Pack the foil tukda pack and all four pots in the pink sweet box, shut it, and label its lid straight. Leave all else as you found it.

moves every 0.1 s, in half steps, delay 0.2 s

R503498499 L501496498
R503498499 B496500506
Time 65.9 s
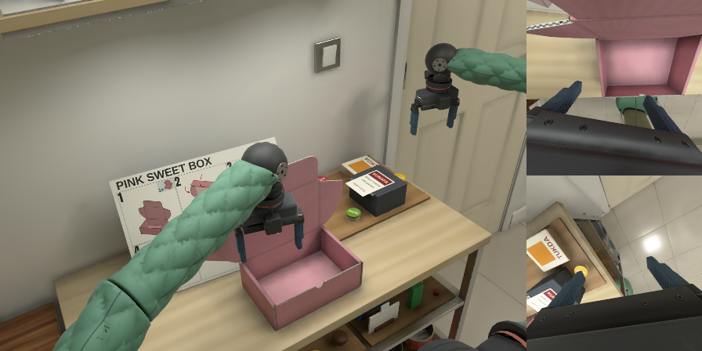C534 R613678556500600500597500525110e722638492 L491674429500600500597500525110e424639324

B485500520
L503496495 B472499537
L504494488 B462498551
B456498560
B456498560
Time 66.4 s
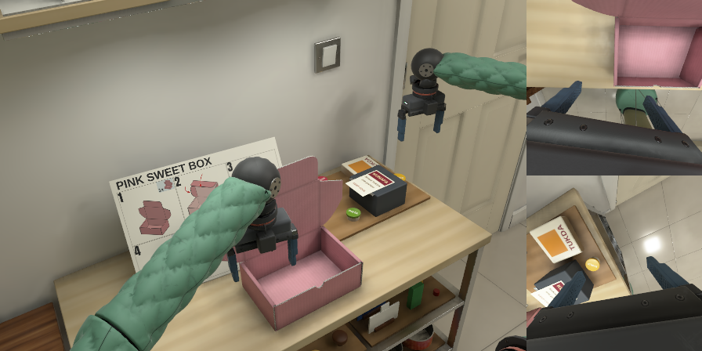C534 R599679548500600500595500532110e715638492 L486674412500600499595500532110e427640307

B461498552
B472499539
B485500522
hold
hold
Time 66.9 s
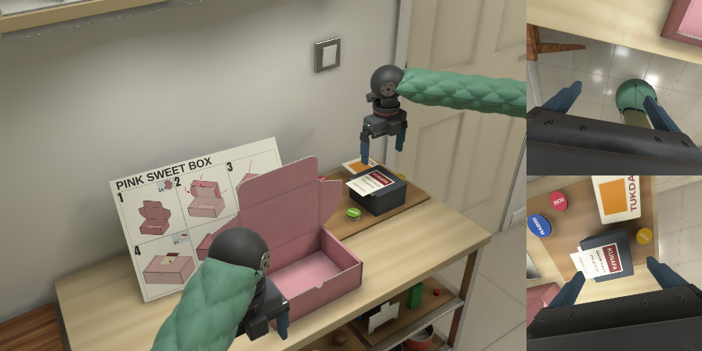C534 R568678522500600500588500548110e690638488 L482673368500600500587500548110e442639253

hold
hold
hold
hold
hold
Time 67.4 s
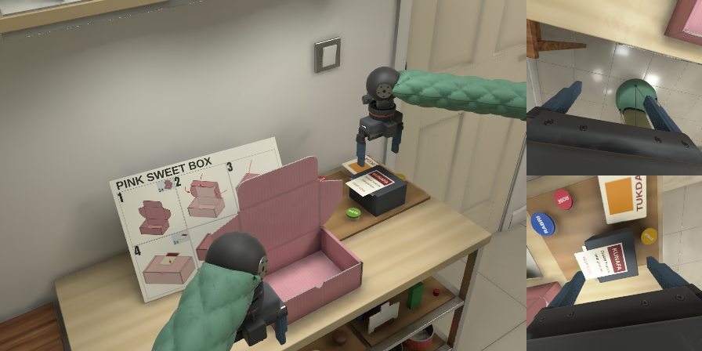C534 R566678522500600500587500549110e688638488 L481674367500600500587500549110e443639249

hold
hold
hold
R514498507501490501460 L495492512503502497460
R527502516504478504500 L483488532509506495500
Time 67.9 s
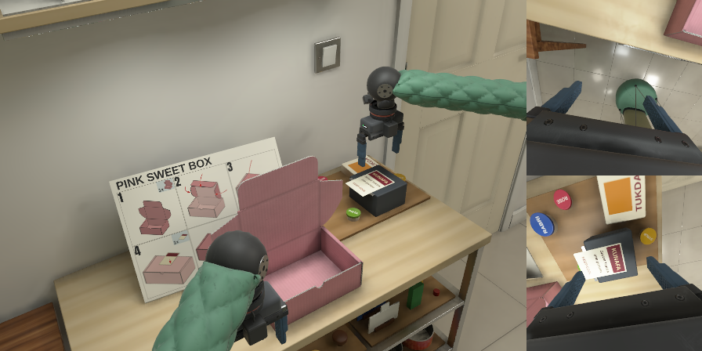C534 R567678522500600500587500549110e688638488 L481674368500600500587500549110e443639249

R538506525504470507500 L468482558515510490500
R541508528504466507500 L457474578522514486500
R542510529505464509500 L446470590525516483500e494472535
R544512528507462507500 L442470594525518483500e492470539
R539516526507462507500 L445468594526518485500e491470548
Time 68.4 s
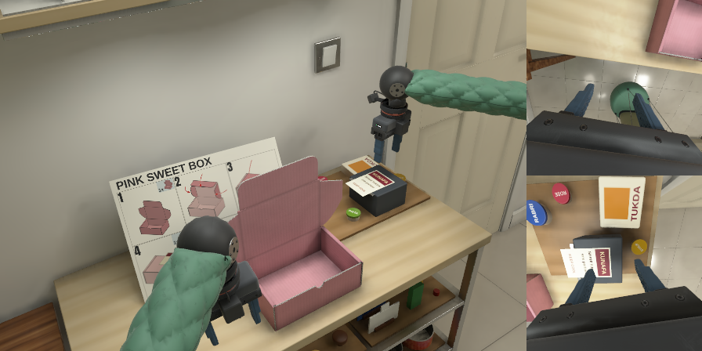C534 R574680528495600503574502568070e695641487 L473670382510599512590486540070e442637253

R537520526505462509500 L445468594528518483500e491472553
R535526525505464509500 L445468594527518482500e491472556
R530530522505462509500 L445468594527516482500e490476565
R522538515507462507500 L446468593527516482500e490478570
R513540512507464507500 L448468586526516485500
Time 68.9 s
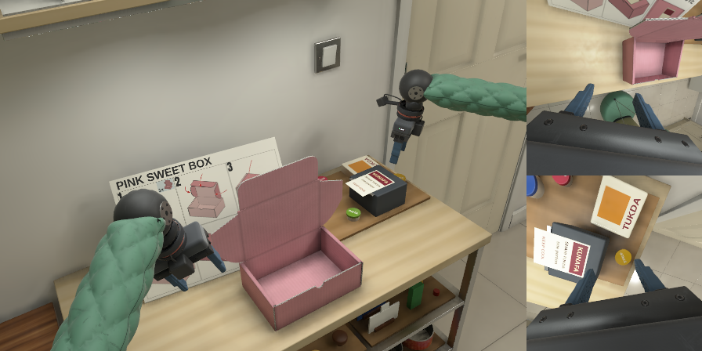C534 R584686535487599505546502589070e707646485 L458663407529591530591464520070e441631263

R509538508504468507500 L462474566520512490500
R504532504502474506500 L478482541513506494500
R503516500503486503500 L492488518507504496500
L498492504
hold
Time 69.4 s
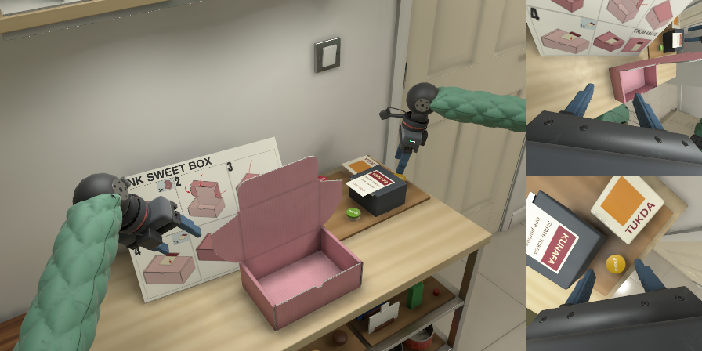C534 R586696538480598504518500598070e713653484 L447657424542581540588452503070e439628276

hold
hold
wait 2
L506494498
R504494499
L506494498
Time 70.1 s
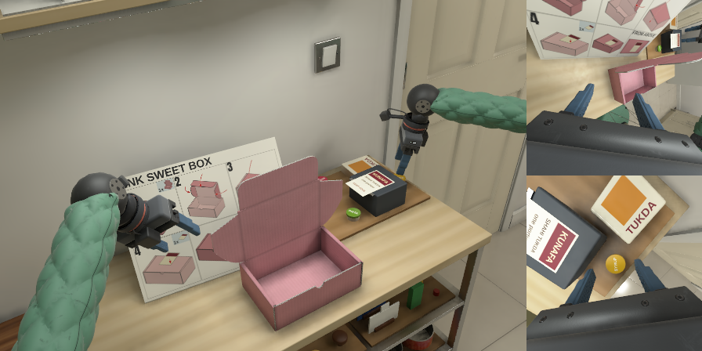C534 R586697538480598504518500598070e713654484 L447657424543581541588452502070e439628277

hold
hold
R501516499e486506505
R501534499e486512505
R503556500e490524504 Le499496517
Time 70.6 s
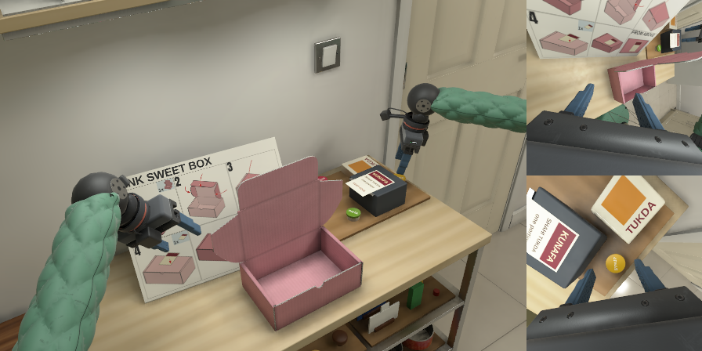C534 R586696538480598504518500598070e713654484 L447657424543581541588452502070e439628276

R501562501e490530504
R503552500
R503534497500500500468
R501514499
hold
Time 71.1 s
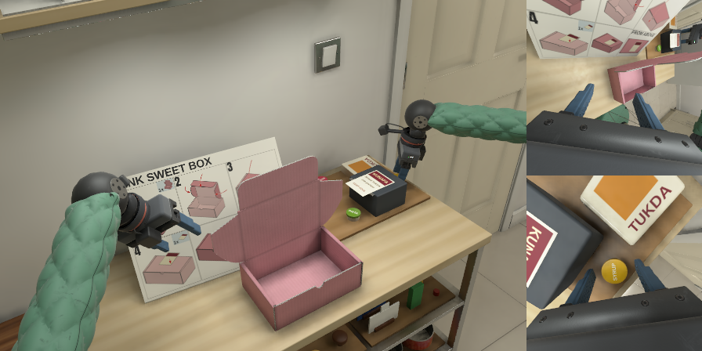C534 R586710538480598504518500598070e713658484 L447657424543581541588452502070e439628276

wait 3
R503498500500500500494
hold
hold
R503482497
R503464497
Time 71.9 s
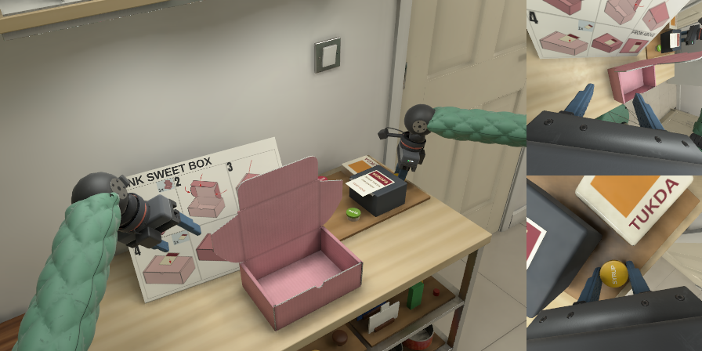C534 R586712538480598504518500598042e713659484 L447657424543581541588452502070e439628276

R503436492500506500500
R504414483500512500500e493468501
R501406465500518500500e493462501
R495414443500522500500e494464500
R483432424499522501500
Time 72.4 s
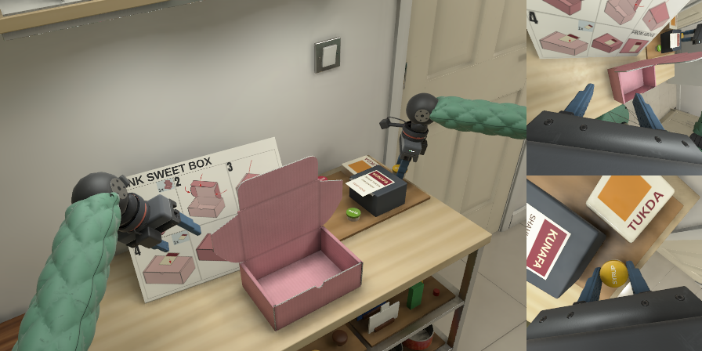C534 R586700536480598505522500597042e714654484 L447657424543581541588452502070e439628276

R474454413499520501500
R460468407500520500500
R452480406500522500500
R448488408500522500500e450488513
R445494410499520501500e444484512
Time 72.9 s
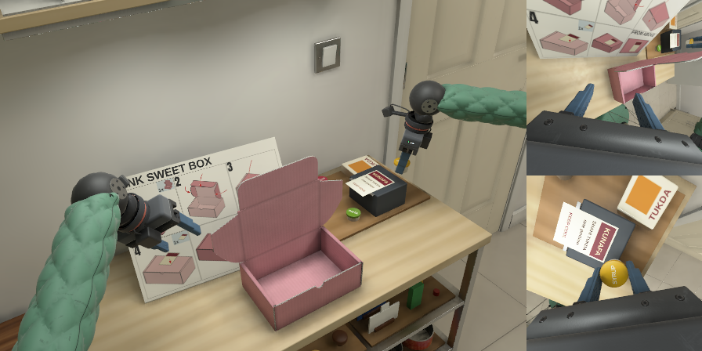C534 R580685517481598509541500591042e713647484 L447656424543581541588452502070e439628276

R439496413499520501500
R437498417499520501500
R431500417500522500500
R431502422500522500500e409490511
R427502423500522500500e403484508
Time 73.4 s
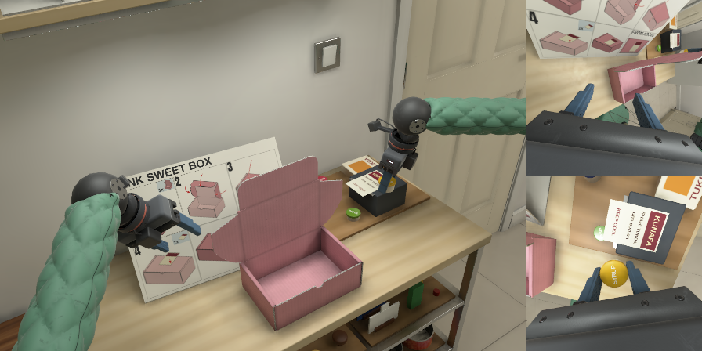C534 R564683493483598512558500581042e700643487 L447657424543581541588452502070e439628276

R425502425499520501500e401488505
R422504427499520501500
R422506433500520500500
R419508438500522500500
R414510440501522501500e384500490
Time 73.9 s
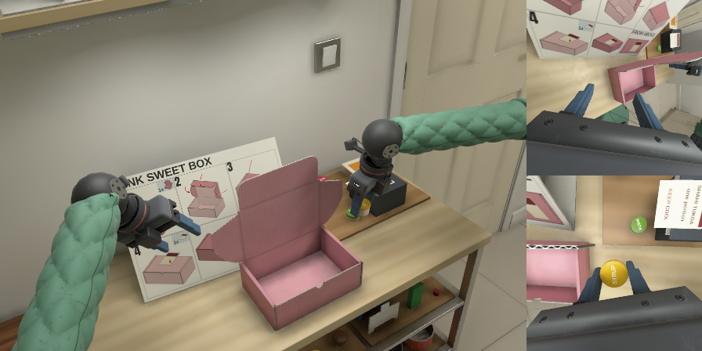C534 R544685473486598515573500568042e676639488 L447657424543581541588452502070e439628276

R414512451501520501500e388496485
R415512461501518501500e393502482
R435508475499514501500e417510485
R458506486499510501500e441508488
R483502496e468510494
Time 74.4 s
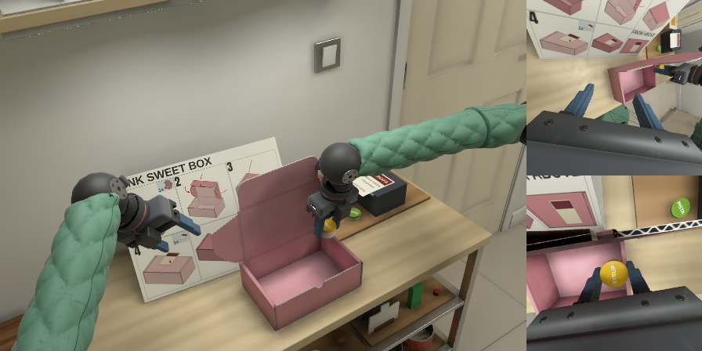C534 R521689460489598518584500554042e649637485 L447657424543581541588452502070e439627276

R497498497
R501496499501500501500
R503496500
hold
hold
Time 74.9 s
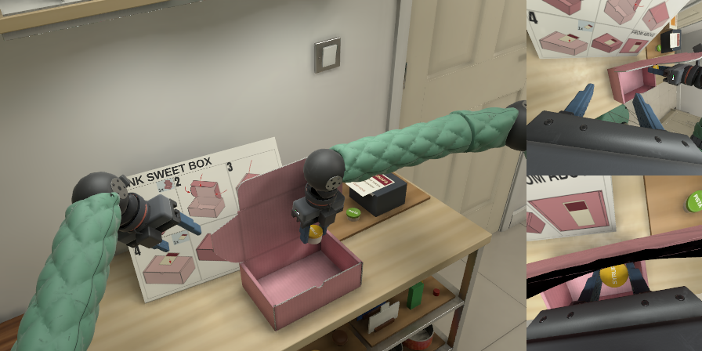C534 R515690458489598518587500550042e642637484 L447656424543581541588452502070e439627276

R503510497
R503526497
R501550499
R501570499
R501576499e489542502
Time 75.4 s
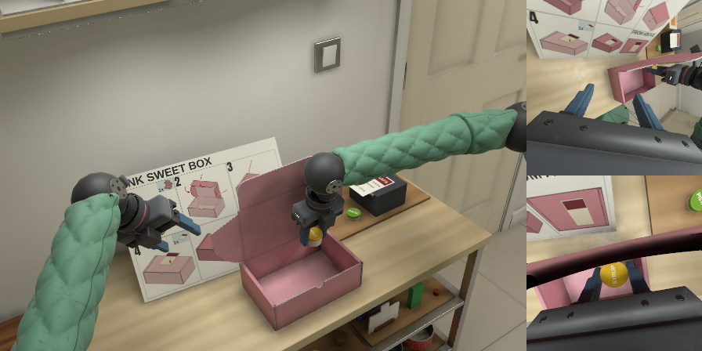C534 R515693458490598518587500550042e642639484 L447657424543581541588452502070e439627276

R503568500
R503546500
R504532499
R503516497
R501510499500500500510
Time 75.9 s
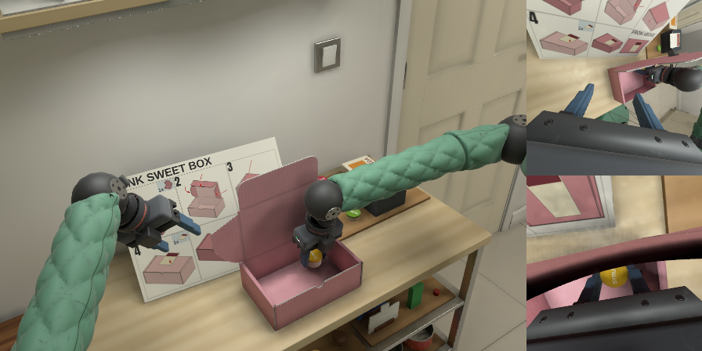C534 R515710458490598518587500550042e642648485 L447657424543581541588452502070e439627276

R501504499
hold
hold
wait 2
R503482500
R503462500
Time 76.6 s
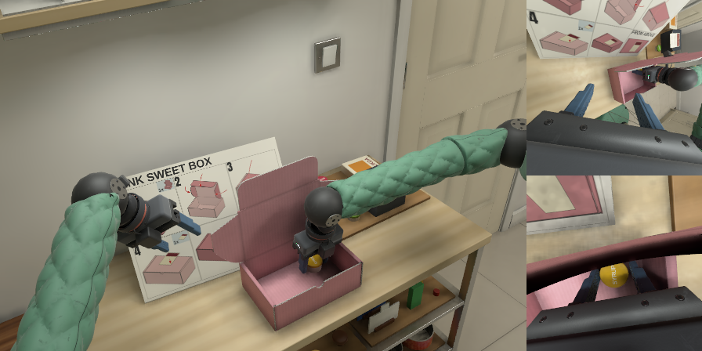C534 R515714458490598518587500550052e641650485 L447657424543581541588452502070e439627276

R501432499
R504414499e492462494
R513416502e502462496
R525428507497500500500e516468500
R550440517496502498500e541482507
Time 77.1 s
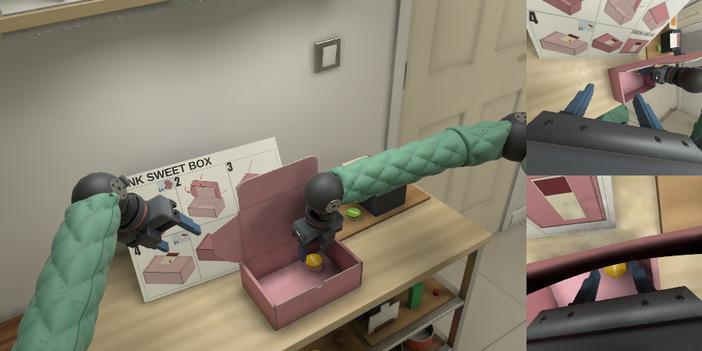C534 R515702458490598518587500550052e642644485 L447657424543581541588452502070e439627276

R572442527495502497530e560488511 L503496500
R591456537495500497500e574494512
R595468544495500497500e584498511
R595474552495500497500
R588480561495500497500
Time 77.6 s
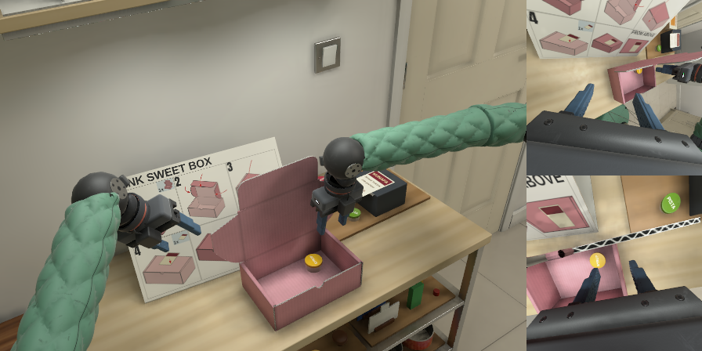C534 R529686463491599515587500549052e657637487 L447656424543581541588452502070e439627277

R579486574496500496500
R566490586496500496500e558510502
R539496596495500497500e528512502
R512502599495500497500e497516503
R483512598495500497500e463518503
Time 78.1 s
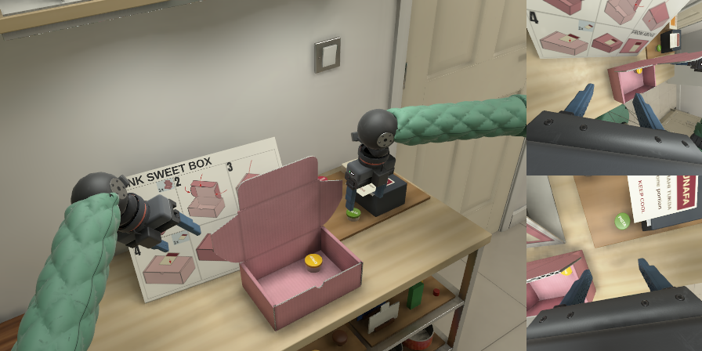C534 R551682481494599510587500549082e680638488 L447656424543581541588452502070e439627276

R459516595496500496500e436516503
R440522583497500497500e413518502
R429524574497500497500e402520498
R422530566496500498500e391522495
R420530560496500498500
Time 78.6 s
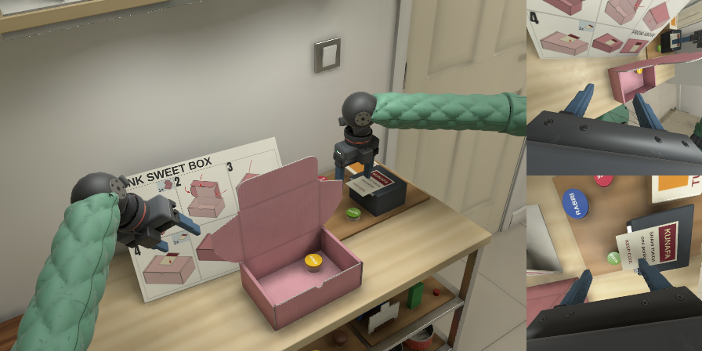C534 R545686506497600505587500549082e672641489 L447657424543581541588452502070e439627276

R419534553497500497500
R419534548499500499500
R437526534499500499500
R462516520
R483506507
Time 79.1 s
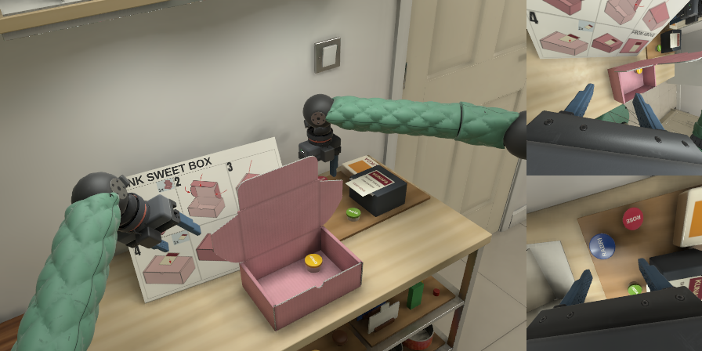C534 R524695522500600500587500549082e646646486 L447657424543581541588452502070e439627276

hold
hold
hold
hold
hold
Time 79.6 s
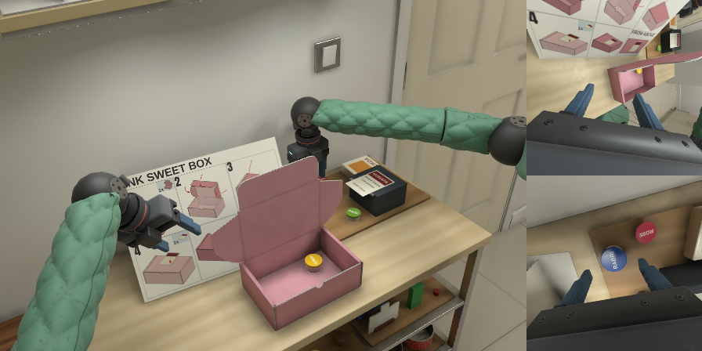C534 R518697525500600500587500549082e639648485 L447656424543581541588452502070e439627276

R501514499
R501532499e480522496
R503552500e483528496
R503560500
R501550499
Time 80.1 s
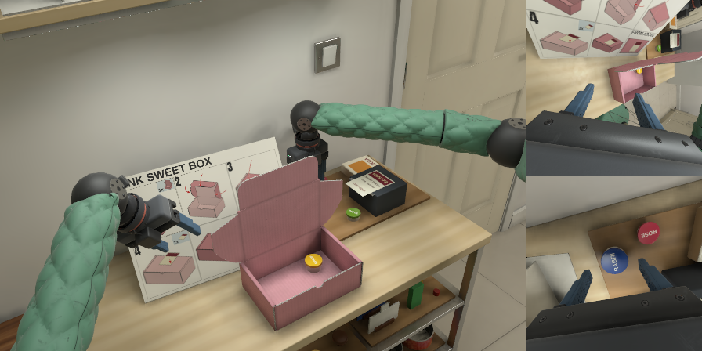C534 R518701525500600500587500549082e639649485 L447656424543581541588452502070e439627276

R501530499501500501468
R501512499
R503504497
hold
hold
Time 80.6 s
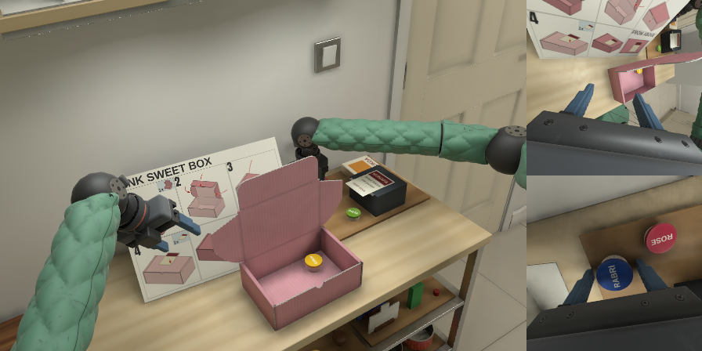C534 R518712526500600501587500549064e639654485 L447657424543581541588452502070e439627276

hold
R503498500499500501493
R503498500499500501504
hold
hold
R503484497
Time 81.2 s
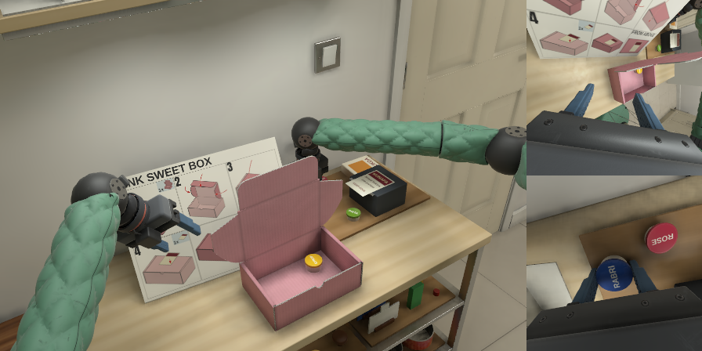C534 R518712525500600500587500549055e639655485 L447657424543581541588452502070e439627276

R504466496
R512440492500500500500
R522424483e504466499
R540420467
R558428451
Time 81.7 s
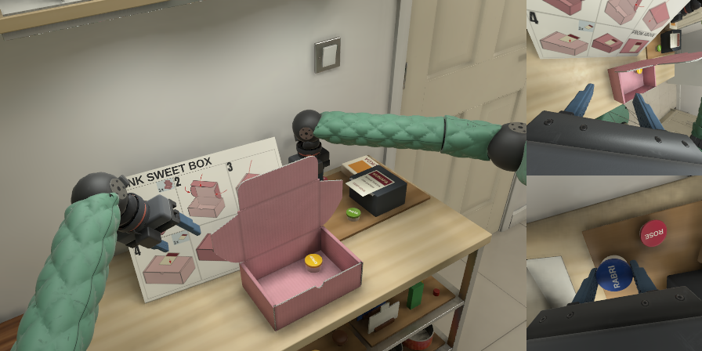C534 R519704524500600500587500549055e640652485 L447657424543581541588452502070e439627276

R569440439
R572450433e562486509
R572458428e562484507
R571464424e561490505
R566470418e554494503
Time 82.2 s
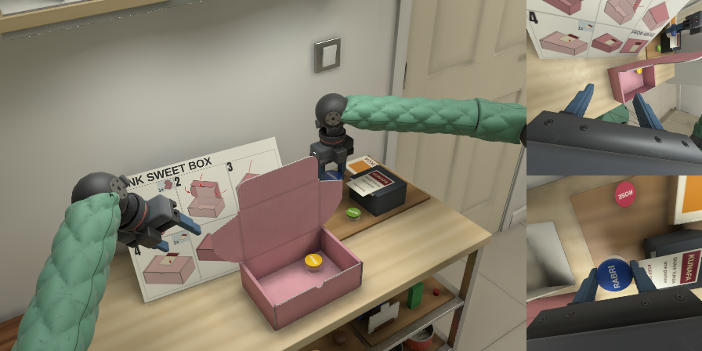C534 R534688510499600501587500549055e658643488 L447656424543581541588452502070e439627276

R559470413e547494501
R546476404e530496500
R527482398e510494499
R496490396
R472498399
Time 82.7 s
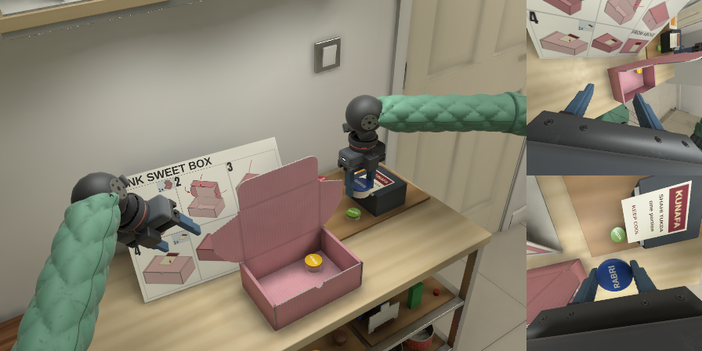C534 R549682487499600501587500549055e675639488 L447656424543581541588452502070e439627276

R452508406
R440514411e415504495
R434518419e410504492
R432520424e408510490
R432524424e406514487
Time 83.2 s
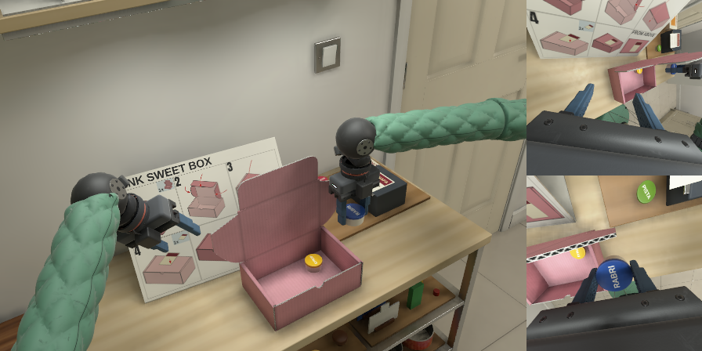C534 R538683463500600500587500549055e664638488 L447657424543581541588452502070e439628276

R442524431
R458520446
R474512464
R490504482
hold
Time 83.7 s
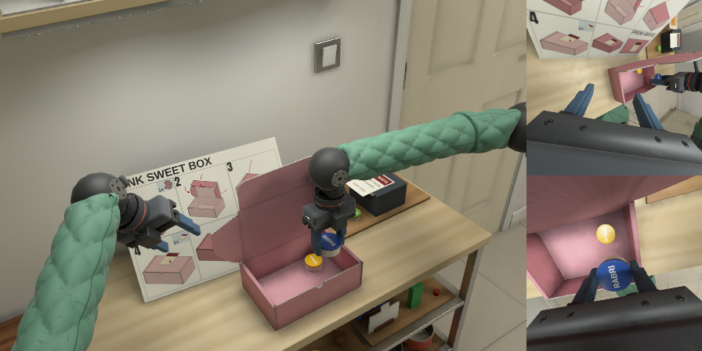C534 R523690446500600500587500549055e644639485 L447657424543581541588452502070e439627277

hold
hold
R503508500
R503524500
R503550500500498500500
R503570500e489540502
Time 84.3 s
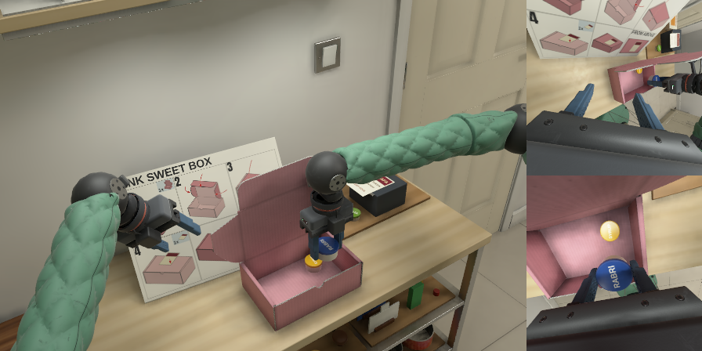C534 R522691445500600500587500549055e642640484 L447656424543581541588452502070e439627276

R503576500
R503566500
R501550499
R501532499
R503516500
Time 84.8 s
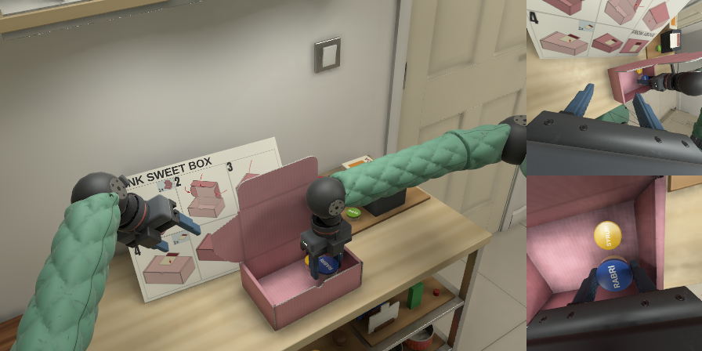C534 R522708445500600500587500550055e642649485 L447657424543581541588452502070e439627276

R504510499500500500510
R503504500500500500509
hold
hold
hold
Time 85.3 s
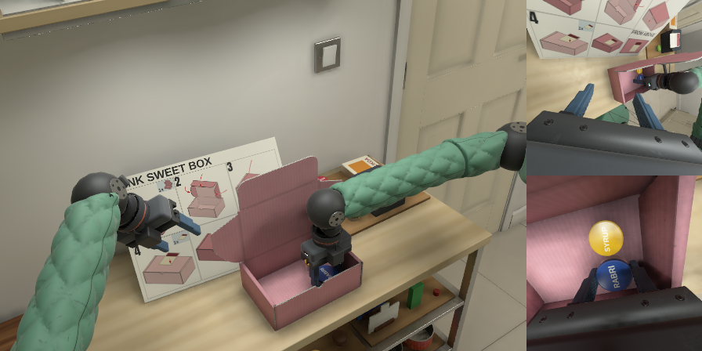C534 R522714445500600500587500550060e642652486 L447656424543581541588452502070e439627276

hold
R501480499
R501458499
R501430499e493464495
R506414500
R512412505
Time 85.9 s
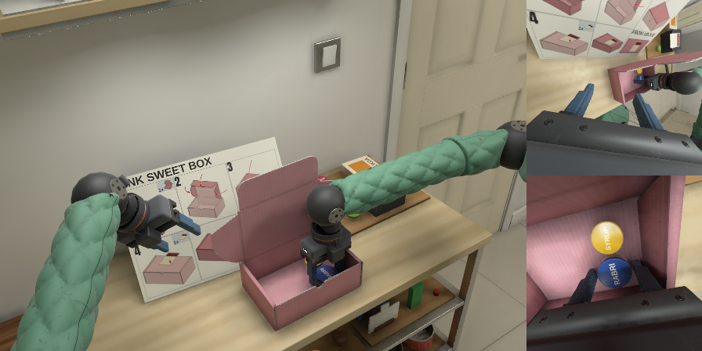C534 R522710445500600500587500550064e642650486 L447657424543581541588452502070e439627276

R525428516500502500500
R546440534
R566442551500502500540
R580454566500502500540e580488512
R583466573500502500540e584494511
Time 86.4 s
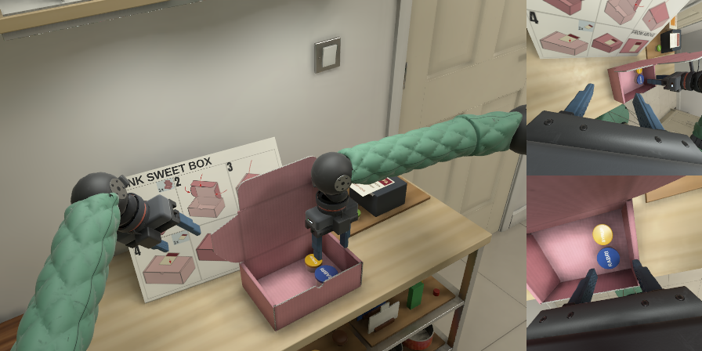C534 R526691449500600500587500549064e648641486 L447657424543581541588452502070e439627277

R580476579500502500538e579500508
R577480584
R570484588
R562486594
R555488601501502499500e545508500
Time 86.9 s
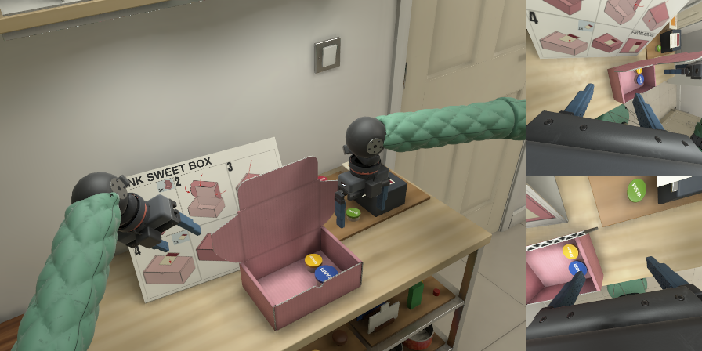C534 R547683468499600500588501548110e672638488 L447656424543581541588452502070e439627276

R547494605e534506499
R534498608500502500500e517512501
R527502612500502500500e504514502
R517508613e491514502
R512514613501502499500e481516503
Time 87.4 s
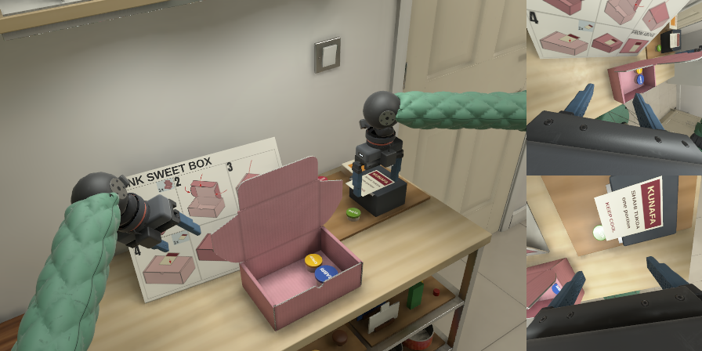C534 R560681495500600500588500547110e686640488 L447656424543581541588452502070e439627276

R506520609e471518504
R505526611501502501500e464520505
R502532608501502501500e459524505
R502534608e449526505
R504538601503502500500e447522504
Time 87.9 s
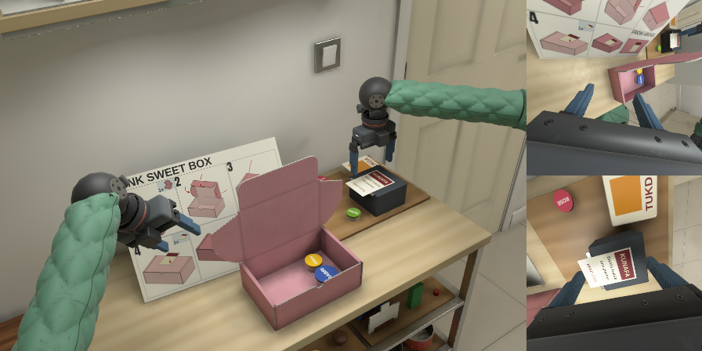C534 R562686525500600499589500546110e684643489 L447657424543581541588452502070e439628276

R505540597
R506530573
R501518547
R501508523
hold
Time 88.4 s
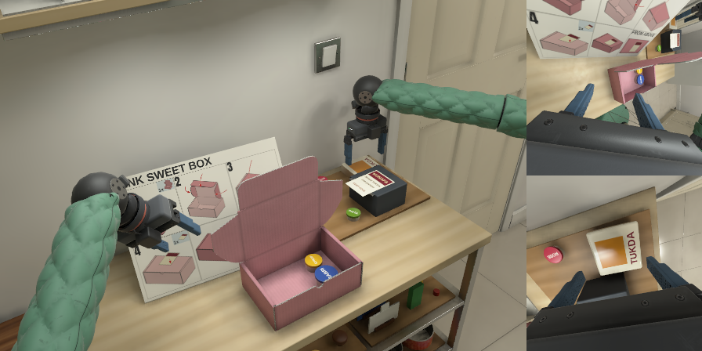C534 R563696551500600499590500544110e675648489 L447657424543581541588452502070e439628276

hold
hold
hold
R503514497500502500500
R504532499
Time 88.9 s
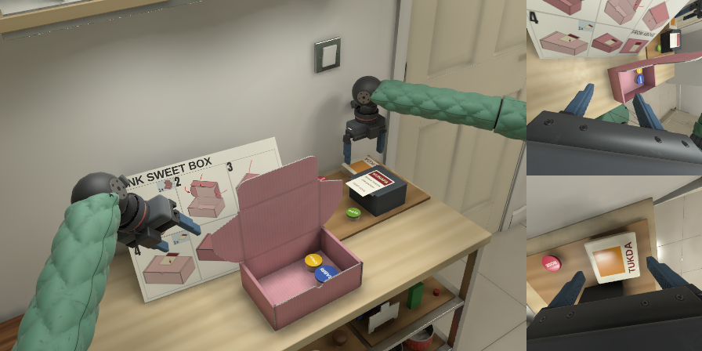C534 R563697554500600500590500544110e673648489 L447656424543581541588452502070e439628276

R504552499
R503560500e483534502
R501552499e480530502
R501530499500502500484e479516500
R503512497e482516500
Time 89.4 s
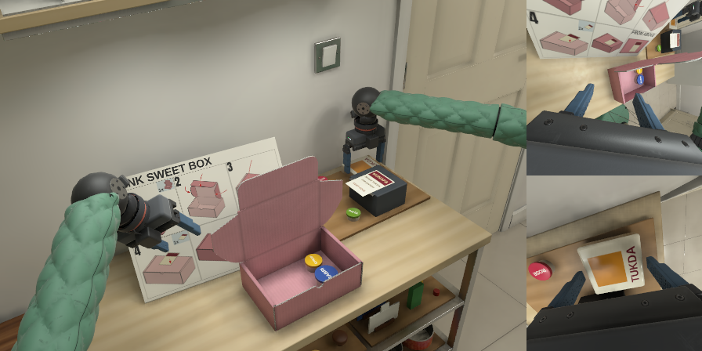C534 R563708554500600500590500544110e674653490 L447657424543581541588452502070e439628276

R503502497e482512500
hold
hold
R503496500500500500492
hold
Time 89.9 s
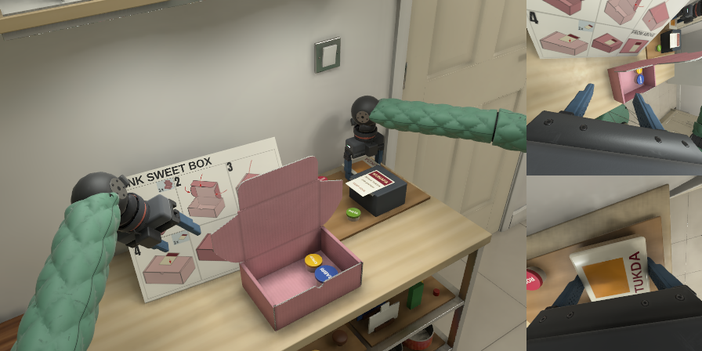C534 R563712553500600500590500543100e674655490 L447657424543581541588452502070e439628276

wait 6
R503480497
R500460497
R490436495
R479420489500498500500
R471410470e459466496
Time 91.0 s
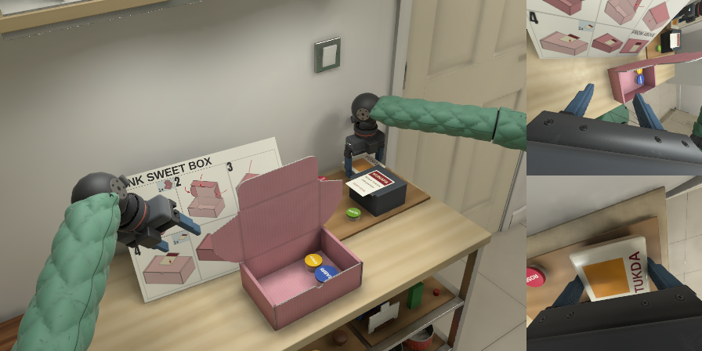C534 R563709553500600500590500543100e674654490 L447657424543581541588452502070e439627276

R472412450500498500500e468464497
R480422427e493468495
R496444408e511480498
R509464396499498501500e524490500
R516478392e534498499
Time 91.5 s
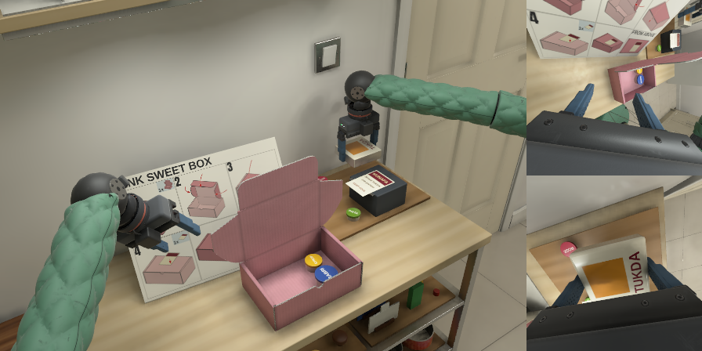C534 R556688544500600501590499544100e671644489 L447657424543581541588452502070e439628276

R519486389e534502499
R519492389e524504500
R517500386e521506500
R514504386497498500500e511508501
R508506386e508508501
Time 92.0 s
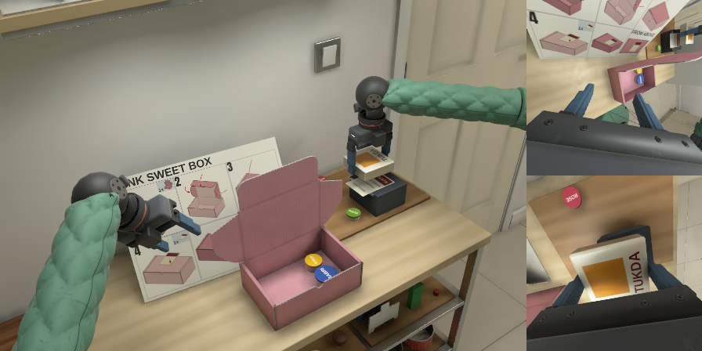C534 R559683516500600501589500545100e683641488 L447656424543581541588452502070e439628276

R503508385e496508501
R490510389500498500500e479508503
R480510390e463506503
R467510396e447504504
R455512398497498500500e433504503
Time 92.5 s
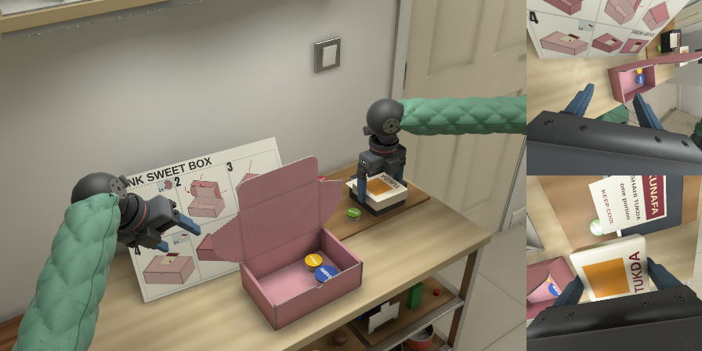C534 R560685486500600501589500546100e686641488 L447656424543581541588452502070e439628276

R441510406e416506502
R432510414e405504499
R422506424500498500500e400502495
R415504431e390504491
R409504442e389508486
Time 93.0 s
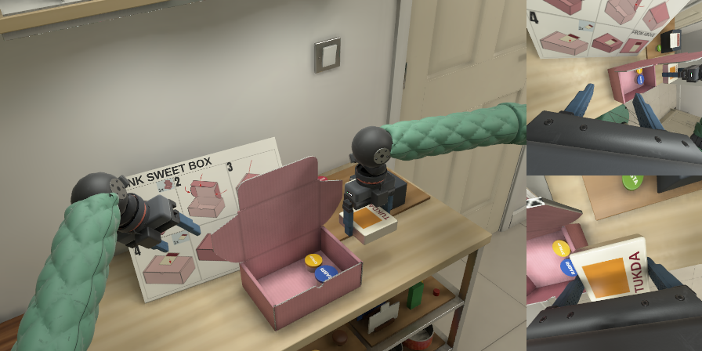C534 R546688461501600500588500547100e669640488 L447657424543581541588452502070e439627276

R404502449e386506480
R401500457500498503500e387504475
R397498463e388504471
R400498468e390508466
R404498473e396508464
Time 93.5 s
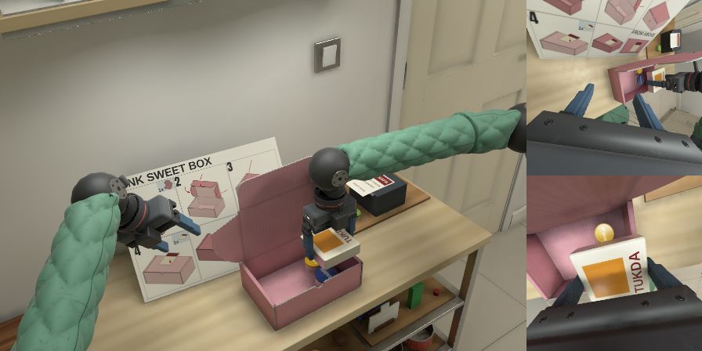C534 R521690446501600500588499548100e641639484 L447657424543581541588452502070e439627276

R429496483501498501500e422506470
R454494490
R480494496
hold
hold
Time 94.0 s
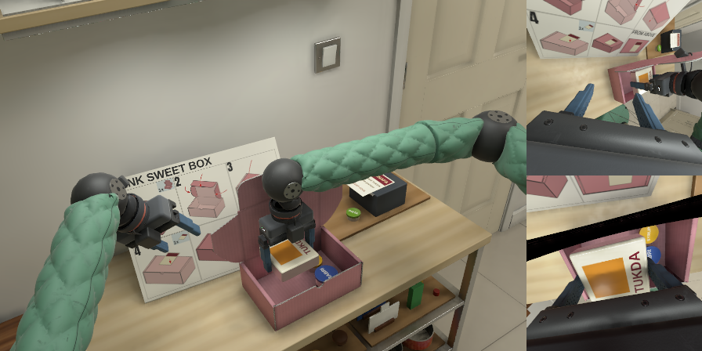C534 R499690440501600500587499549100e621639477 L447657424543581541588452502070e439627277

hold
hold
R500510500
R500526503500502500500
R501550501
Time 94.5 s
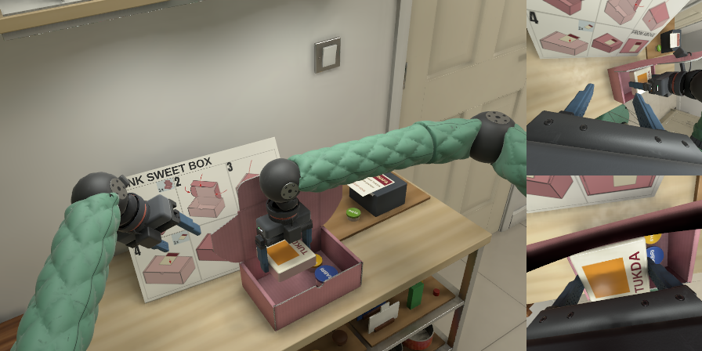C534 R498690440500600500587500549100e620639476 L447657424543581541588452502070e439627276

R501570501
R501576499e486548499
R501570499e487538498
R503548497
R504530499
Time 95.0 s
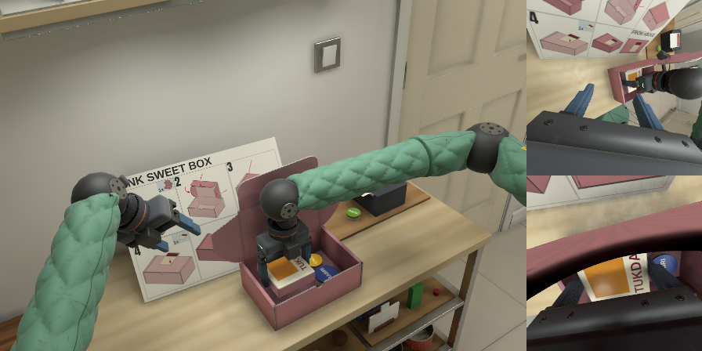C534 R498705440500600500587500548100e619647477 L447657424543581541588452502070e439627277

R504516499
R503510500500500500510
R501504499500500500508
hold
hold
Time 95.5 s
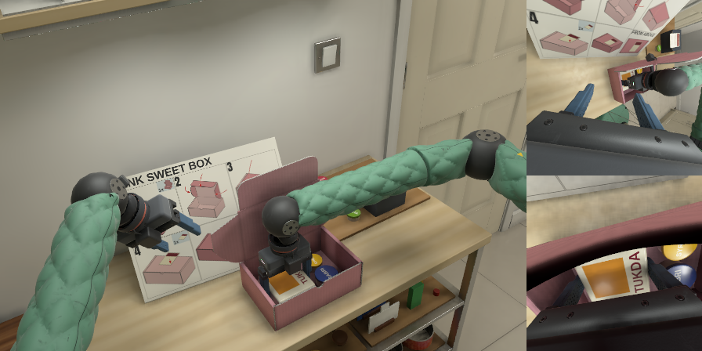C534 R498714440500600500587500548100e619651478 L447656424543581541588452502070e439627276

hold
hold
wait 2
R503482500
R503462500
R501432499
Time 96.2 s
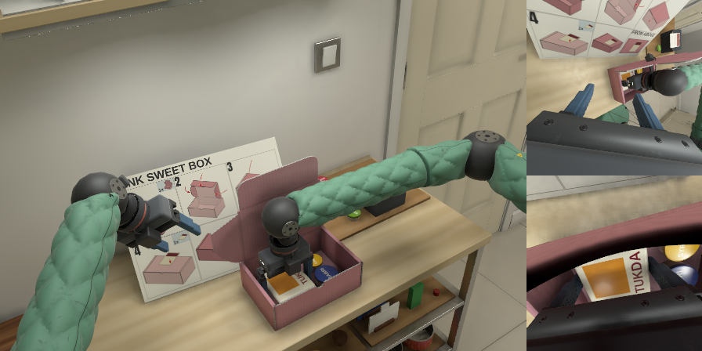C534 R498714440500600500587500548108e619652477 L447657424543581541588452502070e439627277

R504408499500502500460e493458493
R511398501501510501460
R523398501503518500460
R544408504504526499468
R566414508506532498500e542450508
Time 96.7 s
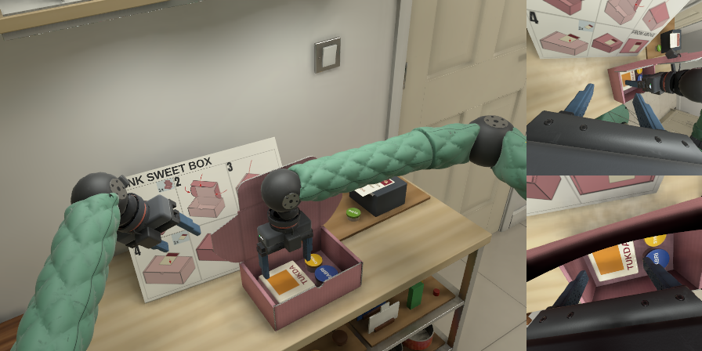C534 R499694440500600501590500544087e620642477 L447657424543581541588452502070e439627276

R584432516504536499500e557454513
R592446520504534499500
R599460527504534499500
R601468536506536498500
R599476546506534498500
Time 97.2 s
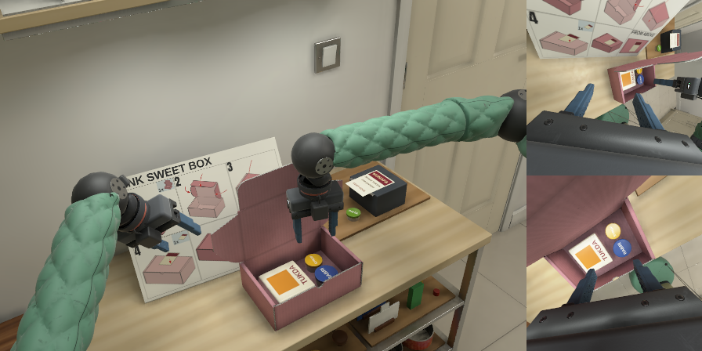C534 R518676444501600505599498516066e635629480 L447656424543581541588452502070e439627277

R597482555506534498500e584490514
R590488565504534499500e582494511
R581490573504534499500e573496507
R567496582506534498500
R554500594506536498500
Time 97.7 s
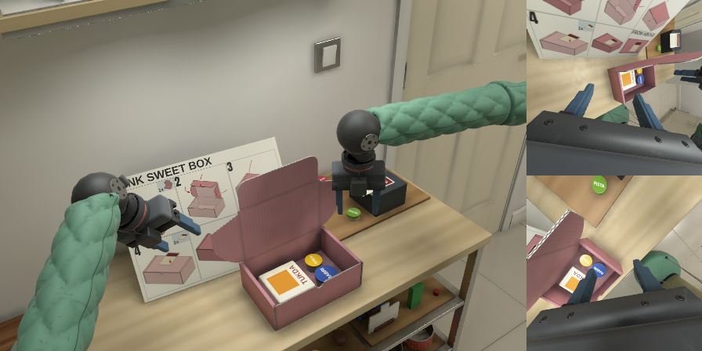C534 R542671458505599509599497485066e660624485 L447656424543581541588452502070e439627276

R534506601506536498500
R519512606507534499500
R499522602507534499500
R486530595507534499500e466518504
R474544582507532499500e452520503
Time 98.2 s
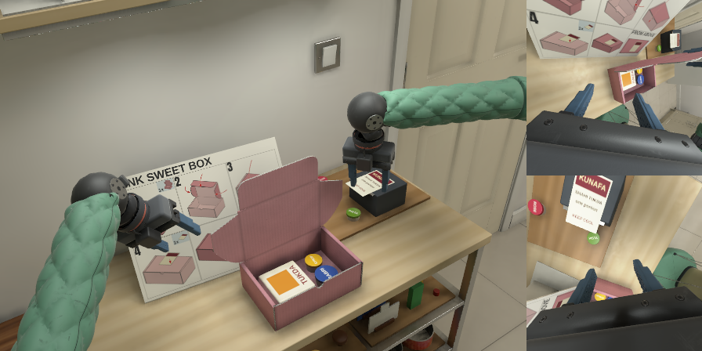C534 R552673484510599512589497454066e673626486 L447657424543581541588452502070e439627276

R469558562506532500500e445528504
R474574534506532500500e449538505
R484578509507530499500e459538505
R492564494506522500500
R499542490503514500500
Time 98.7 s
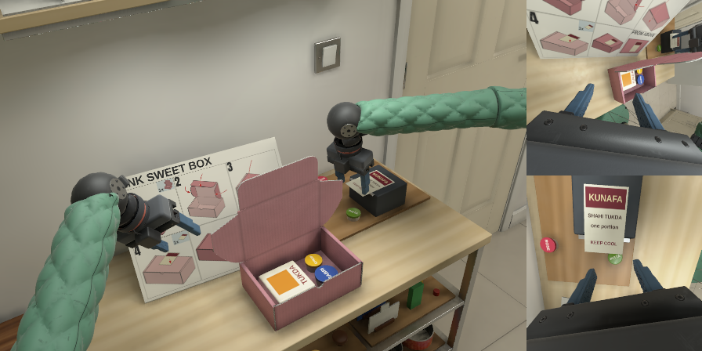C534 R546689501515598512571498429066e666631487 L447657424543581541588452502070e439627276

R501520492501508501500
hold
hold
hold
R507506502
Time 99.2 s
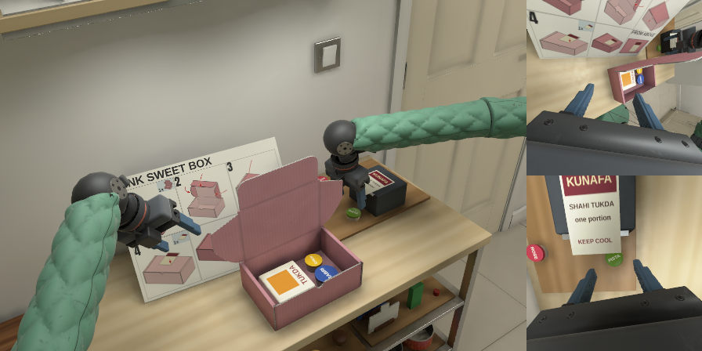C534 R545697500516598513563500423066e663636487 L447656424543581541588452502070e439628276

R512520505
R515538508500498500500
R512550508
R508548503e487528503
R504536502e483520502
R501522499
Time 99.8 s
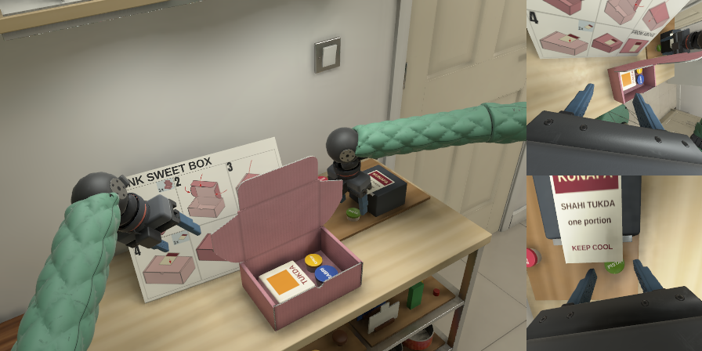C534 R547704501516598513564500423066e665640488 L447656424543581541588452502070e439628276

R503514497500500500468
R504508499
R503502500
hold
hold
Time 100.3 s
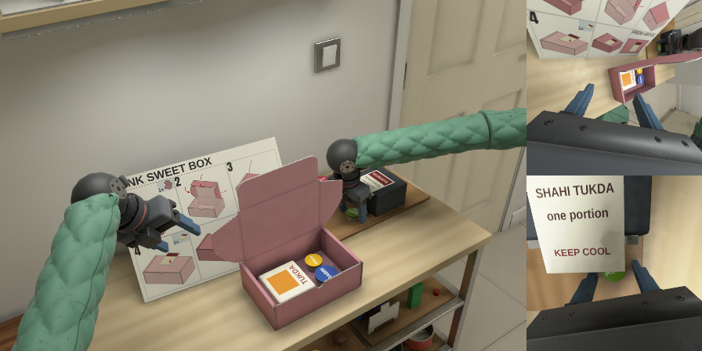C534 R547711501516598513564500423049e664642488 L447657424543581541588452502070e439627276

hold
R501498499500500500494
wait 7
R499490501
R493480501
R480470504
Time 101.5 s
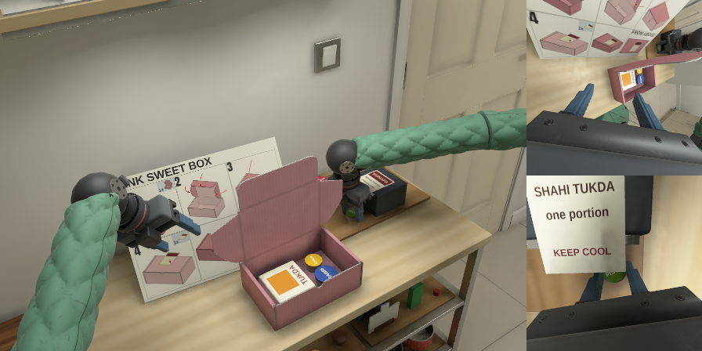C534 R547711501516598513564500423039e664642488 L447657424543581541588452502070e439627276

R471462507
R477444507501494501500
R488426505501486501500e478470493
R504406504500476500500e493460493
R514398498500470500500e505460493
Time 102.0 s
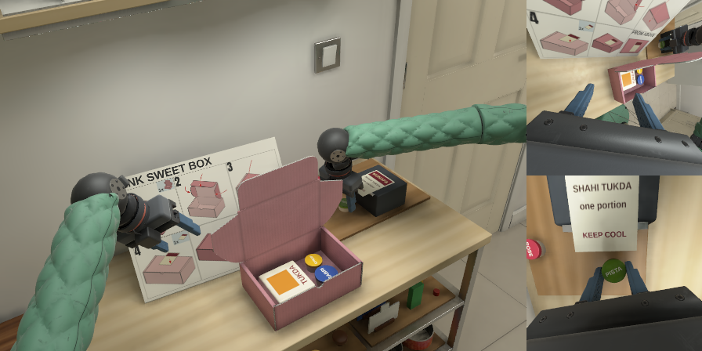C534 R541702503516598514566500425039e660639488 L447657424543581541588452502070e439627276

R534406484500466500500e527462495
R548426463500466500500
R549442438500464500500
R537458419500464500500
R513480406499466499500e501492499
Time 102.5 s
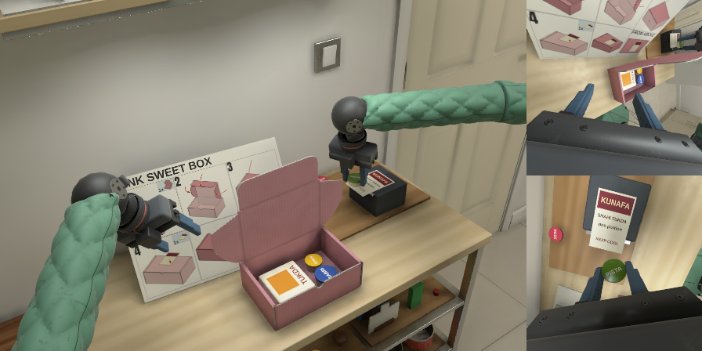C534 R548679498511598518585500447039e668628486 L447657424543581541588452502070e439628276

R486494400499466499500e475496498
R462504400499464499500e448502498
R448512405500464500500e434508497
R437516411499464501500e422512497
R431516416499464501500e414512493
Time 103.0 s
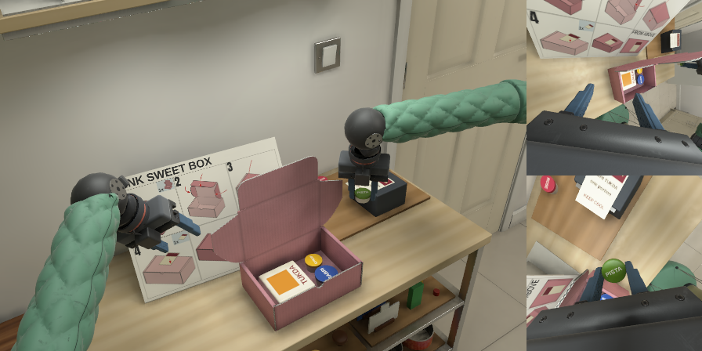C534 R546676473505598521597500477039e669624485 L447657424543581541588452502070e439628276

R427518423499466501500e413514492
R422520424500464500500e407518489
R419520430500464500500e403520484
R418518434500464500500e406520482
R416520438500466503500e406524479
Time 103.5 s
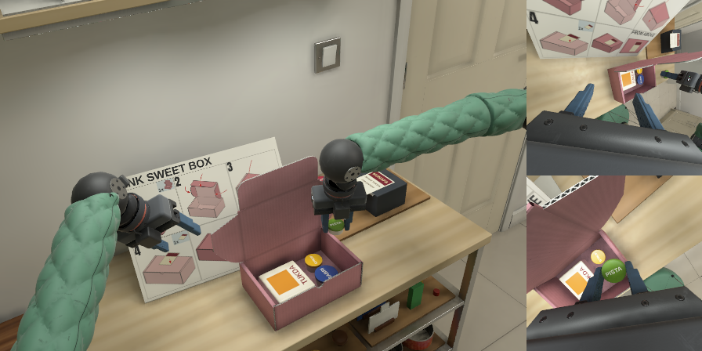C534 R526682453499598521599499510039e649626483 L447657424543581541588452502070e439627276

R416520438500466503500e407528476
R417520443500466500500e408526472
R420518446500468500500e415524471
R442512458500476503500e436520476
R463508474500484503500
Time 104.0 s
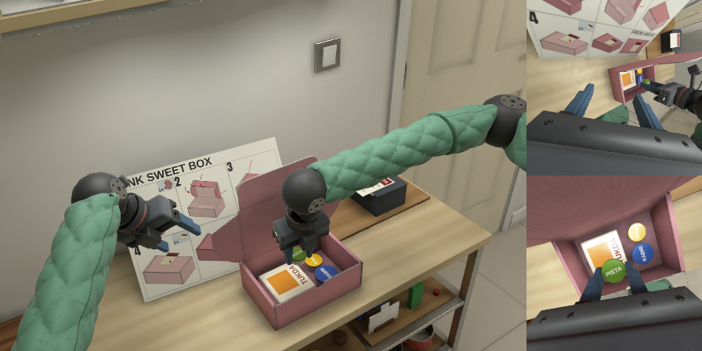C534 R503688437493598519591499540039e626629477 L447657424543581541588452502070e439627277

R485502489
R499498496500496500500
hold
R503496500500500500500
hold
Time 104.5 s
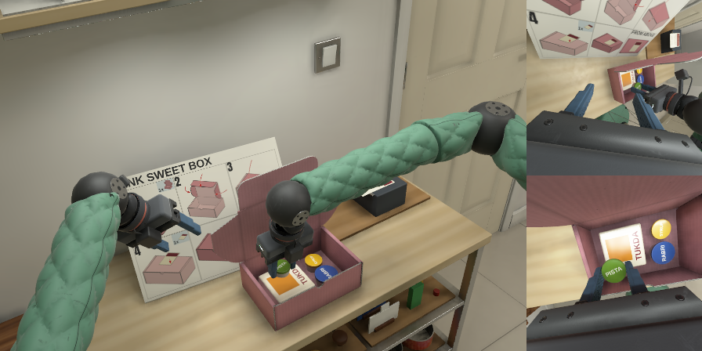C534 R496690432490598518587500550039e617631474 L447656424543581541588452502070e439627277

hold
R503510497
R503526497
R503548497500502500500
R504560499
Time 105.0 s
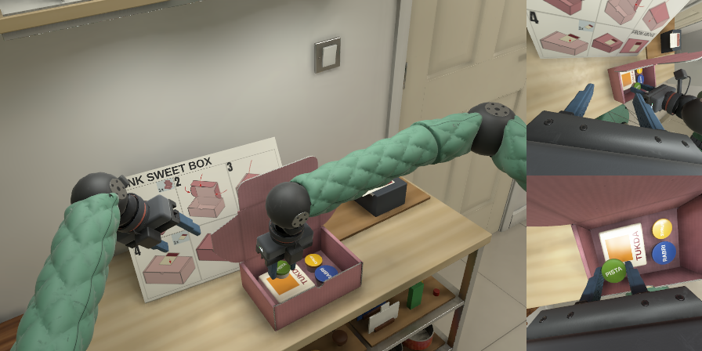C534 R496692432490598518587500550039e617632474 L447657424543581541588452502070e439627277

R504552499e487534501
R503532500
R503518497
R503512497500500500510
R501504499
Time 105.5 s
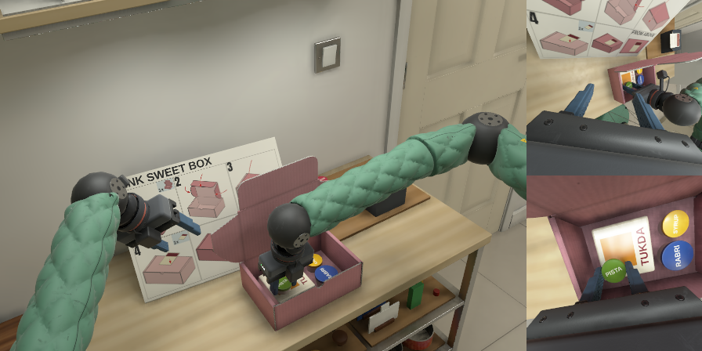C534 R496704432490598518587500549039e616638475 L447657424543581541588452502070e439627277

hold
hold
R503498500
hold
hold
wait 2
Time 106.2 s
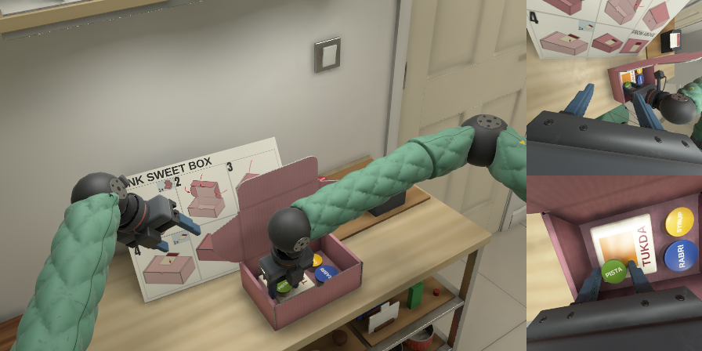C534 R496706432490598518587499549049e616640475 L447657424543581541588452502070e439627277

R501480499
R503462500
R507444502
R515436508e510472499
R531432523
R550432538501500501517
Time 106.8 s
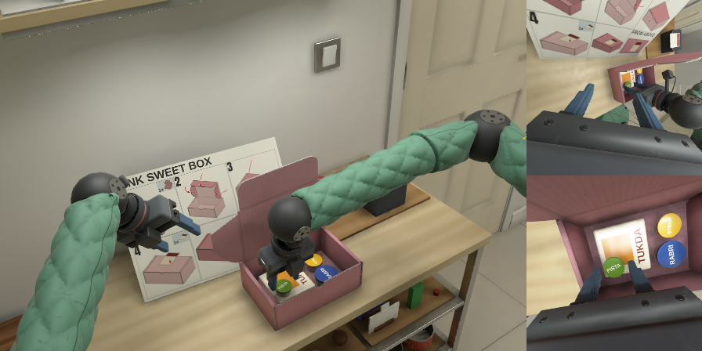C534 R496698432490598518587499549049e617637475 L447657424543581541588452502070e439627277

R569448554
R583462563500500500500e582494529
R588478566e587502529
R591482569e592506528
R588490566e591510524
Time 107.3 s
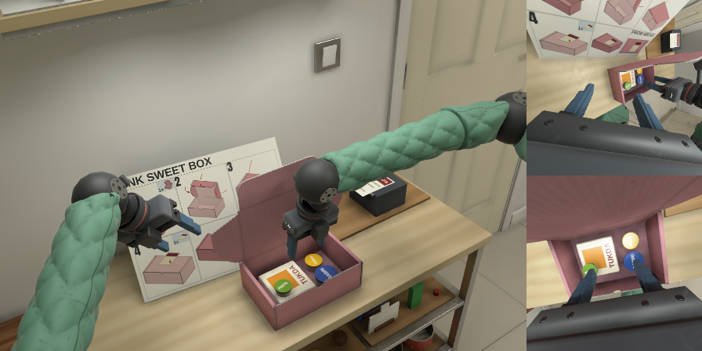C534 R512685445490598519587500549066e633630480 L447657424543581541588452502070e439627277

R589492568e594514521
R589492568e590514517
R589490573e593516514
R582492574e586516509
R574494581e578518506
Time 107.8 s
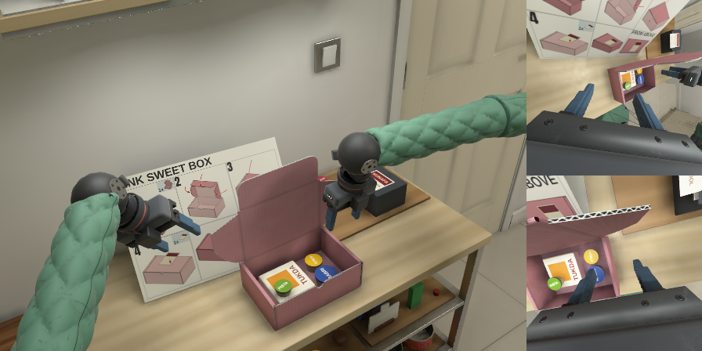C534 R535682463490598519587500549066e661631486 L447656424543581541588452502070e439627276

R560494591e562516504
R542496599e542516503
R515502604e513516502
R493508607500500500500e487518503
R475514605
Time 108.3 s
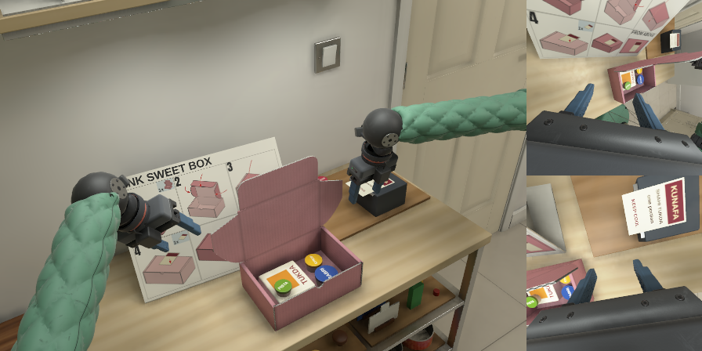C534 R550682487490598518587500549066e681633487 L447656424543581541588452502070e439627276

R464516604
R458522601
R456524598e430522503
R458528594e429524501
R456528595e422526500
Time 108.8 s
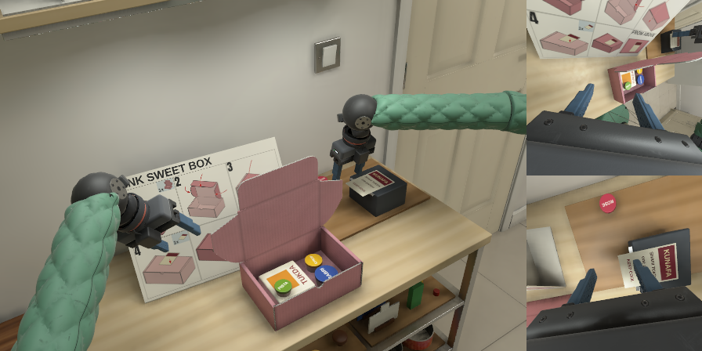C534 R542687515490598517587500549066e675638488 L447657424543581541588452502070e439628276

R456530592e419528497
R461528585e418528495
R471522563e431526494
R481514541e447518494
R490504519e463514495
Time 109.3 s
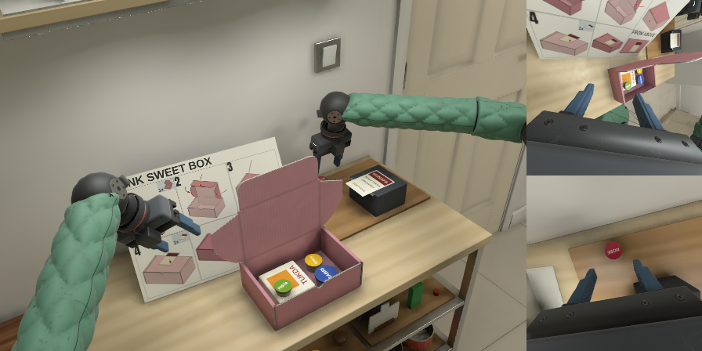C534 R531695539490598517587500549066e659643488 L447657424543581541588452502070e439627276

hold
hold
hold
hold
R501514499
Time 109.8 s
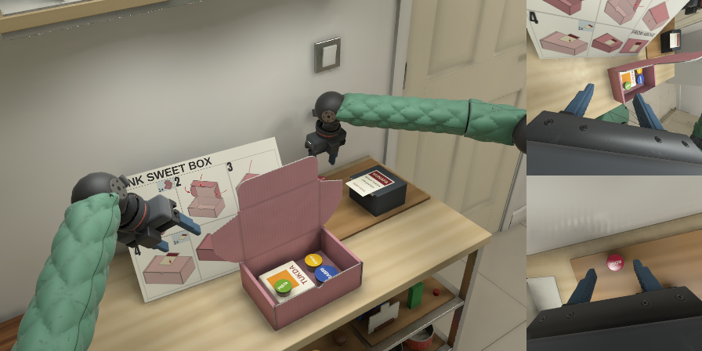C534 R529696543490598518587500549066e654644487 L447656424543581541588452502070e439628276

R501534499
R501554501
R501560501
R501552499
R503530497500500500469
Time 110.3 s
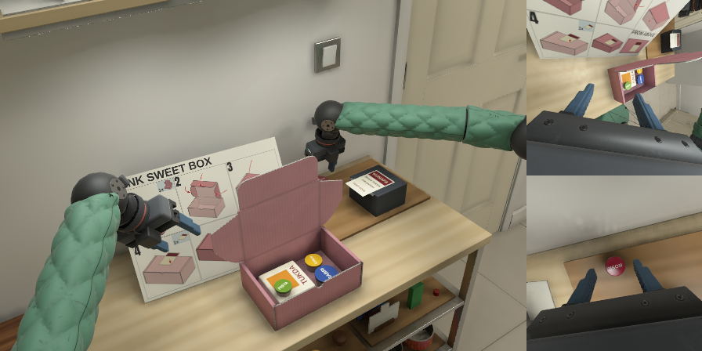C534 R529705543490598518587500549066e654648488 L447657424543581541588452502070e439628276

R504512499e482510497
hold
hold
R501498499
hold
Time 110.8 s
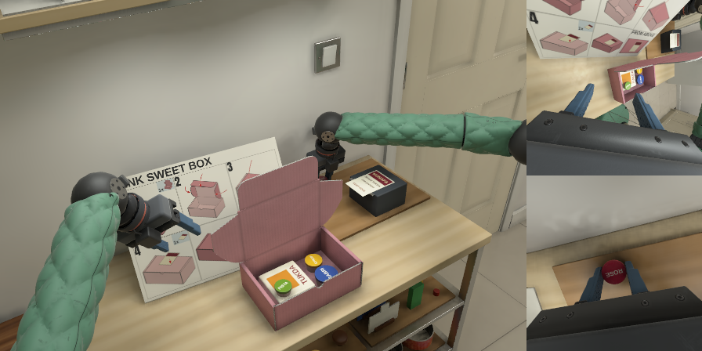C534 R529712543490598518587500549039e654652488 L447656424543581541588452502070e439627276

R501498499500500500494
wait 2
R503480500
R503460497
R511438485
R517426468
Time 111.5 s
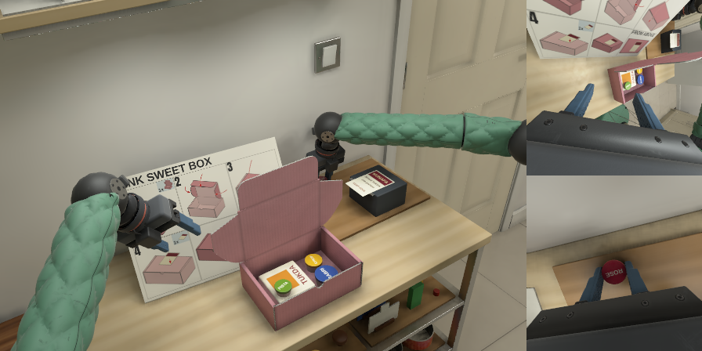C534 R529711543490598518587500549038e654651488 L447657424543581541588452502070e439627276

R530422447e527466500
R540430424e538464501
R545440412e544474501
R547452405e544484501
R547462399497500500500e545486500
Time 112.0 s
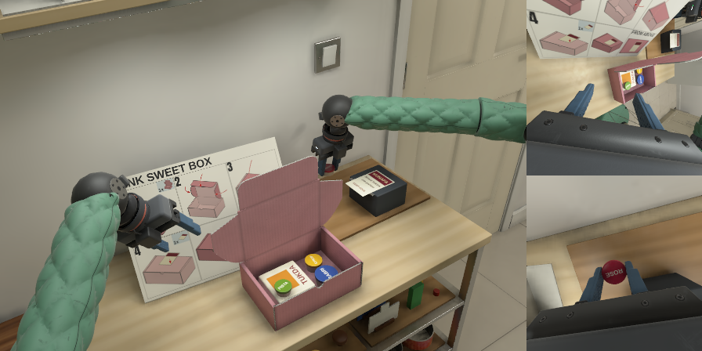C534 R534694533490598519587500549038e663642488 L447656424543581541588452502070e439627276

R546470398e540490500
R542474393e531492499
R537478387e523492499
R525486390e509490498
R510494387e489496499
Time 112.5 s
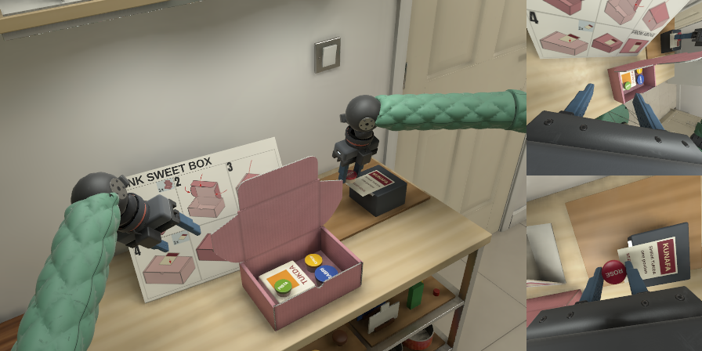C534 R545684506490598519587500549038e678637488 L447656424543581541588452502070e439627276

R487500389e466498501
R467508393e439500501
R444512400e416500499
R430512415e403502495
R418512423e391504492
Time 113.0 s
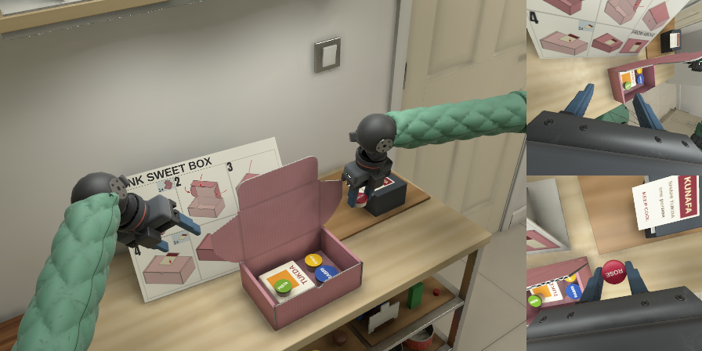C534 R545683478490598518587500549038e675633487 L447656424543581541588452502070e439627276

R414512430e387506488
R410510435e385504482
R406510436
R407508441
R413508447
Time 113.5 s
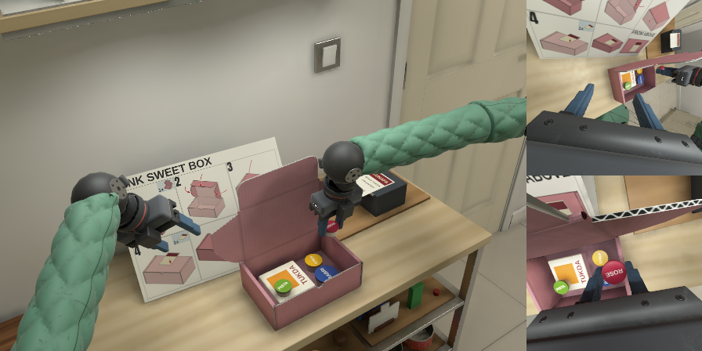C534 R523687458490598518587500549038e650632485 L447657424543581541588452502070e439627276

R434504459e418508474
R458502473
R484498488
hold
R503496500
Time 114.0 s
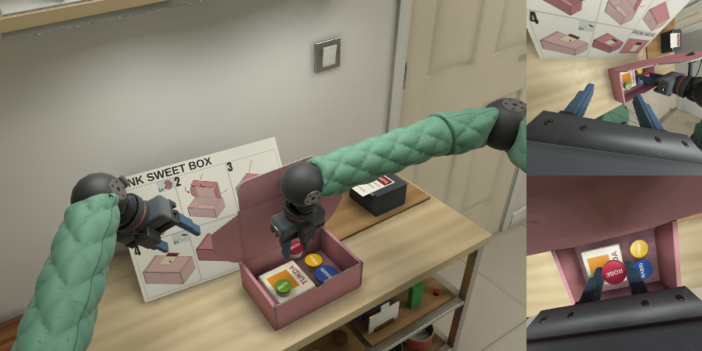C534 R503690446490598518587500549038e628633479 L447657424543581541588452502070e439627277

hold
hold
hold
R503510497
R503526497
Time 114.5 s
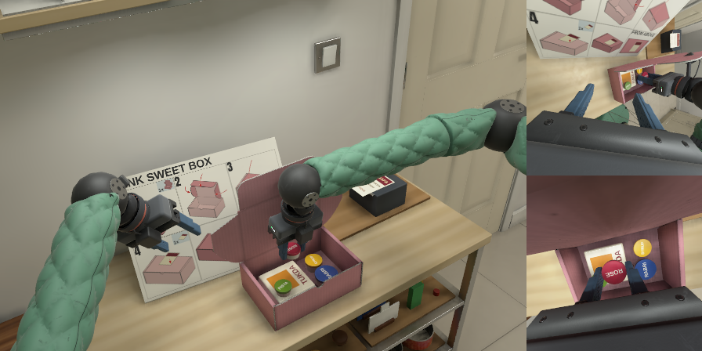C534 R502690445490598518587500549038e627633478 L447657424543581541588452502070e439627276

R503548497
R503560497
R501552499e487532501
R503534500
R504518499
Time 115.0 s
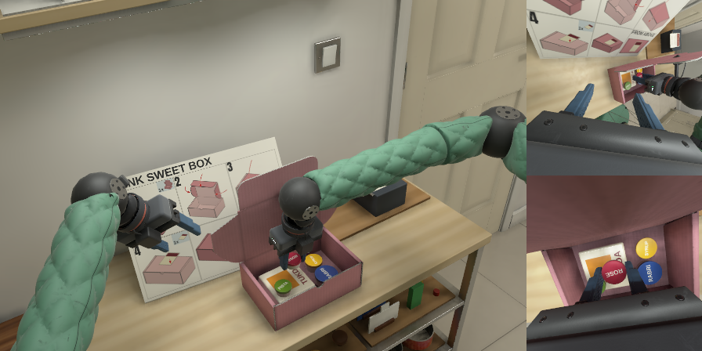C534 R502699445490598518587500549038e626639479 L447657424543581541588452502070e439627277

R503512497500500500510
R501504499
hold
hold
hold
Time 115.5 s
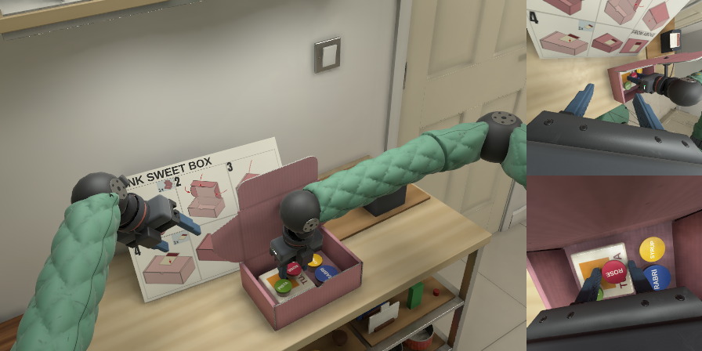C534 R502706445490598518587500549048e626641479 L447656424543581541588452502070e439627276

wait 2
R503480500
R503460500500498503500 L506496500
R504430502500494506500 L511494506
R511410506495490510500e522474504 L520490514
R526402517493486517500 L539484529501502501500
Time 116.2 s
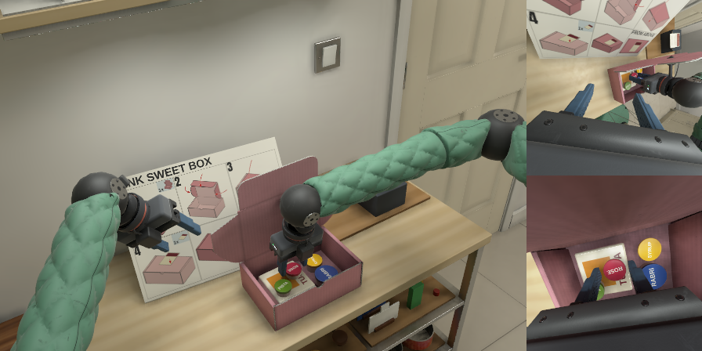C534 R502700445489598518587501550048e626640479 L447657424543581541588452502070e439627277

R539404529492482521521 L554482543501504501500e501474552
R553412539490478522500 L562480549501504501500e504470558
R560420540492478524500 L558480547501504501500e504474555
R566424541491480524500 L543484534501502501500
R567424542491480524500 L527490521501502501500
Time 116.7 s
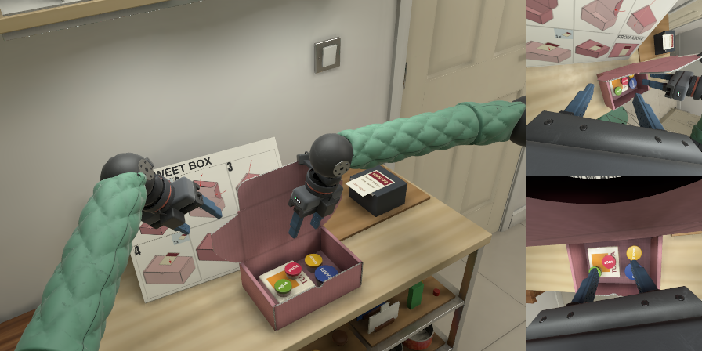C534 R511677452471595508576518562067e644635484 L459653434543581540588453500070e439622285

R564430548490478522500 L512494508
R557432559490478522500e586532510
R550440568490478522500
R544446574491480524500
R530464561492486518500
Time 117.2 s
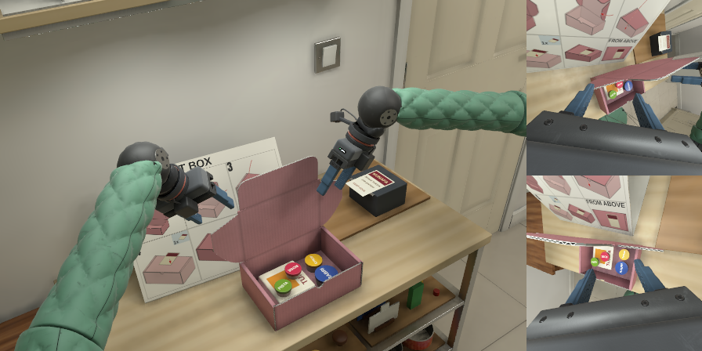C534 R527658465451587493557538573069e672640489 L463652438543581540589454498070e440619290

R519478539495490510500
R507488517498494504500
hold
hold
hold
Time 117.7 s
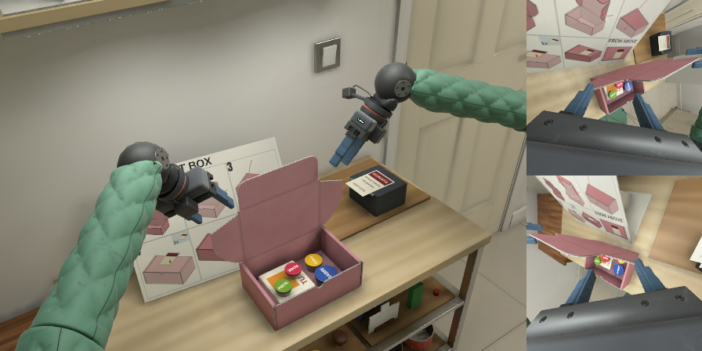C534 R532652477443581483544547576069e683647489 L463652438543581540589454498070e440619290

hold
L504496499
R501500499 L504498499
R496508496501500501500 L510506505
R488522495 L518518511501500501500
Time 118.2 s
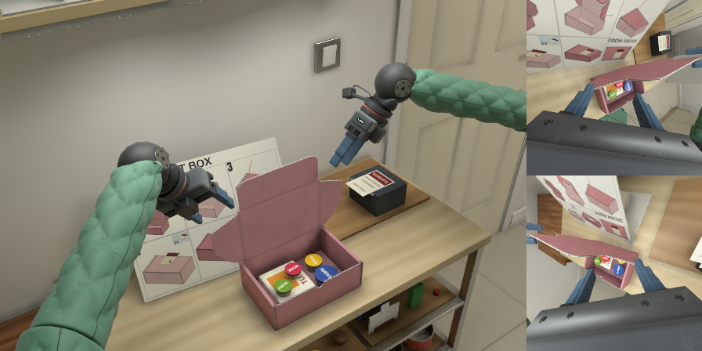C534 R532652477443581484545547576069e683647489 L464652438543581540589454498070e440619290

R476538491501500501500e473518503 L527536519501502501500e498500531
R468548488 L531546523
R472542490 L527540521
R481532493500502500490 L522530515500498500490
R495514497494510500500 L511516506495490497500
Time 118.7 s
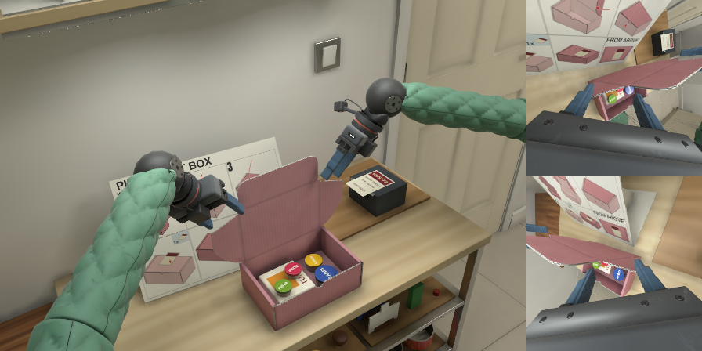C534 R526661475443581484544546577069e680650490 L469660443543581540589454497070e440620293

R504508496486518496500 L503508497489480491500
R509504498481526493500 L502504493485474486500
R507504496478528493500 L503502492484470485500e503490513
R506504495478530493500 L505502493481470485500e505486512
R505504493478530493500e494498500 L506502495481470485500
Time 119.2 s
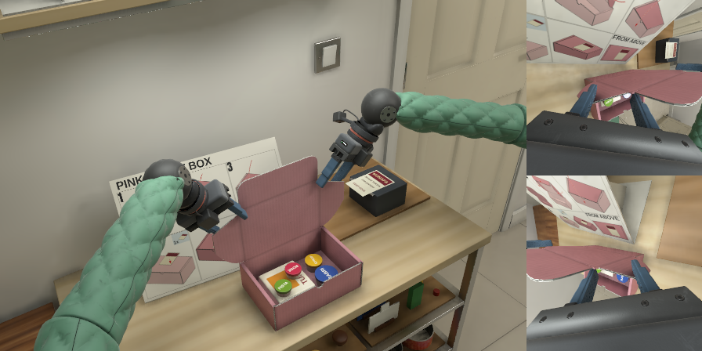C534 R525665474443581484556552564060e678652490 L470665443543581540584448514060e439620295

R503504492476530491500 L507504493480470483500e496512514
R504506489476532491500 L510506494480468483500e494518514
R502506487476532491500 L512508492480468483500
R502506485478532493500 L515506492481468485500
R500506482476532494500 L520506493481466485500
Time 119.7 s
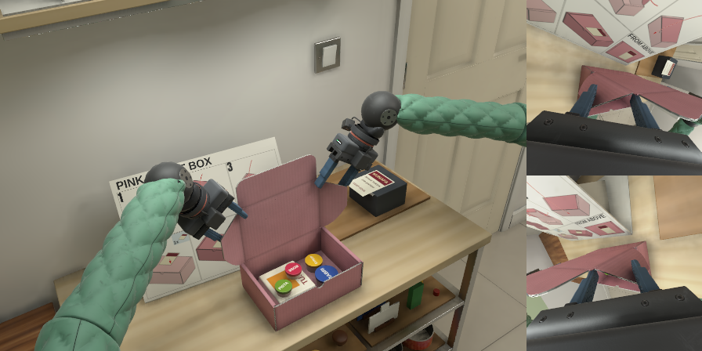C534 R525667473444581483574558534059e679650490 L471666442544581538568442545060e440620294

R497508479478530493500 L524506494484468485500
R489508470485522495500 L534508496488476489500
R480508462492514497500 L544506498493486495500e496512517
R477504462497506500500 L547504501499494499500
R482500471503502503512 L540502502503500500512
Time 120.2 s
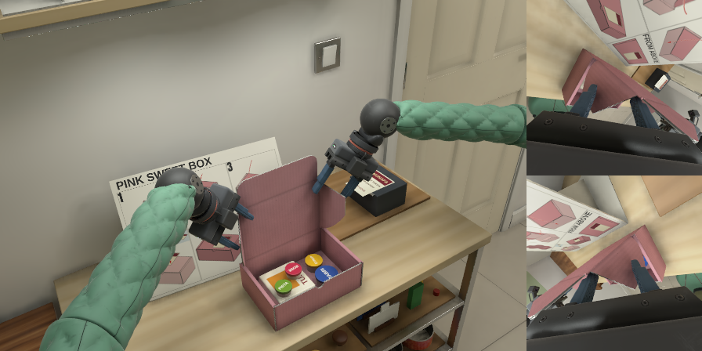C534 R524669467445581482582557505060e678650490 L477669441544581538546443568060e440619293

R498496491507494505500 L514496501507508505500
R515494511510484505500 L489492496509516508500
R521494524515476505500 L473494497511522512500
R524496530518474505500e514512501 L466496498513526512500
R524488527517478504500e516500500 L466488495513524512500
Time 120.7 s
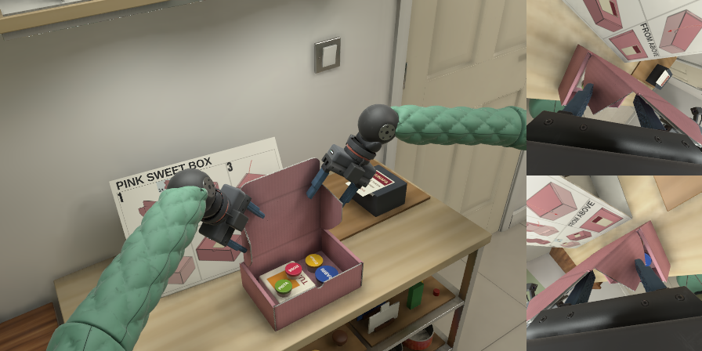C534 R522669464444581483580558512072e675650490 L480669440544581539552442562072e439621293

R526474523514482504500 L469476490511518509500e499506501
R533456516 L471456480505510506500
R540444515503494503460 L473444476503504500460
R534462518495494507460 L474460483505506493460
R521482524489490512460 L473482497507510486460
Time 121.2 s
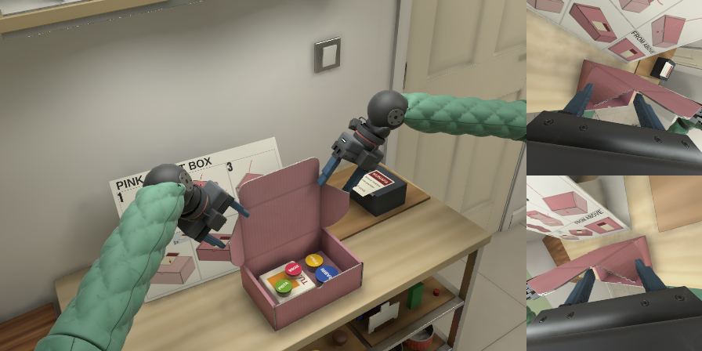C534 R529663471444581483575559531072e682648489 L471663438543581539566442548072e439623290

R504510526486486518460 L480510510507514478460
R493526522483484523462 L486524518509516474469
R487530512485484522500 L497528518509514476500e492532534
R490524504488488516500 L506522513508512482500e494526529
R495510497492492509500 L510510505506508489500e497512527
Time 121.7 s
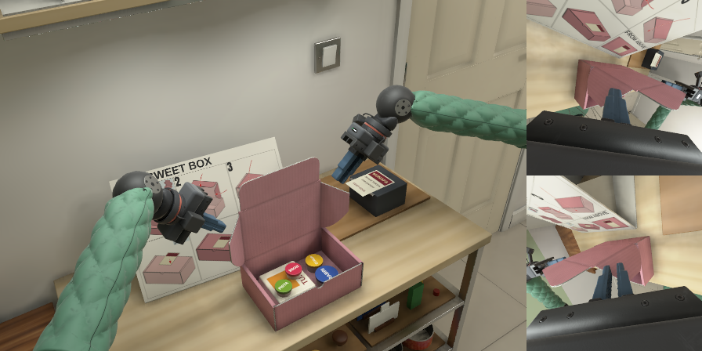C534 R531663477436570469562572532000e688658489 L465663439560570538559429537000e437630290

Le499504520
hold
hold
hold
hold
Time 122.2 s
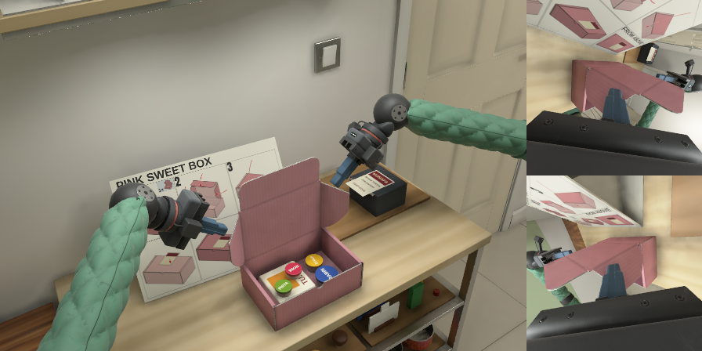C534 R530666476433564462556576531000e687666489 L466666440567564538556423532000e436633292

hold
R501496486 L516496497
R496496471501500501500 L529496493
R491498460 L540496491
R488502457 L546500489
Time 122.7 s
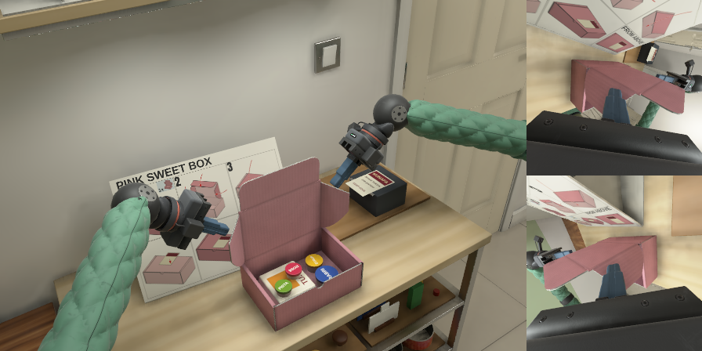C534 R529666475433564462556576531000e687666489 L468666440567564538556424532000e436633292

R491504457 L545504487
R497508460e487504501 L541508483
R507514459e497506500 L534514475
R515520463e504512499 L529518469
R518526460e511520498 L529526466
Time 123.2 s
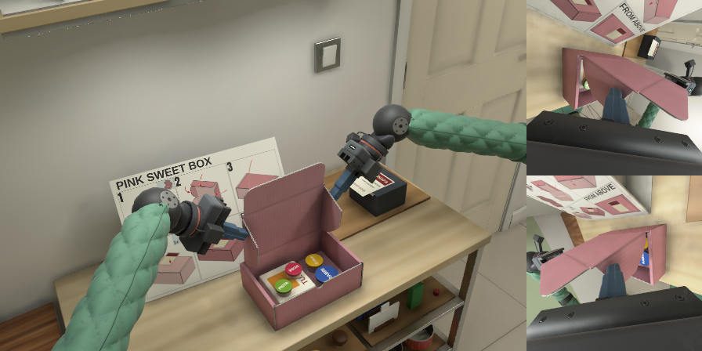C534 R527667464433564463556577532000e685666489 L478667436566564538556424532000e436634289

R516530464e509520498 L526530469
R515536465e506522498 L526536472
R515540468e507520499 L523540474
R512542471e504520499 L523540477
R509544474 L520542477
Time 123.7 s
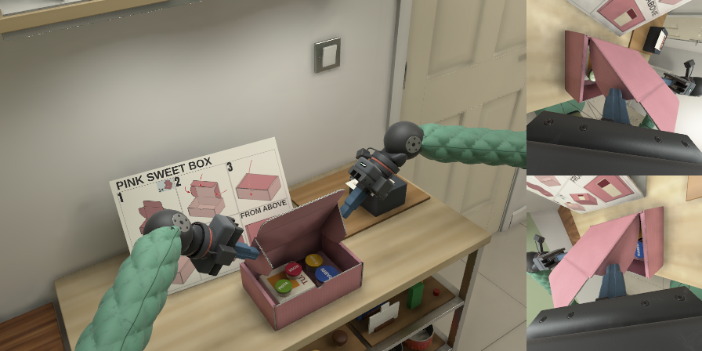C534 R532674455433564463556577532000e690668489 L483674428567564538556423532000e436637281

R509540476 L518538481e499504499
R510544478 L517542483
R511544482 L514544485
R508546485 L512546487
R505540490 L510540491
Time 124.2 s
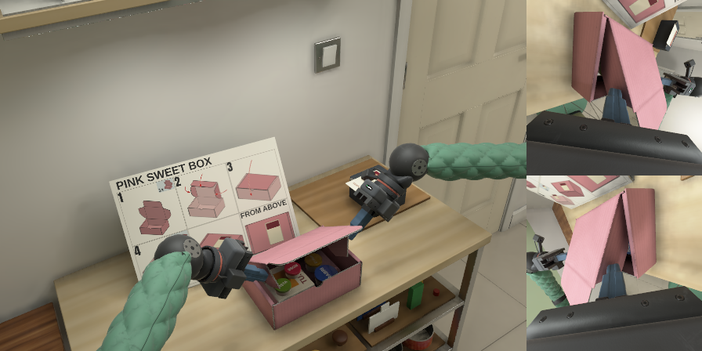C534 R535685449433564463556577532000e694672488 L487685422567564538556423532000e436641276

R505532493 L507530493
R515516502 L494514490
R528498513 L477494483500502500540
R532484530499500496500 L459478472501512504540
R527474548499500493500 L444468464505522509540e502496496
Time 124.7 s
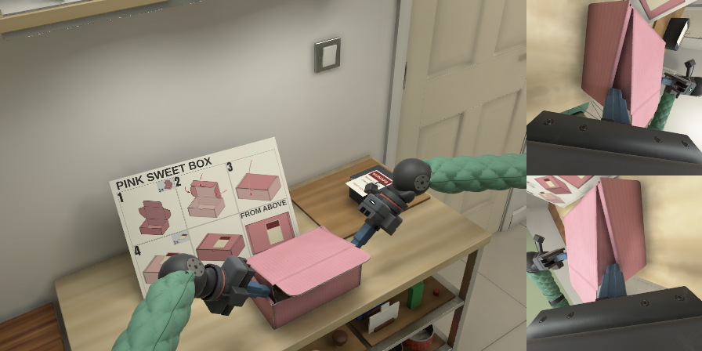C534 R537693448433564463556577532000e696677487 L486693420567564538556424532000e436645274

R502468568498500489500 L443458463506530510540e501486504
R475468581497500487500 L448450466505534512540
R446474575495498486500e414476515 L462440472505536512540
R424482565497498484500 L472428477506536513500
R408494541498498483500 L487422485506536513500
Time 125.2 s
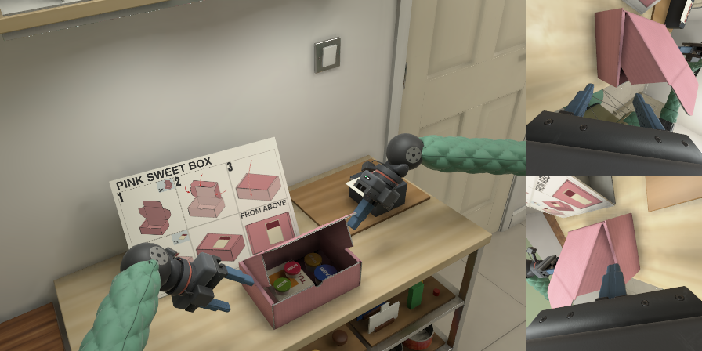C534 R537687464439569461562572530000e696673488 L473684411569568525567427514081e437644270

R401504521498500483500 L501420489506536513500e497464545
R397516501497500484500 L517418495506536513500e498458552
R400528484498500486500 L528424502506536513500e499458557
R404538470498500486500 L541430507506536513500e502456562
R413536465498500486500 L547438511506536513500
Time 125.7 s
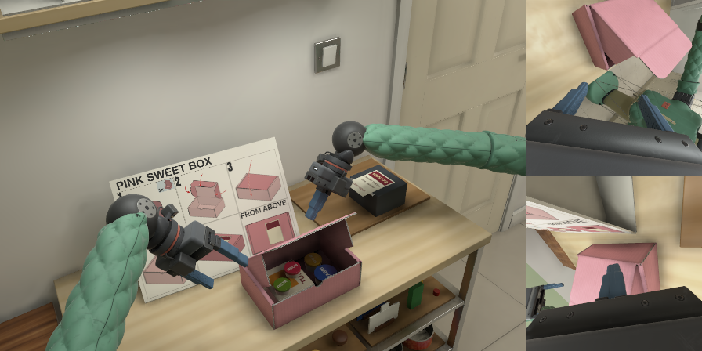C534 R511688472451576457572563529000e667667489 L471664408566575507575435486090e437637277

R438528469499500490500 L556446515506534513500
R464518478500500494500 L564454518505534512500
R487508488500500497500 L570462521505534512500e507464574
L571470523508536512500e510462574
L574478523508536512500e513464574
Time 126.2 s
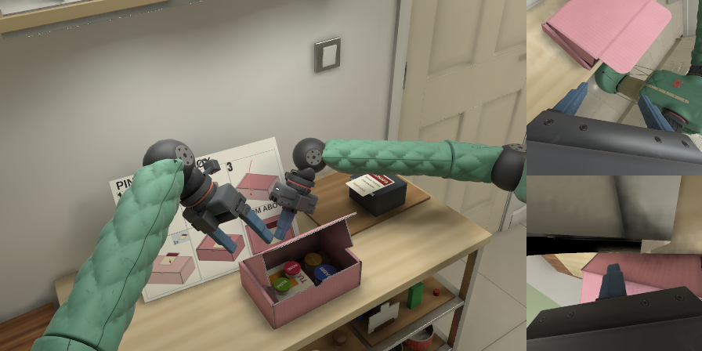C534 R494697465459580455578556528000e643668486 L484650412556582492573446459090e438626291

L575484524506534513500e514470579
L572490527505534512500e516472582
L572494527506536510500e518474583
L575500527508536512500e519476582
L572504527508534512500e522476579
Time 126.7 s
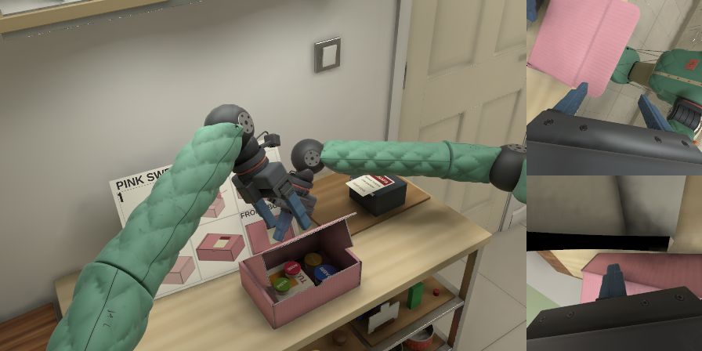C534 R494697464459580455578556529000e642667486 L503646419543588481561456434090e441616308

L560504522506526510500e520484568
L540502515504518507500
L521498506
L508498501
L503498497500500500500
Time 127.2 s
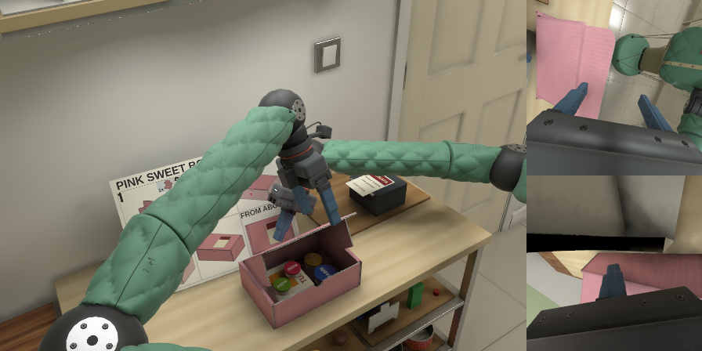C534 R494697464459580455578556528000e642667486 L517648425529593477547465419090e446610324

hold
hold
hold
L503496500
hold
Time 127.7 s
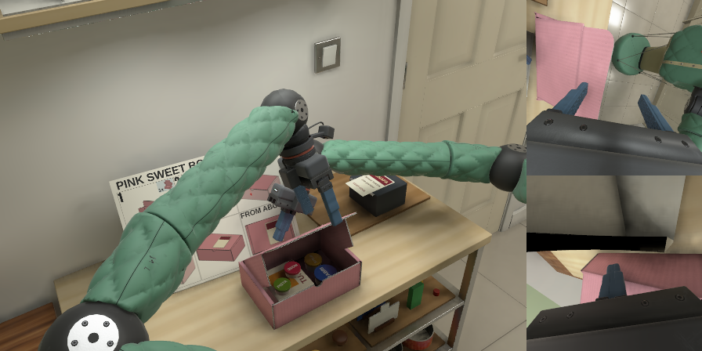C534 R494697464459580456578556528000e642667486 L517648425529593476546465419090e446610325

L503496500
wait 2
R504506496 L503512500
R506512492 L501530501
R508512488 L500560503499502499500e492530515
R509502486 L500580503e491538516
R509498489 L500588503499500499500e489542518
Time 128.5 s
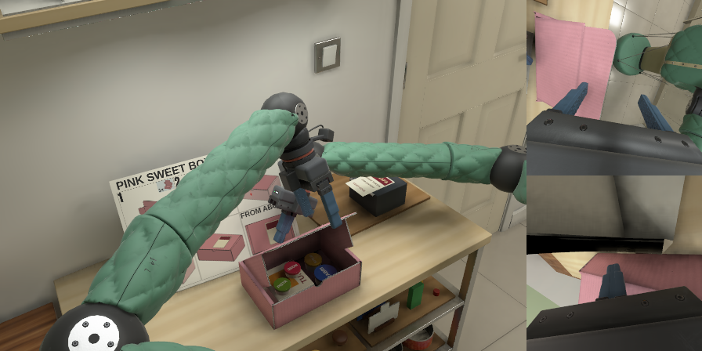C534 R494698464459580456578556528000e642668486 L517651425529593476546465419090e446611325

L501580501499500499500e490542519
L501562499e493532517
L501542499
L500520503500500500500
L500508506
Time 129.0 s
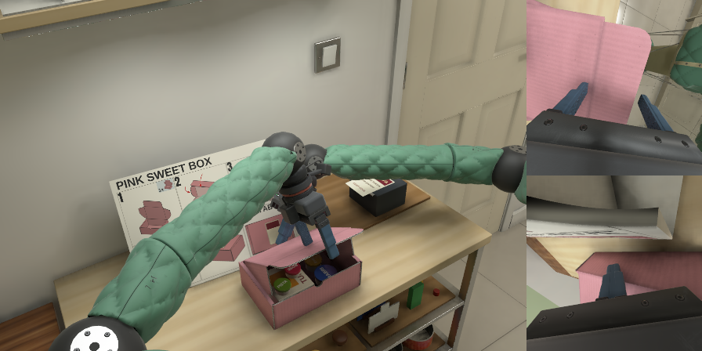C534 R495699462459580456578556528000e644669486 L517672426530592475545463419090e443619327

L500502506497500500500
L498500507500500500500
L498500510511500506500
L497500508522498513500
L497500508530498516500e498494480
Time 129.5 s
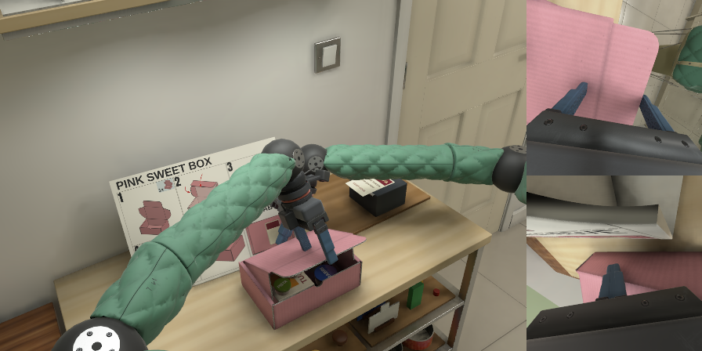C534 R495699462459580456578556528000e644669486 L516675427531591474545462419092e443621328

L496500511536500519507
L495504512537500521500
L493506514538500522500
L493510517540500524500
L492514518538500522500e494504478
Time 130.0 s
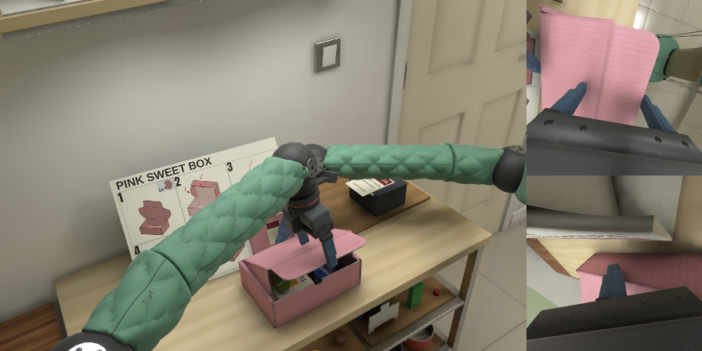C534 R495699463458580456578556528000e644669486 L515675428518598496548488413094e442619321

R503498495 L490518519537500521500e494508481
L489522523536500519500e494514487
L487528528527500516500
L485534532518500511500
L485538532505500503500
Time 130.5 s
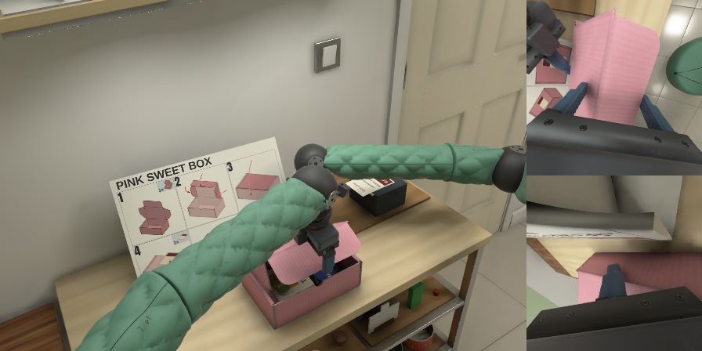C534 R495699462459580456578556528000e644669486 L513679432500596529547525415091e441620314

L484538530495500497500
L486536526484500491500
L492528515477500486504
L498532507467500481500e506512546
L503532497460500476500
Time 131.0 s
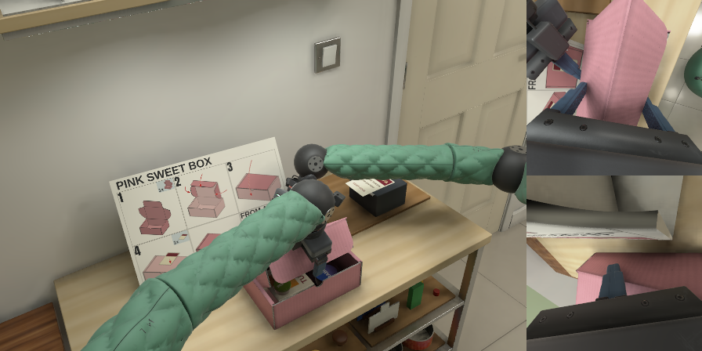C534 R495699462459580456578556528000e643669486 L509686439497594534546531417094e440623317

L508528491464500481508
L511520485474500486500
L511512488484500491500
hold
hold
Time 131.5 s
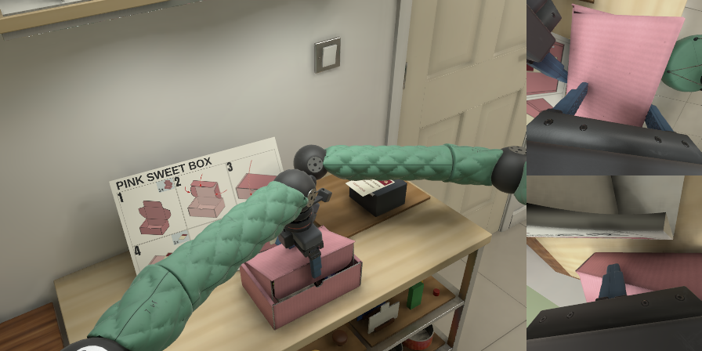C534 R495699462459580456578556528000e643669486 L509691439509599512549506413091e441625324

hold
L509510489493500495517
L512512484
L511514485
R503494500 L511518485496500498500
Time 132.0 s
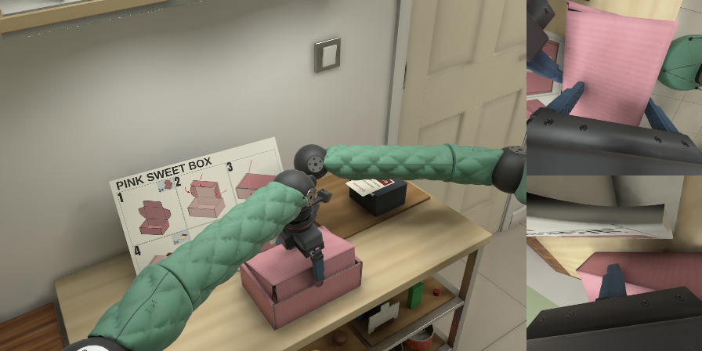C534 R495699462459580456578556528000e643669486 L509692438510599510549504413109e441625324

R498488510e486498496 L511520488
R494482521503500497540e479490494 L509518492
R504478529513498494500e478470496 L506514495
R519478534525494489500e485452498 L504506496e501508513
R532478536532492485500 L504492496e502502509
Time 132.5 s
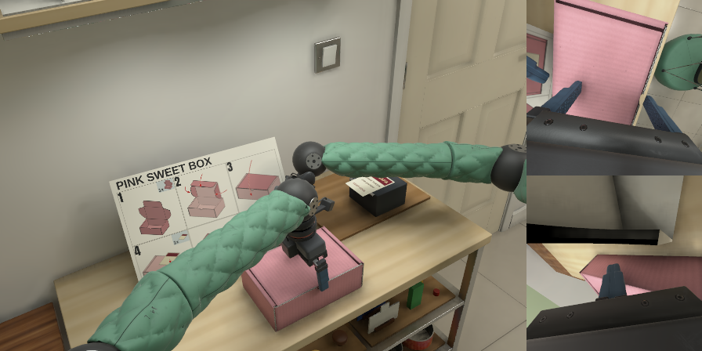C534 R494698464460580456578555529006e642667486 L511696436511599510549503413110e441627323

R535478536535492482500 L504474496495500497460
R538474533536492484500 L496452498495494497460
R539474529536492484500 L482438500496488498460
R541476531535492482500 L455440500496476498500
R539476532535492482500e492444491 L428446503497468497500e497492476
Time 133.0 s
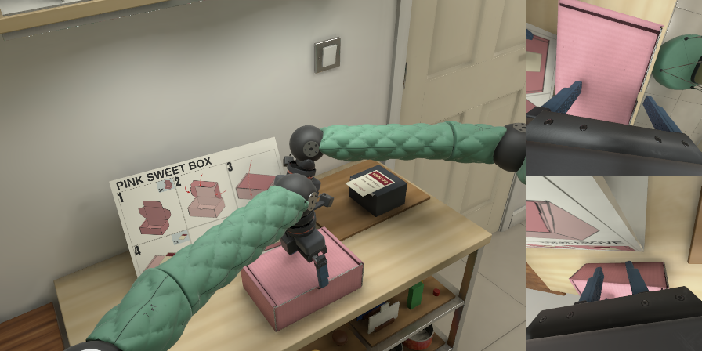C534 R501693473473594478582534546040e642651486 L510691436512599508550501413110e441625322

R541478531535490482500e495446491 L408464504496462496500e495498470
R541478528535490482500e498452491 L402484504495462497460e494508478
R542478529534492484500e498456491 L401502505495462497460e494518484
R542478529534492484500 L406512506496466498464e494520490
R545478530535492482500 L429514504497474500500e495518497
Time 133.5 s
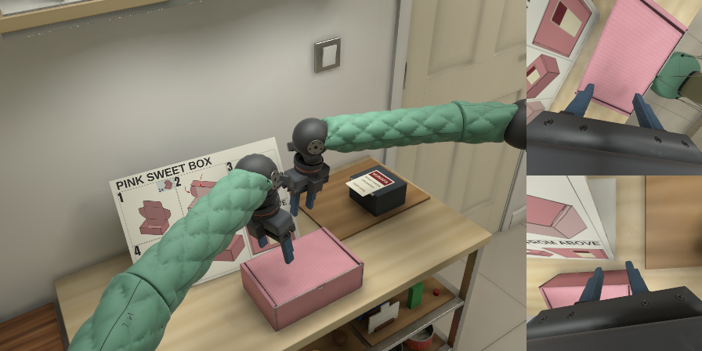C534 R511687482489599508580504560040e644635484 L490681437513599508572496431062e440623314

R545478527535492482500 L456508502497482500500e497510503
R547480525536492484500 L479504500
R548484524536492484500 L494500500500496500500
R548486524534492484500
R547488523534492484500
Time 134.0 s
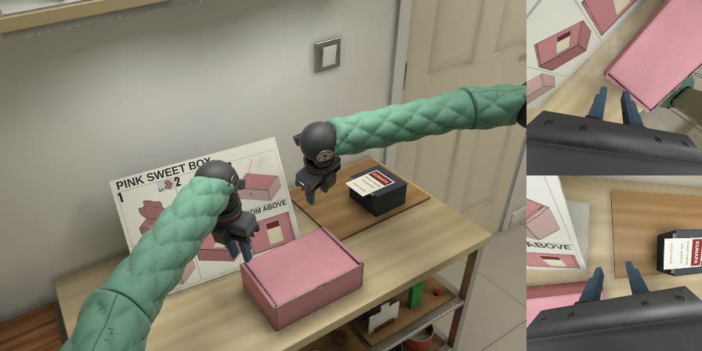C534 R522682489502592538574473562040e647622482 L474684438513599507585493448026e439626310

R547494520535492482500
R547500517535492482500e499472490
R547504514535492482500
R546506510534492484500
R542512505534492484500
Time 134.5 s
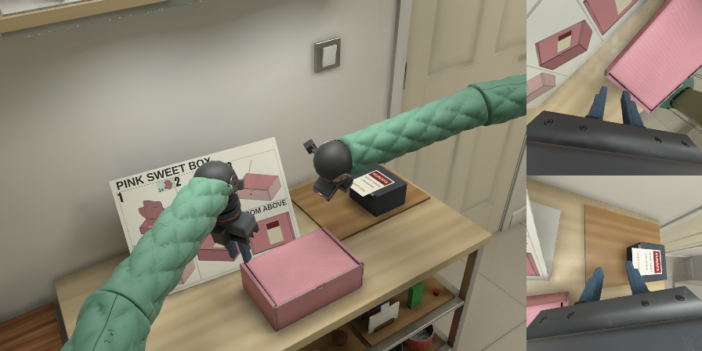C534 R534681495511575565563444554040e651613479 L473684438513599507585493448026e439626310

R539518505534492484500
R537522502536492484500
R533520501535492485500e468494491
R527518497531492486500
R524516497525494486500
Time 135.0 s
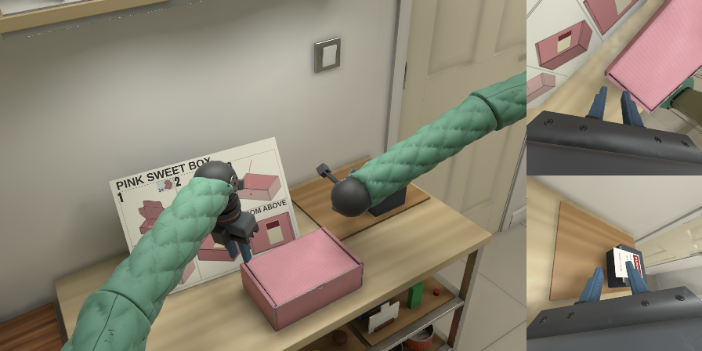C534 R544685497514549586549421537040e650608477 L473684438513599508585493448026e439626310

R517510498515498492500
hold
hold
R501496499500500500500
hold
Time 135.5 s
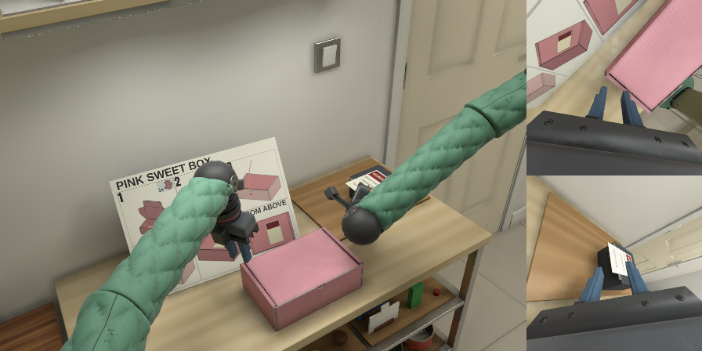C534 R549689497514531594541412523040e646607476 L473684438513599507585493448026e439626310

hold
R505504514
R508510533
R511516549
R512518553e505520509
R510512545
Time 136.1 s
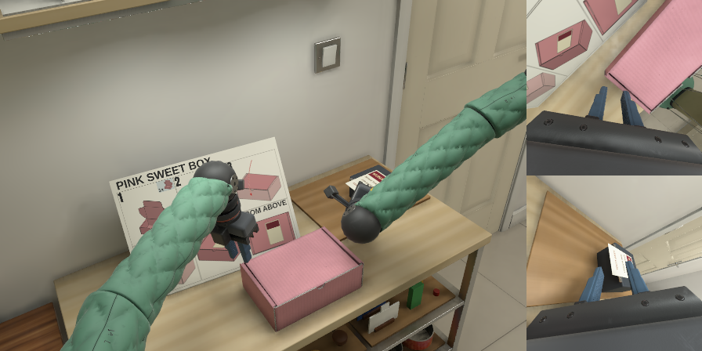C534 R549690500514531594541412523040e647608476 L473684438513599508585493448026e439626310

R507504526500500500460
R504498510
R503494503
hold
hold
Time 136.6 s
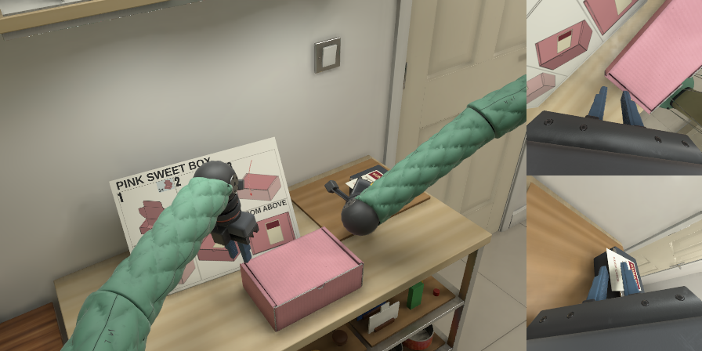C534 R551694510514531594540412523013e649610478 L473684438513599508585493448026e439626310

hold
hold
hold
hold
R500494497
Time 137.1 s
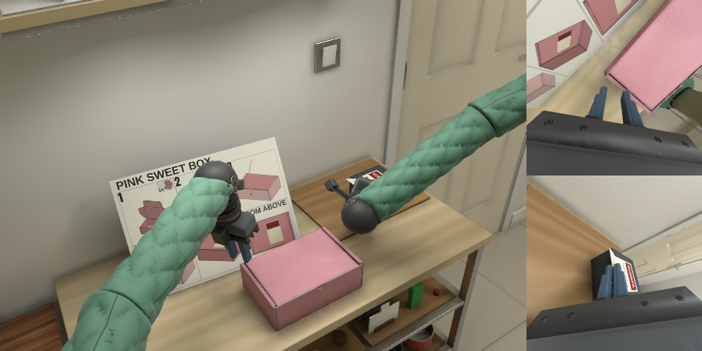C534 R551692510515530594539411522002e649609477 L474684438513599508585493448026e439626310

R499476496
R495454494e503486495
R492434491e505474490
R494422490500496503500e511468488
R494418490500490503500e518466487 L504494499500498500500
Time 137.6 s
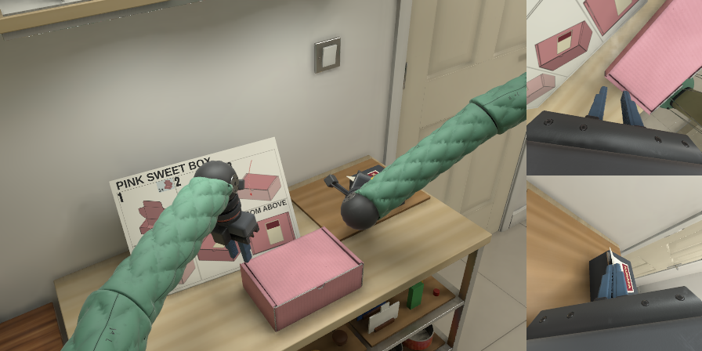C534 R550688510514531594540411523000e650606477 L473685438513599507585493448026e439626310

R490426485499478501500e526466487 L504496499497488500500
R483436475500468500500 L504496499493478498500
R478446460500462500500 L504496496490468498500
R473458452500460500500 L504496496490464498500
R469466444500460500500e527486495 L503498495490462498500
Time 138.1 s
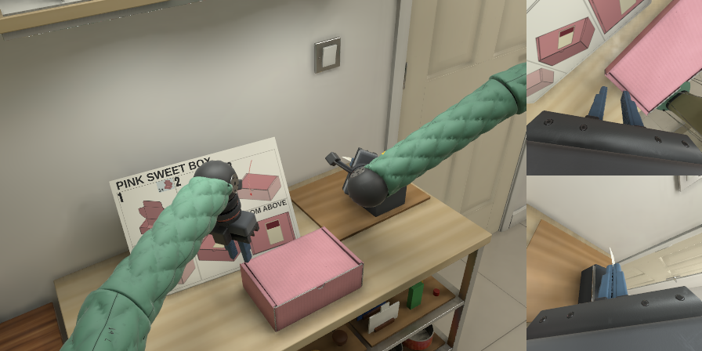C534 R547669506500532595537412529000e659595473 L474684438513599506589491456026e439625311

R470476439500460500500e520490496 L502496496490464495500
R470484436500460500500e518498500 L502496496490464495500
R469490434500460503500e517504504 L504498496489462496500
R469498434499462501500 L506498498490462498500
R469502432500460500500 L506496498489462496500e505492517
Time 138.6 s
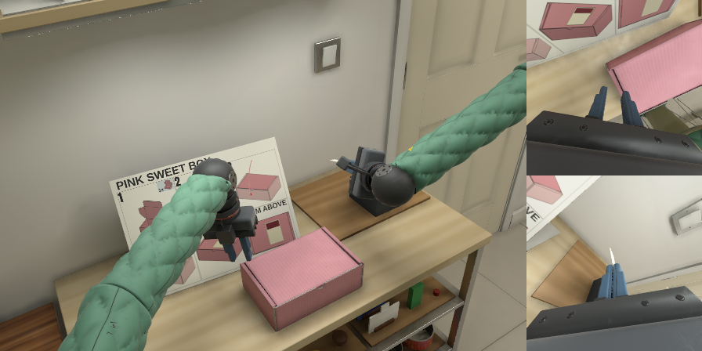C534 R538661491467532589524412540000e668590470 L474684437515599502598485489026e439624312

R469506432500460500500 L504496496489462496500
R469510432500460500500e506522513 L504496496489462496500
R470512430500460500500e505524514 L504496496489462496500
R470514430500458500500e503526516 L504496496492464497500
R472516432499458501500e505530517 L504496496492466497500
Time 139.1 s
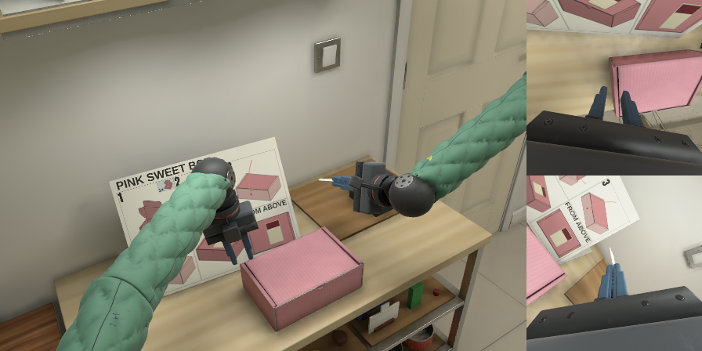C534 R529663474438532572509412546000e672592472 L475684436518598498595483524026e440621313

R473518433499460501500e500534518 L504496496492472497500
R474522432500460500500e496538520 L504496499494484500500
R474522432500460500500e494540521 L503496500499494501500
R474522432499460501500e492544521
R474522432499460501500e492542521
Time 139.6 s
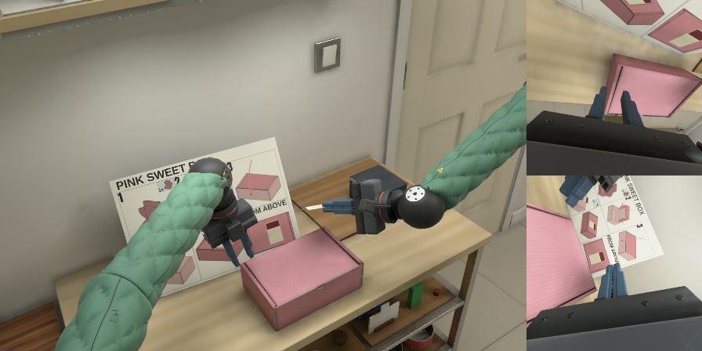C534 R521667455417532545491412546000e673597475 L475684435521598496585483550026e441620313

R481518442500466500500
R488514457500474500500
R494506476
R499502490499494501500
hold
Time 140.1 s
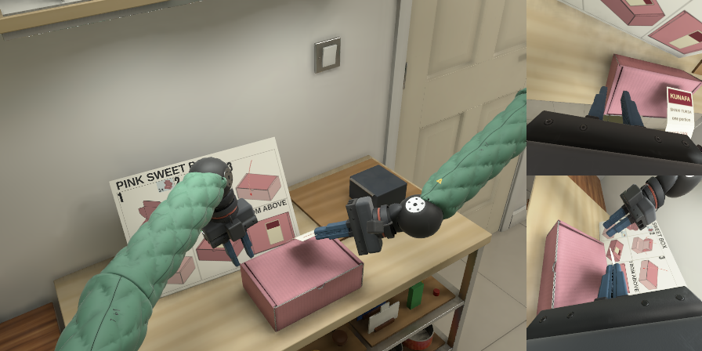C534 R515673440407532517477412541000e672604478 L475684436521598496585484551026e441620313

hold
R503496500
hold
R503500500 L506498500
R503510500501500501500 L517498507499500501500
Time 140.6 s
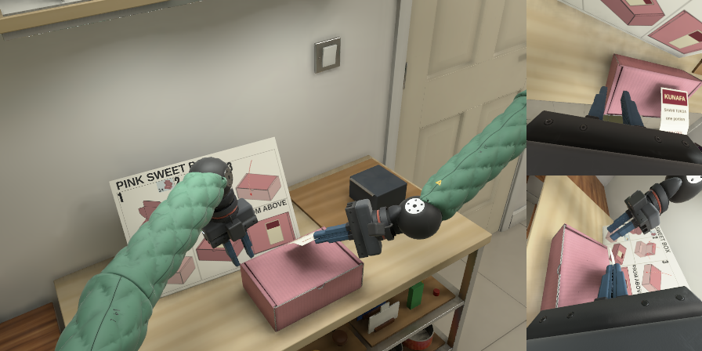C534 R515674439406532515477412541000e672606479 L475684435521598496585484551026e441620313

R503522500 L534500518498500504500
R504532496 L562502536495502510500e521478575
R508536491 L582504550492504512500e532468600
R512538484 L596504557492504515500e540466611
R512534484 L593508554494502514500e542478610
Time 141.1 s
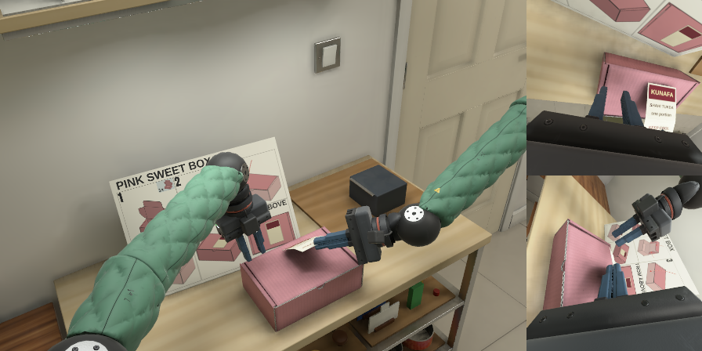C534 R515679438406531515477412541000e671611481 L484685441517598493586489550026e443617320

R508534482 L584516543495502510500e538486597
R508536485 L569528530495500507500e531498580
R506534489 L544536514e518510554
R505528493 L528538505
R503514495 L513526499
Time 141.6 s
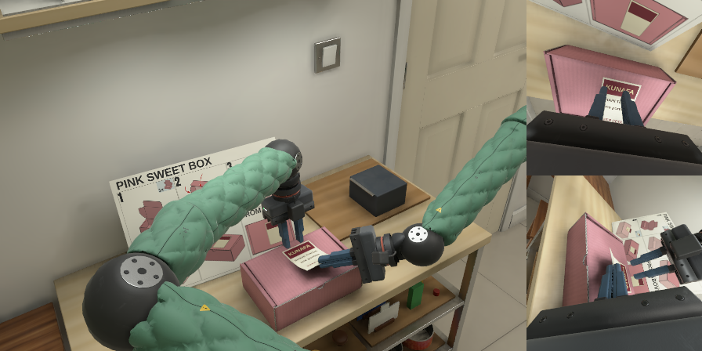C534 R517689435406531515477412541000e668620484 L505690452507599487587500549026e452610343

R503502497501500499513 L506516498
R503492497e496496498 L503506497
R503490497e499492499
R503492497e500498500
Re499506501 L501506499
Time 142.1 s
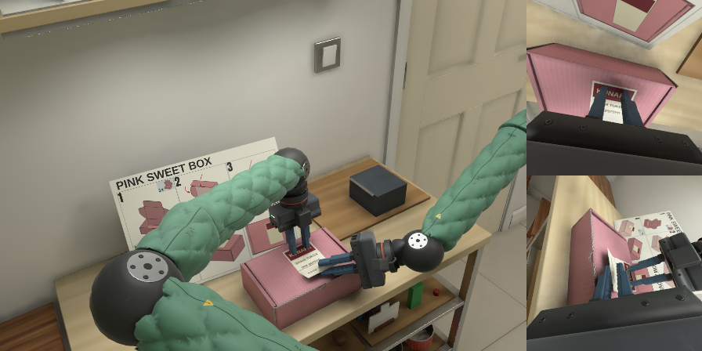C534 R517692434406531515477411540013e667623485 L507695453507599488587500549026e453612347

hold
hold
R503498500
hold
hold
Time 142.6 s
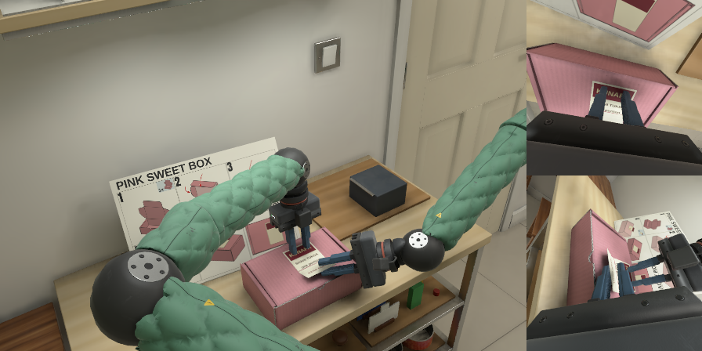C534 R517692434406532515477412540013e667622484 L507695453507599488587500549026e453612347

hold
R512496492
R525494486 L501504499
R535490485e525500502 L502498496504500502500
R542488490e535498501 L506490492508500503500
R555484508e557496498 L514490474515500508500
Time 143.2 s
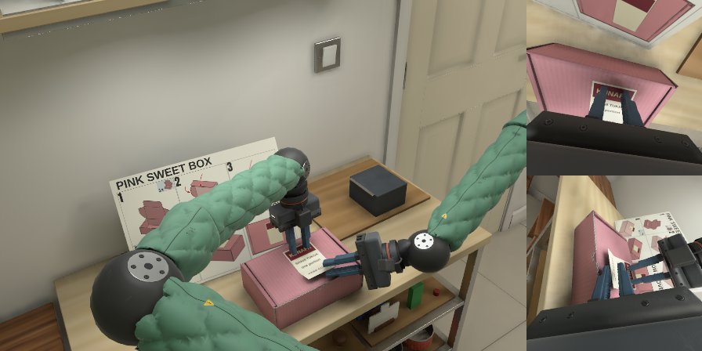C534 R520691433406532515477412540013e669622484 L507695453507599488587500549026e453612347

R566478527e585496497 L524494460521500511500
R577472539e605498492 L519504470516500509500
R584470543e620498487 L509512489508500506500
R585470550e624496481 L501510501
R582470547e618496473 L500504500
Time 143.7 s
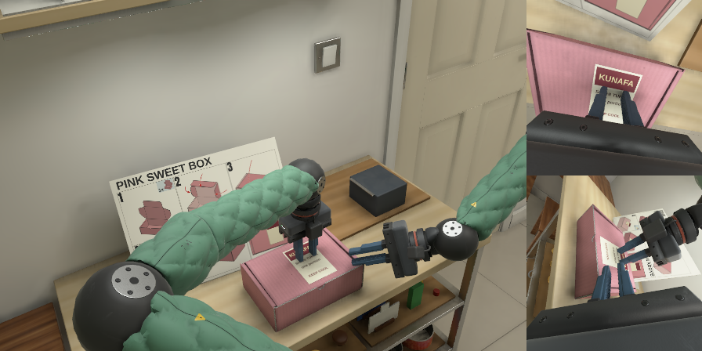C534 R537686438406531515477411540013e687619483 L510695447500600501587500549026e451609339

R581470546e615496467 L502496496
R573470540e606496465 L505490490
R554478527e572500473 L513488475503500500500
R534482518500500500540e542500481 L519494462
R515490505500500500540e516502494 L515504468
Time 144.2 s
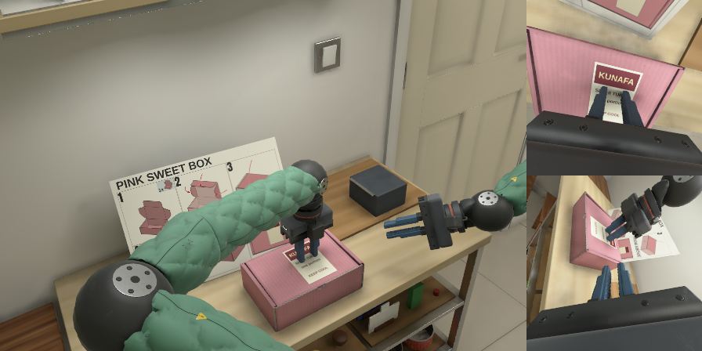C534 R557679450406531515477412541013e719617475 L511695446499600501587500549026e451609339

R503496500500500500539e499504501 L505514488
L501512499
L500504500
L502496496
L505488490
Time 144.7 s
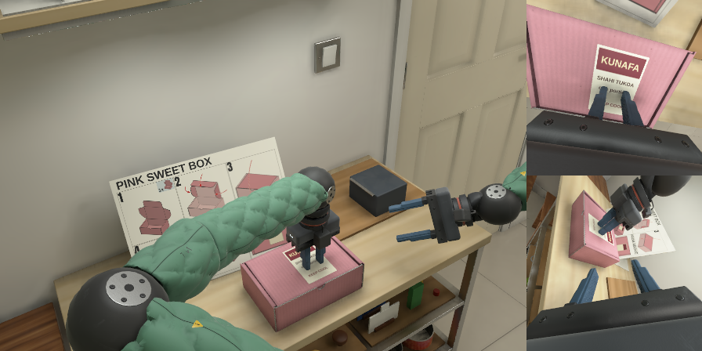C534 R560678451406531515477412541060e726616472 L514696441499600502587500549026e450609336

L516488473
L524494458e498496489
L518504466
L506512486
hold
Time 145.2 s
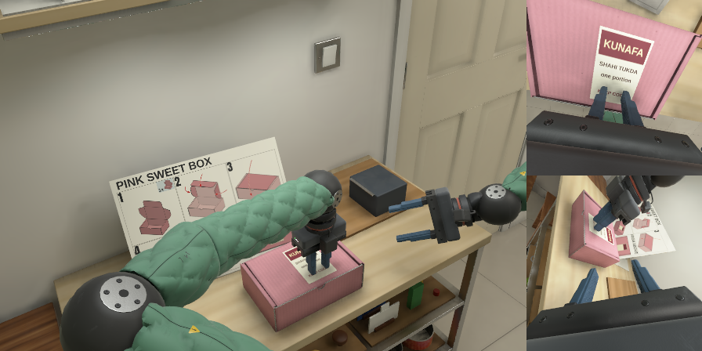C534 R560678451406531515477412541060e726616472 L517695436499600503587500549026e450608333

hold
hold
L499504499
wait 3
R497496497
hold
hold
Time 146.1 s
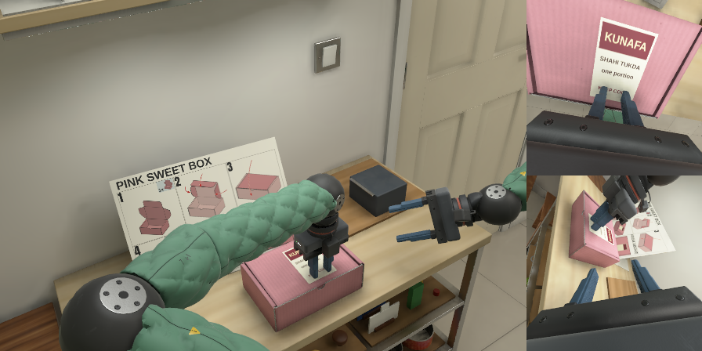C534 R560678451406531515477412541060e726616472 L517696435499600502587500549026e449608333

hold
L499492499
L497478500500500500540
L486460499500500500540
L473446500500502500540
L452440500500500500540e496492474
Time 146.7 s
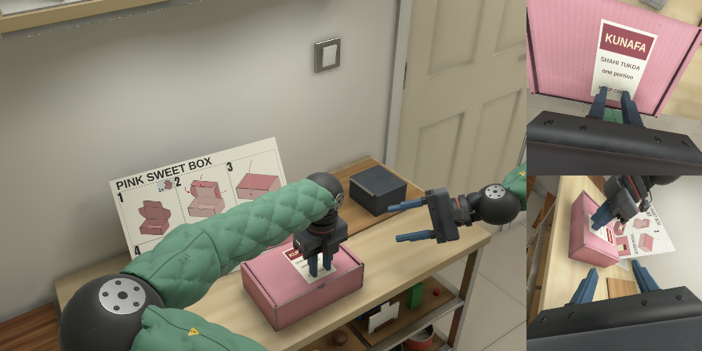C534 R560678452406531515477412541060e725616472 L517695435499600502587500549026e449608332

L436440503500500500529e495494470
L429442501e492500470
L435448502e493502477
L450458501e495500486
L472474501
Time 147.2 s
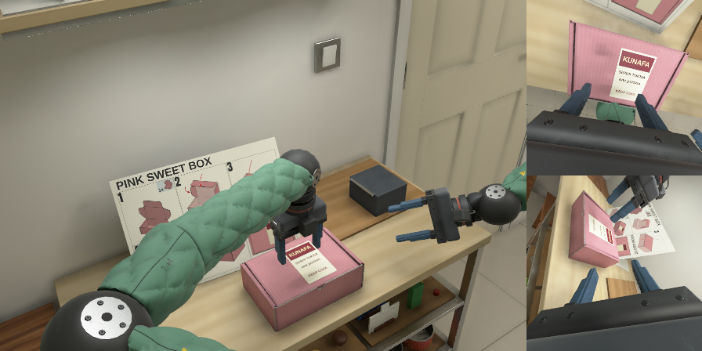C534 R560678451406531515477412541060e726616472 L504680436499600502587500549080e448606323

L486486499
hold
R501498499
L501498499
hold
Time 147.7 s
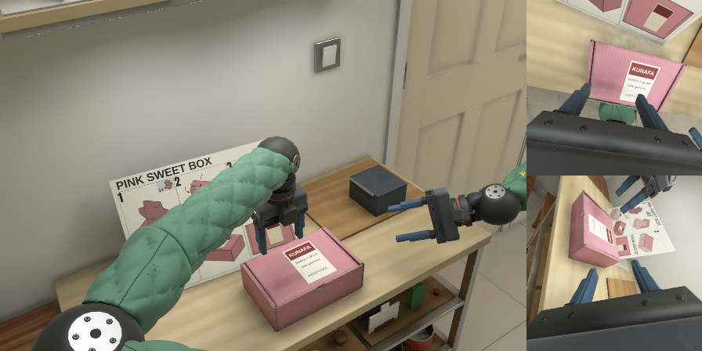C534 R560678451406531515477412541060e725616472 L496674436499600502587500549080e447605319

hold
L500498497
hold
L500498497
hold
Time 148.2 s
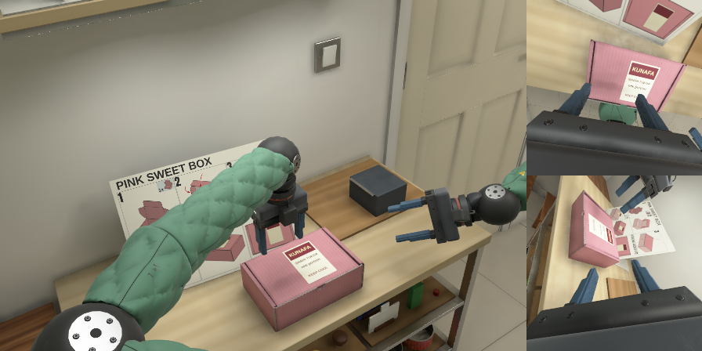C534 R560678451406531515477412541060e725616472 L496674436499600502587500549080e447605319

hold
hold
hold
hold
hold
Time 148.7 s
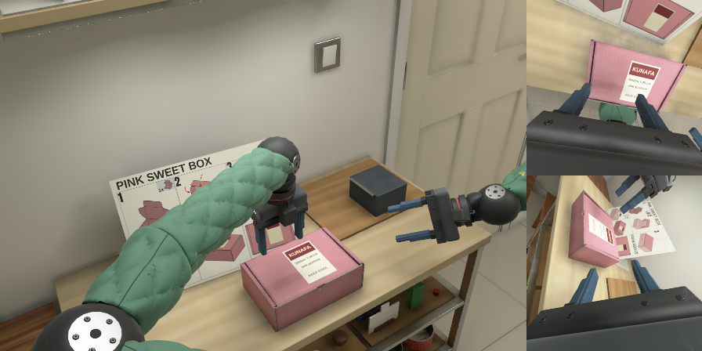C534 R560678451406531515477412541060e725616472 L496674436499600502587500549080e447605319

done
